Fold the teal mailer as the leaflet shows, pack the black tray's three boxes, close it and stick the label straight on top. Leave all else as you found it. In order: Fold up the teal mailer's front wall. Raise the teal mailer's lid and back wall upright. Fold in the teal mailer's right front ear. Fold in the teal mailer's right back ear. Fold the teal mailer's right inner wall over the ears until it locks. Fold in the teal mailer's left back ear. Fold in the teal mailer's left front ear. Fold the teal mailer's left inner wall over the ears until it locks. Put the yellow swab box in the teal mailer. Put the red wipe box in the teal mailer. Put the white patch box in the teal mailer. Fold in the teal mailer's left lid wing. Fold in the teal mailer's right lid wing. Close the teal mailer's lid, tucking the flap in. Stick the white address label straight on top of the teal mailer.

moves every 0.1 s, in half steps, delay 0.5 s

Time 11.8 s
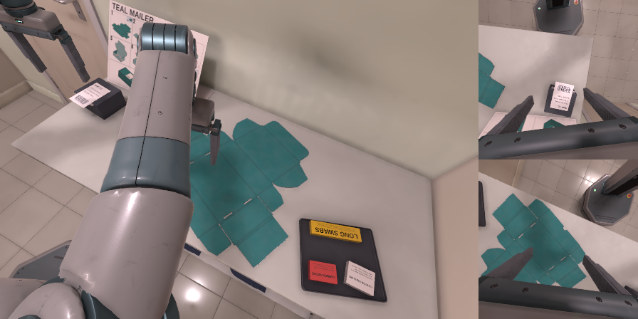C556 R478615327500600500402500519128e477555242 L377616394500600500402500519128e298563364

R496498499 L496498499
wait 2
R499498497e503496503 Le503498503
Re505492504 L499500497e502494505
Re507488503 Le501490507
Re509488504 Le501490509
R496500499e509486504 L496500499e499488508
Re509482504 Le498486510
Re511480504 Le498482510
Re511478504 Le500480511
Re513476505 Le500478511
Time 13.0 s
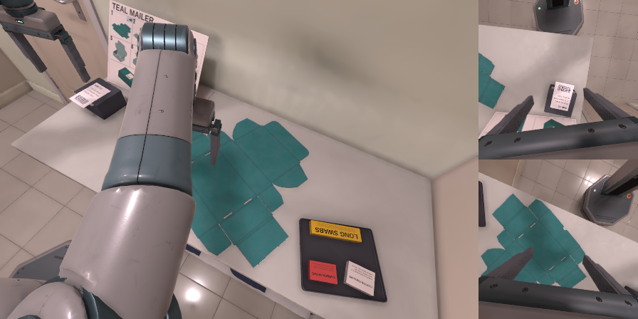C556 R478615327500600500402500519128e478554242 L377616394500600500402500519128e298562365

Re513474505 Le499478513
Re513472505 Le499476513
Re513472505 Le499476513
Re512472507 Le500476511
Re512472507 Le500478511
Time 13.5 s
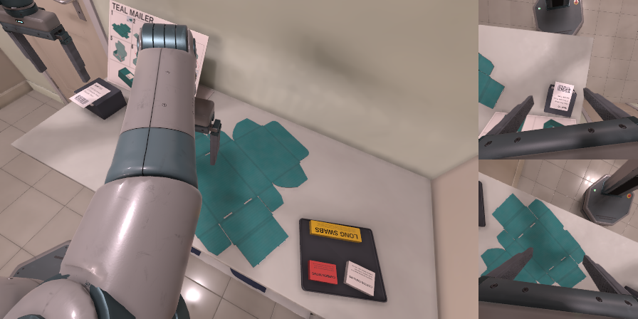C556 R478615327500600500402500519128e480550241 L377616394500600500402500519128e296558367

Re512472507 Le501476509
Re510472506 Le503476510
Re510470508 Le503478508
Re510472508 Le503478508
Re510470508 Le503480508
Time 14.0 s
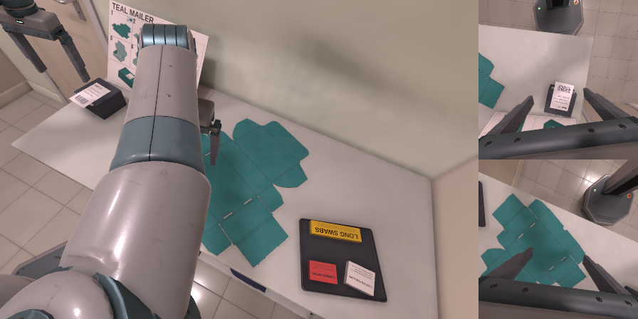C556 R478615327500600500402500519128e483544242 L377617394500600500402500519128e295552370

R499496497e509472510 Le504480506
Re507474509 Le504482506
Re505478509 L497496497e505486504
Re505480509 Le505488504
Re503482508 Le506490502
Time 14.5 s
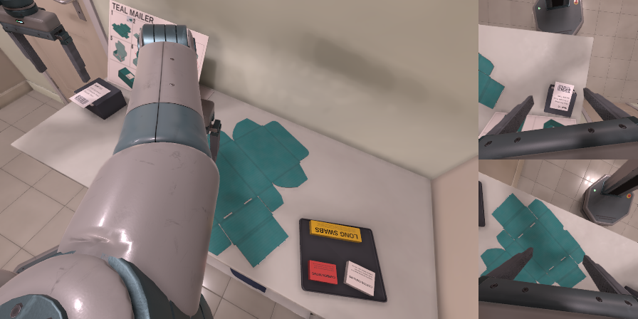C556 R478615327500600500402500519128e485538242 L377617394500600500402500519128e294546372

Re503484508 Le506492502
R497496497
Re501490507 Le506496500
hold
hold
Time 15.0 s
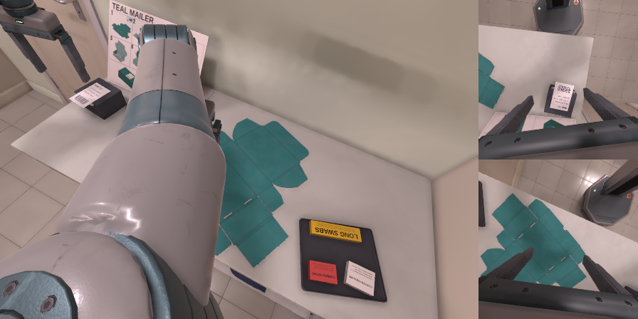C556 R478615327500600500402500519128e487533243 L377616394500600500402500519128e294542373

hold
hold
hold
hold
R501498498501500498500
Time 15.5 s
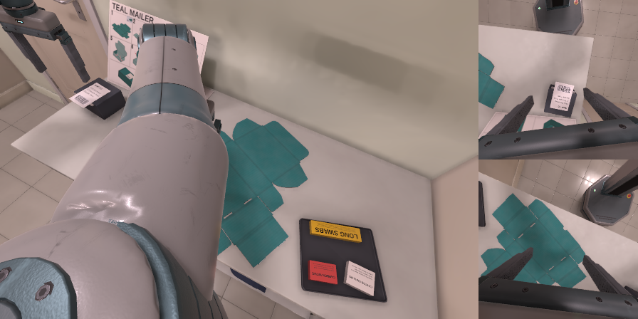C556 R478615327500600500402500519128e487530243 L377616394500600500402500519128e294540374

R503502497501498496500
R508508497503498497500
R512512496504496495500e501506496
R519516497505496493500e501506496
R522520498506494490500e501504496
R524524499508492490500e503510493
R527530498509490489500e504516491
R529534499510488487500e504518484
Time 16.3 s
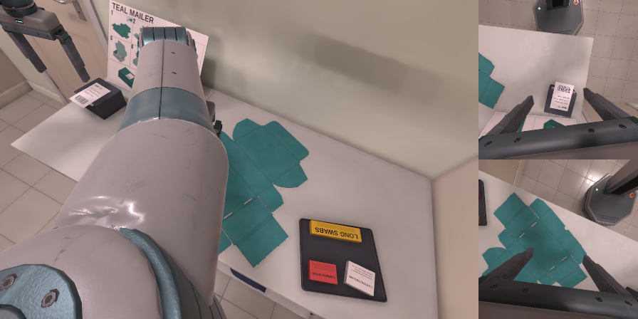C556 R479616327501600501402501518128e487531243 L377616394500600500402500519128e294540374

R529536497510486487500e504522484
R529538499510484485500
R527542502510480485500
R524544505513478484500e506532485
R519546507513474484500e507536483
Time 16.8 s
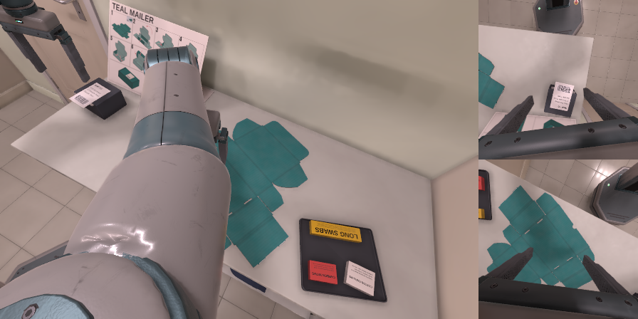C556 R485622327508600506401507513128e488533241 L377616394500600500402500519128e294540374

R513548510516472483500e506542479
R504548517516466481500e506544485
R495536533520458478500e506548490
R483516553524448473500e506546496
R473494573526440467500e507544494
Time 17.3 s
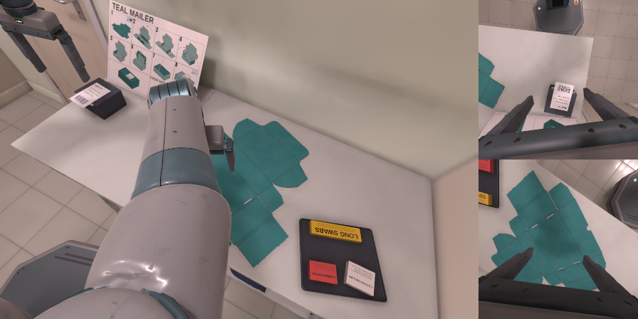C556 R491631328517597516401517500128e489537237 L377616394500600500402500519128e294540374

R457480584529434464500e506542502
R444468590530430463500e506542502
R430458588533428461500e504540500
R422446587534428458500
R422430587538428455500
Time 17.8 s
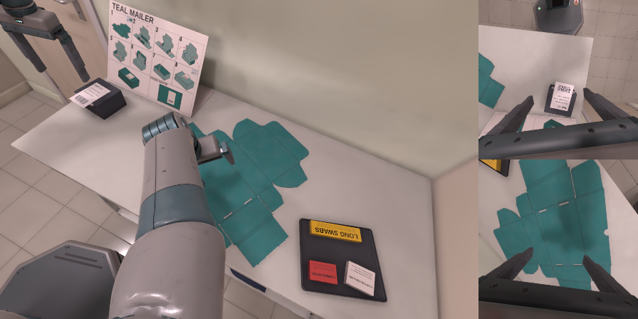C556 R491639335524590535409534475128e490545233 L377616394500600500402500519128e294540374

R427410585541430452500
R434386583546432450500
R441364577551432449500e499496493
R442352565551430447500e497492486
R437354544548428444500e496490477
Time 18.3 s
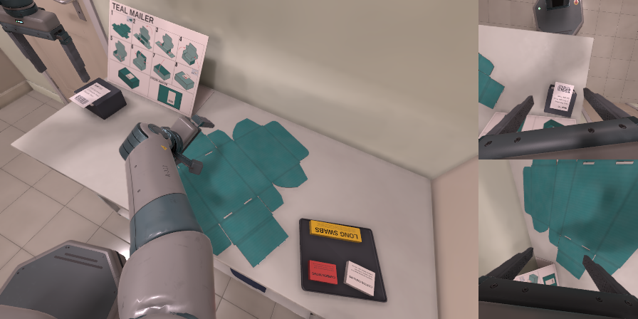C556 R479632354521572567446565447128e491553233 L377616394500600500402500519128e294540374

R432374518542428439500e495488481
R429398495535428434500
R422432473526430435500
R409472453516428438500
R400512432508428443500e497506481
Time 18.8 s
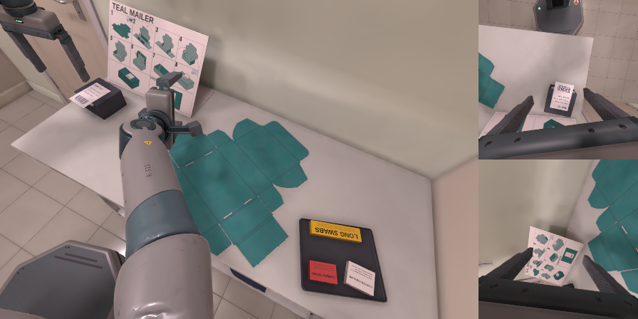C556 R465606371500539592502592461128e490553232 L377616394500600500402500519128e294540374

R400544417501428444500e499516482
R414568403494432446500e499524482
R434582396488436445500e499518487
R457592392483440446500e499520491
R479596392481444445500e500522496
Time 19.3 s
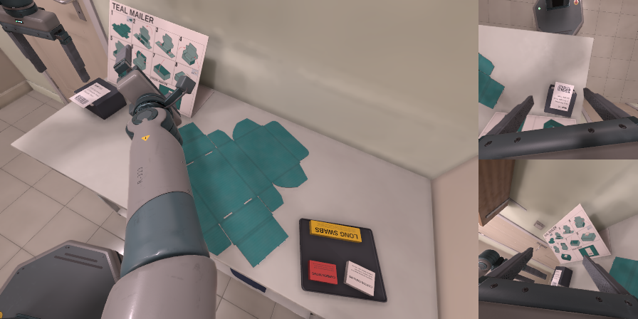C556 R449590368465527590557582497128e489549227 L377616394500600500402500519128e294540374

R500598394479448444500e500520494
R520594398477454445500e501518498
R537590403476460447500e501520498
R552582409475464449500e501520496
R562572415475468449500e502518501
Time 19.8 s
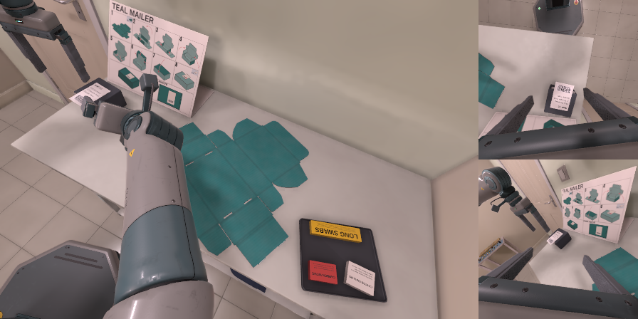C556 R434606347443552564579554527128e488552223 L377616394500600500402500519128e294540374

R569562420476474452500e501516498
R572552428477478454500e501512498
R574542435479482457500e501514503
R573532441480484459500e502512501
R570524449481488462500e502514505
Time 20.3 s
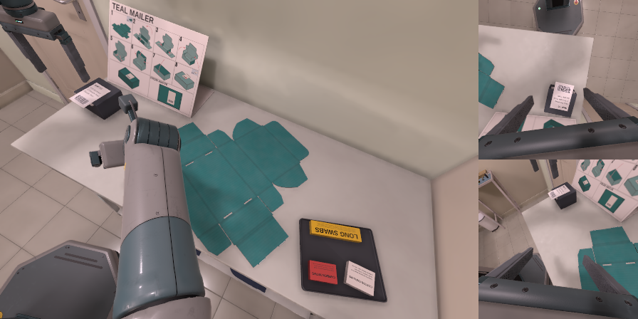C556 R441626326453581536584528547128e488555220 L377616394500600500402500519128e294540374

R565516455484490465500e501512507
R559512461484492470500e503512508
R552506467487494473500e502510505
R544504472489496478500e502508505
R536500476490496481500e502506505
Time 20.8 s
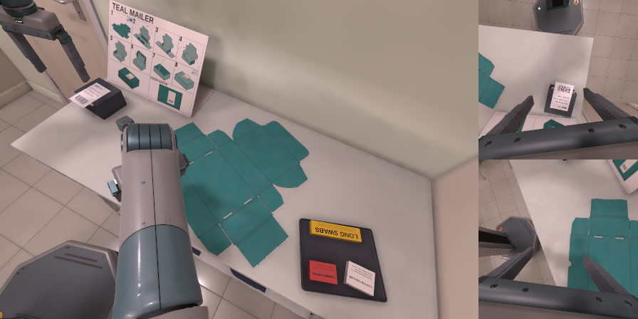C556 R456635313476595518582510556128e487558218 L377616394500600500402500519128e294540374

R527498481493498486500e502504505
R518498488496498490500
R509498493
hold
hold
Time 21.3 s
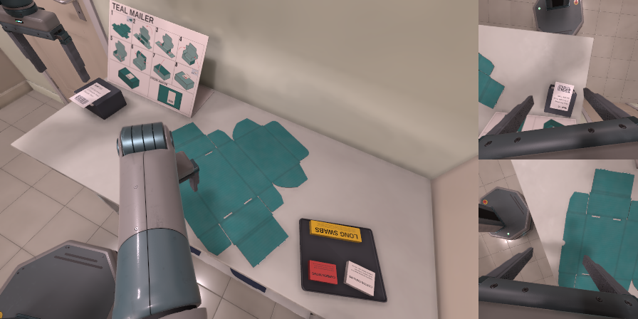C556 R469639304498600506579498561128e487560218 L377616394500600500402500519128e294540374

hold
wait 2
R496496499
R494496498
hold
hold
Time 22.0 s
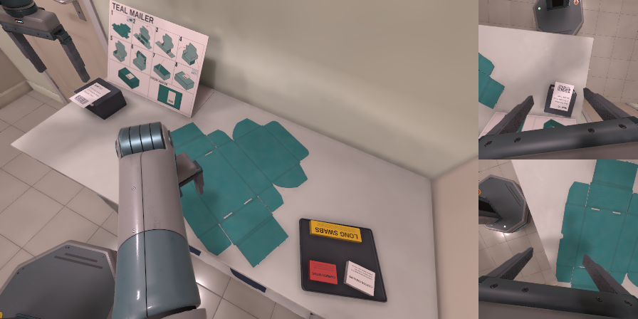C556 R473639303503600503578496562128e487560218 L377616394500600500402500519128e294540374

hold
R496496499 L496498499
hold
R494496500 L494498500 B500499499
R493498501 L491498501 B500498499
R491498501 L489498500 B500497499
R490498503 L487498499 B500497499
R488498504 L485498500500498500500 B500497498
R485498505500498500500 L482496501 B501496498
R485498505 L480498503 B501495498
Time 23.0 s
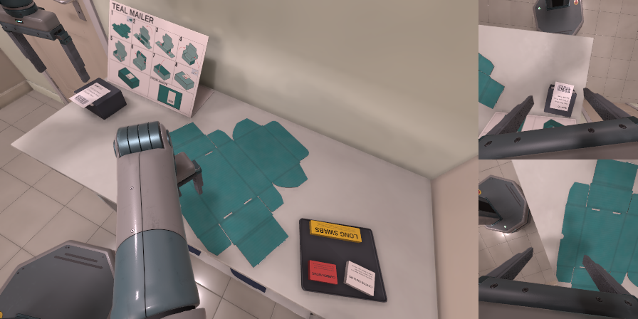C556 R472638302503600503578496562128e487560218 L377616394500600500402500519128e294540374

R484498507 L480498503 B500495497
R482498508 L478500502500498500500 B500494497
R478496506500498500500 L474496500 B500494497
R477496508 L471496501 B501493497
R477498510 L470498505500498500500 B501493496
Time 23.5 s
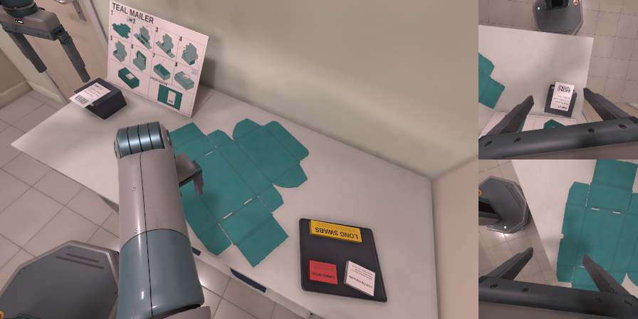C556 R473638302503600503579496562128e489560218 L377616394500600500402500519128e294540374

R474498511500498500500 L468498504 B501492496
R473500513 L467500506500498500500 B500491496
R471498512500498500500 L464498505 B500491495
R471498512500498500500 L462498504500498500500 B500490495
R469498513500496500500 L462498504 B501490495
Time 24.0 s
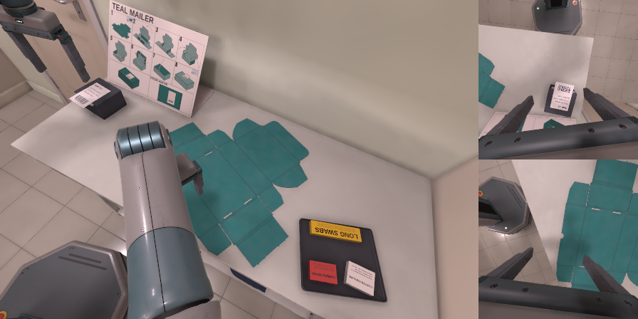C556 R473638302503600503579496562128e493561219 L377616394500600500402500519128e294539375

R465498516 L459498505500496500500 B501489495
R465498516 L458498507 B501489494
R465498518500498500500 L456498508500496500500 B501488494
R464496516 L454498507 B501488494
R463496517500496500500 L452498507500496500500 B500488494
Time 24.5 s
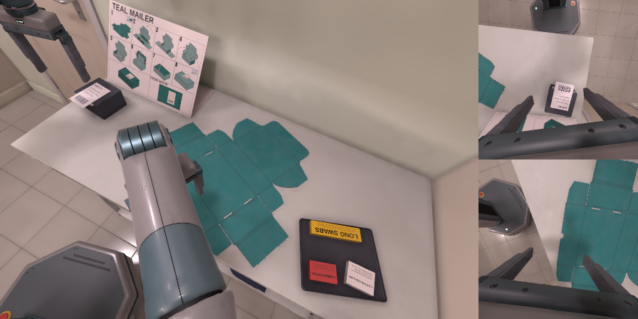C556 R473638302503600503579496561128e498561220 L377616394500600500402500519128e294539376

R460496518 L449498508 B500487493
R459498520500496500500 L448498507500496500500 B501486493
R458498520500496500500 L447498509 B501486493
R459500522500496500500 L446498511500496500500 B501486493
R455498521500496500500 L442498509e457496500 B501486493
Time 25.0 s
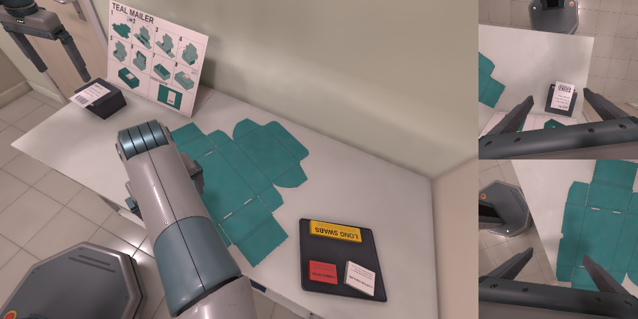C556 R473638302503600503579496562128e505562224 L378616394500600500402500519128e294539377

R452498522500496500500 L441496508500496500500e453494498 B501485493
R452498522500496500500 L441498508500496500500 B501485492
R452498522 L441498508500496500500 B501484492
R452498522502496501500 L441498508500496500500 B501484492
R452498524500496500500e502504565 L438498510500496500500 B501483492
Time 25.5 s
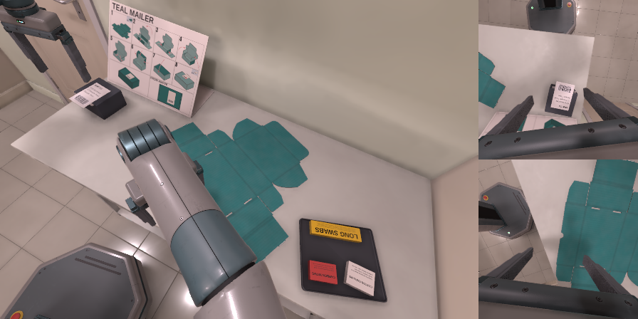C556 R473638302503600502579496562128e513563227 L378616394500600500402500519128e294539377

R451498526500496500500e499502571 L438498510500496500500 B501483492
R449496525500496500500e499498571 L435498511500496500500 B501483492
R448498527500496500500e496506574 L435500512500496500500 B501483491
R447498524500494500500e494508573 L433498512500496500500 B501483491
R446498526e493508577 L433498512500496500500 B501483491
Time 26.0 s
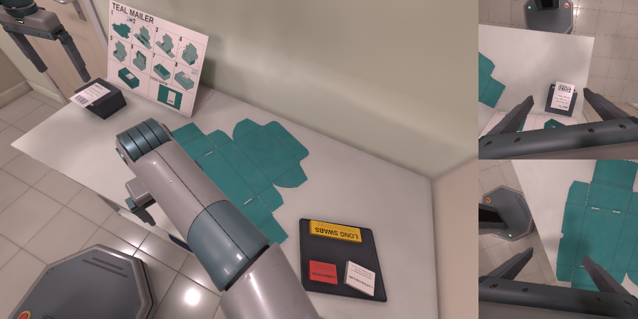C556 R473638302503600502579496562128e522565233 L378616394500600500402500519128e294538377

R446498526500496500500 L431498511499496502500 B501483491
R445496525502496501500 L431498511499494502500 B501482491
R446498528502496501500 L431498511 B501482491
R446498526500494500500 L431498511500496500500 B501481491
R446498526 L431498511500496500500e443500486 B501482491
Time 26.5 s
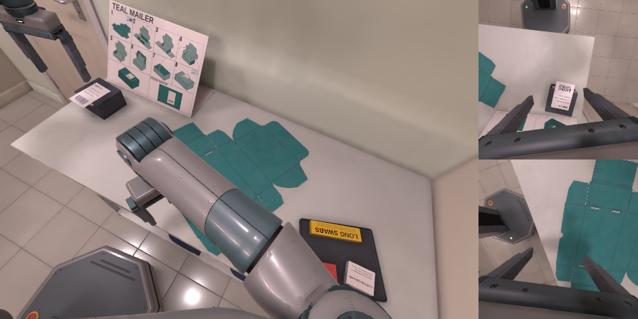C556 R474638302504600502579496562128e530566240 L378616394500600500402500519128e295538376

R444498527500496500500 L431498511500494500500 B501481491
R444498527500496500500 L431498511 B501482490
R444498527502494501500 L431500511500496500500 B501481491
R446498528 L431500511500496500500 B501482491
R444498527500496500500e473504578 L428498512500494500500 B501481491
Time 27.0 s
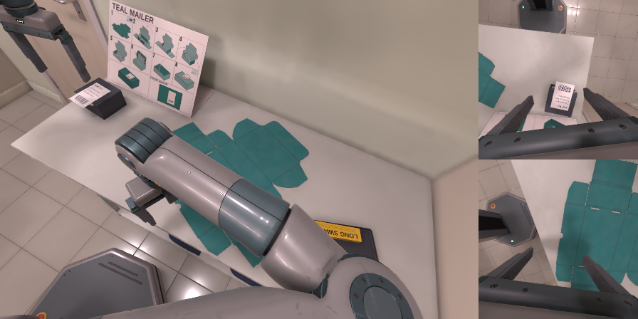C556 R473638302503600503578496562128e538567248 L378616394500600500402500519128e295539373

R444498527500496500500e470498579 L428498512 B501481490
R444498527500494500500 L428498512500496500500 B501481490
R446500526 L432498509500496500500 B502482491
R446498526500496500500 L433498512500494500500 B502482491
R446498528500496500500 L431498511e454504479 B501481491
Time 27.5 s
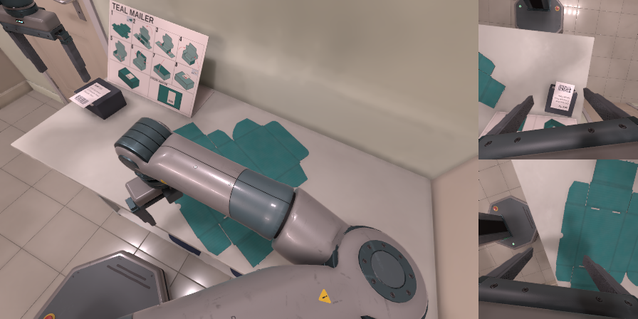C556 R473638302503600503578496562128e543569256 L378616394500600500402500519128e296540369

R446498528500494500500 L431498511499496502500 B501481490
R446500526 L432496507501496503500 B501482491
R447500524502496501500 L433496510502496501500 B501482491
R446500526502496501500 L433500512500494500500 B501482491
R446498526502496501500 L433498512 B501482491
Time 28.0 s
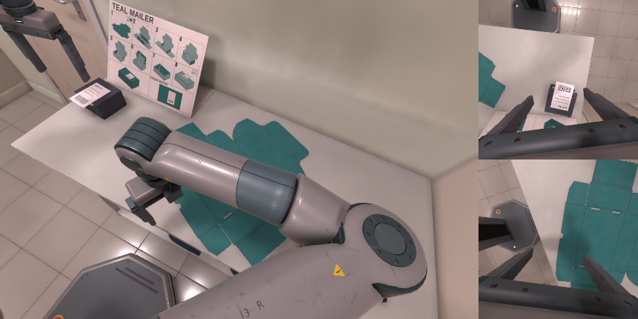C556 R473638303504600503578496562128e547569264 L377616394501600500402501519128e297542364

R449498525500494500500 L438498510500496500500 B501483491
R449498525 L438498510500496500500 B501483491
R452498524500496500500 L438498510502494501500 B501483491
R452498524502496501500e463498550 L438496510e464502477 B501483492
R452498522502496501500 L438496510499496502500 B501483492
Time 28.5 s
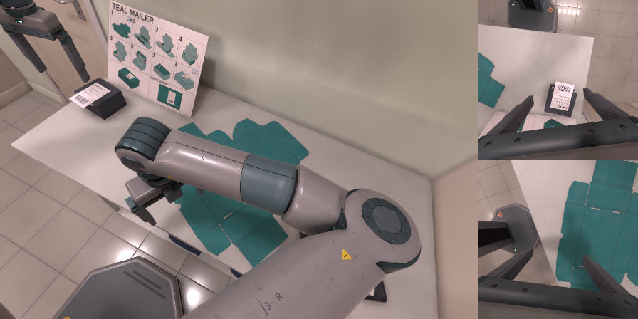C556 R473638303504600503578495562128e549571269 L377616394500600500402500519128e299543359

R452498522502496501500 L441496508499496502500 B501483492
R454498523500496500500 L441498508500496500500 B501484492
R456500523500496500500 L443498507502496501500 B501484492
R455498521500496500500 L443498507500496500500 B501484492
R456498519500496500500 L445498508500496500500 B501485492
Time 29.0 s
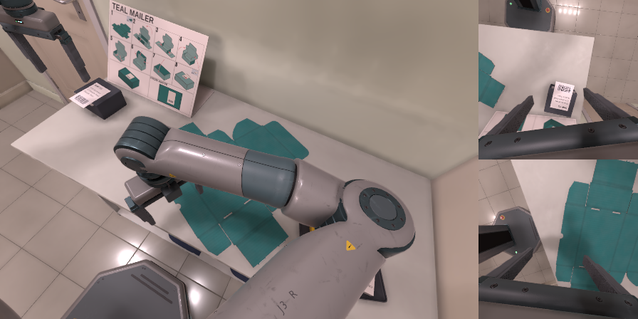C556 R473638303504600502578496562128e551572273 L377617394500600500402500518128e302546353

R458498518502496501500 L448496507500496500500 B501486493
R458500520502496501500 L448496507 B501486493
R459500520 L448498507499496502500 B501486493
R460498518500496500500 L450498506 B501486493
R463498517 L452498507502496501500 B501486493
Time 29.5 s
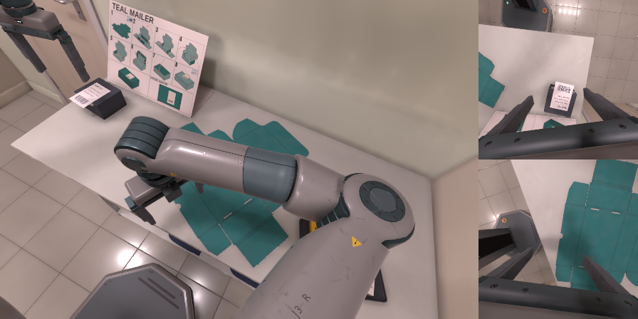C556 R473638303504600503578495562128e551572276 L377616394500600500402500518128e305548347

R463498517500496500500 L454498507502496501500 B500487494
R465498516 L455496505 B500488494
R465498516502496501500 L455496504 B501488494
R466498514 L457498504500498500500 B501489494
R471500514 L463498507500496500500 B501489494
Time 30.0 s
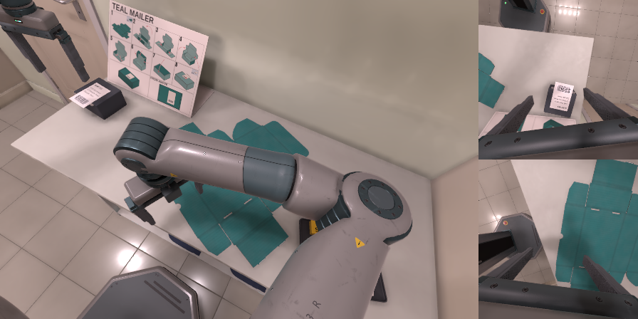C556 R473638303504600503578495562128e552572277 L377616394500600499402500518128e309551342

R471498514499498502500 L464498505 B500490495
R471498512 L462496504 B501490495
R472498510500496500500 L464496503500498500500 B501491495
R474498511 L468496504 B501491495
R476498512 L471498503 B500492496
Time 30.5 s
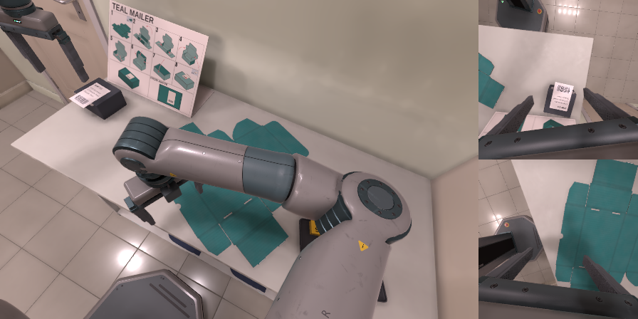C556 R473638303504600503578495562128e552573277 L376616393500600500402500518128e312553337

R478498511 L471498501502498501500 B500492496
R478498506502498501500 L474498500502498501500 B500493497
R480498507 L476498501 B501493497
R483498506 L478496502500498500500 B501494497
R486500507500498500500 L480498503 B500494497
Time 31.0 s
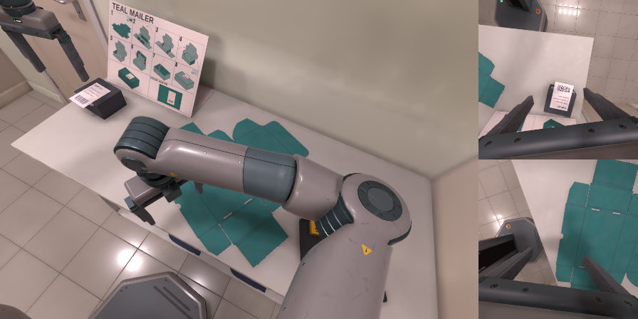C556 R473638303504600502578495562128e551573276 L377616394501600500402501518128e316555334

R487500506 L482498501500498500500 B500495498
R486498503 L483498500 B500496498
R488498502 L486496498 B500496498
R490498503 L489496500 B500497498
R493498501 L492496499 B501497499
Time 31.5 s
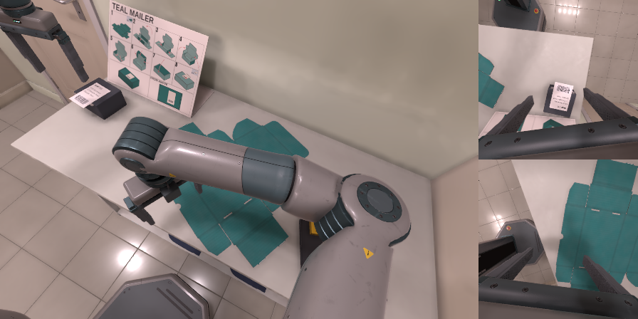C556 R472638303504600503578495562128e551573276 L376616394500600500402500518128e318556331

R496498500 L494496498
R496498500 B500498499
R498498499500498500500 L497498497
L497496497500498500500
hold
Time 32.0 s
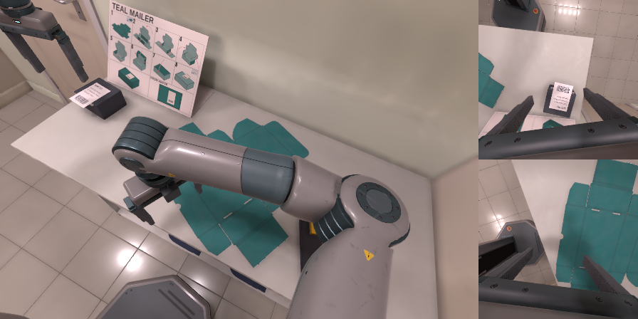C556 R472638303504600503578495562128e551573276 L376617394500600500402500518128e320556330

hold
hold
L501498496
hold
hold
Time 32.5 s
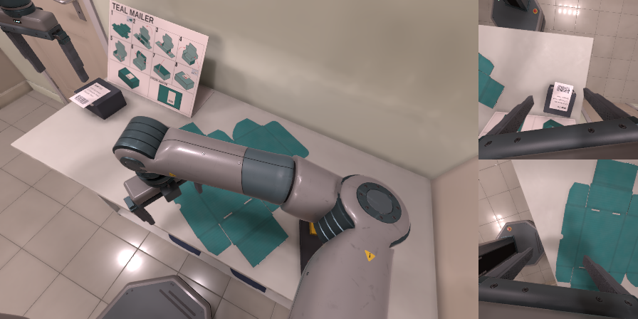C556 R472638303504600503578495563128e551573276 L376616394500600500402500518128e320557329

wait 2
L506498496501500498500
L516500493500500496500
L530502490497498492500
L544504487496498488500
L561506483494496483500
L575508479494496478500
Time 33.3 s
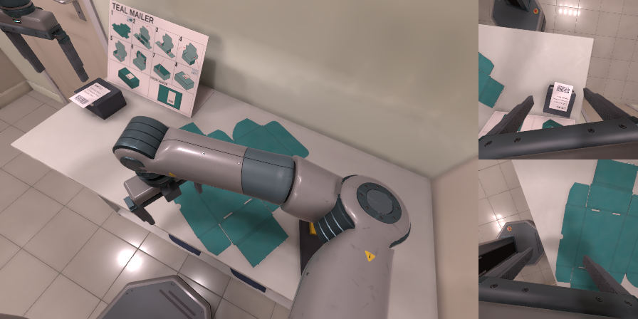C556 R472638303504600503578495563128e551573276 L376616394500600500402500518128e320557329

L588510473491494475500
L601508468488492471500
L613506461483490467500
L626502456481488462500
L634498451475484460500
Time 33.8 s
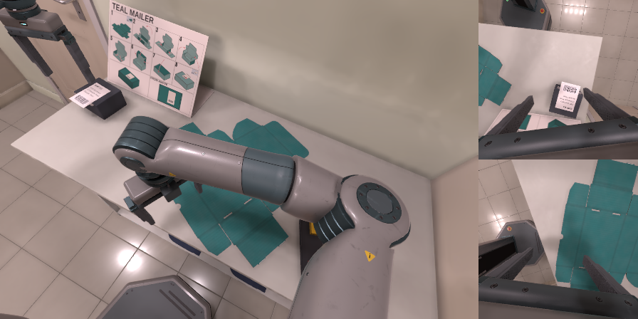C556 R473638303504600503578495563128e551573276 L383618392507600498402507516128e321557330

L643492445472480458500
L649484441466476456500
L652474438462472455500
L655466437454468453500
L653460441447464455500
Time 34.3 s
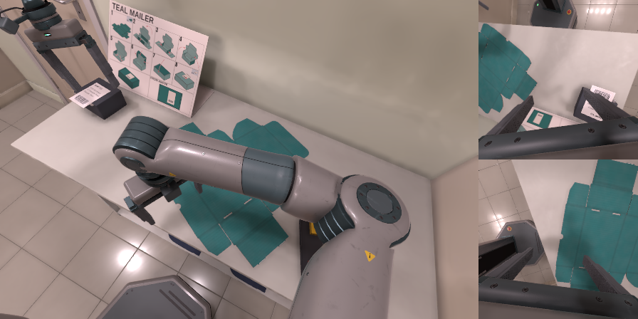C556 R473638303504600503578495563128e551573276 L404620386528595489405529508128e324557333

L650454448442460457500
L643452456434454460500
L636450467428450465500
L627454480420448468500
L618462496416446473500
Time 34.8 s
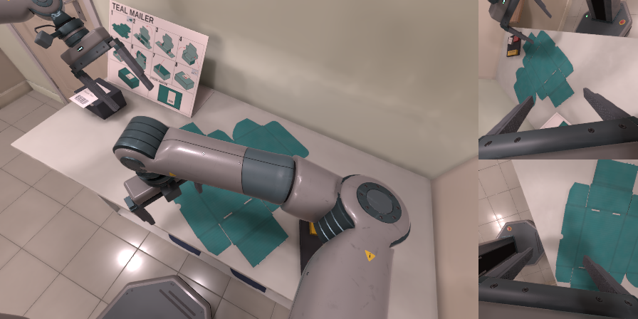C556 R473638303504600503578495563128e551573276 L436617374559577475419556481128e329559338

L606476510410442477500
L594490525406440482500
L580506537404438487500e535542516
L567520547403438493500
L553536556403438500500
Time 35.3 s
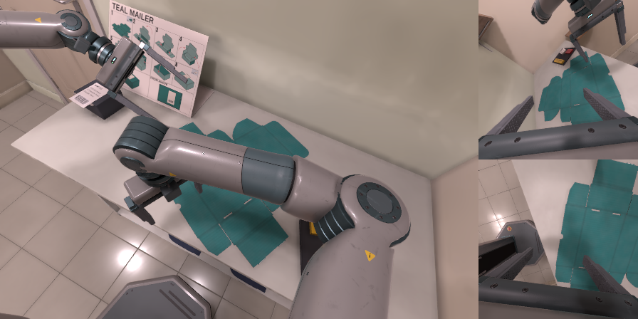C556 R473638303504600503578495563128e551573276 L466607366586543471450552431128e336565342

L541548558403438504500
L530558559406440508500
L519564555410442514500
L508566549415444518500e534498518
L498564536420444522500
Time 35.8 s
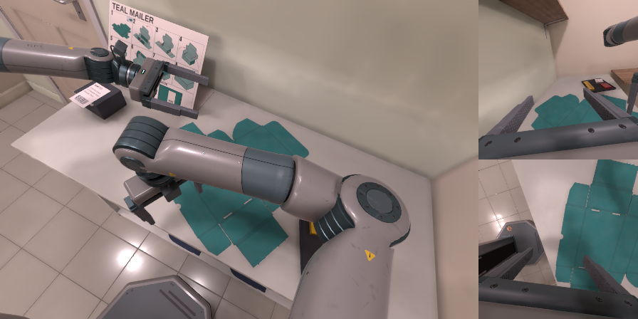C556 R472638303504600503578495563128e551573276 L486606371598517492493495400128e343573346

L488566523423448525500
L481562510427450527500
L474558496432454529500
L467554480435458532500
L462548465439462534500
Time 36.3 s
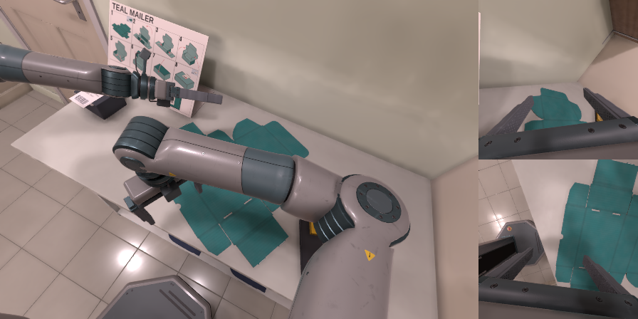C556 R472638303504600503578495563128e551573276 L492617383595526518531438428128e350576349

L457542452441466534500
L453536440445468536500
L452528433447472535500
L451518429452476534500
L450512426456478534500e522474509
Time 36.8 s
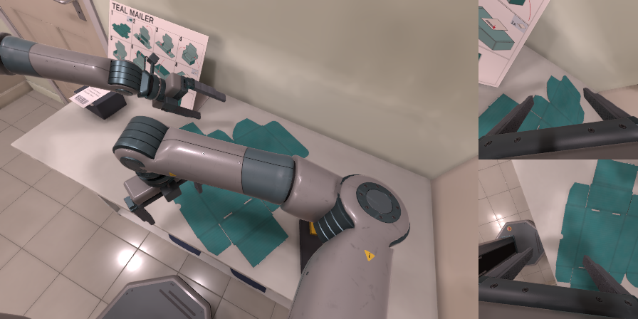C556 R473638303504600503578495563128e551573276 L488632387576559528563423492128e356573352

Re500498500 L450504426459482533500e524470510
L452498427463484533500e527474509
L455494430466488531500e522478509
Re500498500 L457488435469490529500e519480506
L459488442475492524500e516480504
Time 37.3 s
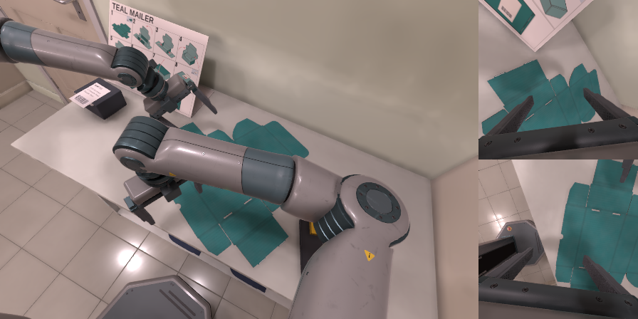C556 R473638303504600503578495563128e551573276 L478640375552584513577447536128e361567355

L464484449478492521500
L470486456482494519500
L476486462485496516500
L481488471488498513500
L487490480492498510500
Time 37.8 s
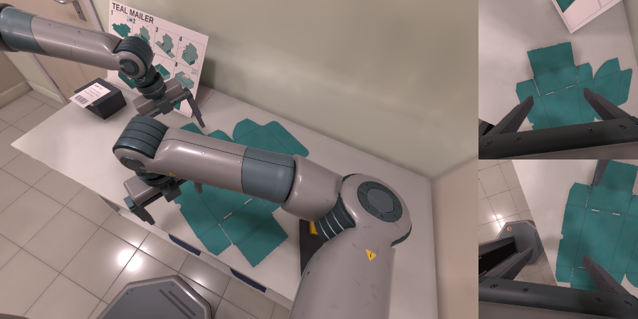C556 R472638303504600503578495563128e551572276 L468640360530595493580478556128e364561356

L493494486
hold
hold
hold
hold
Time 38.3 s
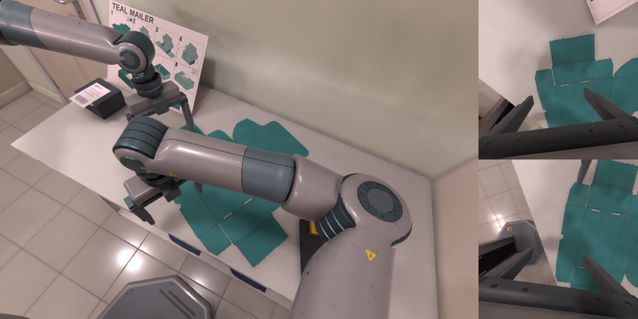C556 R472638303504600503578495563128e551572276 L462638352519597482579496561128e366559356

hold
L501496496
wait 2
R498504499500500500497 L522508494492500493469
R497510501500500500494 L545520490484500487460
R494516504 L569534489477500482460e543538511
R493520506e493520501 L581542487475500481460
R493522506 L588546486478500480461
R494526504502500501495 L587548483478500480462
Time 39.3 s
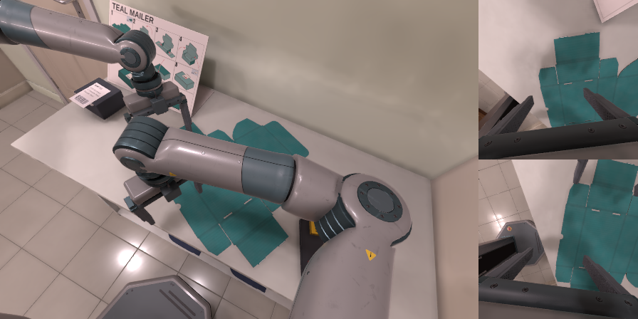C556 R473638303504600503578495563128e551572276 L461637350516597480578500562128e366558356

R491524505 L582546483480500481500
R491526507502500501497 L574548482481500484500e553558502
R491526507500502500500 L564548480487500488500e551546501
R491526507500502500497 L556548479494498493491
R491526507 L542546480
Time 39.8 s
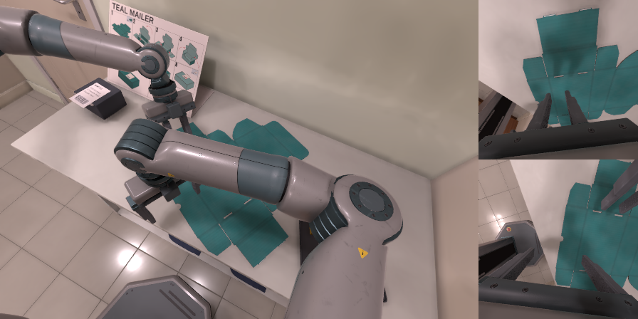C556 R471642304504600502578496563122e549575276 L474644348526590465579501562034e374566358

R491526507 L530542484
R491528507 L515534489
R491526507500500500495 L505526493
R491526507 L495516485
R491522505502500501497 L491508475
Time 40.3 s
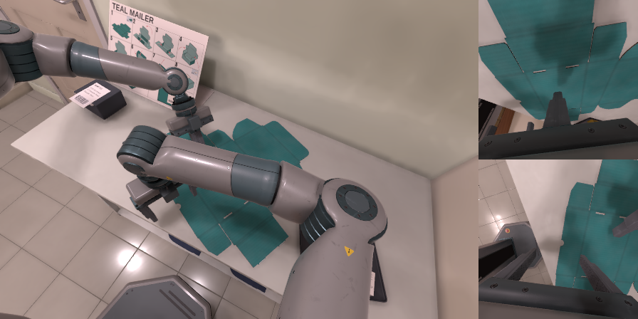C556 R470648306504600503578496562111e547579277 L489655345535582454579500561000e385577359

R492520503 L486504460
R494518504502500501497 L483504452e487498499
R496516505 L480504447e487498499
R497514503 L480504447e487498499
L483504452
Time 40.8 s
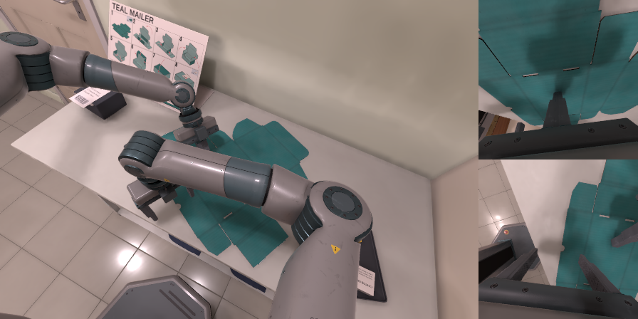C556 R468654308504600502578496562106e544583278 L493662343536582455578500562000e389582359

L485504457
L490506470
R501498498 L495510481
hold
hold
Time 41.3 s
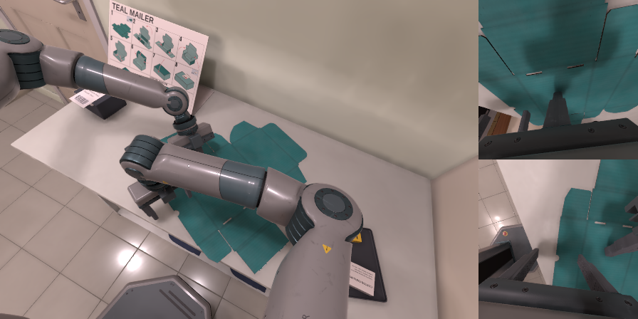C556 R466658310504600503578495562100e543585278 L490662335536582455578499562000e385581358

hold
hold
hold
R501498496
R504498495
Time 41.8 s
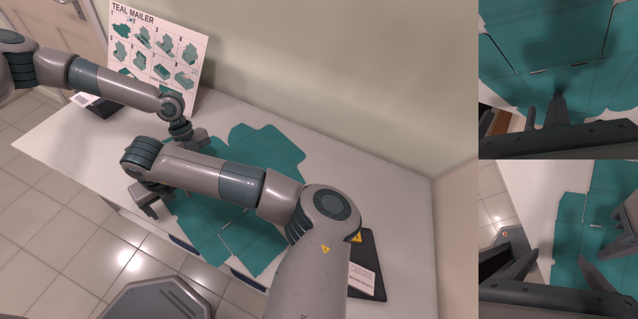C556 R466659310503600503578495562100e543586278 L488662331537582456578499562000e383581358

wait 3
R501500498 L499498493
R503500499 L501488496500500500500
R503502499500498500500 L508482507500498500500
R504502500 L516480524500496500500
R504502500 L519488533499494502500
R504504500500498500500 L518500535499494502500
R504504500 L514510525
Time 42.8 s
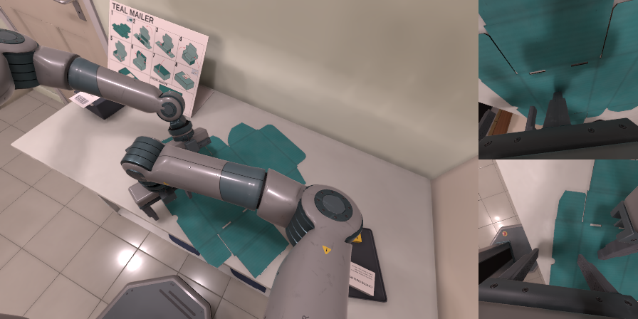C556 R466659310503600503578495562100e543586278 L488662331537582455578499562000e383581358

R504504500500498500500 L508516512e517506500
R504504501 L502518501
R504504500500498500500 L500516496
R504504500 L495514491
R504504500500498500500 L493514486
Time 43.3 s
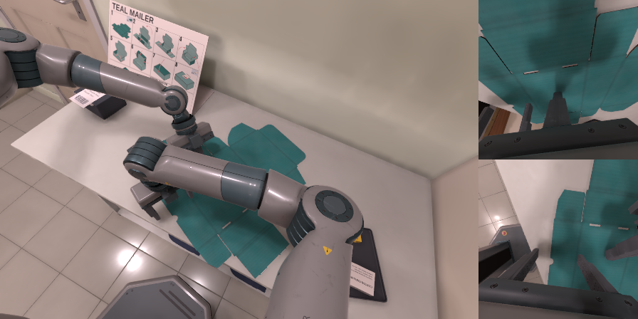C556 R467660310503600503578495563100e543586277 L491660335537582456576500564000e385580359

R504504501500498500500 L490514481
R504504501 L486514475
R504502501500498500500 L485514472
L487514473
hold
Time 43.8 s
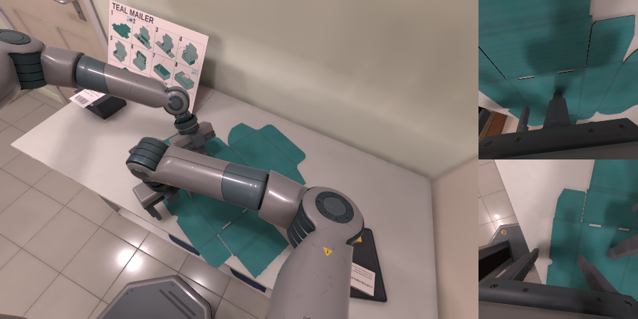C556 R468661311503600503577496564100e544586277 L492662337538581456576499565000e386581359

hold
hold
L494514487
hold
R501500498 L494516487
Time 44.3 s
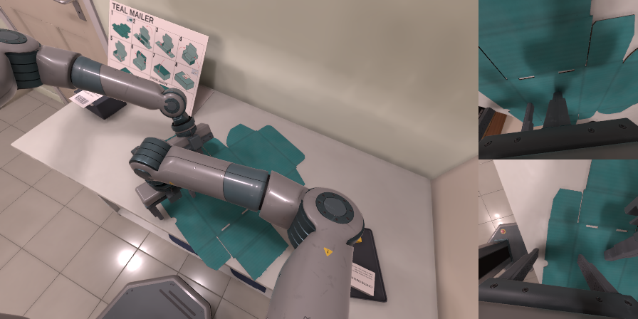C556 R469662311503600503576496565100e544587277 L491662335539582457575498566000e384581358

R504506501502498501500 L494518489
R506514507 L494522489
R511512511
R516506515 L494524489
R519500516
R521496517
R520480515
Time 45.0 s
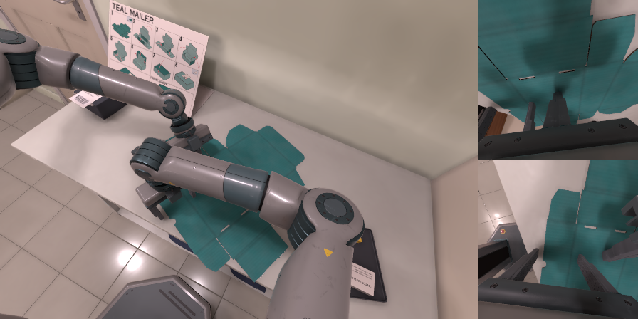C556 R469663312503600503575496565100e544587277 L490662335539581457576498565000e384581358

R521462517501500498500 L493524486
R525448519
R528446522
R534448527
R533454526507502494479
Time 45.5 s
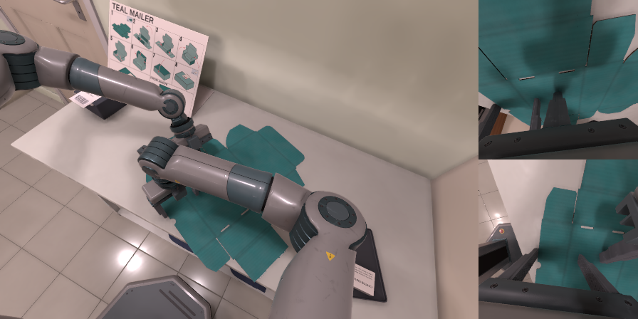C556 R471664314502600502575497566102e545588276 L490662335540581457576498565000e383581358

R507464503510502491500
R464472466511500489460
R437484442513500484469
R432496438514500482500
R451502456512500487500
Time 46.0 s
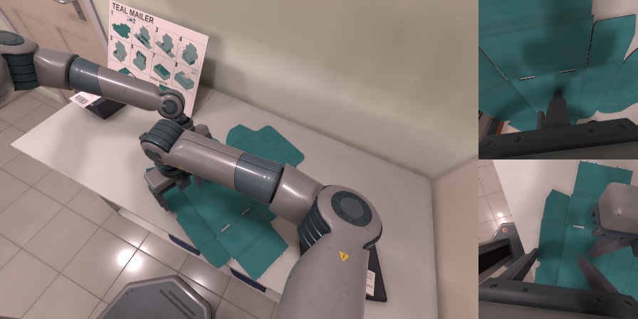C556 R475654317502600502575497566100e547582276 L490662335540581457575497566000e383581358

hold
hold
hold
R501500496
R501502498497500501517
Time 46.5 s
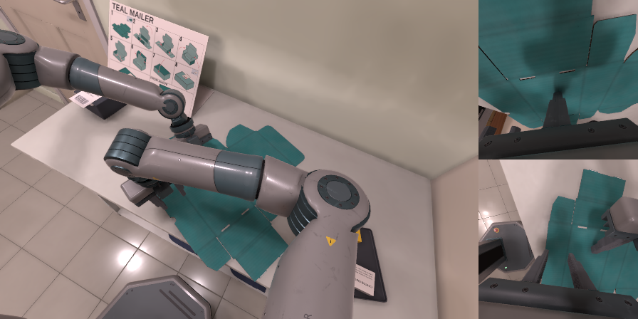C556 R466650310512599510574484565050e541577280 L490662335540581457575498566000e383581358

R506516502497500503500 L492522488
R512532507493500508517
R517546511492500510500
R519552512491500511516
R520550515491500511500
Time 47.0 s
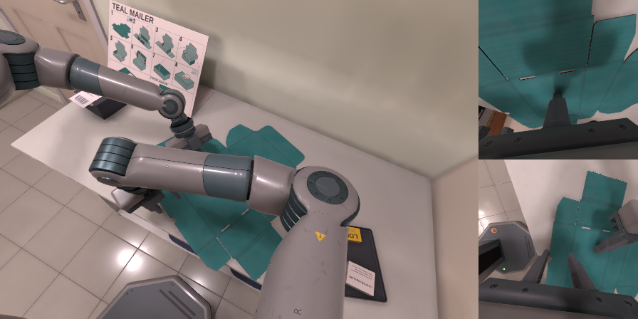C556 R465650309513598512574482565055e538577282 L490662335540581457575498566000e383581358

R520542515492500510500 L490522487
R521528517495500507500
R521514517
R517500516
R516488513
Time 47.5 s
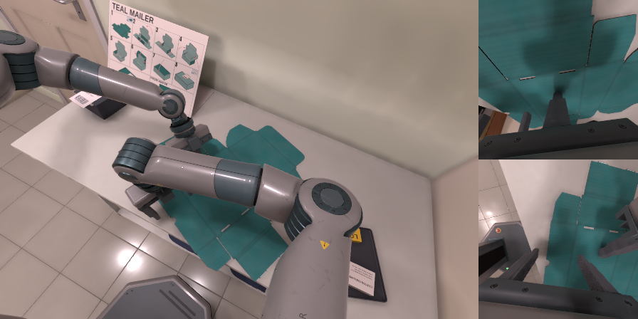C556 R467658311507600506575490566100e541582279 L490662335540581457575498566000e383581358

R516472513
R519460516
R524454520 L488522487
R530454523
R533456526
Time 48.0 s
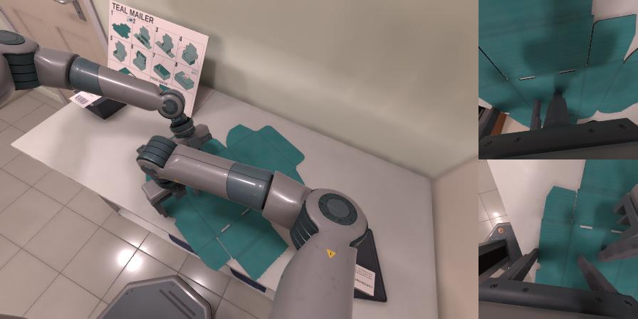C556 R471663314503600503575496566101e545586276 L490662335540581457575498566000e383581358

R531462525503502497486
R512472507507502494500
R488480487508500490479
R461490463511500489500
R450492454512500487478
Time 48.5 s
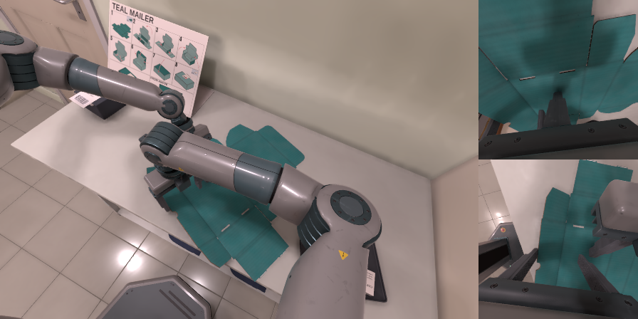C556 R474655316502600502575497567102e547582276 L490662335540581457575497566000e383581358

R448498451512500487500
R453502457509500489500
R469504470507500492500
R483502483
hold
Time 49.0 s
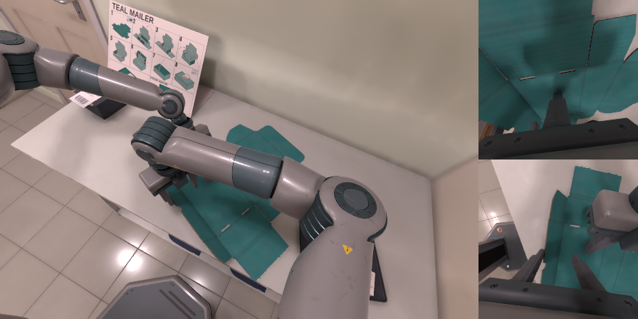C556 R472650315506600506575491566058e546577278 L490662335540581457575498566000e383581358

hold
hold
R480504481501500496468
R460508465506500491460
R451520456509500489460
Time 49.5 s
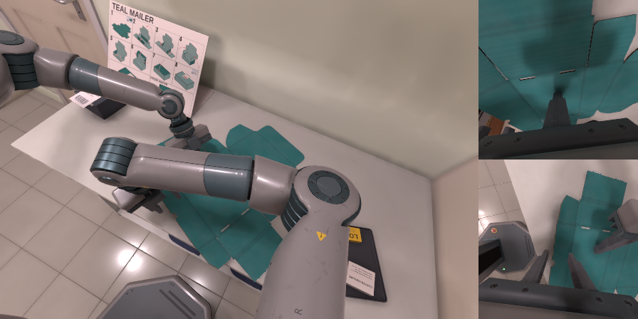C556 R465650309513598512574482565050e538577282 L490662334540581457575498566000e383581358

R460530465512500487488 L490522487
R487544484512500486500
R509550504512500487500
R526544521511500489500
R534528529508500490500
R533500526511500489500
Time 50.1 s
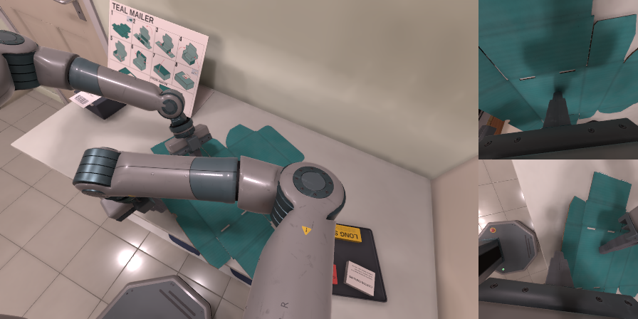C556 R460652304516598515573478565000e532578284 L490662334540581457575498566000e383581358

R531476525512500486500
R531460525515500484500
R536460529516500483500
R539464531512500486500
R542468534511500489500
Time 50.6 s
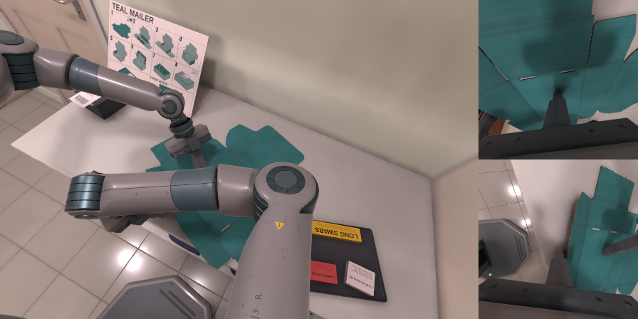C556 R461661305525594522571466562000e527582285 L490662334540581457575498566000e383581358

R547476538
R550482542
R554494543
R552506542
R545518538501500498500
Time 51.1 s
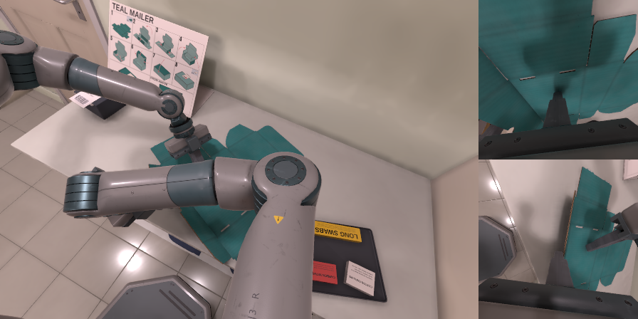C556 R467655311535588531566453559000e526575287 L490662334540581457575498566000e383581358

R537526530
R528530522
R520530515
R512522507
hold
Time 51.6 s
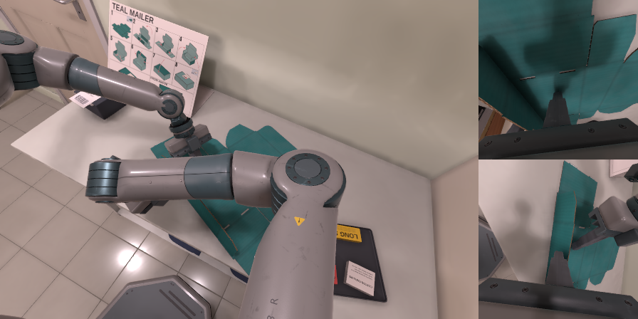C556 R476652319537587533565451558000e533571285 L490662334540581457575498566000e383581358

hold
hold
hold
hold
hold
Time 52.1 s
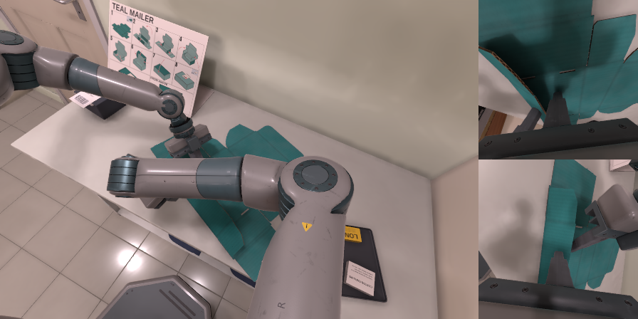C556 R481657323538586534564450557000e535573284 L490662334540581457575498566000e383581358

hold
hold
hold
L491506485
L491490484500500506511
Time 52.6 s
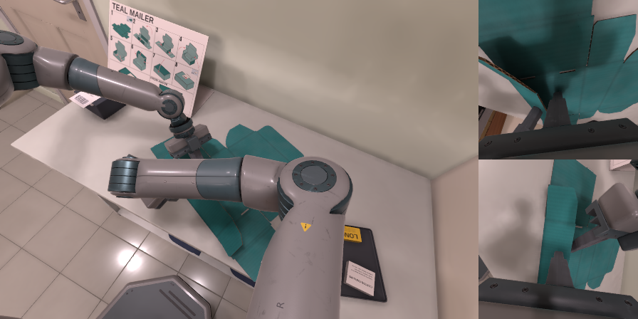C556 R482657324538586534564449557000e535573284 L490662334540581457575498566000e383581358

R503508499 L495472491
L504452510499498502540e502470505
L512440546499500502532
L515440575499498502529
L533444606505496509500
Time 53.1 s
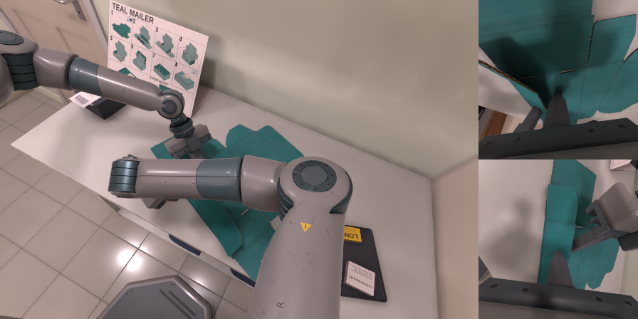C556 R482657324538586534564449557000e535573284 L490662334540581457575498566000e383581358

L545460619510490517517e576462509
L571476630520482530500e626452508
L585492636529476540518e669446499
L593504632534474544500e692456484
L591512623534472544500e697470467
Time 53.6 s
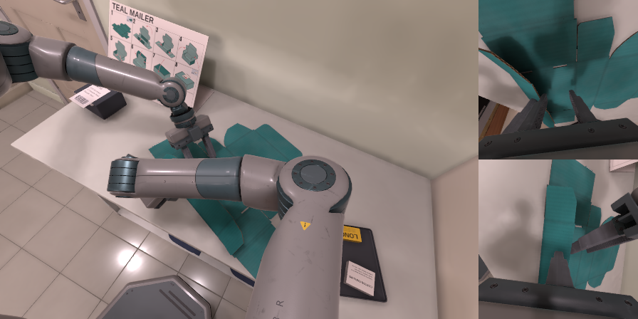C556 R481657324538586534564449557000e535573284 L491654340538582457575499566069e384576359

L578522605533474541517e692492452
L564526586531474541500e687508437
L551532570528478537500e673524423
L534542544522484526500
L517548522
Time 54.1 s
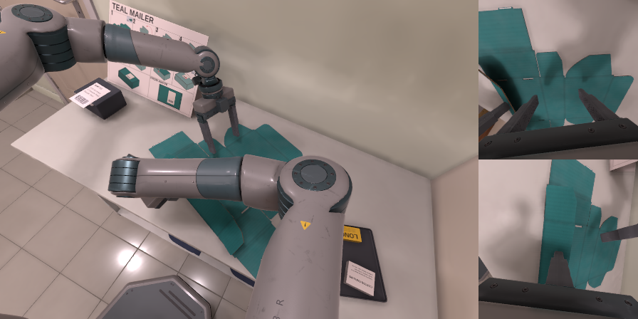C556 R482657324538586534564449557000e535573284 L505649367524593473566505575104e410567360

L504538506
hold
hold
hold
hold
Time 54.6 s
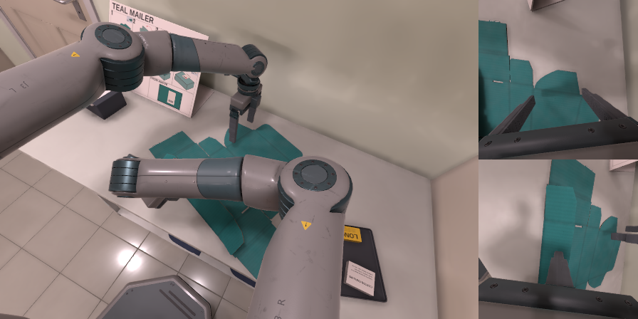C556 R482657324538586534564449557000e535574284 L518656386500600493551506586121e447568348

L494510500500498500500
L487522501500496500500
L484524496
L487514490
L490504483
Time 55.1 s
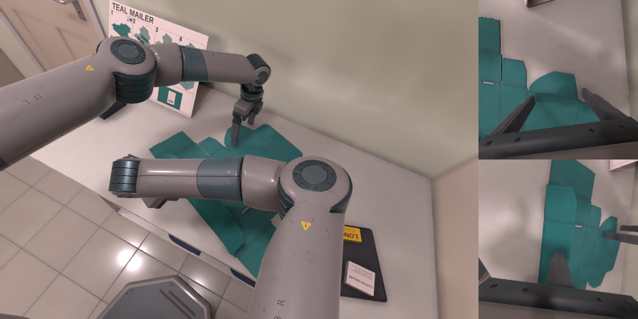C556 R482657324538586534564449557000e535574284 L519661387498600496550504587121e450572346

L489500478500498500500
L490490481
L493478486
L493460486
L490448483499502502500e491464507
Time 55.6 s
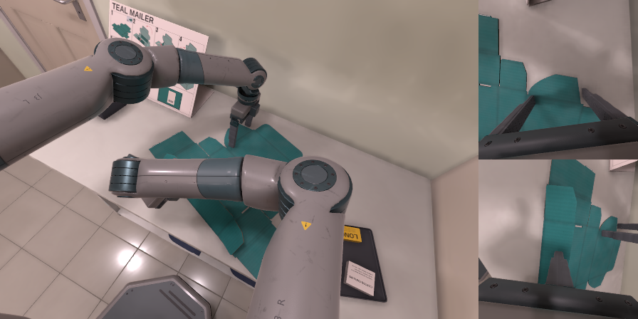C556 R482657324538586534564449557000e535574284 L517664387498600496548504588121e448573347

L487436480
L484428476497504501500
L478426474
L473426470495506502500
L469428466496506505500
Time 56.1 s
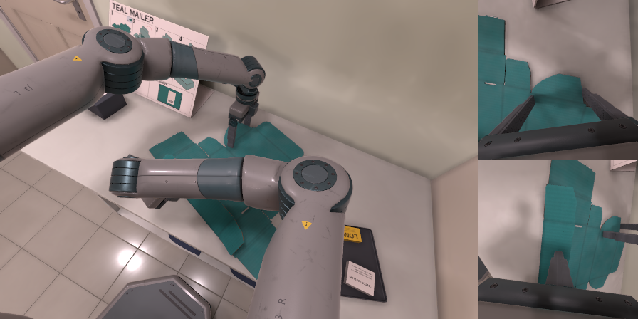C556 R482658324538586534564449557000e535574284 L516660385499600497547503588122e443570350

L468436468496508505500e469456507
L487458490
L510488517495502502500
L533536537497498503500
L542574541497494501500
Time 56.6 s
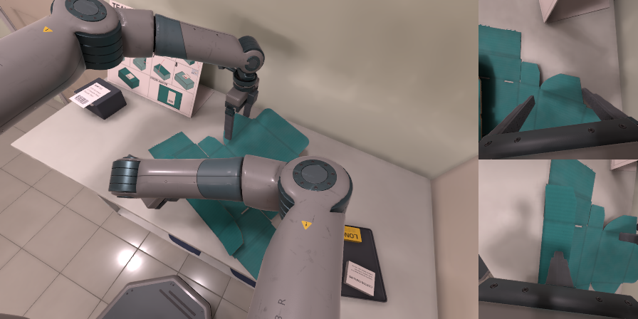C556 R482658324537586534564450558000e535573284 L512645382500600498549502587122e435559353

L537602530500494500500
L529608520500494500500
L515592506
L504572495e530546480
L499540493e510522491
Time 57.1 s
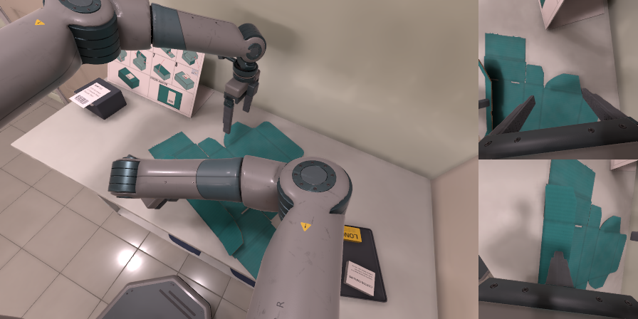C556 R482658324538586534564449557000e535574284 L512641384498600496550504586121e436555353

L497518497
L499502497503500499500
hold
hold
hold
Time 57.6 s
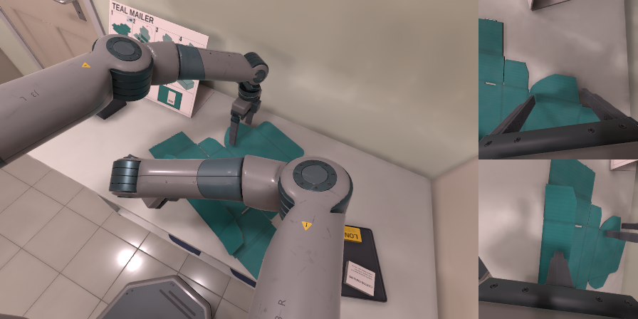C556 R482658324538586534564449557000e535574284 L517661387498600495548505588121e448571347

L497502492
L495504485
L493502480500498500500
L493492480
L493476484
L491458485
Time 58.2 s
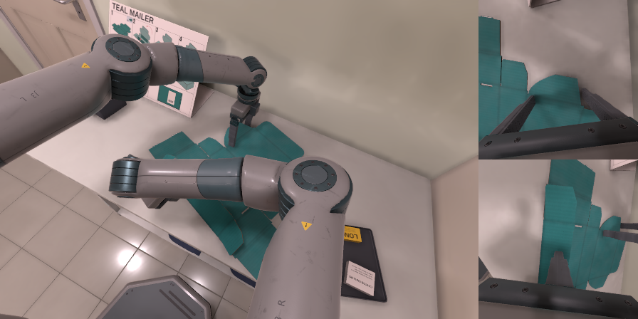C556 R482658324538586534564449557000e535574284 L517663387498600497548504588121e447572347

L484434481497504501500
L477412476497506501500
L469402470497508501500e456434519
L463402464497508501500e454430518
L454408458497510503500
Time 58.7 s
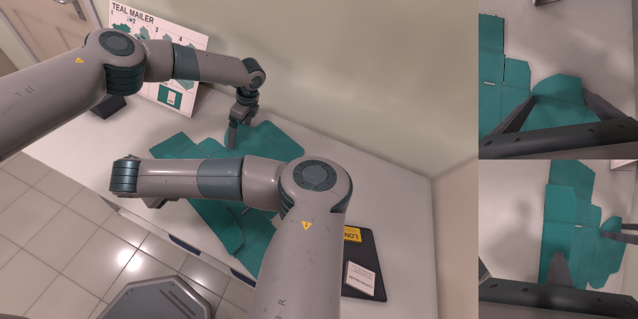C556 R482658324538586534564449557000e535574284 L516662385499600497547503588122e444570349

L448414453497512503500
L439420447497514503500
L436426446497516501500
L431434442499516502500e425452511
L426440442499518502497e423456508
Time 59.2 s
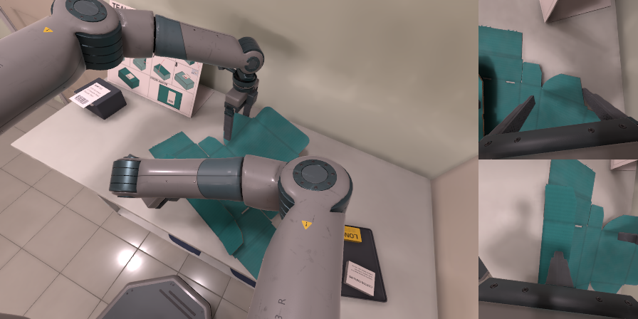C556 R482658324538586534564449557000e535573284 L512645381499600498550503587121e434557354

L422448443499522502500e422460505
L420458442497524501480e421472505
L424474442497524501500e428482503
L438490439497522503476e447492502
L470500434496516505500
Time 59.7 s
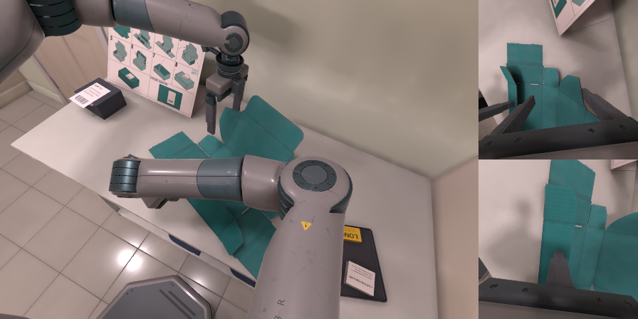C556 R482658324538586534564449557000e535574284 L499628371498600497558503581121e418545357

L504504431495510507492
L531502435
L539500445
L533500461
L520500478
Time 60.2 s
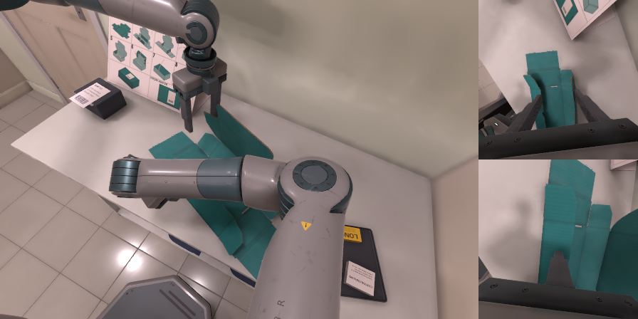C556 R482658324538586534564449557000e535574284 L483620359498600498571503571075e401538358

hold
hold
hold
L516508509511500489500
L530516523522500477486e482500501
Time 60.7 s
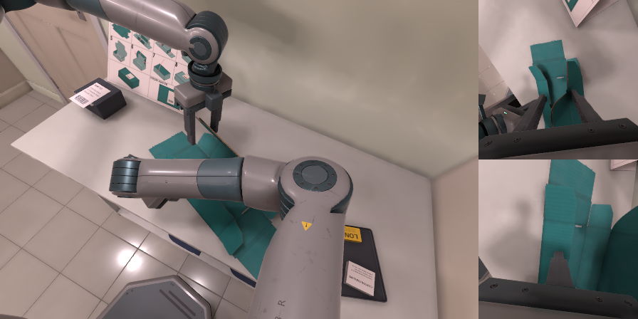C556 R482658324538586534564449557000e535574284 L487621347495600496573506568067e407537357

L542524534531500465500
L545526538534500464476
L541524532531500465500
L532520523527500470484
L521514513520500478500
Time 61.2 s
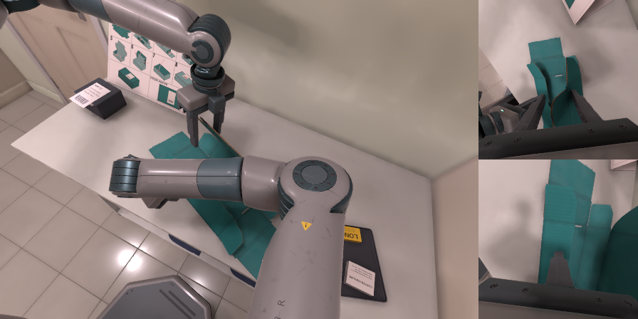C556 R482658324538586534564449557000e535574284 L489622347498600499573502568067e408537357

L510508506512500487475
L506506500
L499508497
hold
L498506495
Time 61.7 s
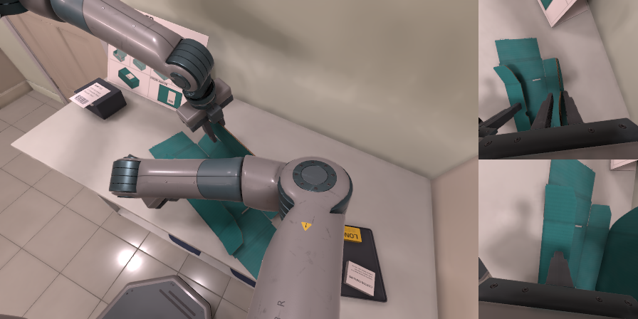C556 R482658324538586534564449557000e535574284 L497627354522595521570469565025e403540358

hold
hold
L501484498485500516500
L503464499475500529500
L500448496465502538500
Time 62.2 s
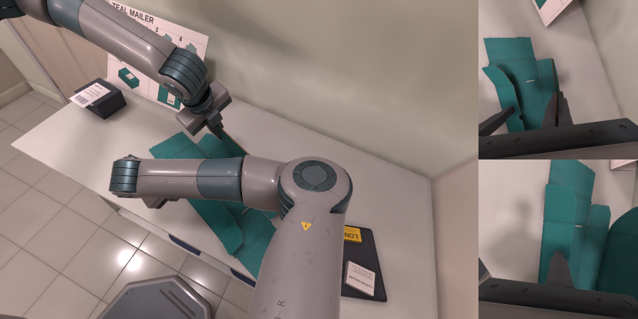C556 R482658324538586534564449557000e535574284 L498627355527593525568463563003e401541359

L490446483466502536500
L473458465470502531500e536478491
L457474452477502525500e513484494
L449496445484502517500e496492499
L447514444
L448530447
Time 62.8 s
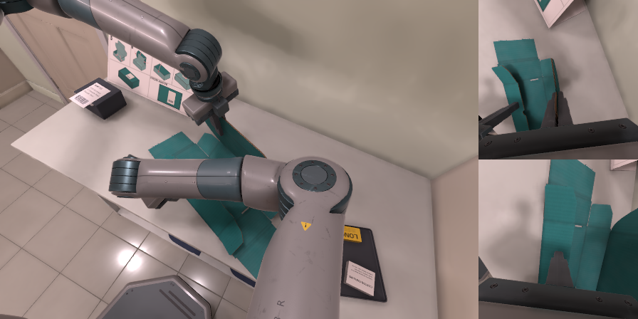C556 R482658324538586534564449557000e535574284 L499623356516598515571478567003e406538358

L454542453
L464548462
L474546472
L485534483
hold
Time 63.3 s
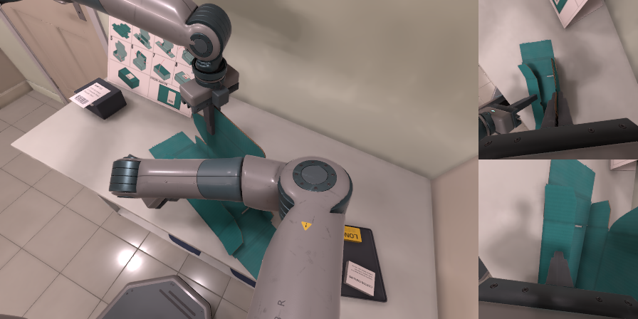C556 R482658324538586534564449557000e535574284 L492617349503600504573495568003e407533356

hold
hold
hold
hold
hold
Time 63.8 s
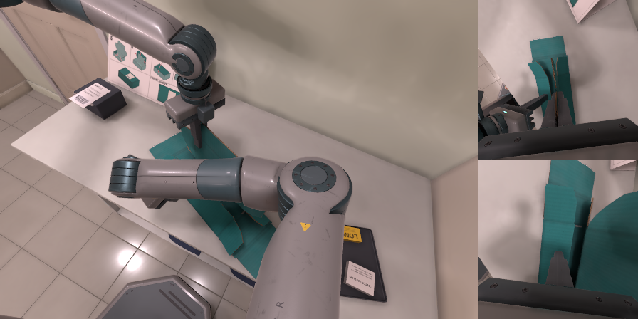C556 R482658324538586534564449557000e535574284 L485623342501600501573498568003e403536357

hold
L500516496
hold
hold
hold
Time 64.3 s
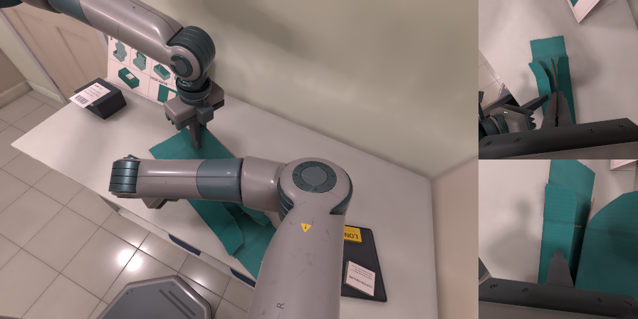C556 R482658324538586534564449557000e535574284 L484624342501600501573498568003e403537358

hold
hold
hold
hold
hold
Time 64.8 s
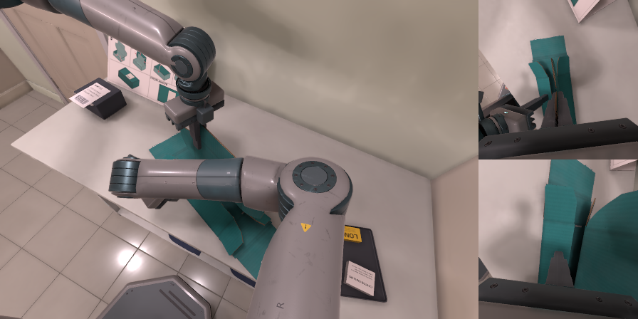C556 R482658324538586534564449557000e535574284 L484624342501600501573499568003e403537358

hold
hold
hold
hold
hold
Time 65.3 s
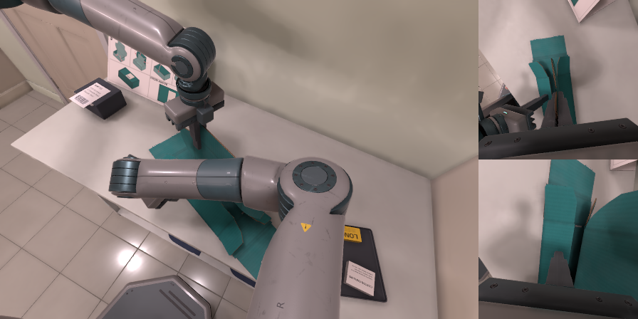C556 R482658324538586534564449557000e535574284 L484624342501600501573499568003e403537358

hold
L511496504
L521480513
L533468524e524486494
L541464532e531484493
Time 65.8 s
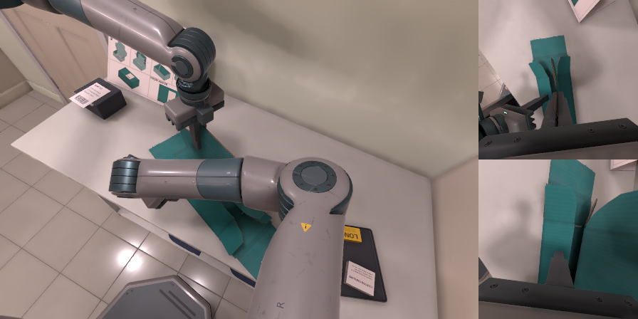C556 R482658324538586534564449557000e535574284 L484624342500600501573499568003e403537358

L546470536e533490494
L544480535501500498540e536498495
L538490528501500498540
L525496523497500497536
L506506524483500483500
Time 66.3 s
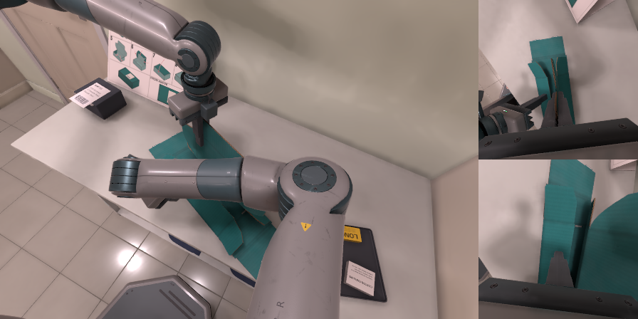C556 R482658324538586534564449557000e535574284 L486621344499600500573501568003e405536357

L486516529468500468500
L474532533455500456500
L471542534450500452500
L481556527448500451500e399620509
Re503504499 L487566521451500455500e424620502
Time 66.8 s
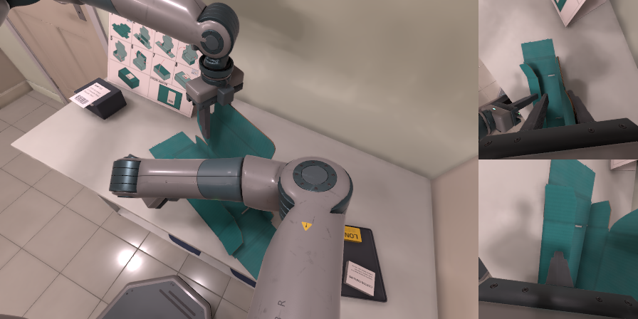C556 R482658324538586534565449557000e535574284 L495618351500600499573500568050e411535356

L496574511455500456500e448616496
L501578503460498460500
L507580492463498464500
L513582484466498467493
L516574476471500471500
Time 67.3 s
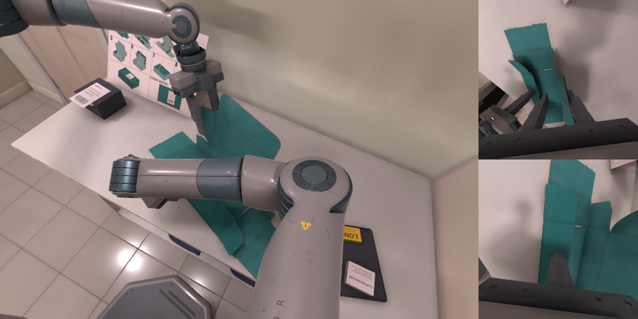C556 R482658324538586534564449557000e535574284 L491624358527591470574500568050e390554360

L515562474477500478481
L509538478484500485500
L504520484492500493476
L500506489497500497500
L499506491
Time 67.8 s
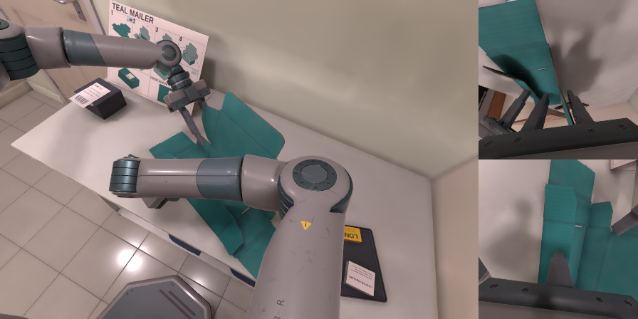C556 R482658324538586534564449557000e535573284 L491641358551566445573500568043e382578359

L499508491
L499510491501500503500
L501514492502500505500
L500516494505500509500e509490504
hold
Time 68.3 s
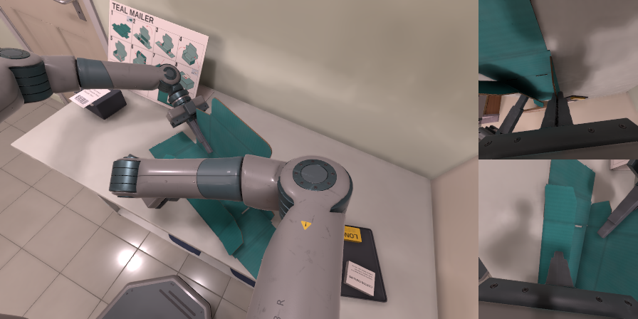C556 R482658324538586534564449557000e535573284 L492649355557554438573500568003e382590356

hold
hold
hold
R497494492497498503500 L500518494
R491480485496498505500 L499520493
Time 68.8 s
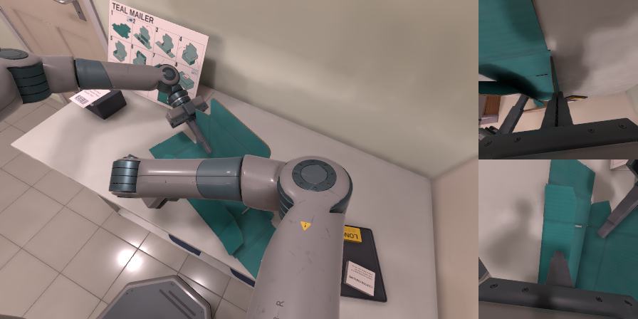C556 R482658324538586534564449557000e535573284 L492649355558554439573499568003e382590356

R484468476493496506500
R477462467493496508500
R471466454489498511500
R467474437488500514500
R480488421484500517500
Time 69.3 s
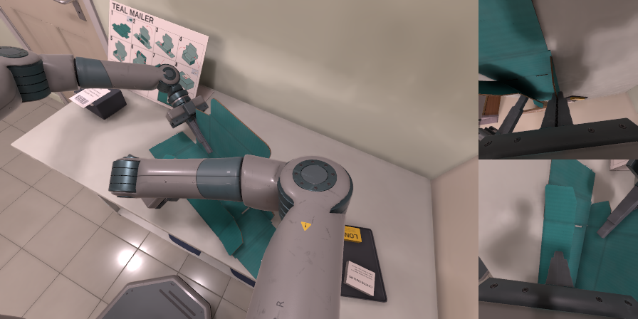C556 R482657324538586534564450558000e535573284 L492650355558554439573499568003e382589356

R499500407483500521500
R526510394485498526500
R543514383487498533510
R558520377489496539508e648532394
R565522375490496541513
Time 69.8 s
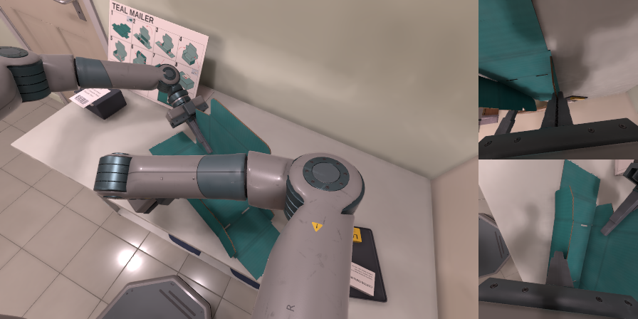C556 R476651315530591528567459562000e537570283 L492650355558554439573499568003e382589356

R568524381492498536500
R566524391494498530516
R564524410497498525500
R566520432496498520511
R568514469497498514500e570492384
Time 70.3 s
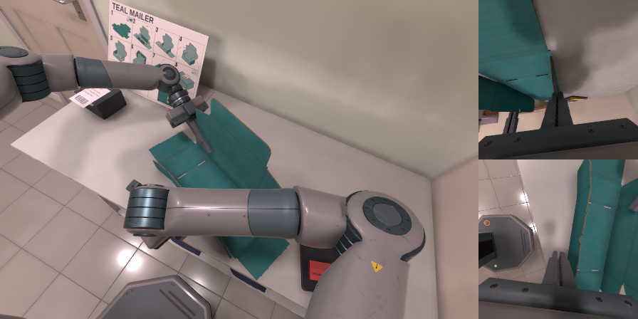C556 R483653292509598519572480566006e557576271 L492650355558554439573499568003e382589356

R566506507497500507509e547474422
R554500543e522470466
R538498561500500500510e506476496
R517498571
R498498575500500500511
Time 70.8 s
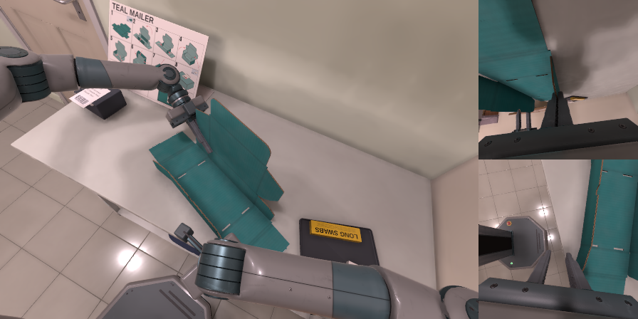C556 R497658271488598516573498568038e584583240 L492650355558554439573499568003e382589356

R477498573
R463500565
R456500556
R455500542503500499484
R467498530e473500541
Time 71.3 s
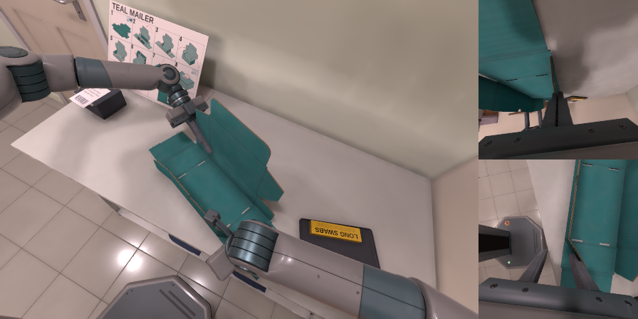C556 R506658281486598515573500568068e590578231 L492650355558555439573499568003e382589356

R479498515502500501460
R491500507502500501472
R495500502502500501472
R497500503
R496500500
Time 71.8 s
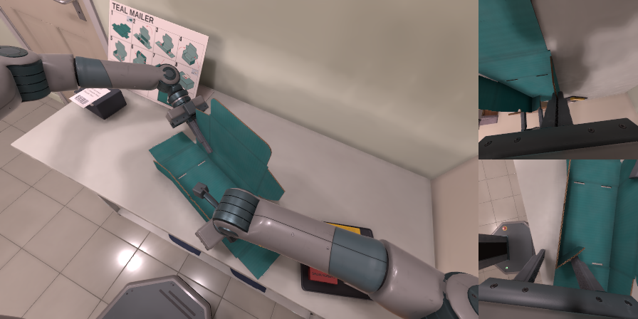C556 R498658294486598515573500568054e582579244 L492650355558555439573499568003e382589356

hold
hold
hold
R501498498499498502517
R502498494499498502540 L500518496
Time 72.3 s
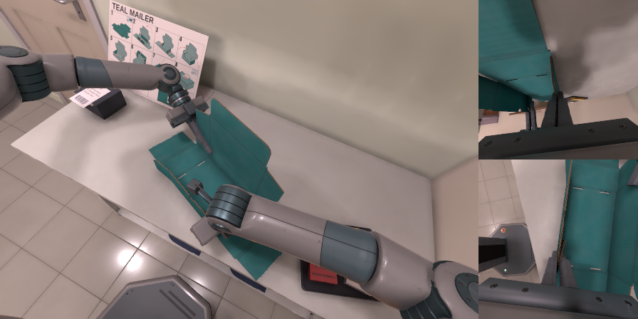C556 R496658296486598516574499568007e580579247 L492650355557555439573499568003e382588356

R512500487500498500540
R521500480500498500526
R533500466
R544500455500496500488
R560498449506484500500
R576494455515466500468e560480393 L498518495
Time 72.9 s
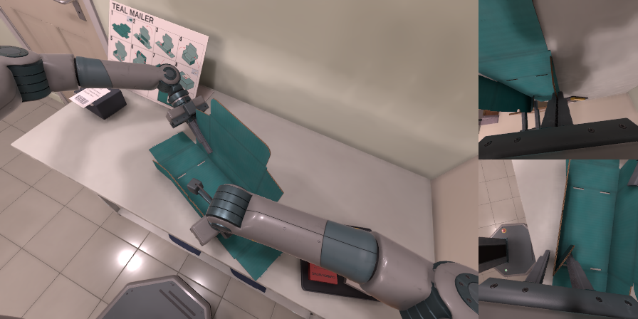C556 R496658296486598516574500568053e580579247 L492650355557555439573499568003e382588356

R592486470526446500500e569464366
R602482487532432500483
R602480502538424498500
R599482512538424496492e539452378
R592486518541424490500e525460400
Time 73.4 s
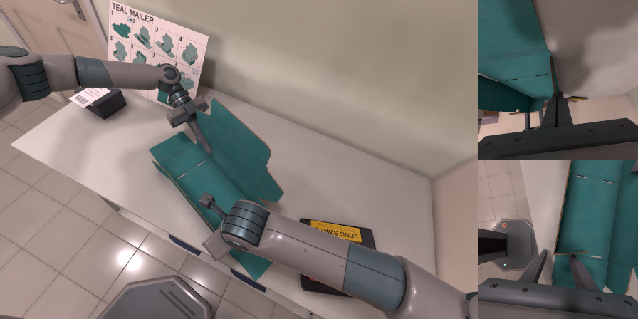C556 R503658289486598516571499570057e586579238 L492650355557555439573500568003e382588356

R587488524545424486496e517468416
R579492528546426482500e511482431
R573492532547428480500e508478449
R569492538543432479495e504484469
R568486551542434476500e501484492
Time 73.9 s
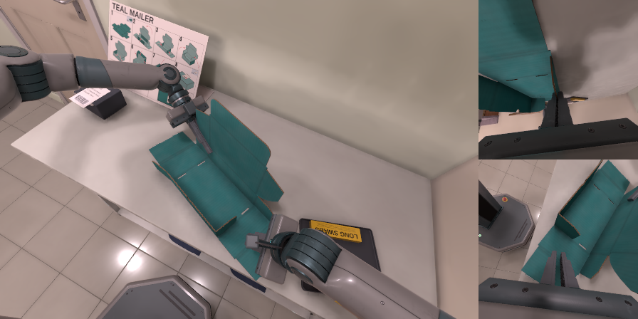C556 R526655286474592530527477594010e599571209 L492650355557555439573499568003e382588356

R560482565536440476500e499494513
R547482577531450476500e496500537
R519486577525464482500
R482502566519480490500
R453516537514492497500
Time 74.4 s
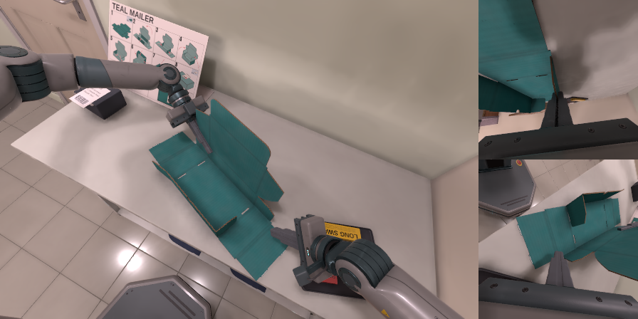C556 R541653292466584542478449583000e601565194 L492650355557556439573499568003e382589357

R438516499513500499500
R435510469514504493500
R440508461512508486500e500548474
R444510469512508481500e496574479
R443514486506510470500e488582519
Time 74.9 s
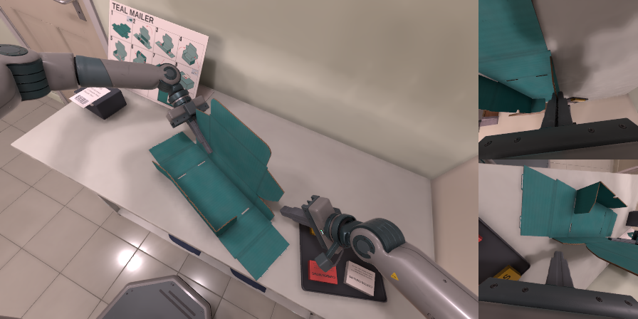C556 R547651308462579549445439557000e600565200 L492650355557556440573500568003e382588357

R442518500496514455500
R438514516486516445500e453556654
R437512528476518443500
R441508539472516446500
R446504547473514450500
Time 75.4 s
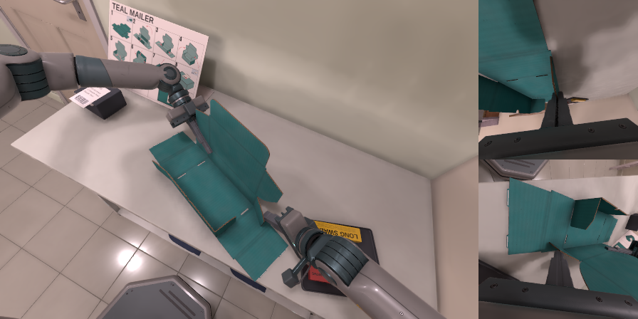C556 R535654303471577557442439553000e600573199 L492650355556556440574499568003e382588357

R458502556474510457500
R471500566477508465500
R488498562482506475500
R498498549
R505496526496500499500
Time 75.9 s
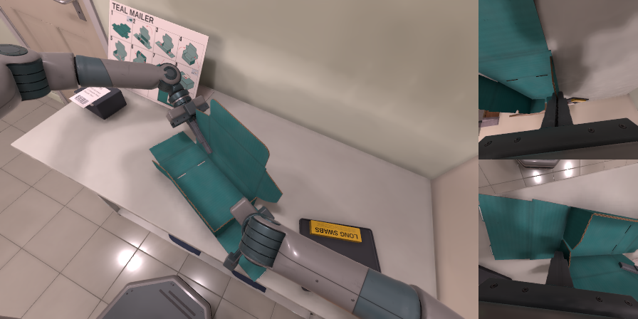C556 R522657307508588547431470566000e590583228 L492650355556557440574499568003e382588357

R504492506500498504500
R500478478500498511500
R492460451500496517500
R492440430495496524500
R495424421488496525500
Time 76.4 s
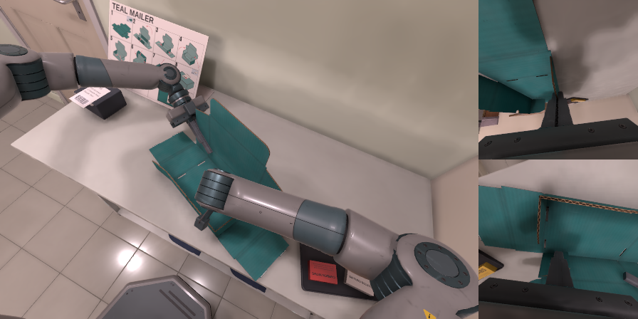C556 R517657320528590534431494572000e572580256 L492650355556556440573499568003e382588357

R513422415484498528500
R535432408485496533500
R556450408489496539500
R571464410492494540500
R560478431495496535500
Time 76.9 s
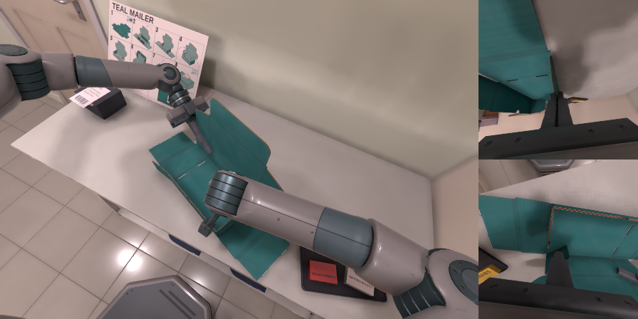C556 R517650312517593533431487571000e578577251 L492650355557556440573499568003e382588357

R537488461
hold
hold
R499500502500500500500
hold
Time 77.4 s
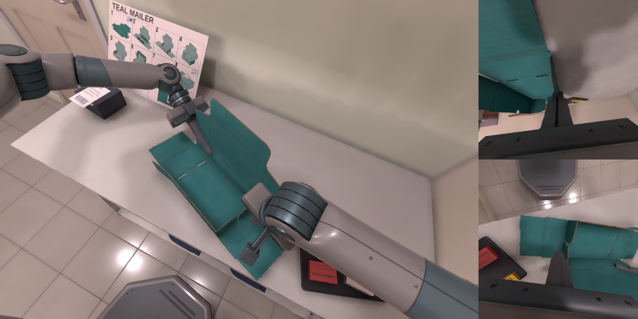C556 R526638294492596526433476570000e594570225 L492650355556557440573499568003e382588357

R501500498
R520500478500500504500 L497512497500500500500
R549500448500498511500 L496502499495500496500
R572508423502498516500e524504354 L494494500491500494500
R577522410504498517500e517506339 L494488500492500493500
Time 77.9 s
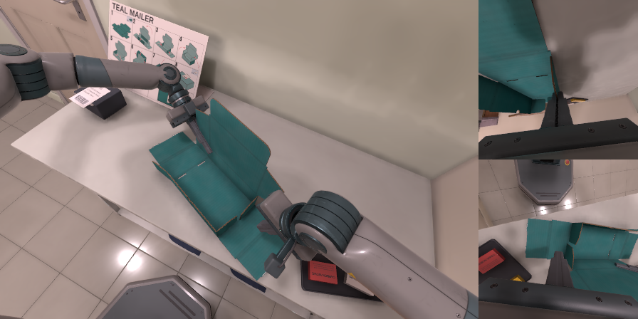C556 R529637291486596525434472570000e597570214 L492650355557557440573499568003e382588357

R565544418505498515500 L493484501490500492500
R547568433506498511500 L492482503489500489500
R525580458506500507500 L493484506489500489500
R505580483503500503500 L494492504492500493500
R491562505 L497494503494500493500e505524493
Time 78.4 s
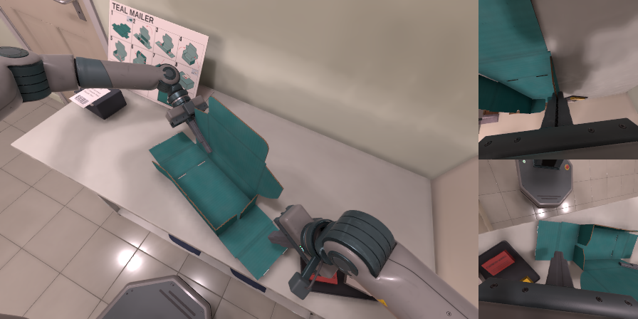C556 R537638282480595525435468569000e600571200 L492649355558554438573500568003e382589356

R480542518 L497496501
R479510520
R481478516 L500500496
R480448518505502498500 L500502494504500501500
R473430524510504496500e503478525 L503506493509500506500
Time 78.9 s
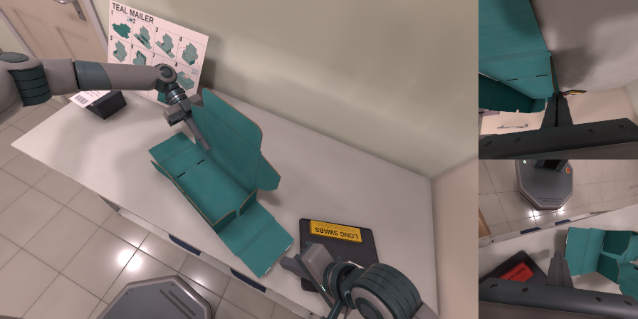C556 R545652272473592528437461567000e600576177 L491647356561546435573500568003e381591355

R461430538516506493500e504478538 L506510490511500509500
R449438551518508492500 L510518487513500512500
R441450560519510490500 L509522489513500512500
R439454566518510492500 L506520491509500510500
R437458565517508494500 L502516494
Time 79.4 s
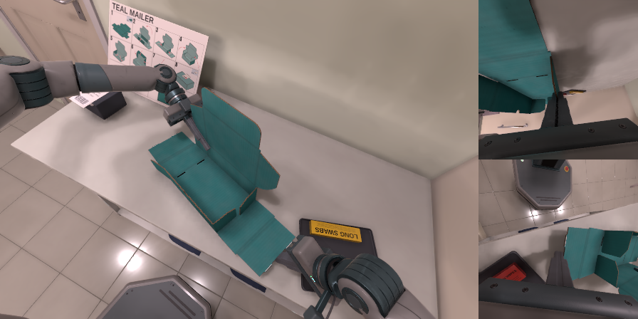C556 R541651276474592529437461567000e600578182 L491647356561547435573499568003e381593355

R437462565514506497500
R440474564512504498500 L500514496502500501500
R442486563
R455496547
R474500526
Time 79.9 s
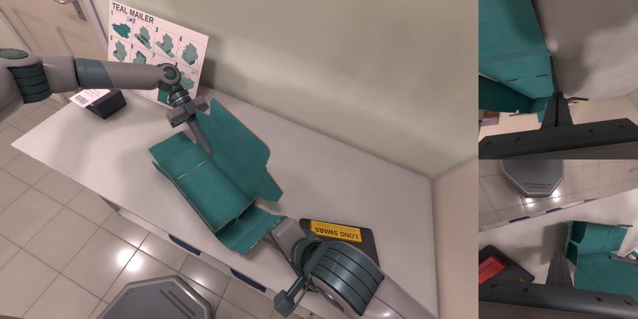C556 R530639287482589542439456566000e600576195 L492650355556557440574500568003e382590356

hold
hold
hold
hold
hold
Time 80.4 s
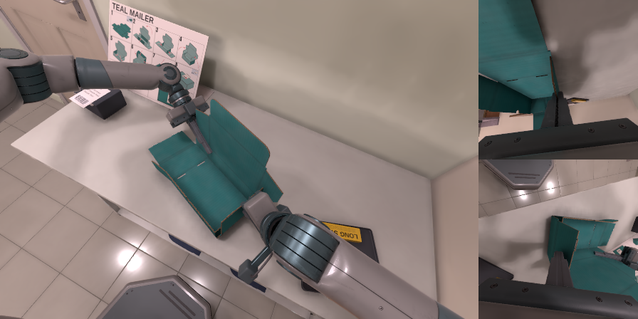C556 R519635299484586548440453565000e596579214 L492650355556557440574500568003e382590356

R499500502
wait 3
R493510506507500505500 L500516496
R486520514511500511519 L499516497
R480532518513502512500e494542489
R478538521510502506540e490540504
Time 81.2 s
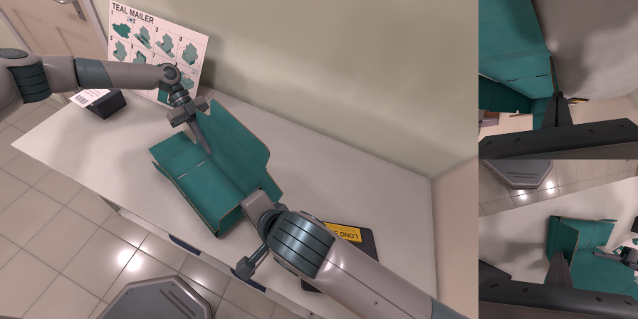C556 R518635300484586548440453564000e596579216 L492650355556557440574499568003e382590356

R478540521505502498525
R478540523499504491517
R482538519494506483500
R486536514488506476500
R491532507482506465500
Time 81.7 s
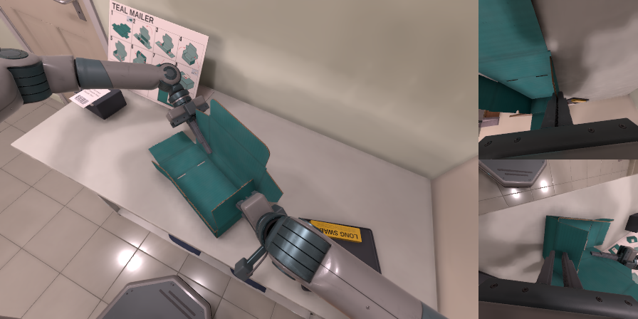C556 R516639302480583552443447562033e595583214 L492650355556557440574499568003e382590356

R496528505476506458495
R500526500474506451500
R503528497475506449493
R504528495478504452500
R504530495485502457492
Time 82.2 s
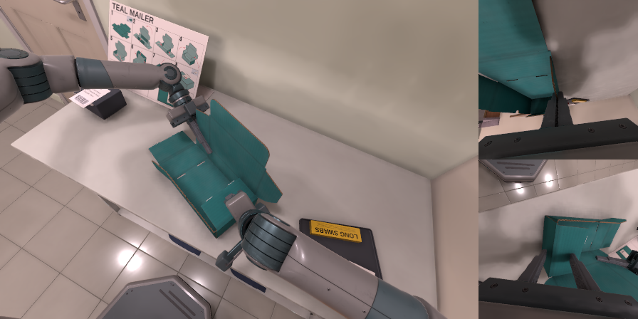C556 R512647306490585551440454565060e591589224 L492650355555557440574500567003e382590356

R507528492490502466494e445492566
R504530495498502473496e456492551
R507530494504502480500e471492534
R507524494506500485494e480494522
R507518494e492496510
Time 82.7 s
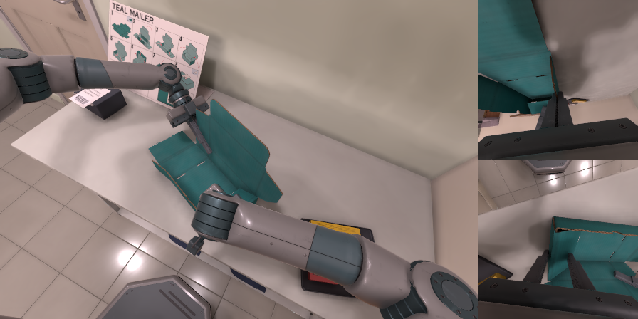C556 R512652306519591537433484572048e577586249 L492650355555557440574500567003e382590356

hold
R505502493504500501500
R508498490505500504488
R509498489505500504500
R508500490503500503490
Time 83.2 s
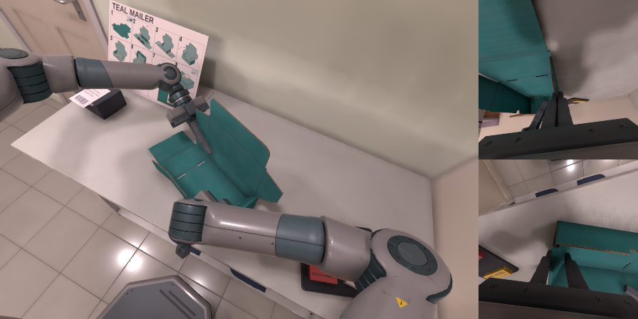C556 R513658305538585536432500573032e568585260 L492650355556557440574499568003e382590356

R508500490501500503490
R506500491499500502490
R505500493496500499492
R502500494493500495493
R501500496493500495494
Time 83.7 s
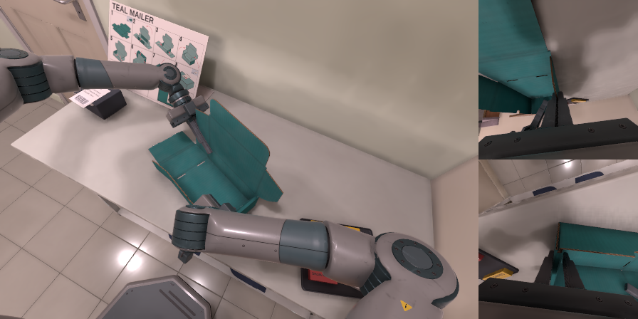C556 R514659304537585539432496573021e570584258 L492650355556557440574500568003e382590356

R501500496497498497495
R501500498500498500495
R501500498500498500495
hold
hold
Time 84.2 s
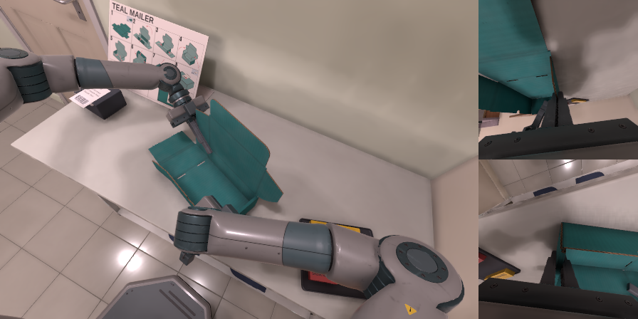C556 R515658303537585537432497574010e571584257 L492650355556557440574499568003e382590356

R501506498497498497500e493484512
R501510496490498492500e477468530
R504514495484500485500e469468539
R505516493481500482500e461474543
R505516493477500478500e449476551
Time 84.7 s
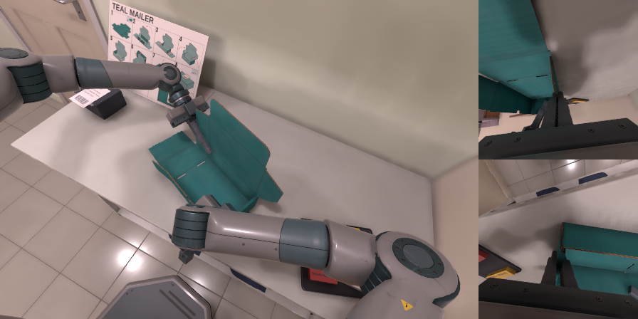C556 R515658303539585536432500574008e570584258 L492650355556557440574499568003e382590356

R507516492472500474500e439464560
R507516492468502472500e432472561
R507516492468502472494e429482558
R507516492468504472493e427480557
R507514492468502472492e423474557
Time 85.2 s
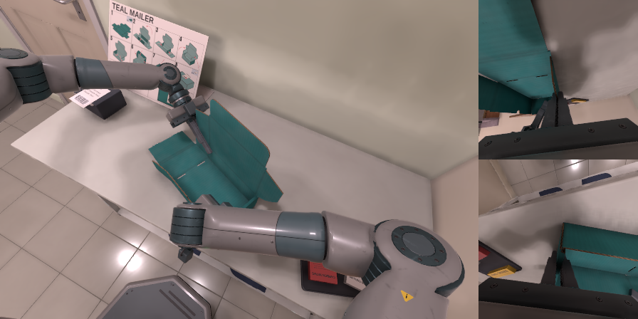C556 R516658303541585534432504573009e567579262 L492650355556557440574499568003e382590356

R505514493473502476491e433480548
R504514495480502481490e449492536
R504514495484504485490e462504526
R504514495484504487490e468512520
R504514495486504488490e471510519
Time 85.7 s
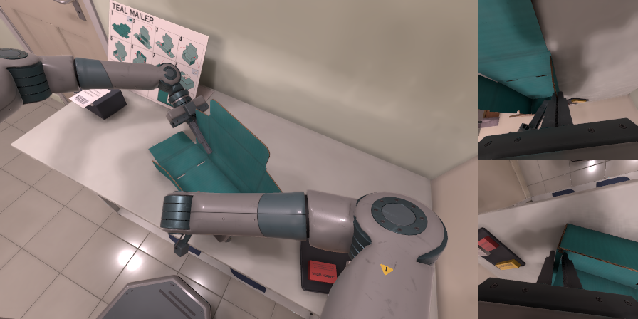C556 R516659302550583524433521571019e560572270 L492650355556557440574499568003e382590356

Re471510519
hold
R503512497486502488510
R504504495487504488507
R503482499496504494495
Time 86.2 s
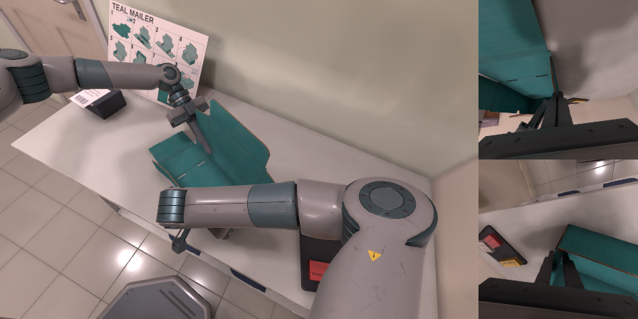C556 R516659302554582521434526570022e555567273 L492650355556557440574499568003e382590356

R498480499511502509500
R496488500524502520492
R493498501535500531500
R494502500536502534497 L500516494504500506528
R494502500526500526500 L500508496500500500500
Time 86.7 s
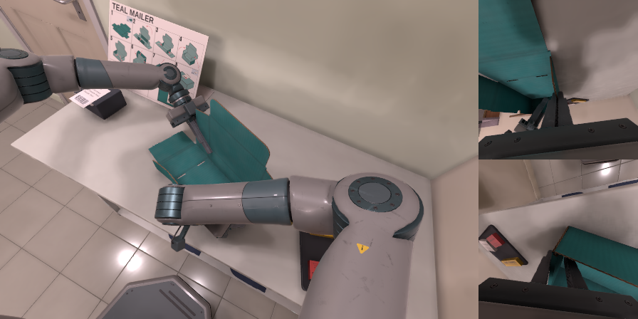C556 R517660302557581516435531569029e553568275 L492650355556557440574499568003e382590356

R496502500514500514481 L500490500495500496526
L484474519493494501500
R497498497 L465476538495488513500
L444482564494478526500
L432488583493468534496e476460506
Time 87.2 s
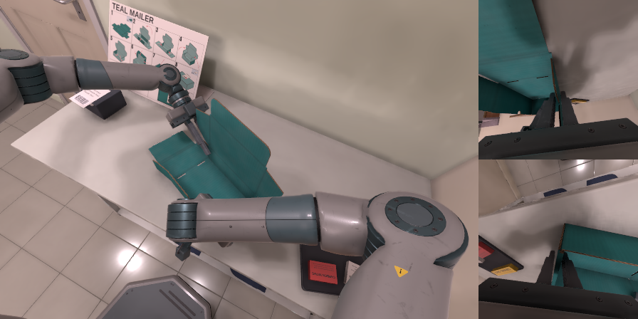C556 R516659303542585533433505574019e562568268 L492652355555557440574500568029e382590356

L431490591487454542500e475452507
L438492585481444548493e480452507
R501504496 L455494570475436550500e483458504
R501506496 L472496553473434552482e494460504
L490500537471432551500e506462507
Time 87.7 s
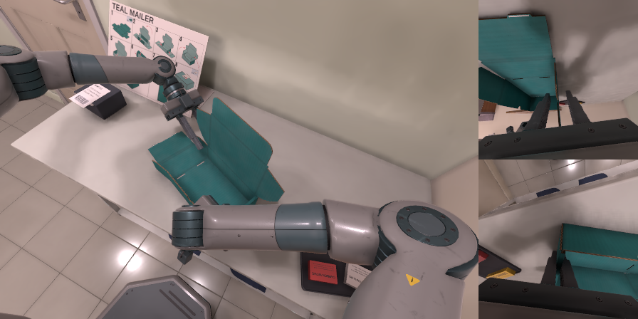C556 R515659303539585536432500574009e566569265 L486648362556559442568509573040e380588356

L504504523469432550489e520464510
L514506514468434547500e529468509
L519508507465434549500e541470510
L524508499463436550500e556472512
R501506498 L530510489463440548500e565476511
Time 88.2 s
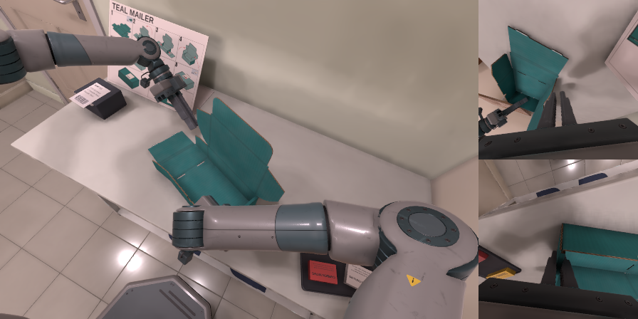C556 R515659303539585536432500574009e566569264 L475647379555570455523539589011e373578357

L540514471470460531500e557492508
L542520454480480513500e536512502
L519520443490492498500e491520496
L488512439498496488500e445514491
L463508438508494486500
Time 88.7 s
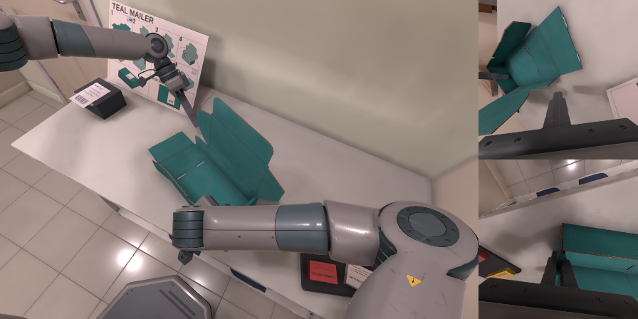C556 R515659303539585536432500574009e566569265 L478649382548579461463558573000e379570359

L456508437517492485500
L468512435530490490500
L483514435540488497500
Re500504500 L498512441542490504500e487430499
L508508449538490507500e525416508
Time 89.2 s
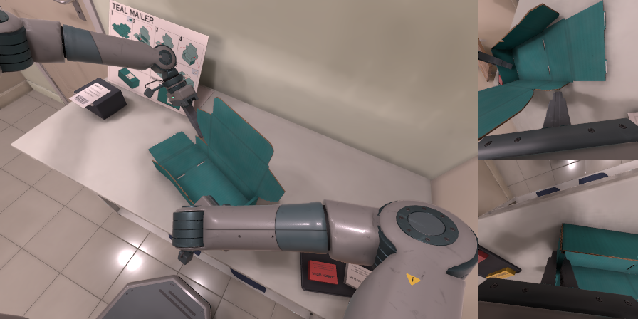C556 R515659303539585536432500574009e566569265 L482652372549577459450563559000e382571359

Re501510498 L511506457532492511500e548430511
L512506460532492513500e548460511
L517506457533492515500e548506511
L525502458536492517500e555526513
L540500460536490517500e584530517
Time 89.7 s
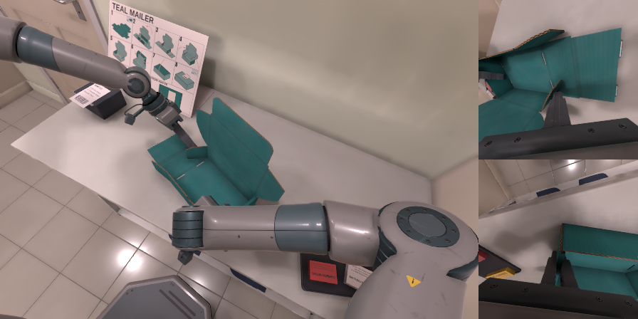C556 R515659303539585536432500573009e566569265 L477655359554582483447549569000e365564356

L554498463536490517500
L563498472529492514500
L566496486521494513500
L552498495
L532498500
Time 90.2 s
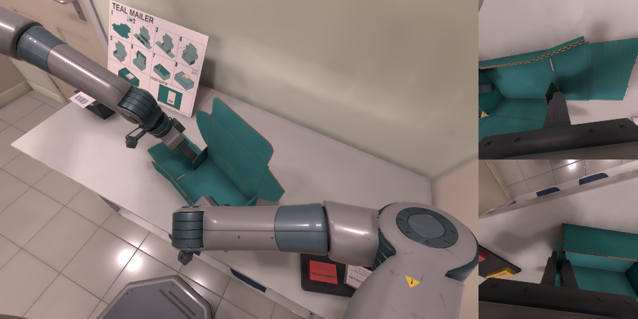C556 R515659303539585536432500573009e566570265 L480657351545589507439525575000e374557358

L504492500497500501500
L482480497491502501500
L457462495484502502500
L437444496480504507500e427442494
L426432502478504513500e426426490
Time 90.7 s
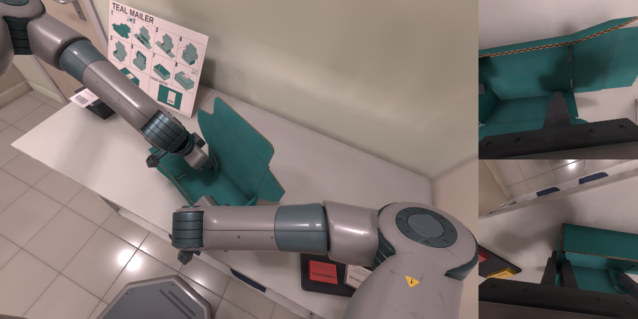C556 R515659303539585536433500574009e566570265 L492657347536590525434506575000e396560361

L424424506477502519500
L442438505483502517500
L467464502
hold
L498496499497500501500
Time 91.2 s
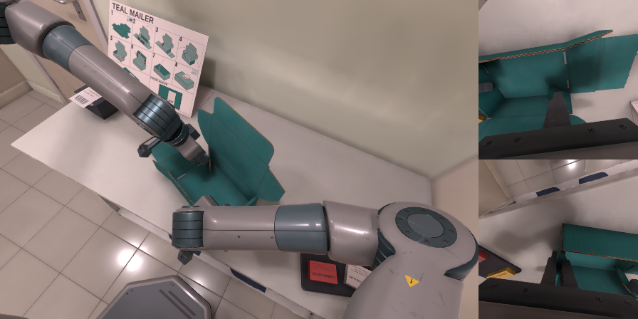C556 R515659303539585536432500574009e566570265 L485650347534593516435511575000e390555360

hold
L501498498
hold
L488498493500500504500
L445494482497500518500
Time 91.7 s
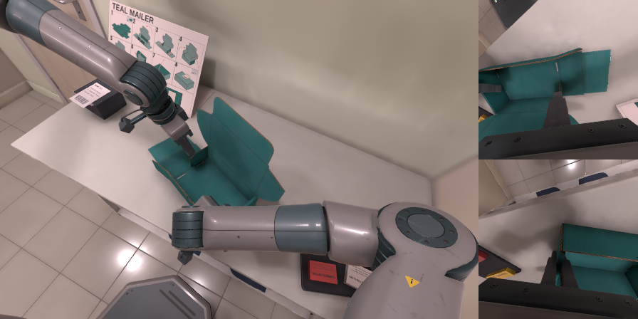C556 R515659303539585536432500574009e566570265 L476641347527596507435513575000e381544358

L401492469494500530500e473474491
L373496451492500536500e463476490
L372508438492500531500e463488490
L385526432493500527500e465522497
L411548436495500522500e479546504
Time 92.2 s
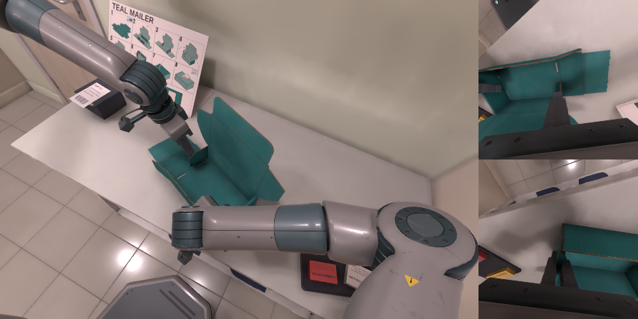C556 R515659303539585536432500574009e566570265 L475641347526596506435513575000e381544358

L448574451
L483588474
L510576506
L527554535
L539526559
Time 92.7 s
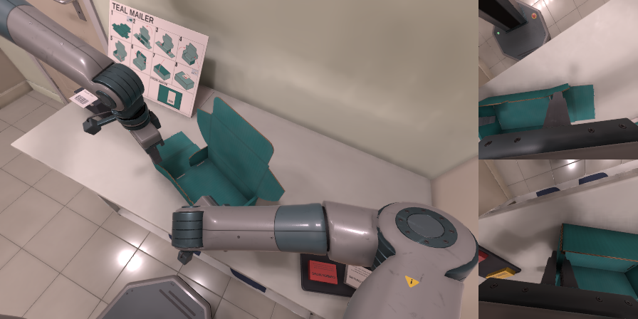C556 R515659303539585536432500573009e566570265 L450643337505600501433502574000e373541356

L552508564500500500500e543498506
R501504496 L567498553
L580496532
L587496505
L584496478
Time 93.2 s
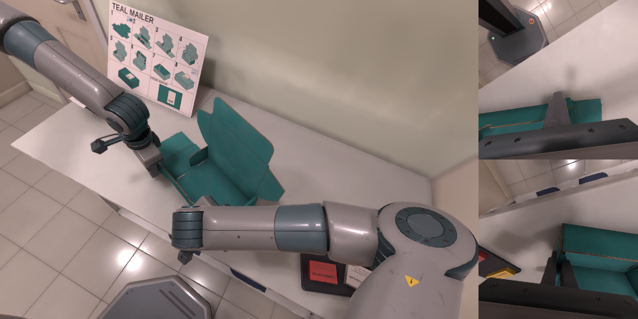C556 R515659303539585536432500573009e566570265 L449658336500600500433500574000e376553358

L573498452e587500503
L558498435
L538498427
L519498430
L504498448
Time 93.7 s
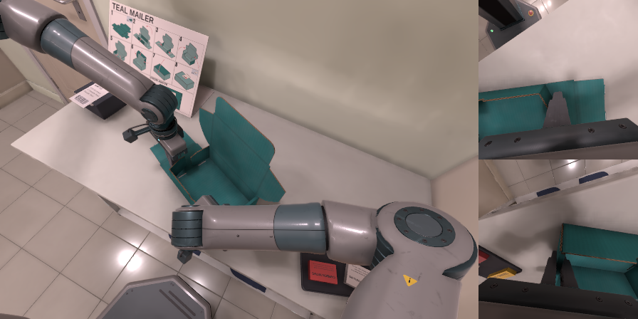C556 R515659303540585536433500574009e566570265 L462659345500600500433500574000e388553360

L499496471
L501488498
L504472523
L507452546497500497500
L506436561494500493500
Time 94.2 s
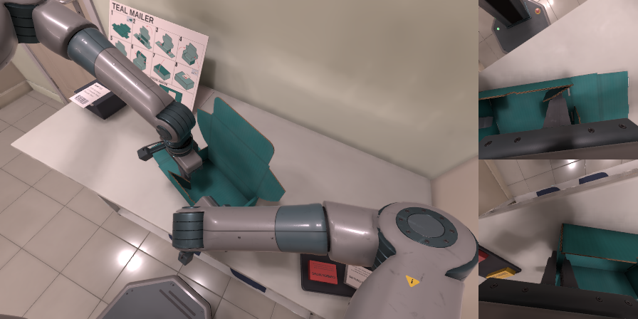C556 R515659303539585536432500573009e566570265 L473659331500600500433500574000e403553360

L503422568486500488500
L491420572481500484500
L472428586480500481500e389492492
L450444596480500481500e384504488
L438460600481500482500
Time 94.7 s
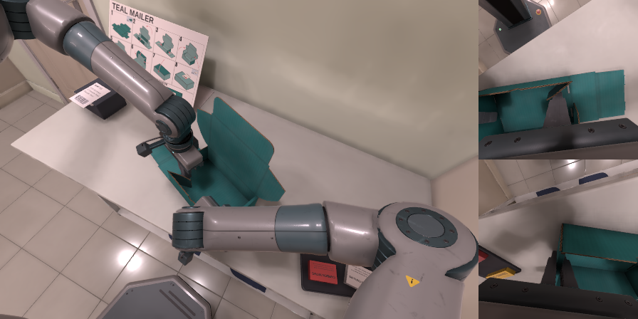C556 R515659303539585536432500573009e566570265 L474654334501600499433501574000e402551360

L439474588483500484500
L461486555
L481494525
hold
hold
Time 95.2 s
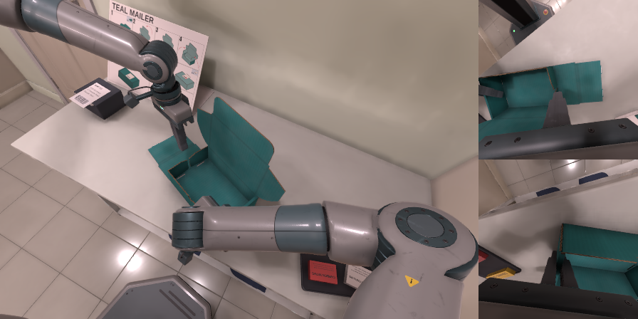C556 R515659303539585536432500574009e566570265 L469639352513598486434519573000e381548359

hold
R501504496503502503500 L468500532495498496500
R501504496506500507500 L435504564492498493500
R504504495511500511500 L415526582489498489500e441534485
R504504495512500513500 L420550571489500489500
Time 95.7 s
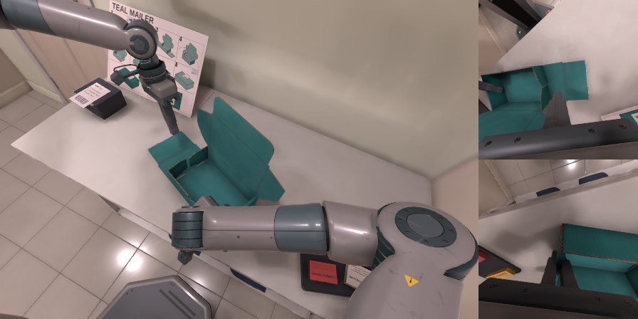C556 R515659303539585536432500573009e566570265 L462637362518596479435528571000e369551357

R504504495512500513500 L442572548491500490500
R505504493510502513500 L465582527494500493500
R504504495507502509500 L490576503
R502504494506502507500 L510562485
L520528476
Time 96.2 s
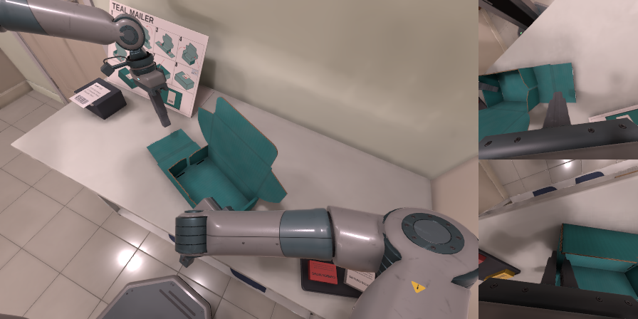C556 R515659303536585540432494573009e568571263 L452639372523594475436534569000e362554355

R501504496499500502500 L521496474e511494504
R501504498495500496500 L520456476501498496500e496480499
R499504497490500492500 L525432471503496493500e487472495
R497504501486500488500 L536426458506494485500e474472490
R496504500483500484500 L550432445507492481500
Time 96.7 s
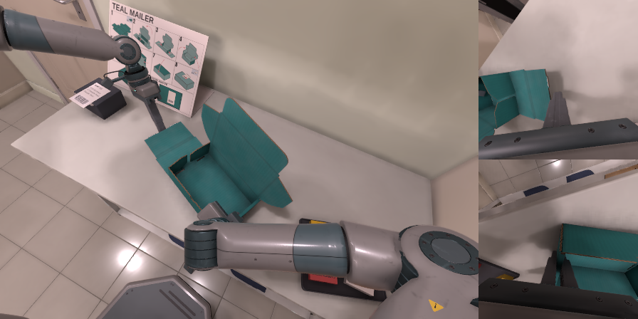C556 R516659302531584545433485573009e573573257 L447654376526592471438539568000e360563354

R497506501486500488500 L559440433508490480500
R497506501490500492500 L563446428506490481500
L566452427503492482500
R501506498 L567460426502494484500
L565474429e526490510
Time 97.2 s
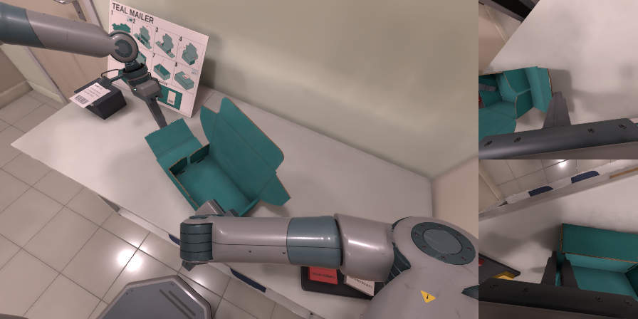C556 R516659302535584541432492573009e571571260 L453646370532591475438540567000e358559354

L558486435e537488515
L540496454
hold
hold
hold
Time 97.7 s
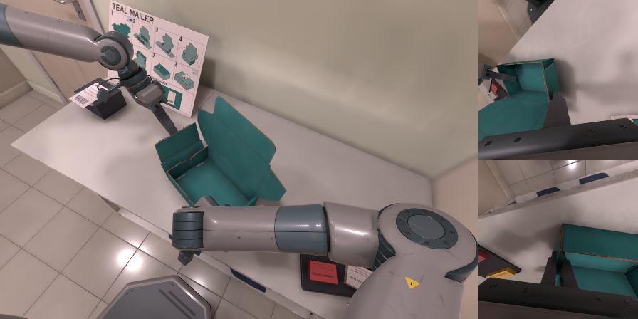C556 R515659303539585536432500573009e566570264 L466635355545587481439546565000e355557352

L501498498
hold
L504500495499500497500
L508510486492500493500
L513522477489498489519
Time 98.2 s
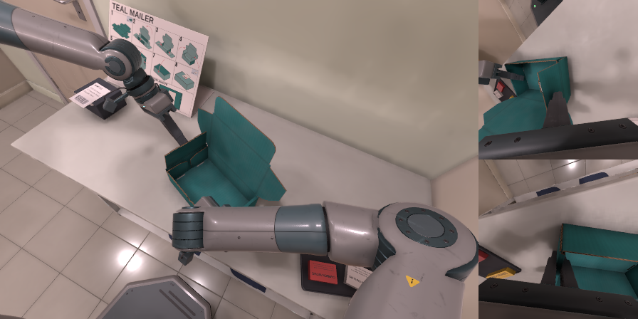C556 R515659303539585536432500573009e566570265 L473635348546587481440546565000e359555354

L518534473489498489500
L522536472495498491532
R501506498 L522538472501498496500
L521538474511496500515
L517538479519496506500e536494512
L510534485528494511500e546486514
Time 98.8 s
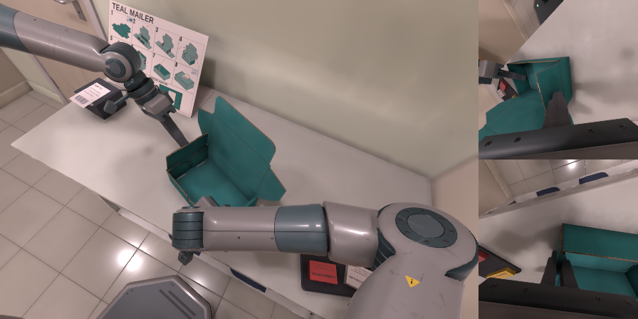C556 R515659303539585536432500573009e566570265 L474636347549584478441551563012e359557354

L506530490538494518500e564480517
L502526494545494522495
L501526498551494523500
L499526502550496520489
L498528506548496515500
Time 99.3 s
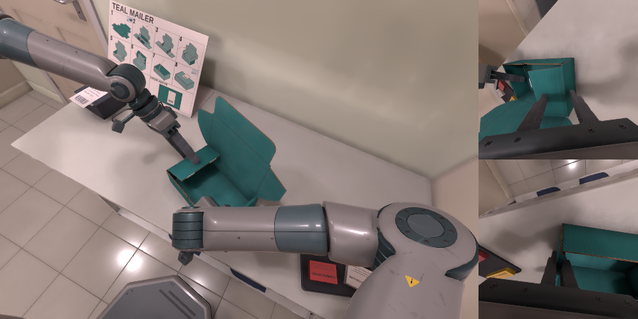C556 R515659303539585536432500573009e566570265 L477644342552583482441551563059e362560355

L497526507541496510483
L495528507535498505500
L497528501526500500492
L497530503517500496495
L498528499509500493496
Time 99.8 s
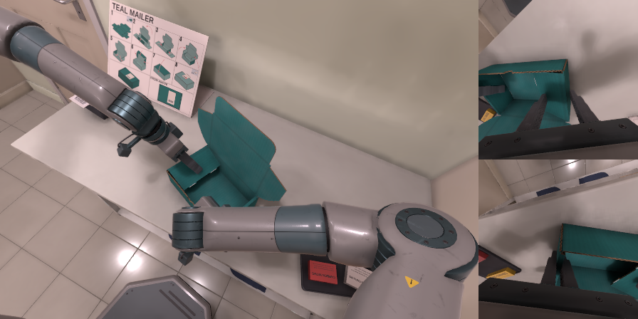C556 R515659303539585536432500573009e566570265 L478651341539591511433520572059e377558359

L498520499504500495500e496522499
L499510497e498510499
Le502502501
L498502499500500500497
L495502502499500497496
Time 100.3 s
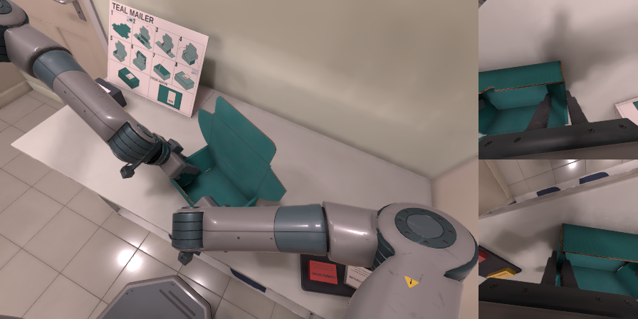C556 R515659303539585536432500574009e566570265 L477656343537586535432500573037e386565360

L494500504497500497490
L491500505495500496500
L491500505496500499490
L491500505498500499490
L494500504500500500490
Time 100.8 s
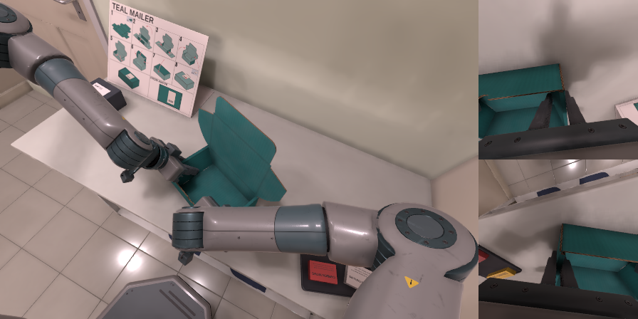C556 R515659303539585536432500574009e566570265 L477658343539585536432500573030e385568360

L497500503503500503490
L497502501506500507492
L500502500506500507493
L500502500502500505493
L501502496499500502495
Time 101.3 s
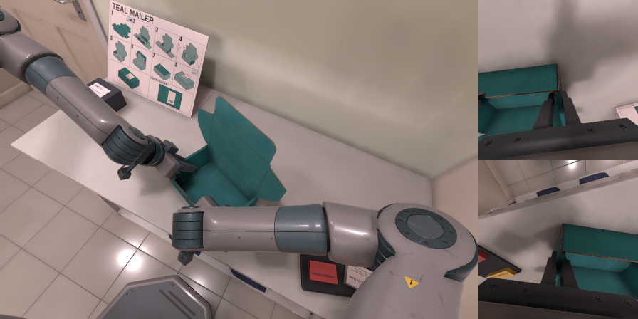C556 R515659303539585536432500573009e566570265 L476658344542585533432505573020e379568359

hold
hold
L501504496504500506500
L499508497511500511500e541498506
L498508499516500515500
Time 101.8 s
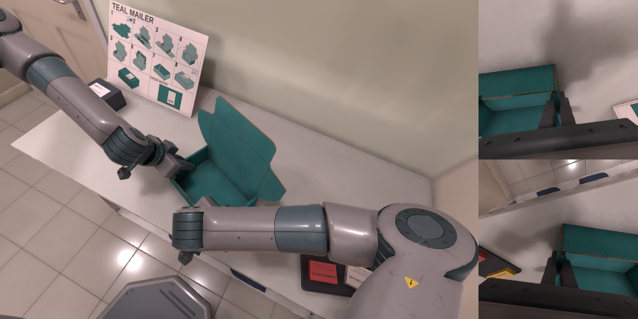C556 R515659303539585536432500573009e566570265 L475658345540585536431501573009e380568359

L497510501520500521500
L496510500523498524500
L495510502527498528500
L495510502527496528495
L497510503529496529494
L497510503529496529493
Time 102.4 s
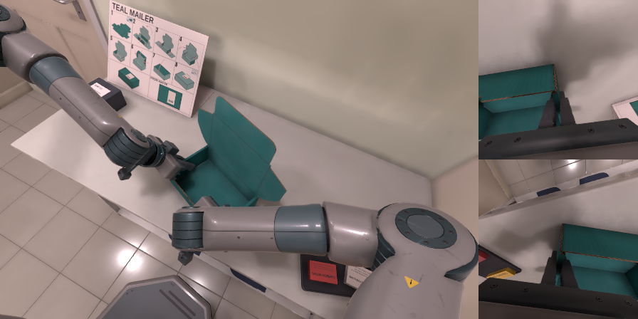C556 R515659303539585536432500573009e566570264 L475658345538584538432498573009e383567360

L497510503529498529492e612506495
L497510501524498525491
L499510502518496520490
L500510500513496516490
L500510500511496515490
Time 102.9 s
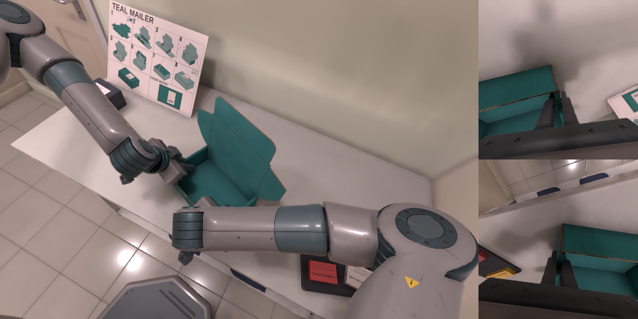C556 R515659303539585536432501573009e566570264 L474658346530583547433484573017e392567361

L500510500511496515490
hold
R500504500501502503523 L500510500511496515514
hold
R501504498 L500500500509498510500
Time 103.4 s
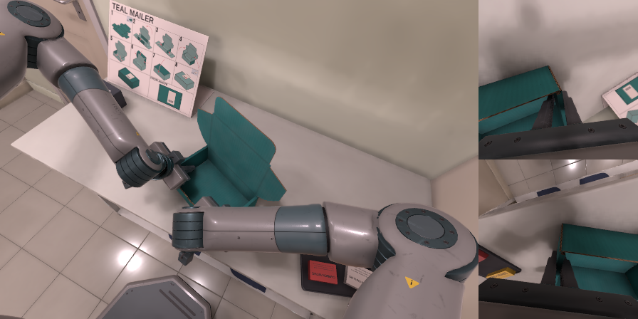C556 R515659303539585536432501573009e566570264 L474658346525581553435473571023e400567361

R499498497500500500500
R497494497 L496492499500500500500
R499472497 L502474494486500486500
R501448496500498500500 L507452492470498473496
R503422499493498506500 L507426492459498473500
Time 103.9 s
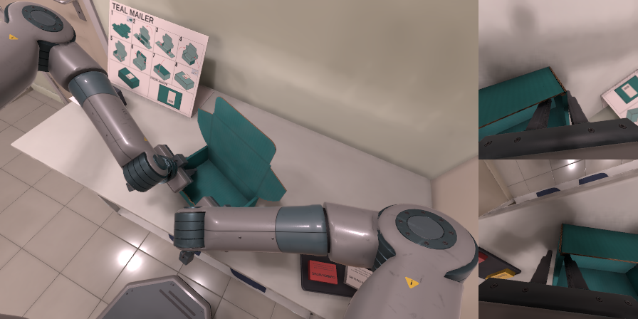C556 R516660303539585536432500574032e566571264 L474660346520580556435468569037e405568360

R501412496486498514503e517452483 L505412493455500482500e390420495
R508410480480504524500 L496410500461510495500
R516416455479510530506e564426427 L484418507466522504500
R530424419478516534500 L468430515476540506500
R535434391478520534515 L453440520485556505503
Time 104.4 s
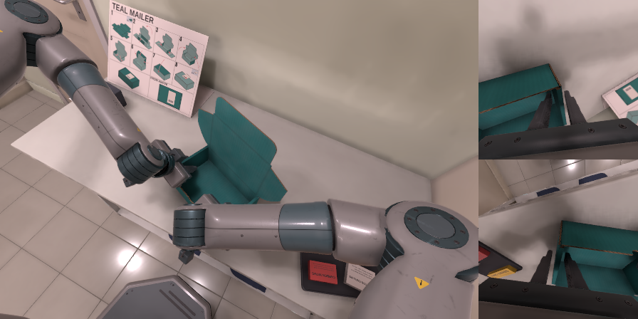C556 R516655303538585536432500573032e566568264 L475655346526583549433479571033e399566361

R550448386479524530500 L438450525490564504500
R568460396483528526500 L433456527492568503500
R593470419487530516516 L432462529494568504500
R618480438490534509500e559490360 L430468530494568504500
R640486453493536501515 L429470532493568506503e439520475
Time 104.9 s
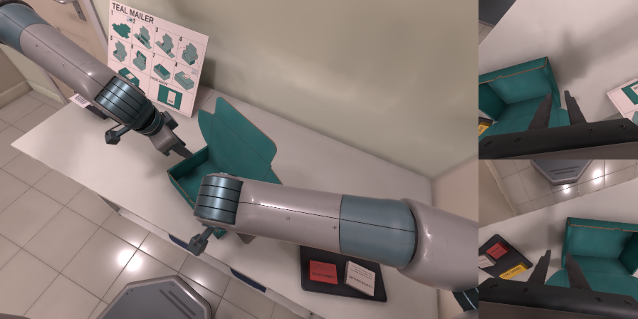C556 R519637295523595521436498577047e577553253 L472638347532592522444500583033e376549358

R665492465494538498500 L427472531491572505500
R684494473495540496516 L429474527491576505500
R697500482495542496500 L437476522491578505500
R699502487495542496516e513512415 L452480517494570504500
R692506493493542495500e507506445 L472488510497548503500
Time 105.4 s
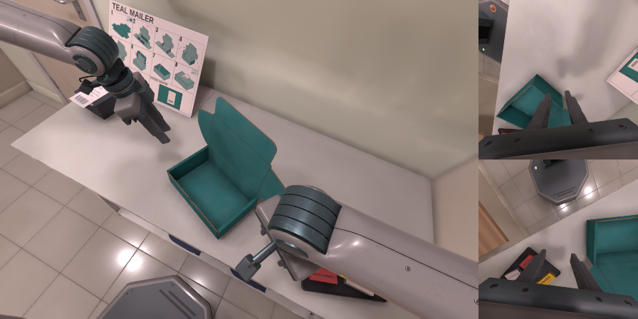C556 R537629276511599508454498589076e594549223 L457629354535594499490505599039e352546350

R678506496494542493515
R650504498494542493500
R617502498496538494500
R570500498498526495500
L499498497
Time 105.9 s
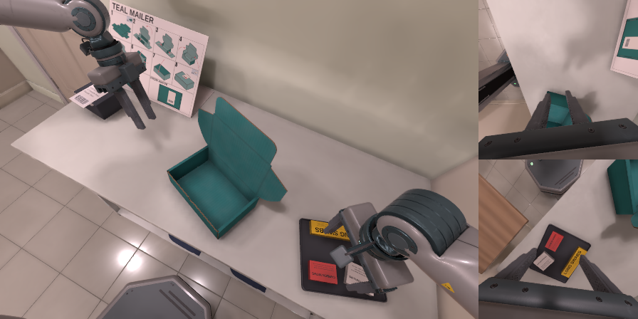C556 R576629272513599500483502598110e600550196 L444624360526594477541511590039e346549348

hold
hold
hold
hold
hold
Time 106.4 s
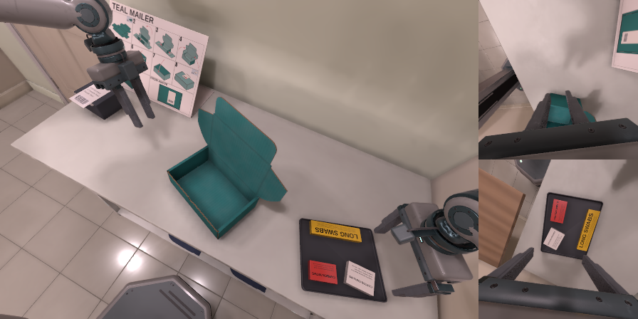C556 R603630271514599493509506599125e601551192 L443624360524594475547511588039e347549348

R498498499 L498498499
hold
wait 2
R488514519502500505482
R479530541505502509465
R468546565506502511500
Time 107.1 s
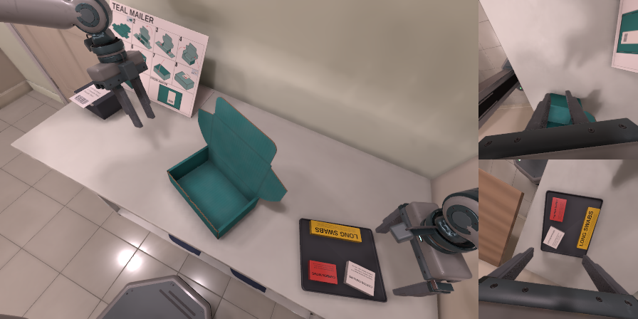C556 R603630272516598493510506599125e601551192 L443624360524594475547511588039e347549348

R464554578508504512481
R461558581507504514500 L498500499
R460558579507504514482
R463550569507502514500e487530564
R471540557508502512500
R481524536
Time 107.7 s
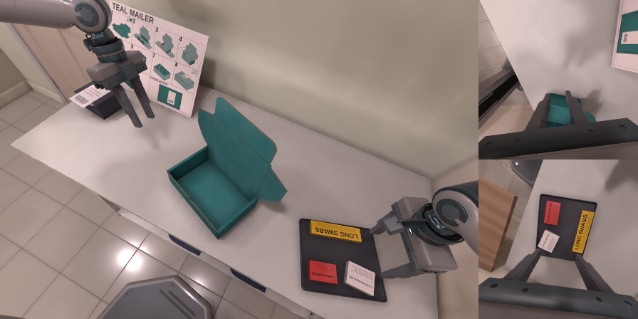C556 R600634277512599494511505599090e601554197 L443624360524594475547511588039e347549348

hold
hold
hold
hold
hold
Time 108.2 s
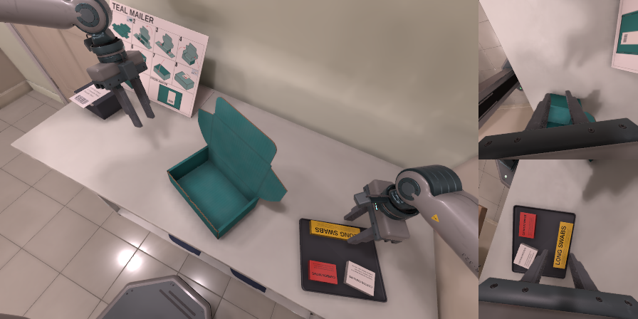C556 R593646294501600498513501599053e598560211 L443624360524594475547511588039e347549348

hold
R501498496
hold
hold
hold
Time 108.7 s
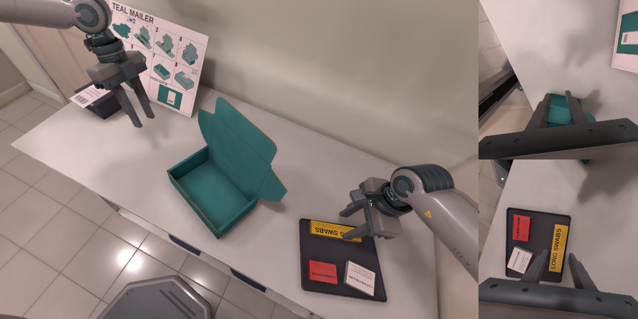C556 R592647296500600500513500599053e598561213 L442624360524594475547511588039e347549348

hold
R500524496500502500500
R500550496
R500566494
R500560496
R500548496
R499536497
R499522497
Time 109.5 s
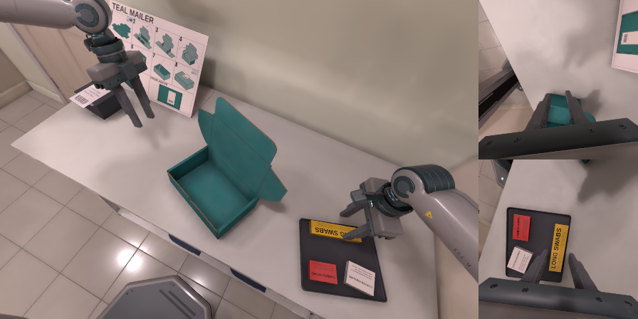C556 R592648296500600500513500599053e598561213 L442624360524594475547511588039e347549348

hold
hold
R499498497500500500497
R499498497500500500496
hold
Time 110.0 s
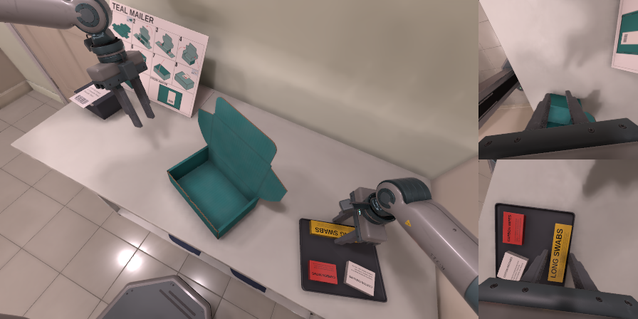C556 R592660295500600500514500599053e598568214 L443624360524594475547511588039e347549348

R500498500500500500497
hold
R501498498502500501497
R499498497
R499498497500500500497
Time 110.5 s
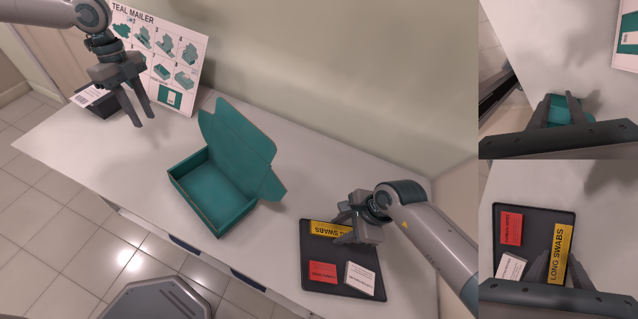C556 R592662295500600500514500599049e597569214 L443624360524594475547511588039e347549348

hold
R499498497500500500497
hold
hold
hold
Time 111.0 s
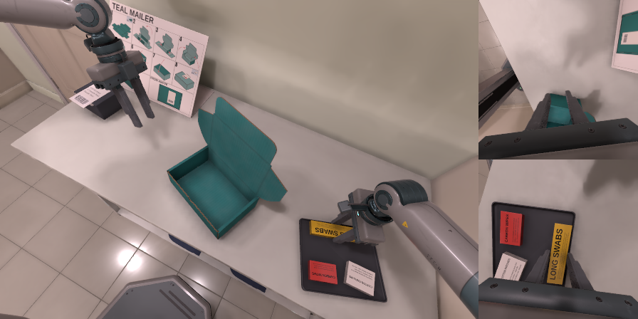C556 R592662295500600500514500599043e598569214 L442625360524594475547511588039e347549348

hold
R503468499
R503436499500502500500
R490402498500506500500e504448495
R467390491500510500500
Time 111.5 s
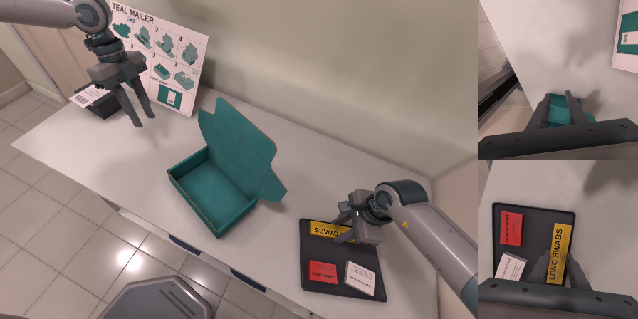C556 R592662295500600500514500599040e598569214 L443624360524594475547511588039e347549348

R432390481500518500500
R400398475500526500500
R369422467500534500500
R346448460497540501500
R331476454497544501500e490476530
R324492451499546502500
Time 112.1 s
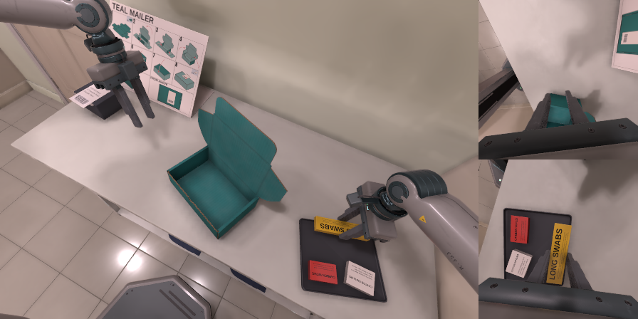C556 R591649295500600500517500599040e598562212 L443625360524594475547511588039e347549348

R320506445499548502500
R319514440499548502500
R327520454499546502500
R338522478499540502500
R355518522499528504500e438512632
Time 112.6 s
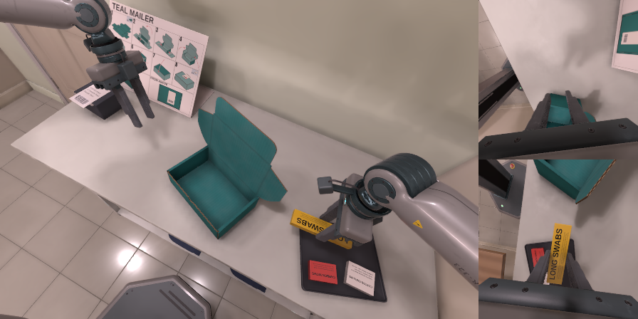C556 R564633289501600500540499592040e598553212 L442624360524594475547511588039e347549348

R368514559e422510641
R381510597
R391510616
R401506628502500501500
R414504629
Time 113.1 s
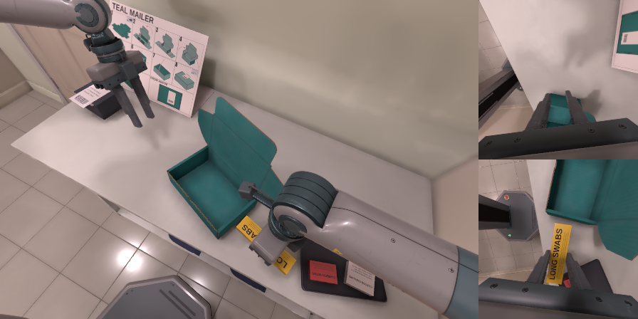C556 R527636279501600501568499573040e592553228 L442624360524594475547511588039e347550348

R426502615
R442502595
R463500559
hold
R498498506
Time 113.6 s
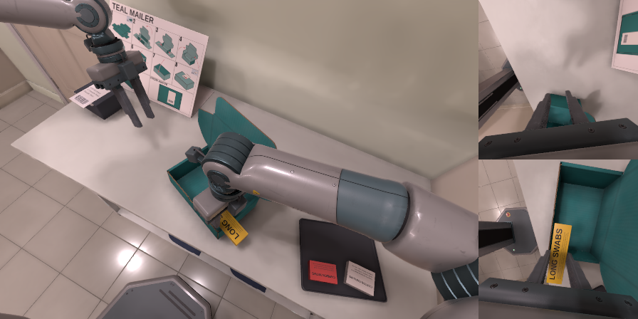C556 R501638299500600499573501568040e573555257 L442625361524594475547511588039e347549348

hold
hold
hold
hold
R501526498e497512503
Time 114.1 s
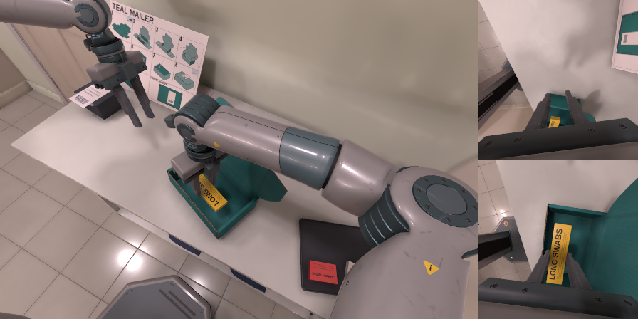C556 R489639317500600499573500568040e559558271 L442625361524594475547511588039e347549348

R499556497
R500584496500502500500
R499590497
R501580496
R499564497
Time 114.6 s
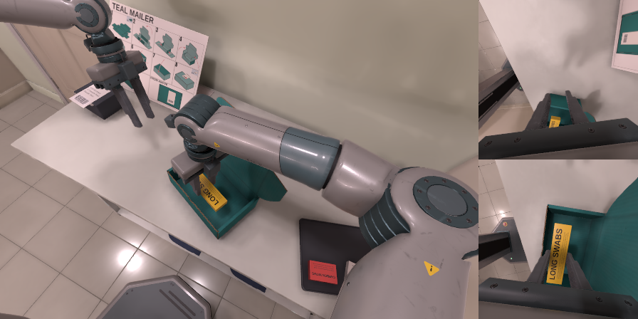C556 R489639317500600500573500569040e559558270 L442625360524594475547511588039e347549348

R501546498
R499532497
R501518498
R500508496502500501508
hold
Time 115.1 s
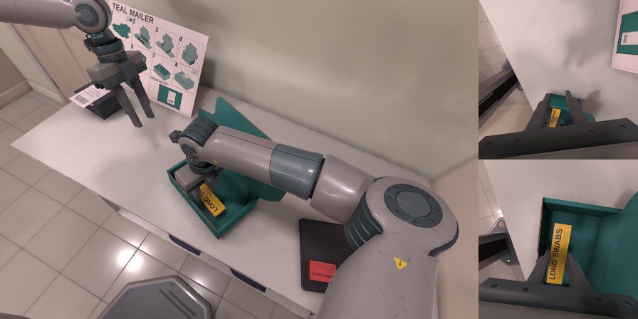C556 R489655317500600500573500568040e558567271 L442625361524594475547511588039e347549348

hold
hold
hold
hold
R501470498
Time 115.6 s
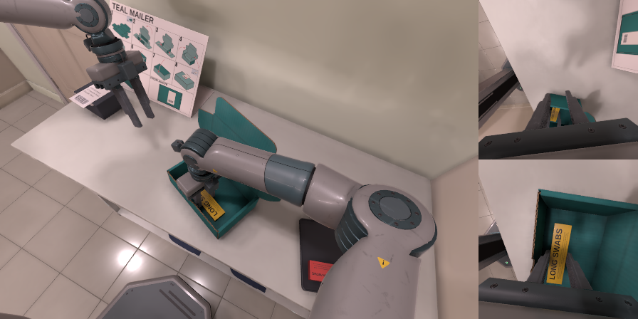C556 R489662317500600500573500568040e557572271 L442624360524594475547511588039e347549348

R501440498
R501404498
R503390493
R518392471
R538408442e546436460
R565436403e575448431
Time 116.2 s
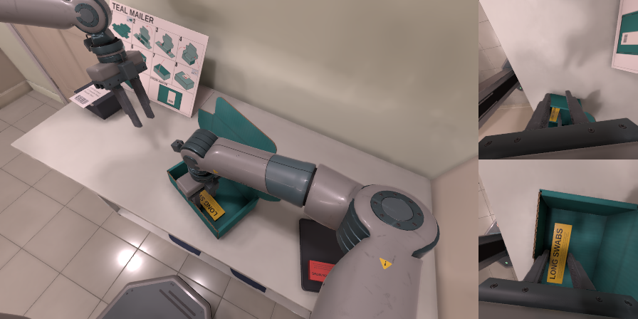C556 R489660317500600501573500568048e558571271 L442625360524594475547511588039e347549348

R582458376
R599480357
R611490353497498501500
R623492366498492499500
R634488388498482499504e592492341
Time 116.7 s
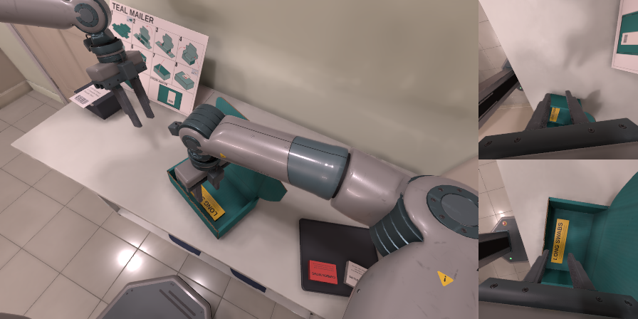C556 R493639312500600501573499568048e563558268 L442625361524594475547511588039e347549348

R651486419498466499500e580490334
R665486444496450499503e566490335
R674500458498442499500e551504342
R675518463498440499500
R664542463498444499500
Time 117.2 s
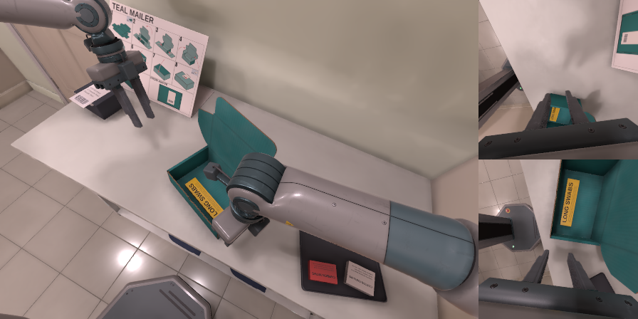C556 R516635284500600502572499570048e585553242 L443624360524594475547511588039e347549348

R650558464499446497504
R625566468501454498500
R598564477501462498500
R558546485
R526522493
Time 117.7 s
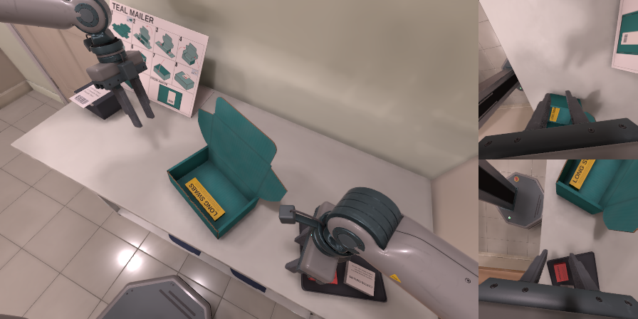C556 R551635273499600500542500591055e599553207 L442624360524594475547511588039e347549348

R506504496501496498500
hold
L499498497
hold
R500498500
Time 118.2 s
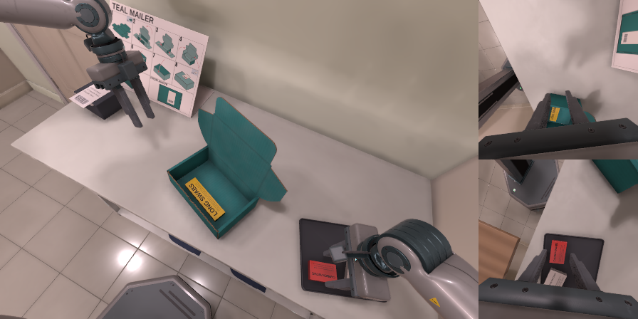C556 R573647268499600500515500599059e602560189 L443624360524594475547511588039e347549348

hold
R498512499500502500500
R498536499500504500500e500512511
R497556497500506500500e499520513
R499564497
R499558497500504500500
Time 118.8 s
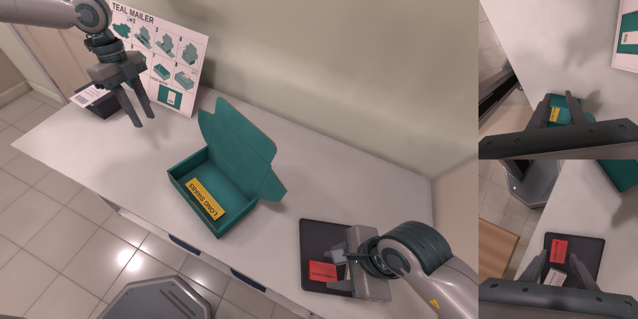C556 R574647267500600500513500599059e602561189 L443624360524594475547511588039e347549348

R499546497
R499530497
hold
hold
hold
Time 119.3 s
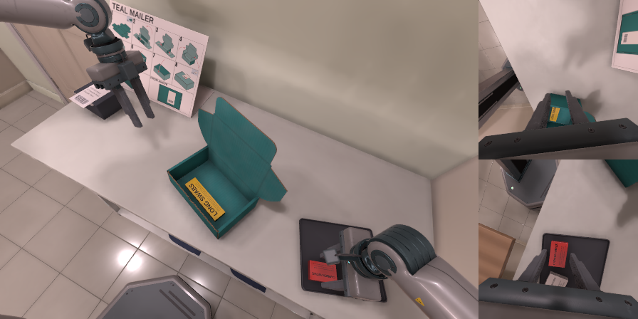C556 R573655267500600500516500599059e601563191 L443624360524594475547511588039e347549348

R498498499501500498497
R498498499500500500496
hold
R499498497500500500497
hold
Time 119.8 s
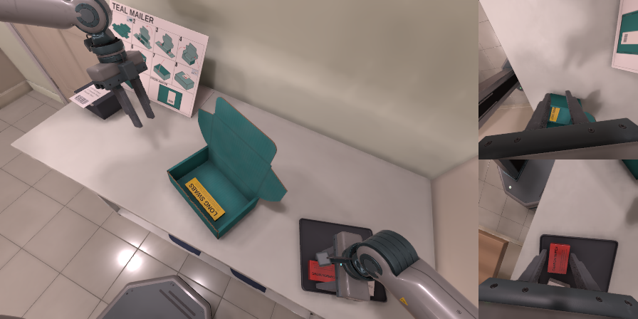C556 R573662267499600500517500599059e601567191 L443624360524594475547511588039e347548348

R499498497500500500497
hold
R501498498500500500497
hold
hold
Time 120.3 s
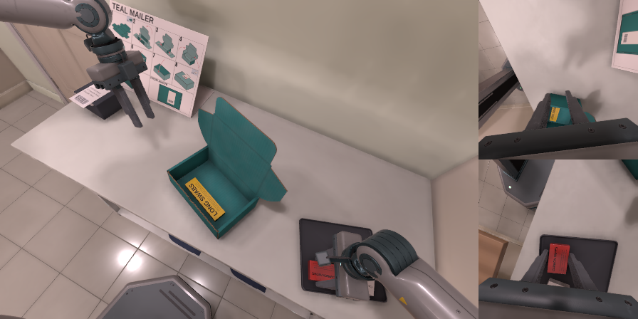C556 R573662268500600500517500599052e601567192 L443624360524594475547511588039e347548348

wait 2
R501466498
R501432498500498500500
R488394504500490500500
R468380509500480500500e500442511 Le506502502
R433380522500462500500e496442542
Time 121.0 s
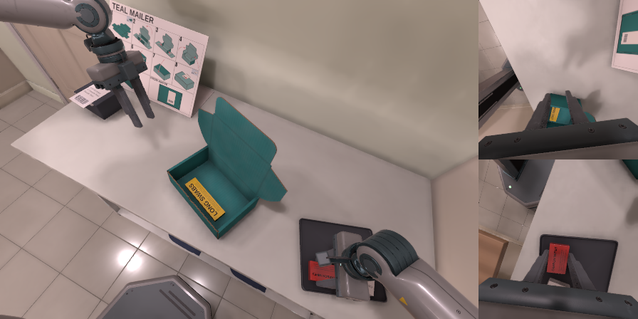C556 R574662267500600500517500599048e601567192 L443624360524594475547511588039e347548348

R400396535500444500500e490442574
R365430545500426500500
R347466553498416499500
R336496555498410499500
R337516557499412502500e452504662
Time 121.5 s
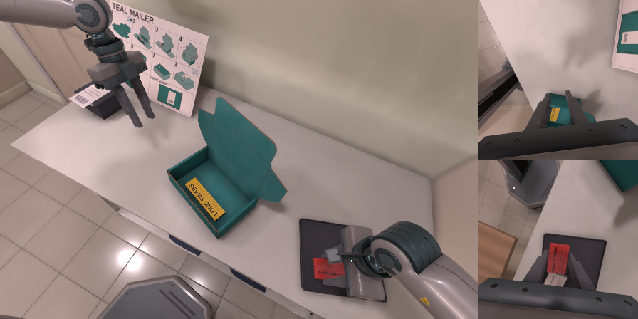C556 R572647268500600500512500599048e602560190 L443624360524594475547511588039e347548348

R346524565499430502500
R359520581501454503500
R370516603502476501500
R379510619e403514649
R386508629e397512638
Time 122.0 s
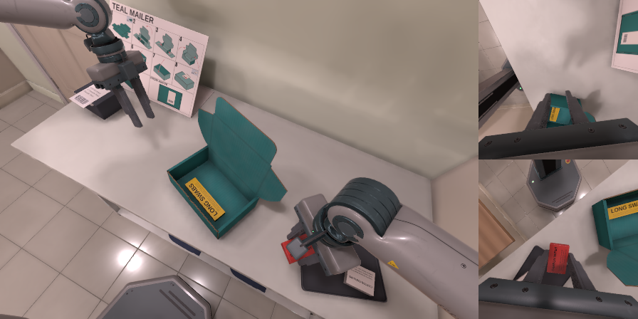C556 R545633278501600500461500592048e597552213 L443624360524594475547511588039e347549348

R392504633e392508625
R403502629
R414500623
R427500606
R441500586
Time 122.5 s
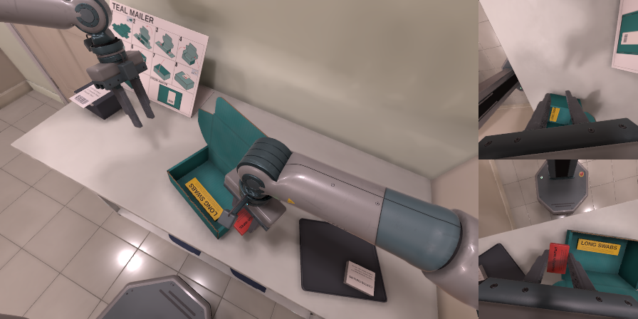C556 R515638297501600499432501573048e581555247 L442625360524594475547511588039e347549348

R466500553
R486498524502502501500
hold
hold
hold
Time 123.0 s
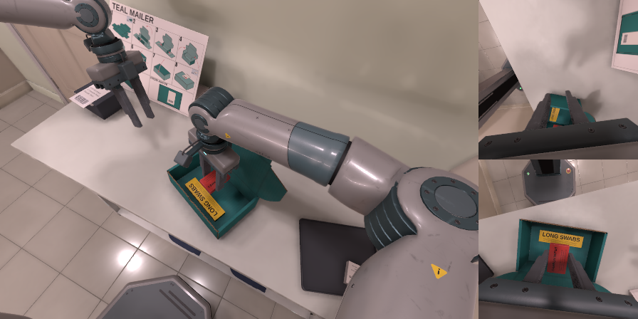C556 R494639324500600499431501573048e558557271 L442625361524594475547511588039e347549348

hold
hold
R513514510
R525532519
R524554520
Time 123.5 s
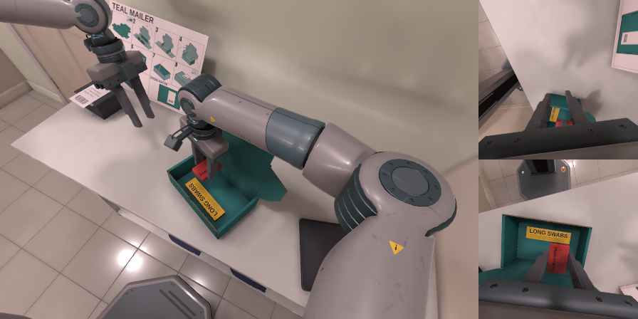C556 R489639331500600499432500573048e552558276 L443624360524594475547511588039e347549348

R516568513
R504574501502498501500
R500574496
R499562493
R500548496
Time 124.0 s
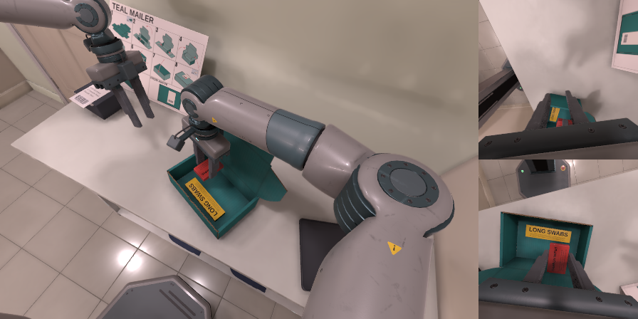C556 R490641333500600500432500573048e552559276 L442624360524594475547511588039e347549348

R499532497
R499524497
hold
R501504496500500500508
hold
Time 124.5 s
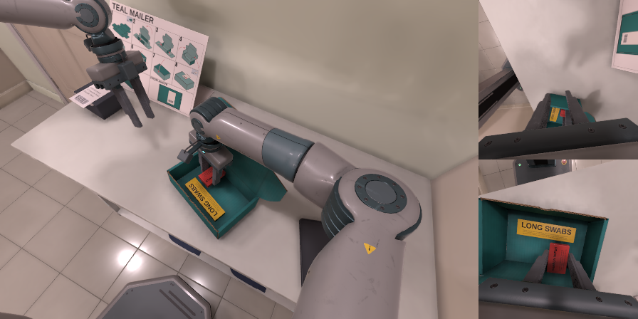C556 R492657335500600500431500573048e551569276 L442625360524594475547511588039e347549348

hold
R501498498
hold
hold
hold
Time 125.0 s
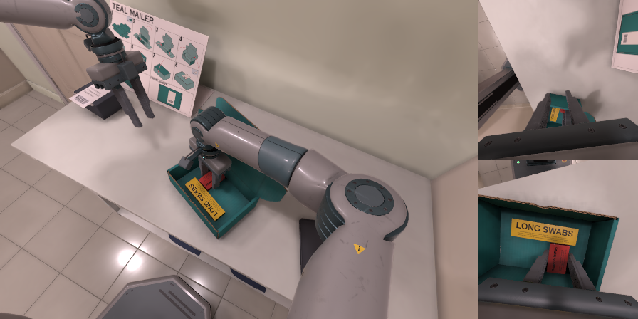C556 R492662334500600500431500573048e550572276 L442625360524594475547511588039e347549348

R501470498
R501438498
R495402491
R491388479
R502392453
R523410427e548436466
R551436395
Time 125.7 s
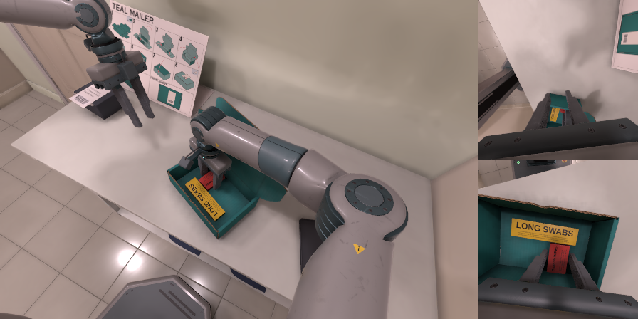C556 R492661334500600500431500573056e550572276 L442625360524594475547511588039e347549348

R574458370
R594478352
R606490344
R618498347e614494361
R627500357498504499503e606494349
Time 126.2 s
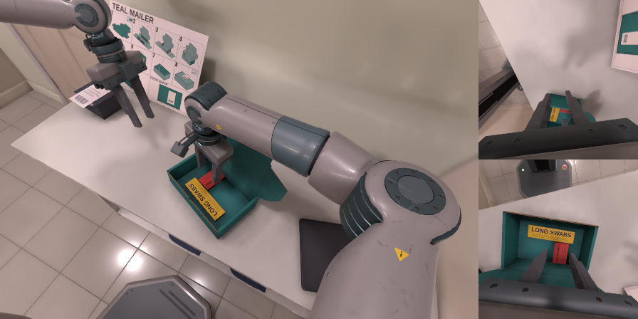C556 R492640329500600500431500573056e556559273 L442625360524594475547511588039e347549348

R635494378498520499500e594492342
R645490401497540501504e580500338
R661486427497560501500e568500336
R674488443497572501503e552502344
R679496451498576499500e539506354
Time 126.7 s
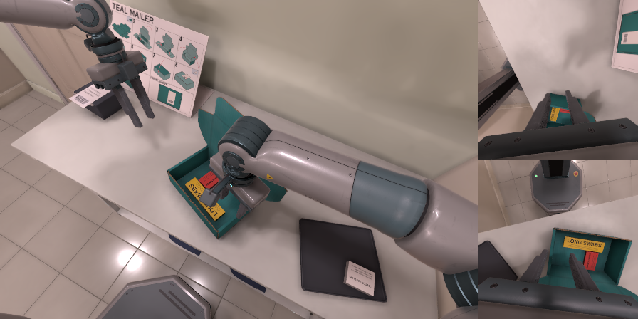C556 R512635300500600501431499573056e580553250 L443624360524594475547511588039e347549348

R680506454498576499503e527510369
R678522453499576497500
R677536453499574497500
R663548454499570497500
R646554458501564498504
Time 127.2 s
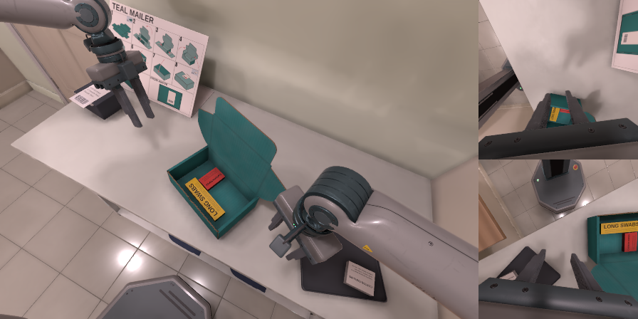C556 R543633280499600501456499590064e597552214 L442624360524594475547511588039e347549348

R620556464501556498500e501524460
R595550473501546498500
R559534483499530497500
hold
hold
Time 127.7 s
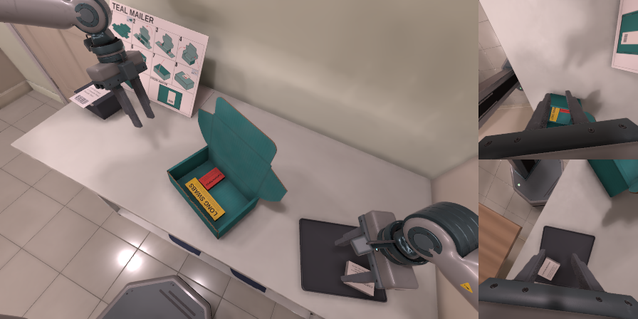C556 R581638270499600500510500599067e601556188 L443624360524594475547511588039e347549348

hold
hold
hold
hold
R497498501
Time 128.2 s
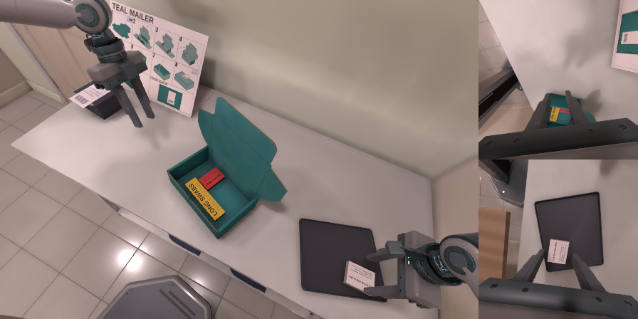C556 R600647265499600500540501592071e602560182 L443624360524594475547511588039e347549348

hold
hold
hold
hold
R496526499
R496550499
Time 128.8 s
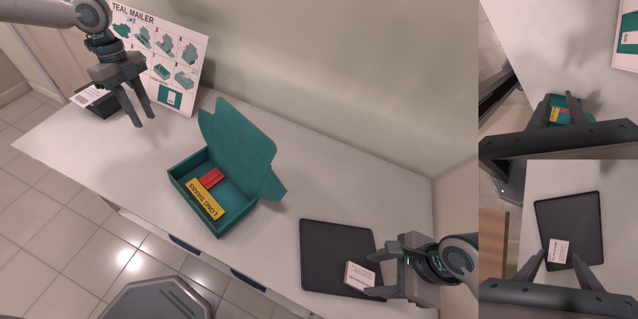C556 R600647265500600500540500592071e602560182 L443624360524594475547511588039e347549348

R496566499500502500500
R498560499
R499548497
R499538497
R499522497
hold
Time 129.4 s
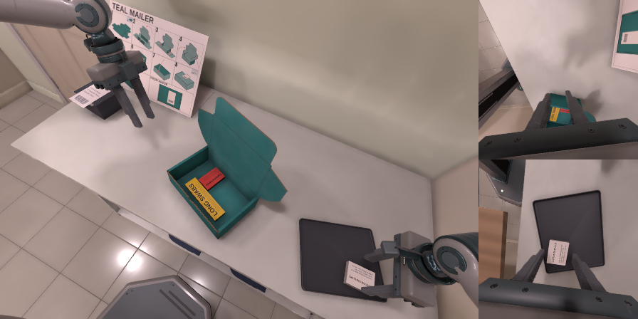C556 R600651265500600500540500592071e602562183 L443624360524594475547511588039e347549348

hold
R498498499500500500497
R498498499500500500496
hold
R499498497500500500497
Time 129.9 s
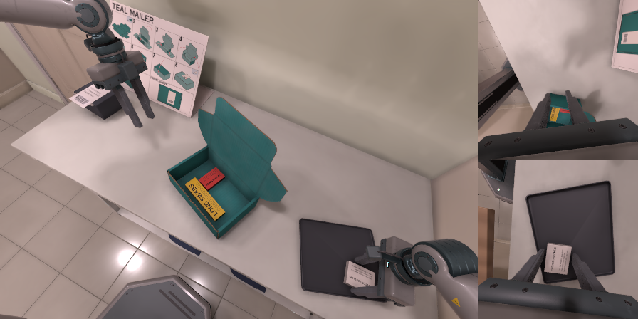C556 R600661265500600500541500591071e602566185 L443624360524594475547511588039e347549348

hold
R499498497500500500497
hold
R498498499502500501497
hold
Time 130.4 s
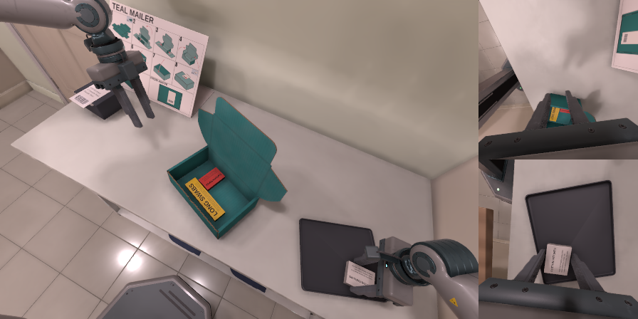C556 R599662265500600500541500591067e602567185 L443624360524594475547511588039e347549348

hold
hold
R501498498
hold
hold
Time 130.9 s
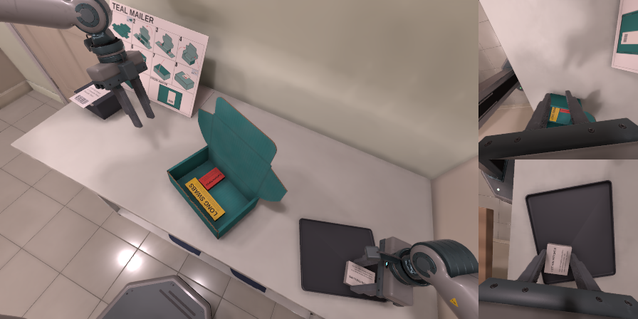C556 R599662265500600500541500591060e602567185 L443624360524594475547511588039e347549348

hold
R501466498
R501432498501498498500e501468496
R486398503501490498500
R462388508500480500500
R424388517500464500500
R392398528498452499500
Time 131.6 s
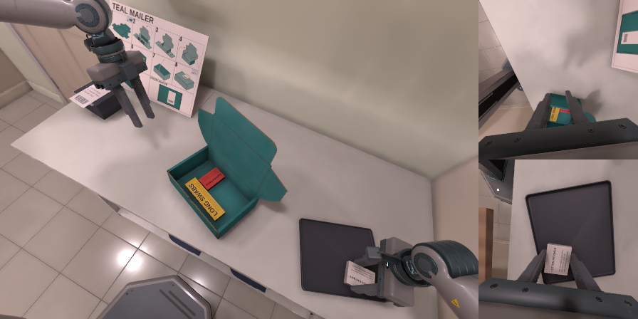C556 R600662265499600500541500591060e602567184 L443624360524594475547511588039e347549348

R358424538498438499500e497462566
R336454542497428501500e494468590
R323480543499420502500
R319494543499418502500
R316506540499418502500
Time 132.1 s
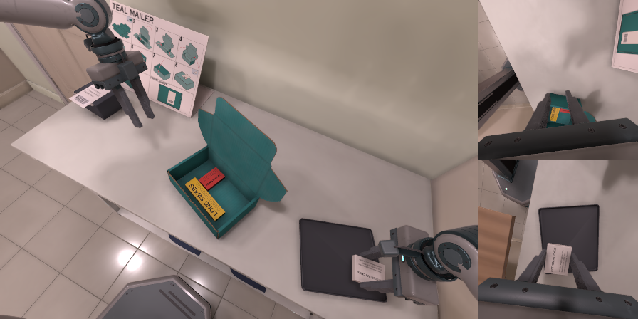C556 R592641267500600501528499596060e602559183 L443624360524594475547511588039e347549348

R316516540499420502500e465504650
R326520546499426502500e451504659
R340520561501434503500
R359518583501456503500
R375514607
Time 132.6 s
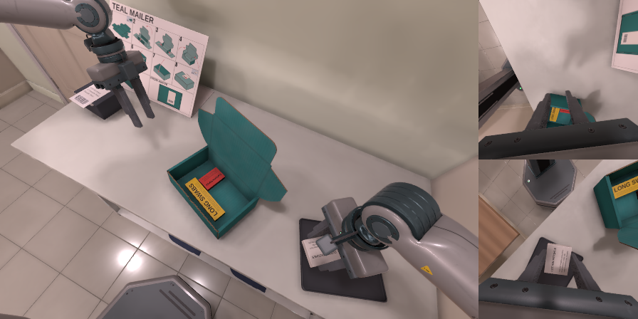C556 R557633277501600500474500596060e600553201 L443624360524594475547511588039e347550348

R390508624
R401508628e403508629
R418506618e409510608
R435504597e424506582
R462500562e449508551
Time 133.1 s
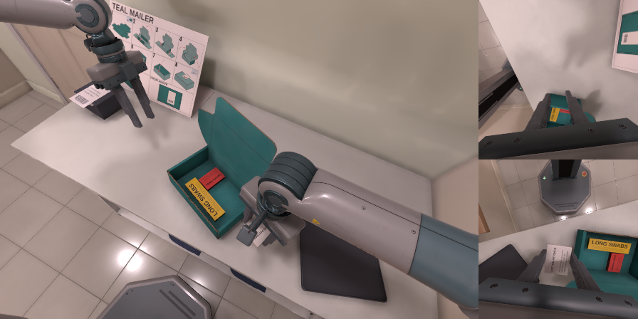C556 R523637290500600500432500574060e589554235 L442625360524594475547511588039e347549348

Re476504523
hold
hold
hold
R501498498
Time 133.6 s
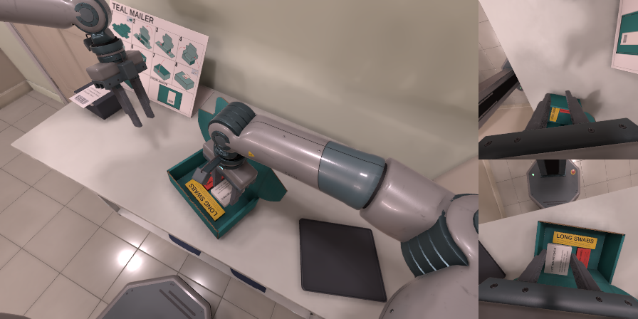C556 R503639315500600499431501573060e570556261 L442625361524594475547511588039e347549348

hold
hold
R503498497
hold
hold
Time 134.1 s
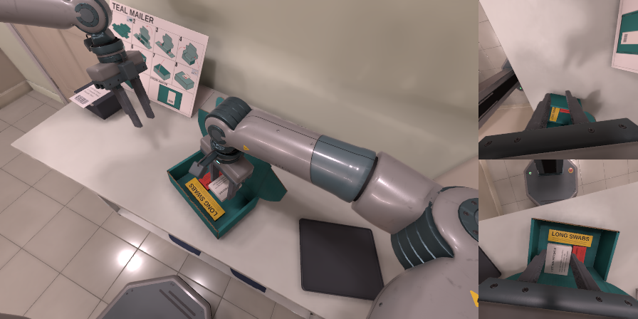C556 R502639317500600500432500573060e567556264 L443624360524594475547511588039e347549348

hold
hold
R512514507
R524532516
R526556517
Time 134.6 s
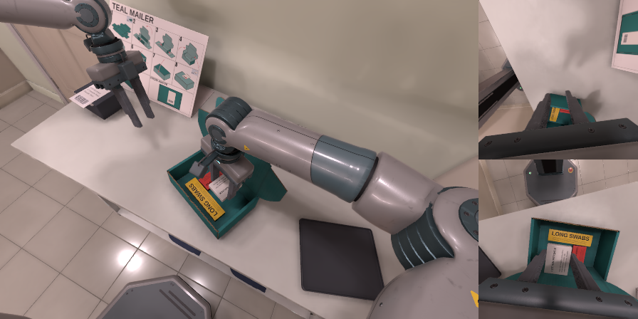C556 R503639317499600500432500573060e567556264 L442625360524594475547511588039e347549348

R518570509
R506576502
R497572497
R496560494501502498500
R498546495
R500534496
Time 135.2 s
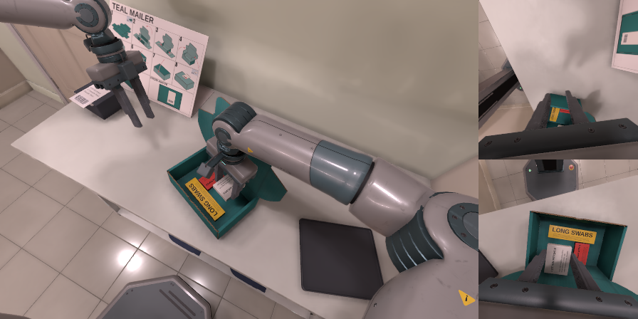C556 R506645320499600500432500573060e568559263 L442625360524594475547511588039e347549348

R501524496
R501514496
R501506498500500500508
hold
hold
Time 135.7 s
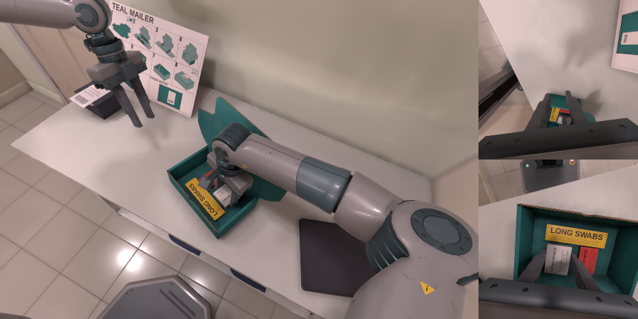C556 R506659320500600500432500574060e566569264 L442625360524594475547511588039e347549348

hold
hold
hold
R501468498 L543484515498524484508
R501436498 L585472536496544468512e569502532
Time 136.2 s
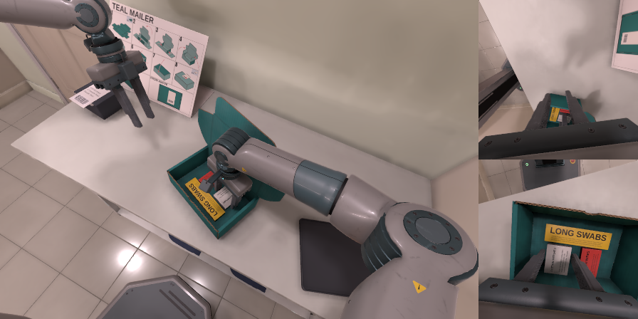C556 R506662320500600500432500574068e566571265 L442625360524594475547511588039e347549348

R496400490 L619464557490554459500
R493386480501502503496 L630468568486544460500
R496392468501520509500 L628472573480528468500
R504408458500540515495 L621478575474512474504e652536540
R513428451499560523500 L608484569471502482500
R521440448500570528496 L596488562470498484500
R524450445501578530500 L568492545475496488500
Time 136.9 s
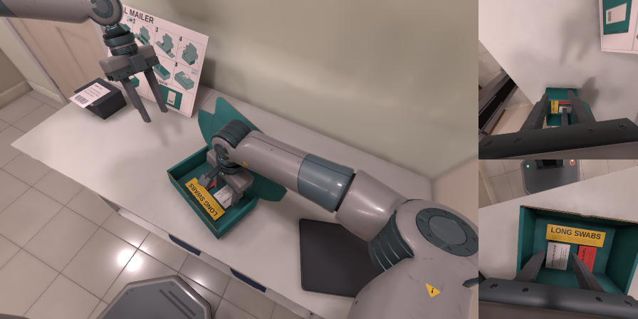C556 R506654320500600500432500574068e567566264 L453621366531589467564506577051e356550352

R528456442500582532495e575502394 L538494524
R528458442502586533500
R532460442502586533495
R536460443501588535500 L498496495
R542462450499586534495
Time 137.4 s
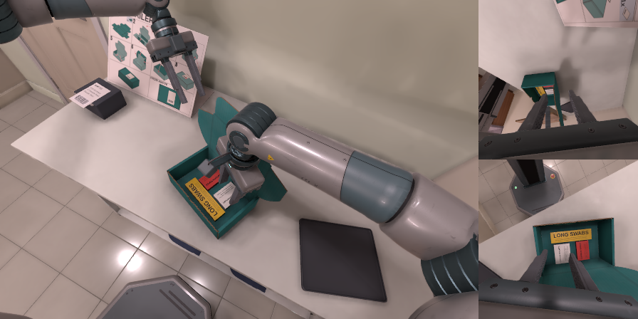C556 R507635312489599503457493590055e577557254 L478617382541574447574507567055e387557360

R545460458499586534500
R548456466499586534500e537502375
R559444481505572536500
R573426501511546541500
R584420527519522544500
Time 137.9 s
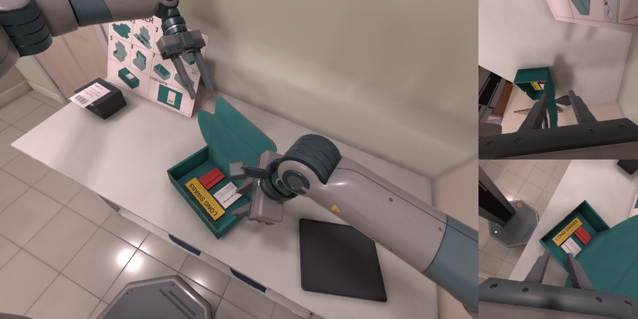C556 R513626300471594517521489597045e592558228 L483616385544569443573509568055e395561361

R589420551523508544500
R574444569521504534500
R546476579
R517500565505500509500
R501506539
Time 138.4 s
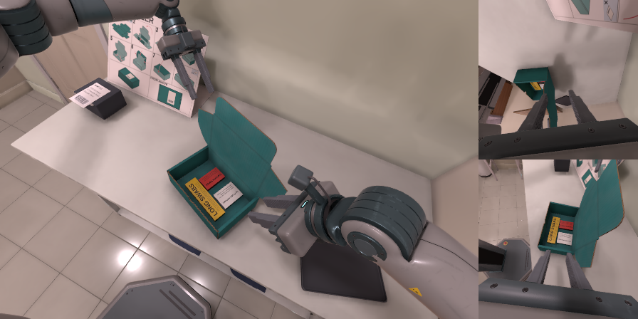C556 R525615295462584538572500570040e601559200 L483616385544569443573509568055e395560361

hold
hold
hold
hold
hold
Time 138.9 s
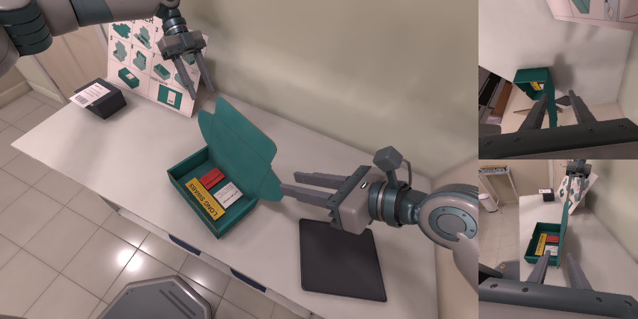C556 R539605308446569548573509568040e601565195 L483617385544569443573509568055e395560361

R497498501
hold
hold
hold
R485510511 L503502493
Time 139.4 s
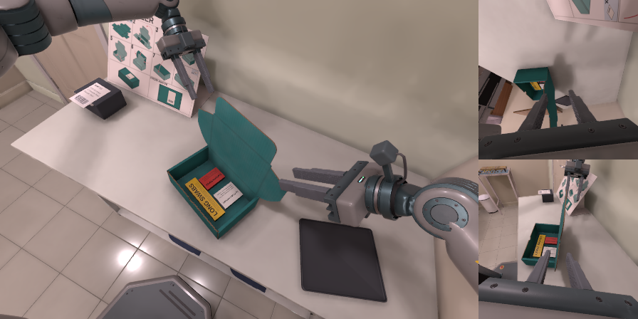C556 R539606310446569549573509568040e601566196 L483616385544569443573509568055e395560361

R472522526497500501496e495506539 L508506486
R462536536e492512553 L514512482
R458544539498500499495e491516555 L517516479
R457550537e489524554 L518518477
R459550533500500500497e488526551 L519520473
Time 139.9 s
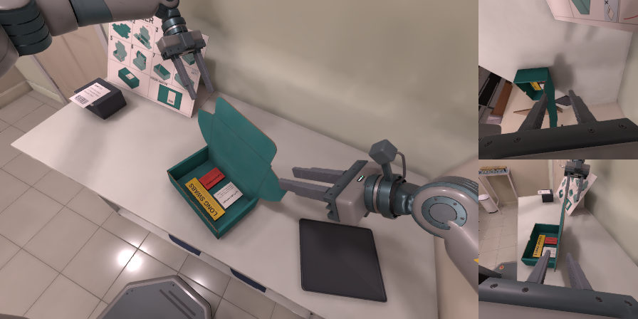C556 R539606310446569549573509568040e601566196 L483617385544569443573509568055e395560361

R463540528502500501500e488522545 L521518474
R469534522502500501470 L521518474
R480522513 L519518475
R490512504501500498500 L517516479
R490514494506500491500 L516514483
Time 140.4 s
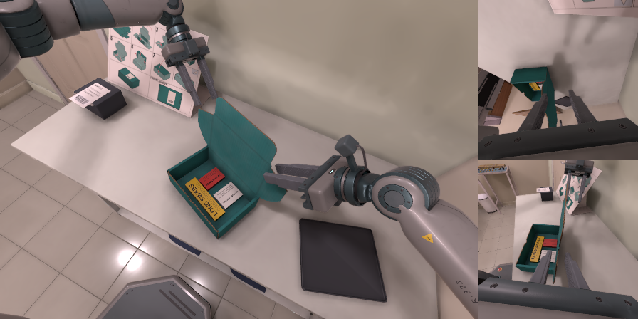C556 R531615318446569548573510568030e599568205 L486620381544569443573509568055e395562361

R484516487513500484500 L510512485
R479518483519500480500 L494502483508500490500e462496498
R478520480520500478500 L476492475516500481500
R484520487513500484500 L463486468520500478500
L460488460516500481500
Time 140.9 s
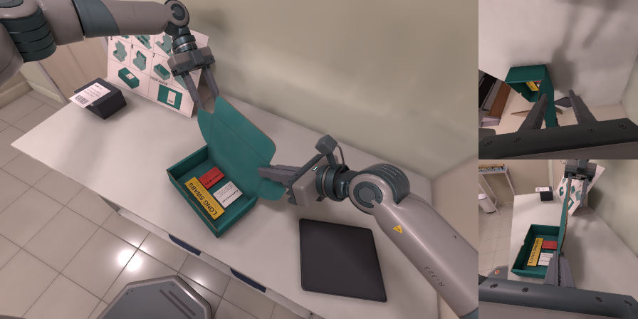C556 R526619321446569549573509568002e598571211 L491624376544569443573509568055e396564361

L466496452512500487500
Re496510509 L475502445e440496489
R499520502 L486504438
R499520502 L496504434
L507504434497500501500
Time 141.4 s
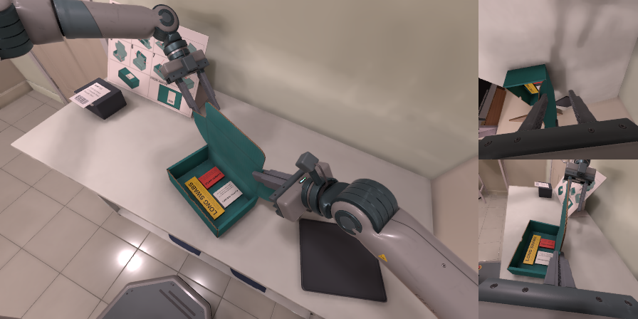C556 R523619318455569557573491568002e599569209 L488624371551570449573496568055e385563360

L515502437
L528502442
L539500451498500499490e529496507
R497520501498502499500 L545498462
L544498477500500500475
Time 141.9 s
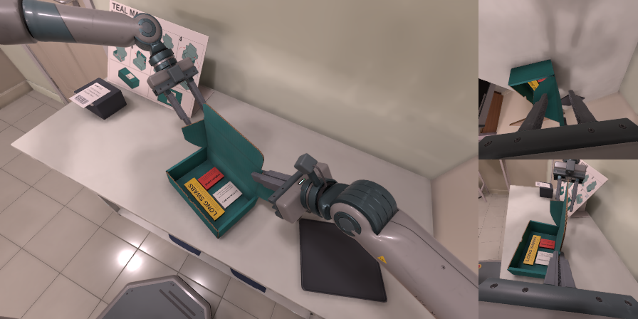C556 R523619318455569557572491568002e599569208 L484624361554570453573490568054e371562358

L530498489
L518498492500500500490
R498520499 L509498499500500500480
R500518500497502501528 L505500498
R500512500 L505504498
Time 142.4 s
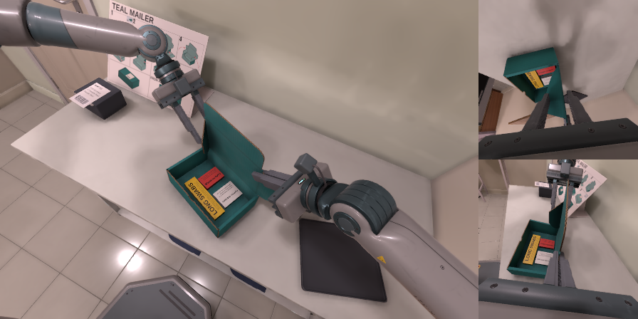C556 R523619318455569558573490568002e599569208 L491624349554569452573491568031e373562358

R501494498 L504510500
R514456476
R530432458 L499510497
R549420453e513456436 Le504506501
R563426461
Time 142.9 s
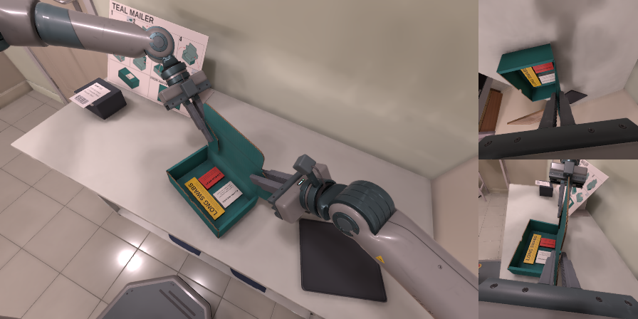C556 R523621318455569556573492568028e599570208 L494624348553569452573491568008e377561359

R574452482500498500503
R579486502500498500509
R571530516
R555564518500500500507
R532588513
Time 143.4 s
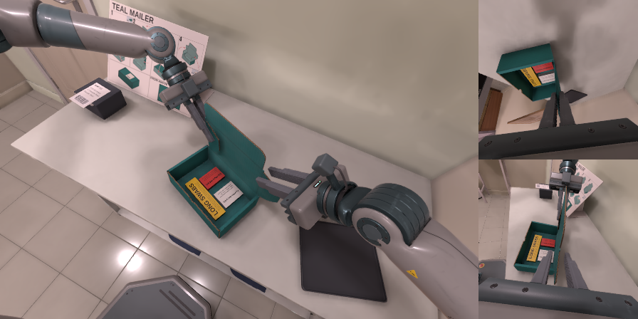C556 R528611313456569557573491568030e600566202 L494624348554569451573491567007e377562359

R510592502501500498506
R486568486e499524497
R468536472 Le504500501
R452512470500502500500
R443504475
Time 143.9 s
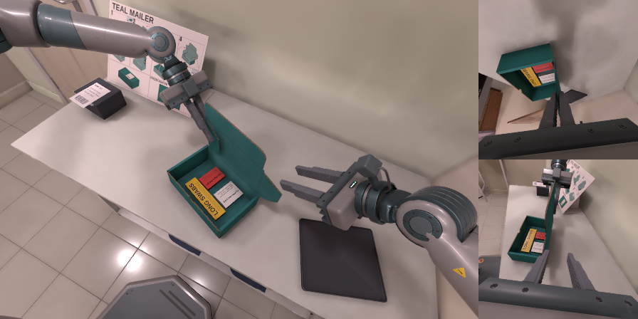C556 R543613314455569556573492568046e601566195 L494624348553569451573491567007e377562359

R438504488
R435504500500500500503
R435502512500498500503
R436502520
R444500531
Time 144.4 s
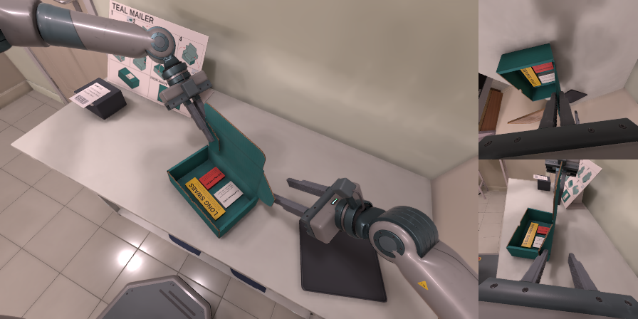C556 R540624311456569557573491568052e601571193 L494624348554569451573491567007e377562359

R452500539499500502489
R467498545
R481498542500500500466e487498553
R492496531
R491498518502500501480
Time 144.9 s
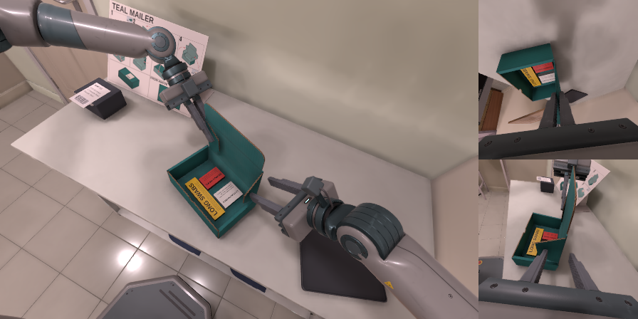C556 R527625311456569557573491568055e600572200 L494624348553569451574491567007e378562359

R496498509
R495498507
hold
hold
R493498506502502501500
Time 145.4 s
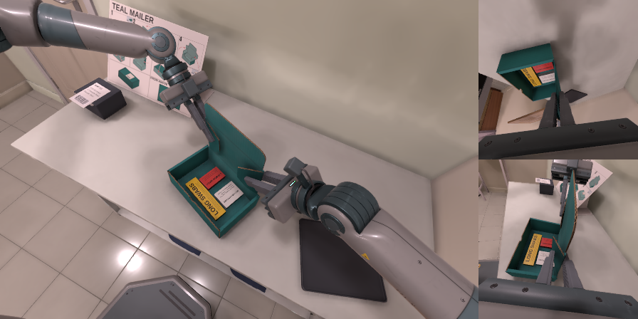C556 R521624320456570556573491568008e598572211 L494624348553569451574491567007e378561359

hold
hold
R494502504 L498504499501498503519
R494506504 L492500503501498503540
R497508503 L475496514502498501526
L455494525500500500507
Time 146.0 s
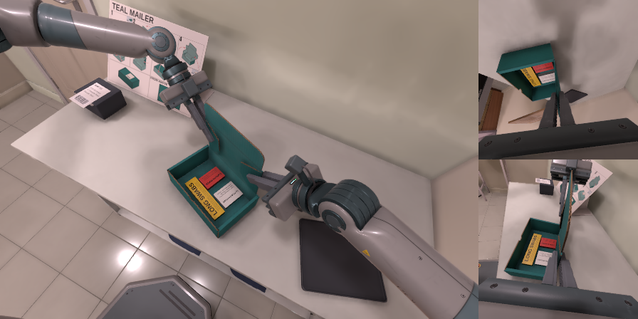C556 R521624320455570556572492569006e598572212 L494624348553569451574491567007e378562359

L447492541
L451488558500500500500
Re498504506 L470468574e502488501
L493446581505498504496
L526420569517498517500
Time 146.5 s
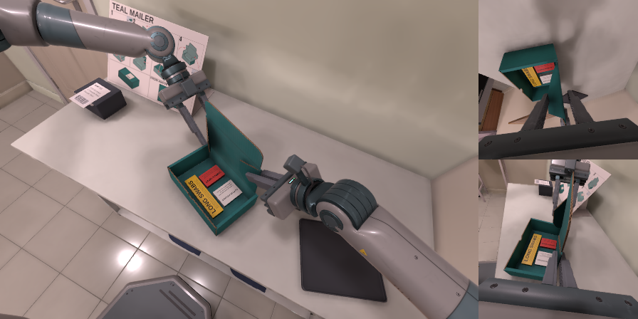C556 R520625321455569557573491568006e598573212 L492625350553569451574491567055e377561359

L553410545528498533500
L577414503537498543500e628378502
L585430465540498546500e639376491
L589450428540498544500e645378478
L587466406539498542500e650390465
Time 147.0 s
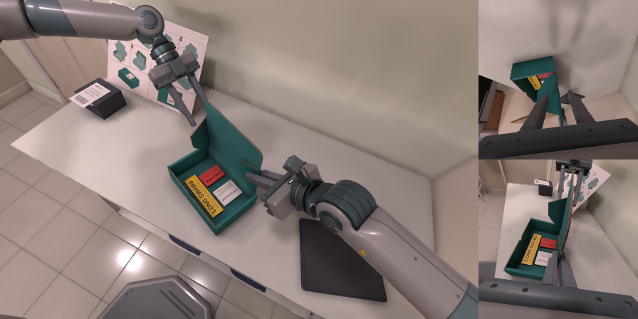C556 R520625321455568557573491568006e598573212 L485618364552570452574491567051e373560358

L584476398533498537500e652404455
L581478401528498533500e650422448
L576480408524498527500e643438444
L571484410521500523500e637450439
L553492418519500523500
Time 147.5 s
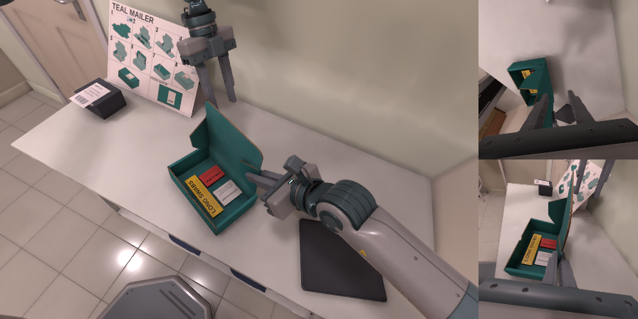C556 R520625321455568557573491568006e598573212 L502603360528592474575496567051e397537358

L530496426513500522500
L496506440505500519500
L470518451496500516500
L458536464490500513500
L461550469486500514487e508532512
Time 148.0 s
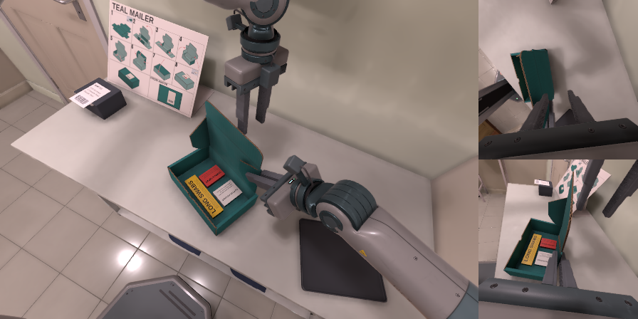C556 R520625321455568557573491568006e598573212 L519599340506600493574500567051e427520347

L469566475487500510500e512538513
L478570480491500507500
L484558487
hold
R501504498 L493520495
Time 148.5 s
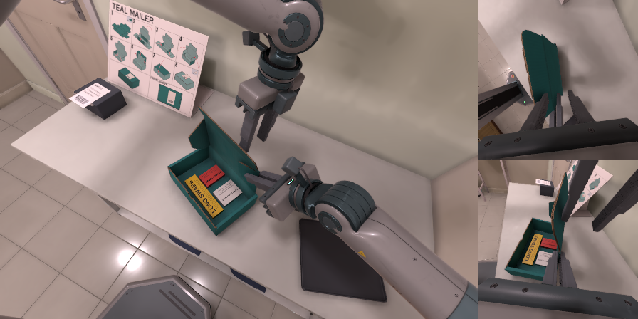C556 R519625320455569557571490569006e598573212 L517602328493600494574509567050e439517341

L495514496
hold
hold
hold
L483506493509502489508
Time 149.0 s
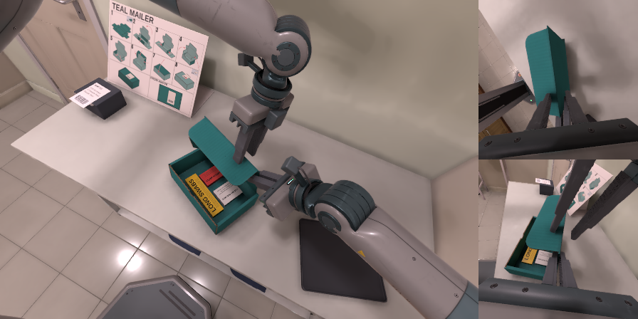C556 R520625321455569557572489569006e598573212 L514610326488599489573516566037e440522343

L470500488519504480513
R498502495 L466486488523504475500
R492498488497502501515 L473472493520504478500
R487498484 L493460506e470466494
R485498483498502499516 L509454515505502493500
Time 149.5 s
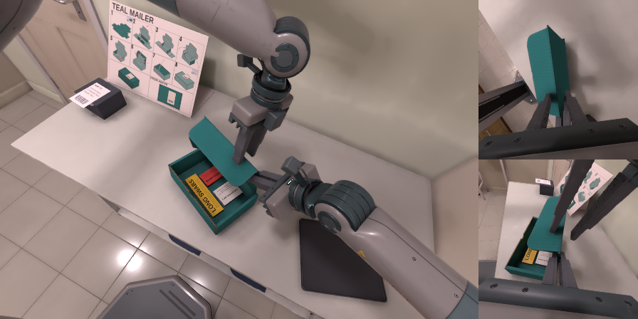C556 R520625321455569557572490569006e597573212 L514611325488599489573516566042e440522343

R483500484 L514466514
R481502484500500500517 L508482507
R477500482
R481500477500500500518
R500498457
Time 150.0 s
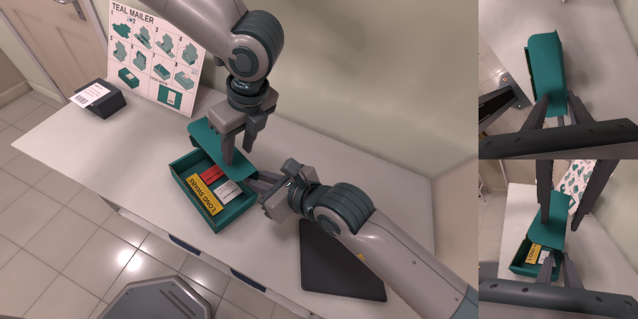C556 R519625319455569557573491568035e598573212 L510606324502600502575497566050e430513343

R527498438e514492432
R553500428e518486408
R569502435e515486405
R588506473500502500500e509488428
R600512514499504502473
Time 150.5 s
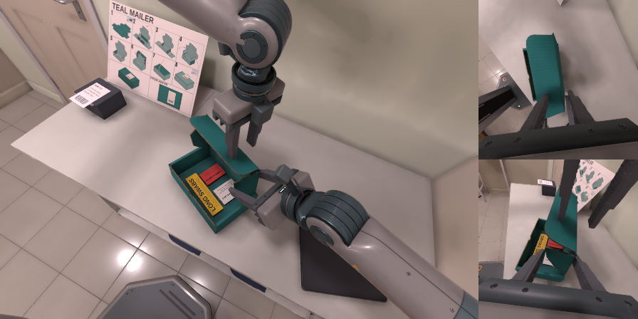C556 R515625316455569557573491568072e598574211 L511603326502600502576497565050e430512342

R595528549497504503500
R577548561493502508469
R544576563487500512500
R515598558483498517486
R486604557484496517500
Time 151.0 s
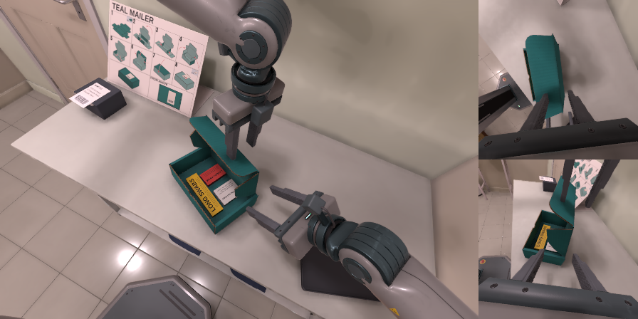C556 R529626304456569557573491567070e601572194 L511603325502600502576497565050e430512342

R468596558487496516491
R449580562492496510500e467552592
R437564565
R434548562
R442536552
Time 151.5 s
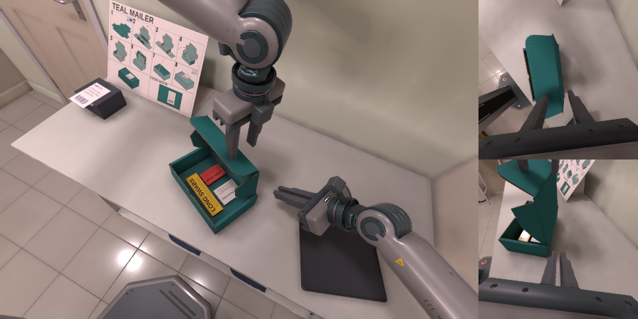C556 R541640317450570552574503568009e599578200 L511603326502600502576497565050e430512342

R463518533
hold
R495500502500502500500
hold
hold
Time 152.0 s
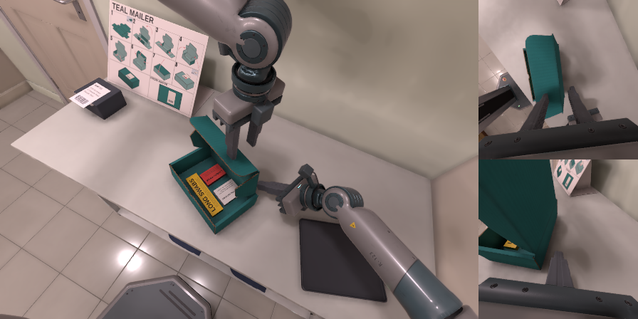C556 R531656330444569547571511569000e593589218 L511603326502600502576497565050e430512342

hold
hold
hold
L496498500
hold
hold
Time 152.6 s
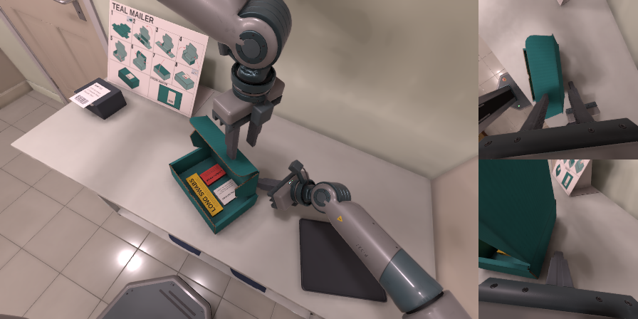C556 R527658333445569547572511568000e591590223 L511603326502600502576497565050e430512342

R486498492500502500500 L500506500497502501500
R473500487500504500500 L502512501496504505500
R468500483 L496520494497504503500
R474500485500504500500 L484524485501504498500
R482500486 L464532471507502492500
R486498488 L451536461510502487500e468486504
R490496492 L444544456512500486500
L448552458512500486500
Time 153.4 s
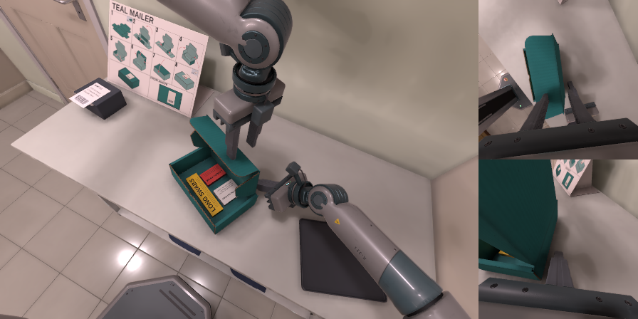C556 R525658332445569548573511567000e591590223 L511604326501600501577499564050e430513343

L456566465512500487500
L466576473509500489497
R497500501 L471582480510500485500
L476582484514500482500
L480582485520500478496
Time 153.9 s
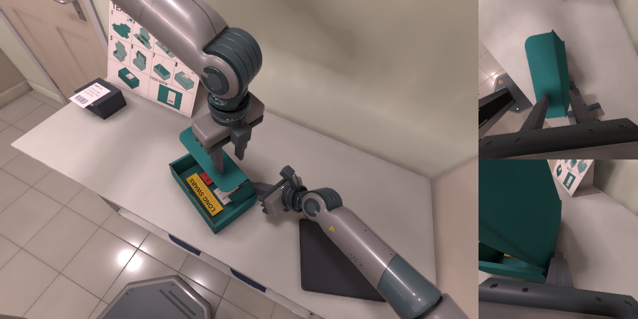C556 R522658330446569549574511566000e591589222 L505611320506600505577492563050e426511343

L482578486520500476500
L483564484510500487500e527554513
L481548484497500503508e522534505
L482534486482500523500
L484526487472500538506
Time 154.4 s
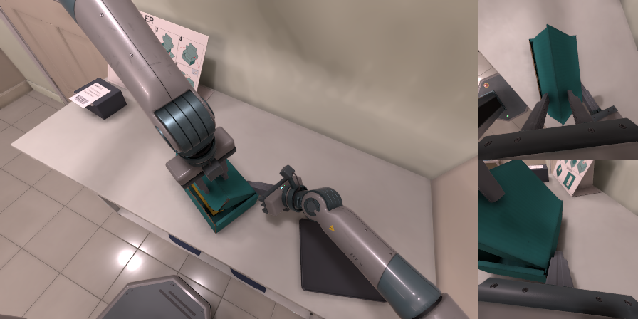C556 R522658330446569548574511567000e591589222 L497628314518597515575477562044e426515345

L487522490466500542500
L493522491467500539500
L494520493476500527500
L497516497
L496512499496500505500
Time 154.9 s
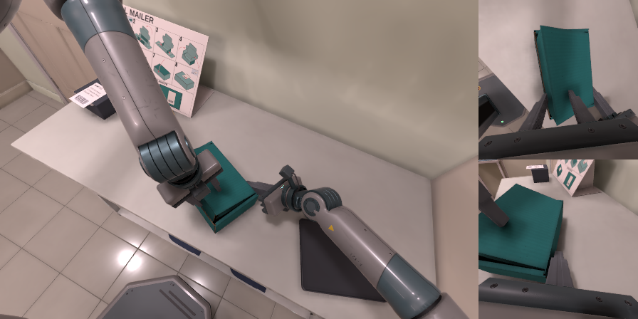C556 R522658330446569548574511567000e591589222 L493640311518597516575476561060e431523347

L496510499497500501500
hold
L498504499
hold
hold
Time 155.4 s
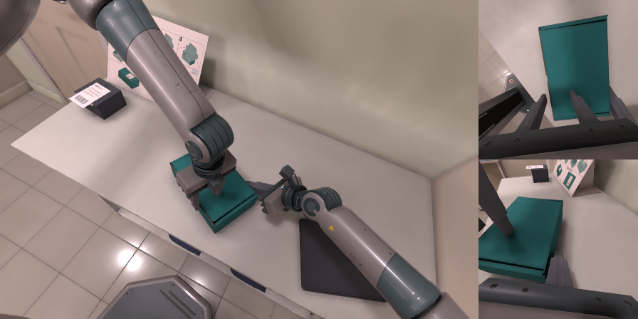C556 R522658330446569548574511567000e591589222 L492644310497600497578504563059e435526347

hold
R513484494 L500472500
R528470490500502500500 L499448502
R544454481 L483432515502500494500e452456500
R549446468501502498511 L459438527503500488500e418456510
R560436449 L430448545505498483500e376470523
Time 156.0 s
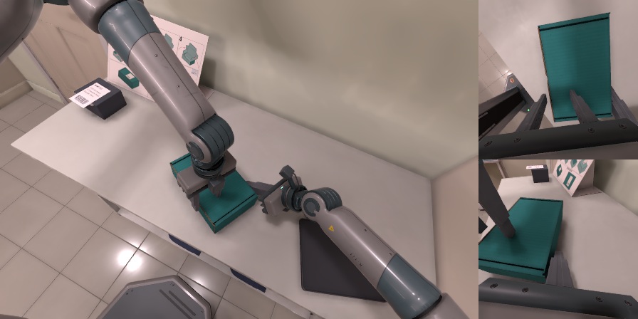C556 R522658330446569548574511567000e591589222 L491645309496600497578505563059e435528348

R563430430500500500520 L407458560504496480500e331504540
R555428423500500500500 L386468575505494478500e297526539
R536432422499500497500 L372476582505494478500e274536525
R499442433496500490500 L363482587505494478500e267538501
R467448448491502484505 L362486587506496481500
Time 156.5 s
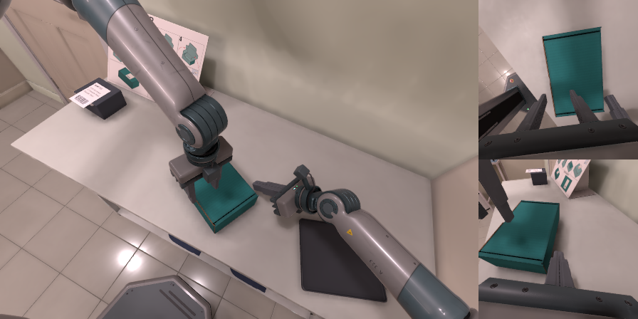C556 R530651326447569549575511566011e594586217 L488635312500600498578501563059e428521348

R440458461489502480500 L362490587506496481500
R428464471489502478500 L363492587505496483500
R424470476489502478500 L366494586503494482500e284590420
R428472480490504477500 L367494584503494482500e300604402
R444478484490504481500 L368494581506494481500
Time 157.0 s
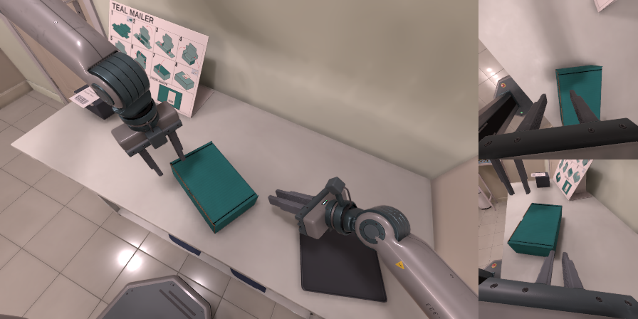C556 R538637311449571549575509565025e600577199 L463629329517599501574487566059e385524353

R467486491494502487503 L371492580506494481500
R487494495 L371490580506494481497
L366486586506494481500e398610384
L358484590506494481500
L349484592505494483500
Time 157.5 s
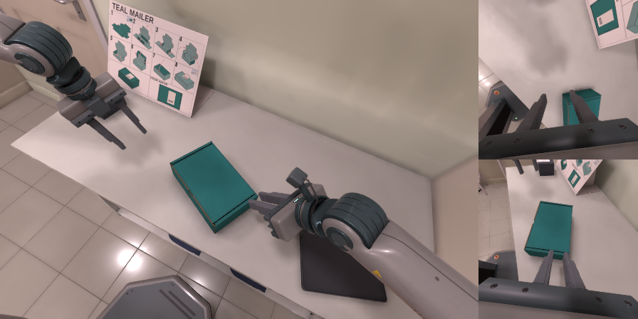C556 R523630305463582544578501563025e599566206 L435627348531595504569474567059e335542340

L346486593506494481500
L352488589506494481500e473548439
L362492587506494481500e483540457
L373496580506494481500e493532475
L388502576506494481500e498520488
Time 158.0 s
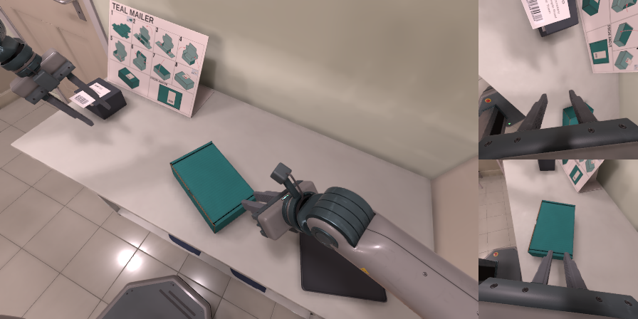C556 R520628305466584543578499562028e598563212 L406625366545589509562462569056e307568314

L406510568506494481500
L427520559506494481500
L453534546506496485500
L481546531504496491500
L509558516
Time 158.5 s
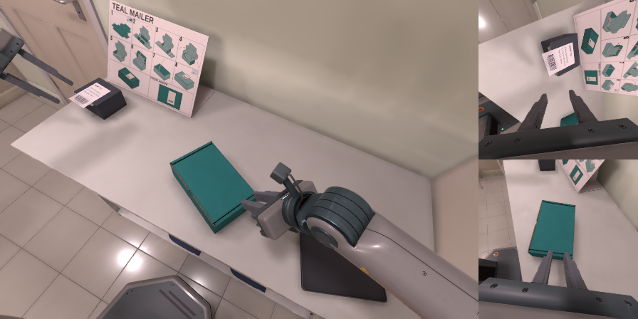C556 R520628305466584543578500562028e598563212 L376624385558580514552451570056e300579299

L523554507
L522536500
hold
hold
hold
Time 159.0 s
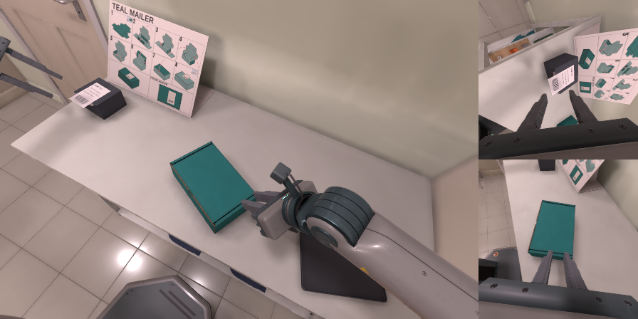C556 R520628305466584543578500562028e598563212 L363631395567573517544443569056e301581300

hold
hold
hold
R500500496 L503496497
R500500494
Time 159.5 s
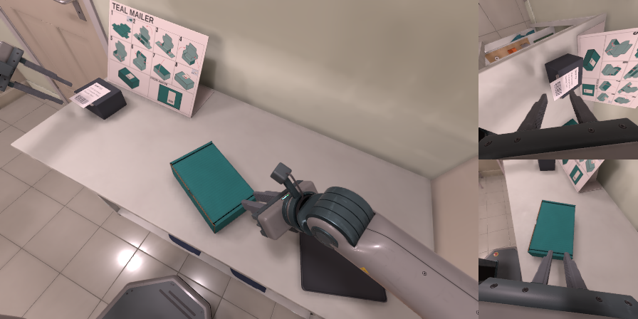C556 R520629305466584543578500562028e598563212 L366638396566573518544443570056e302580301

hold
R501498496 L501496496501500498500
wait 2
L514512502e504478517
L530528506e510468530
L542542508e514456540
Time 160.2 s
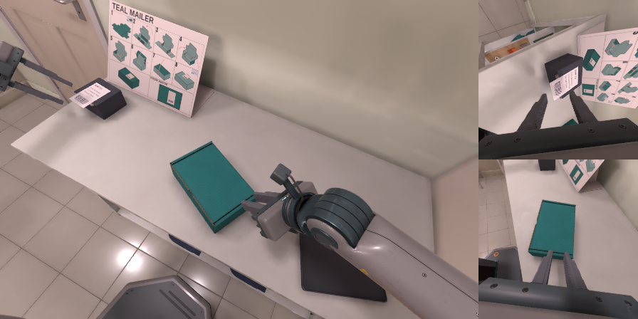C556 R520629304466584543578500562028e598563211 L367637396566573518544443570056e302580301

L541540510e518462542
L532524513e517466537
L523502513502500501497e515472532
L512482507
L505472498500500500485
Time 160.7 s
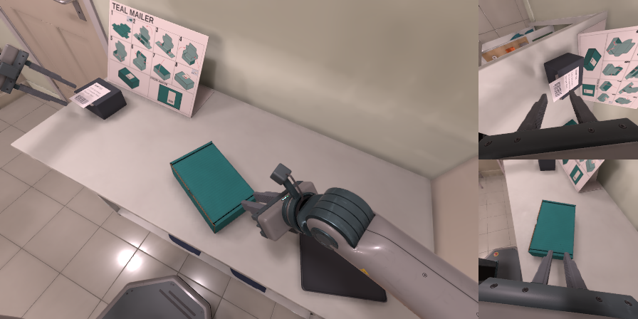C556 R520629304466584543578499562028e598563211 L370641397567572518543443570056e302578303

L499472493500500500500
L497480492500500500462e498492499
L497488492
L499490493
hold
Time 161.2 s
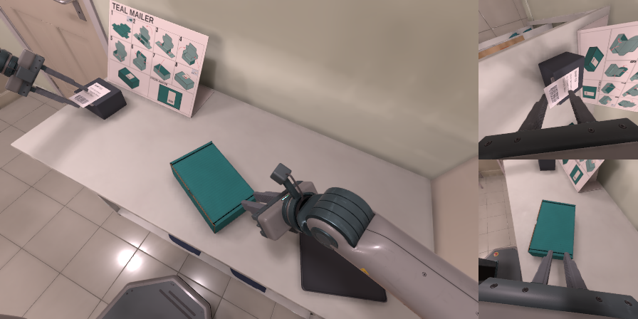C556 R520629304466584543578500562028e598563211 L375644400567572518543442569040e305571309

hold
hold
L503478499
L505460504
L510442513
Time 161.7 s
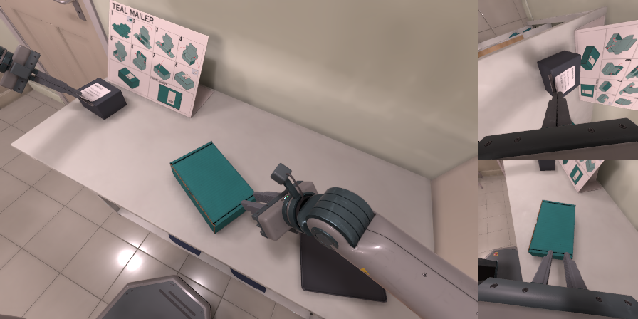C556 R520629304466584543578500562028e598563211 L375640399567572518543442569000e304571308

L514434519
L517422528
L519412529
L527412519500502500500
L540420501500504500500
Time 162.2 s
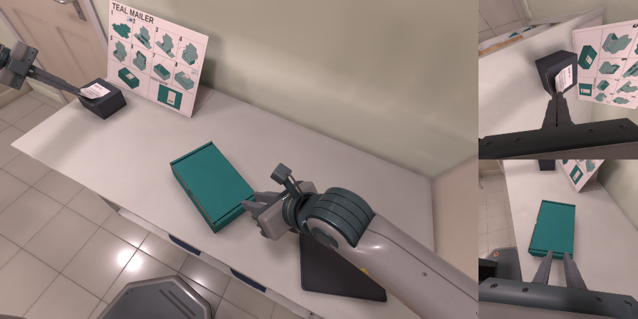C556 R520629304466584543578500562028e598563211 L375637399567572518543443569000e304571308

L564436474500506500500
L584452452500508500500
L605470432500510500500
L619482419501510498500
L630492408501510498500
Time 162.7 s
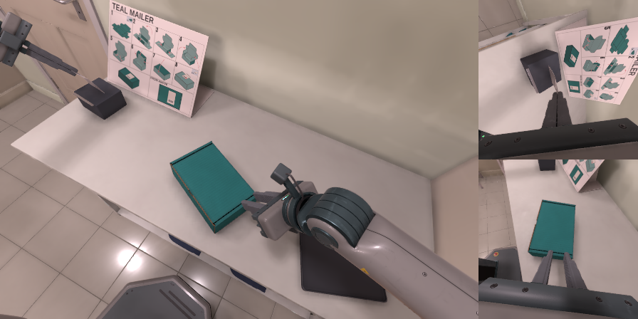C556 R520629304466584543578500562028e598563211 L379620405567572518544443569000e306567312

L635498399501510498500
L640502394500510500500
L642504393500512500500
L639504396500512500500
L635504401499512497500
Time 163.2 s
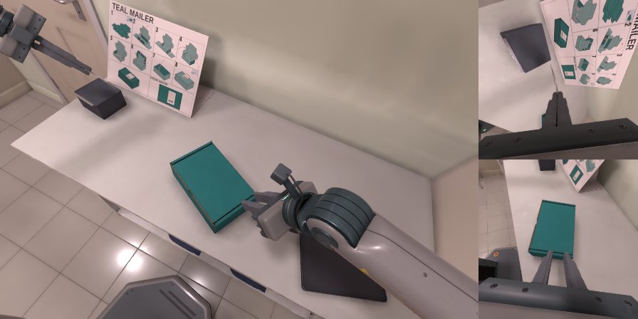C556 R520629304466584543578500562028e598563211 L399612394567572514548443566000e307566313

L626502406499510497500
L622500411499510497500
Re501500503 L619500414500508500500e574454573
L621502413500508500500e586448580
L623502414500508500500e605440583
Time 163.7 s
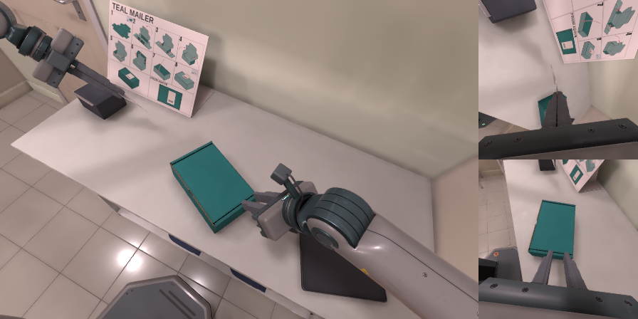C556 R520629304466584543578500562028e598563212 L429613372568573509553443562000e311563319

Re501496503 L626504411500510500500
L623504414500510500500
L619504414501510498500
L613506418501508498500
L608506420499508497500
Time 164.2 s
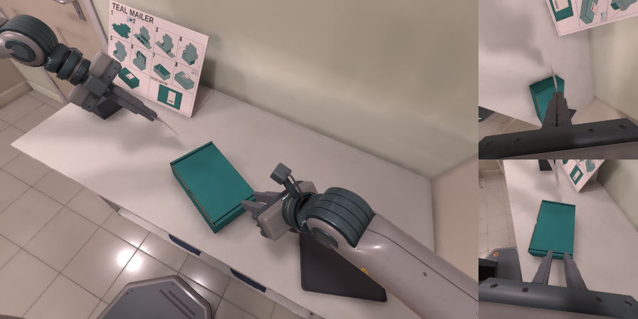C556 R520629304466584543578499562028e598563212 L455614354569572505557443559000e324556333

L598506427498508499500
L589506434498508499500
L576504444500508500500e605498529
L564502454501508498500e584498521
L540500471
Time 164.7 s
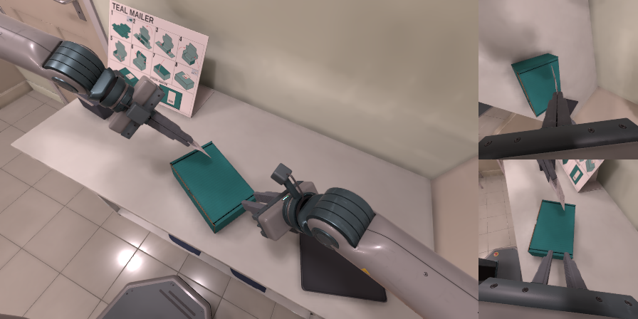C556 R520629304466584543578500562028e598562212 L481616337569573500561442555000e350548349

hold
hold
hold
hold
hold
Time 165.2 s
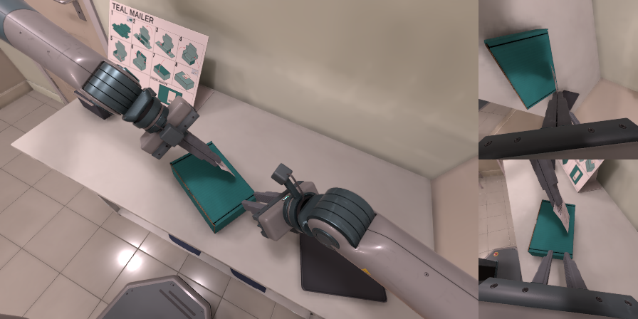C556 R520629304466584543578500562028e598562212 L499617324569572495564443551000e375547358

hold
L498500499
hold
hold
L502512501
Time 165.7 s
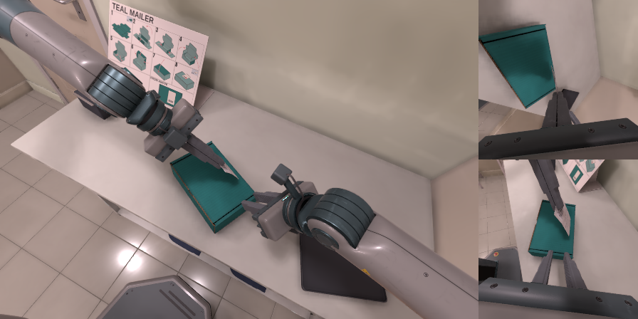C556 R520629304466584543578500562028e598562212 L500617323569572495564442551000e377547358

L504526501
R497500503 L501538498
R491504511 L492540493
R477512530 L478540480
R464518546 L466538473
R455524553 L464540471
R455526553 L470540477
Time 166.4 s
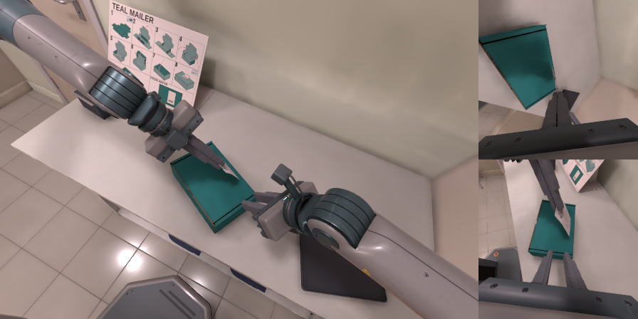C556 R520629304466584543578500562028e598562212 L500619324569572495564442551000e378549358

R459528548 L479540483
R462530545e473518560 L484538485
R466532540 L488538487
R469532535 L491534490
R476532527 L494524493
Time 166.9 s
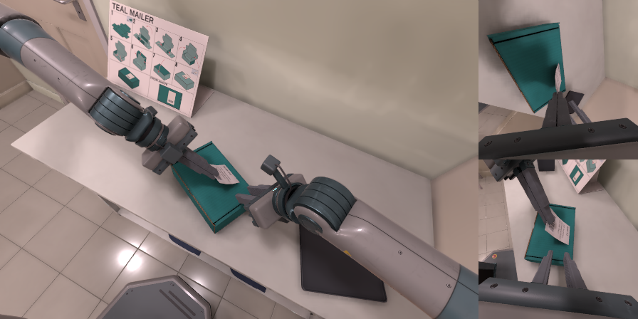C556 R516632311466584543578500563028e596564221 L496628321569572495564442551000e375557359

R484534519
R490532509
R495528502 L501500498
hold
R499514497
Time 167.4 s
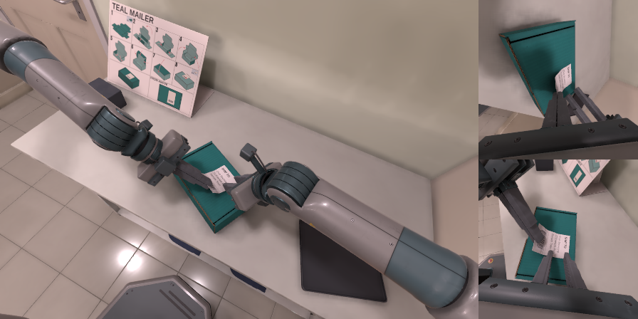C556 R508638321466584542578500562028e590569233 L493637318569572495564442551000e373565358

hold
hold
hold
L501498498500500500500
hold
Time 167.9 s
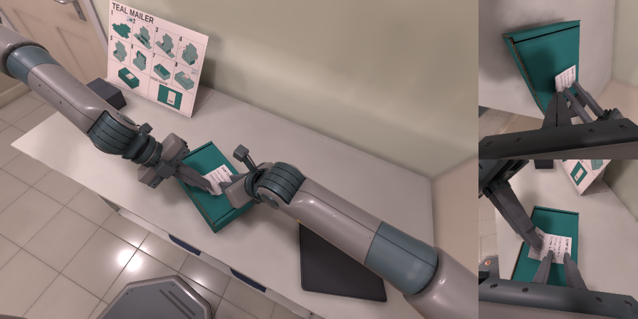C556 R505643324466584543578499563028e588573236 L492639318569572495564443551000e373567358

hold
hold
hold
L501496498501500498510
hold
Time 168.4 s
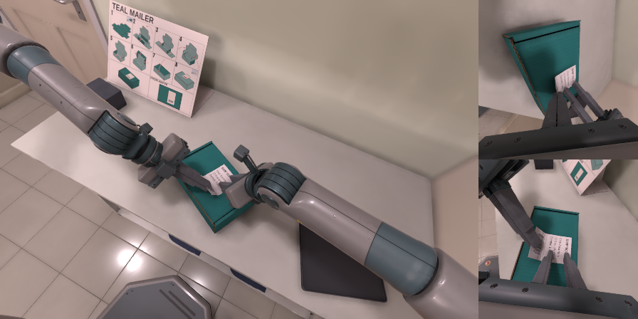C556 R505644324466584543578500563028e588573236 L492639318568573495564443551000e374567358

hold
hold
L498500499500500500508
R501510498
L498498499
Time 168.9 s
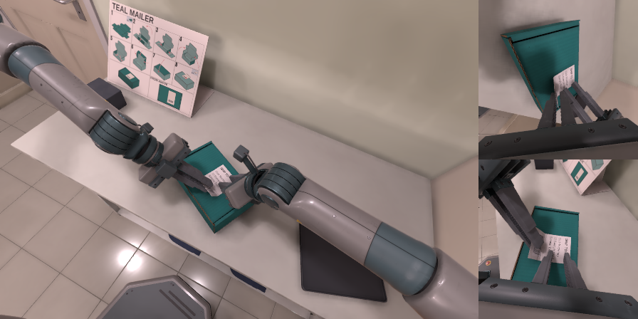C556 R505644324466583543578500563028e588573236 L493639318568573495564443551010e374567358

R501510498497500501500 L494492500
L484484502498500499500
L468474511
L455468521
R499506497 L451464536
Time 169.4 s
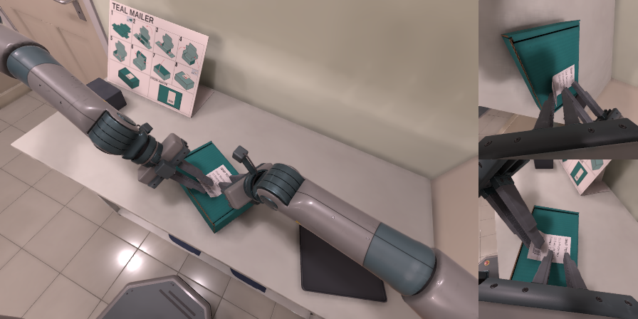C556 R505644324466583543578499563028e588573236 L492639318569573495564443551018e374567358

R499498497 L455466553
R496482494 L466466579
R491466490500500500487 L474468602500500500519
R476458480500500500500 L476466620
R464468466500500500484 L474464623503500499530e461466480
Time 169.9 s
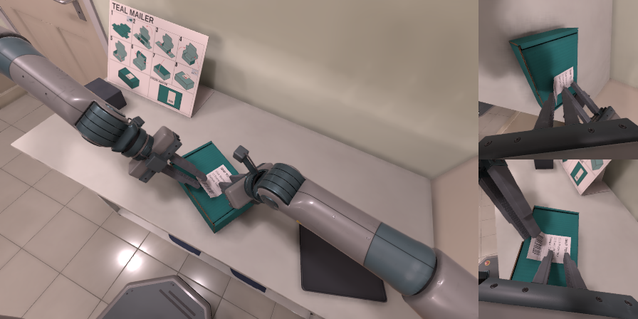C556 R505644324466583543578499563028e588573236 L486635320569572495564443551018e367563357

R447488455 L476466613e465486484
R445504454 L480472591
R455520462 L488482556500500500500
R472530474
R487534484
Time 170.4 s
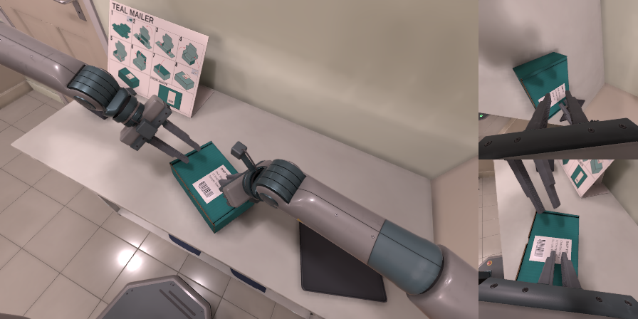C556 R503639322466584543578500562000e588571236 L479628340569572495564443551052e354553352

R495530491e497518501
R498524495
R501516498
R501514498
hold
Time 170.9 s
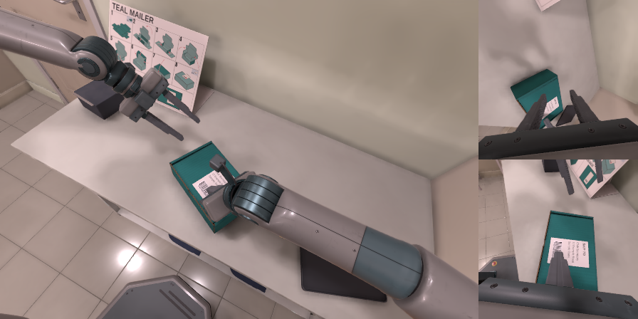C556 R494642315466584543578500562000e586574239 L476624355569572495564442551060e348551349

hold
hold
hold
hold
L503500499
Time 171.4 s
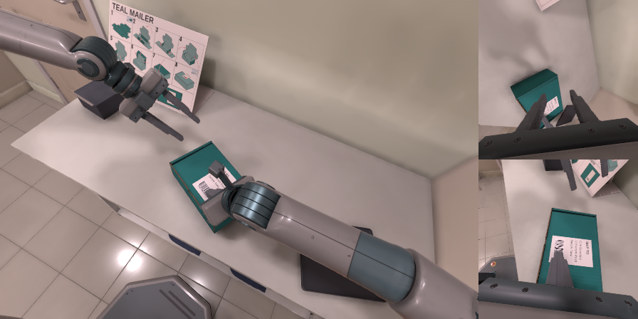C556 R493644315466583543578499563000e586577238 L476624355569572495564442551060e348551349

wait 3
R498496499
R500478500498500499510
R506456490
R519438473500500500517
R537432446e535444445
R554430425500500500516
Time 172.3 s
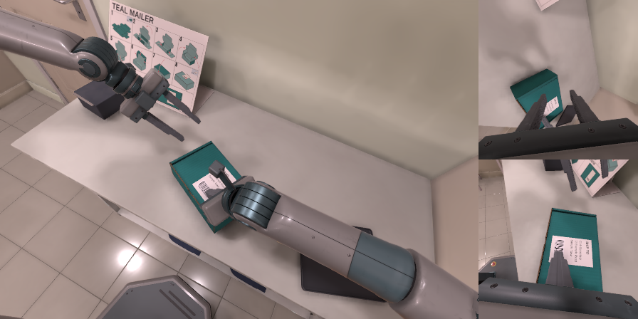C556 R493644315466583543578500563000e586577238 L476624355569572495564442551060e349551349

R566430410
R569434405500500500517
R563442413
R553452427e527464401
R534470453
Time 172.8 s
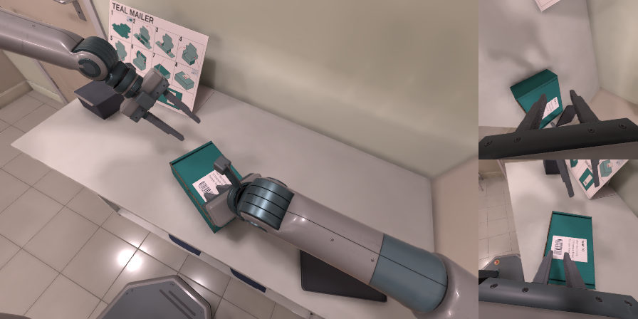C556 R497635310466584543578500562041e589570235 L476624355569572495564442551060e349551349

R516484476
hold
hold
hold
hold
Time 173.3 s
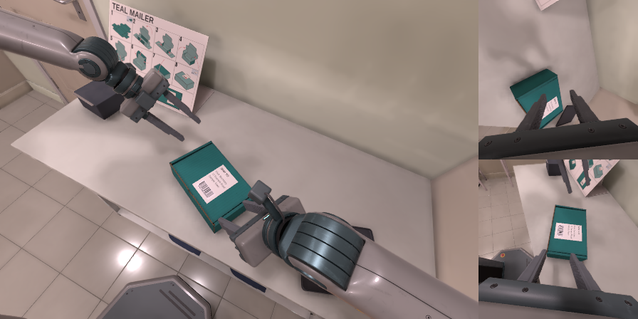C556 R510622292466584543578499562060e598560211 L477624355569572495564442551060e349551349

hold
hold
hold
hold
hold
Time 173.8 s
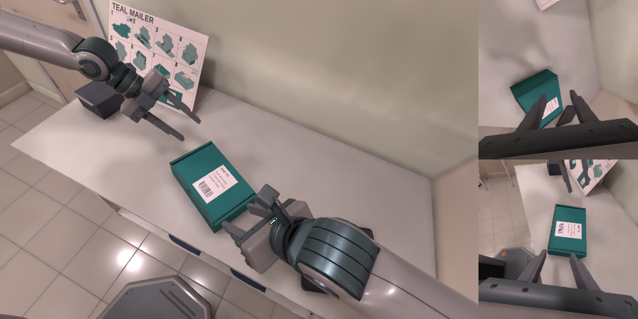C556 R512621291466584543578500562060e599558207 L477624355569572495564442551060e349551349

hold
hold
hold
hold
hold
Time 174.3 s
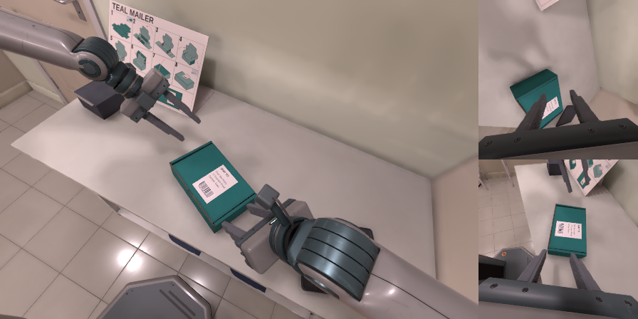C556 R512621291466584543578500562060e599558207 L477624355569572495564442551060e349551349

done
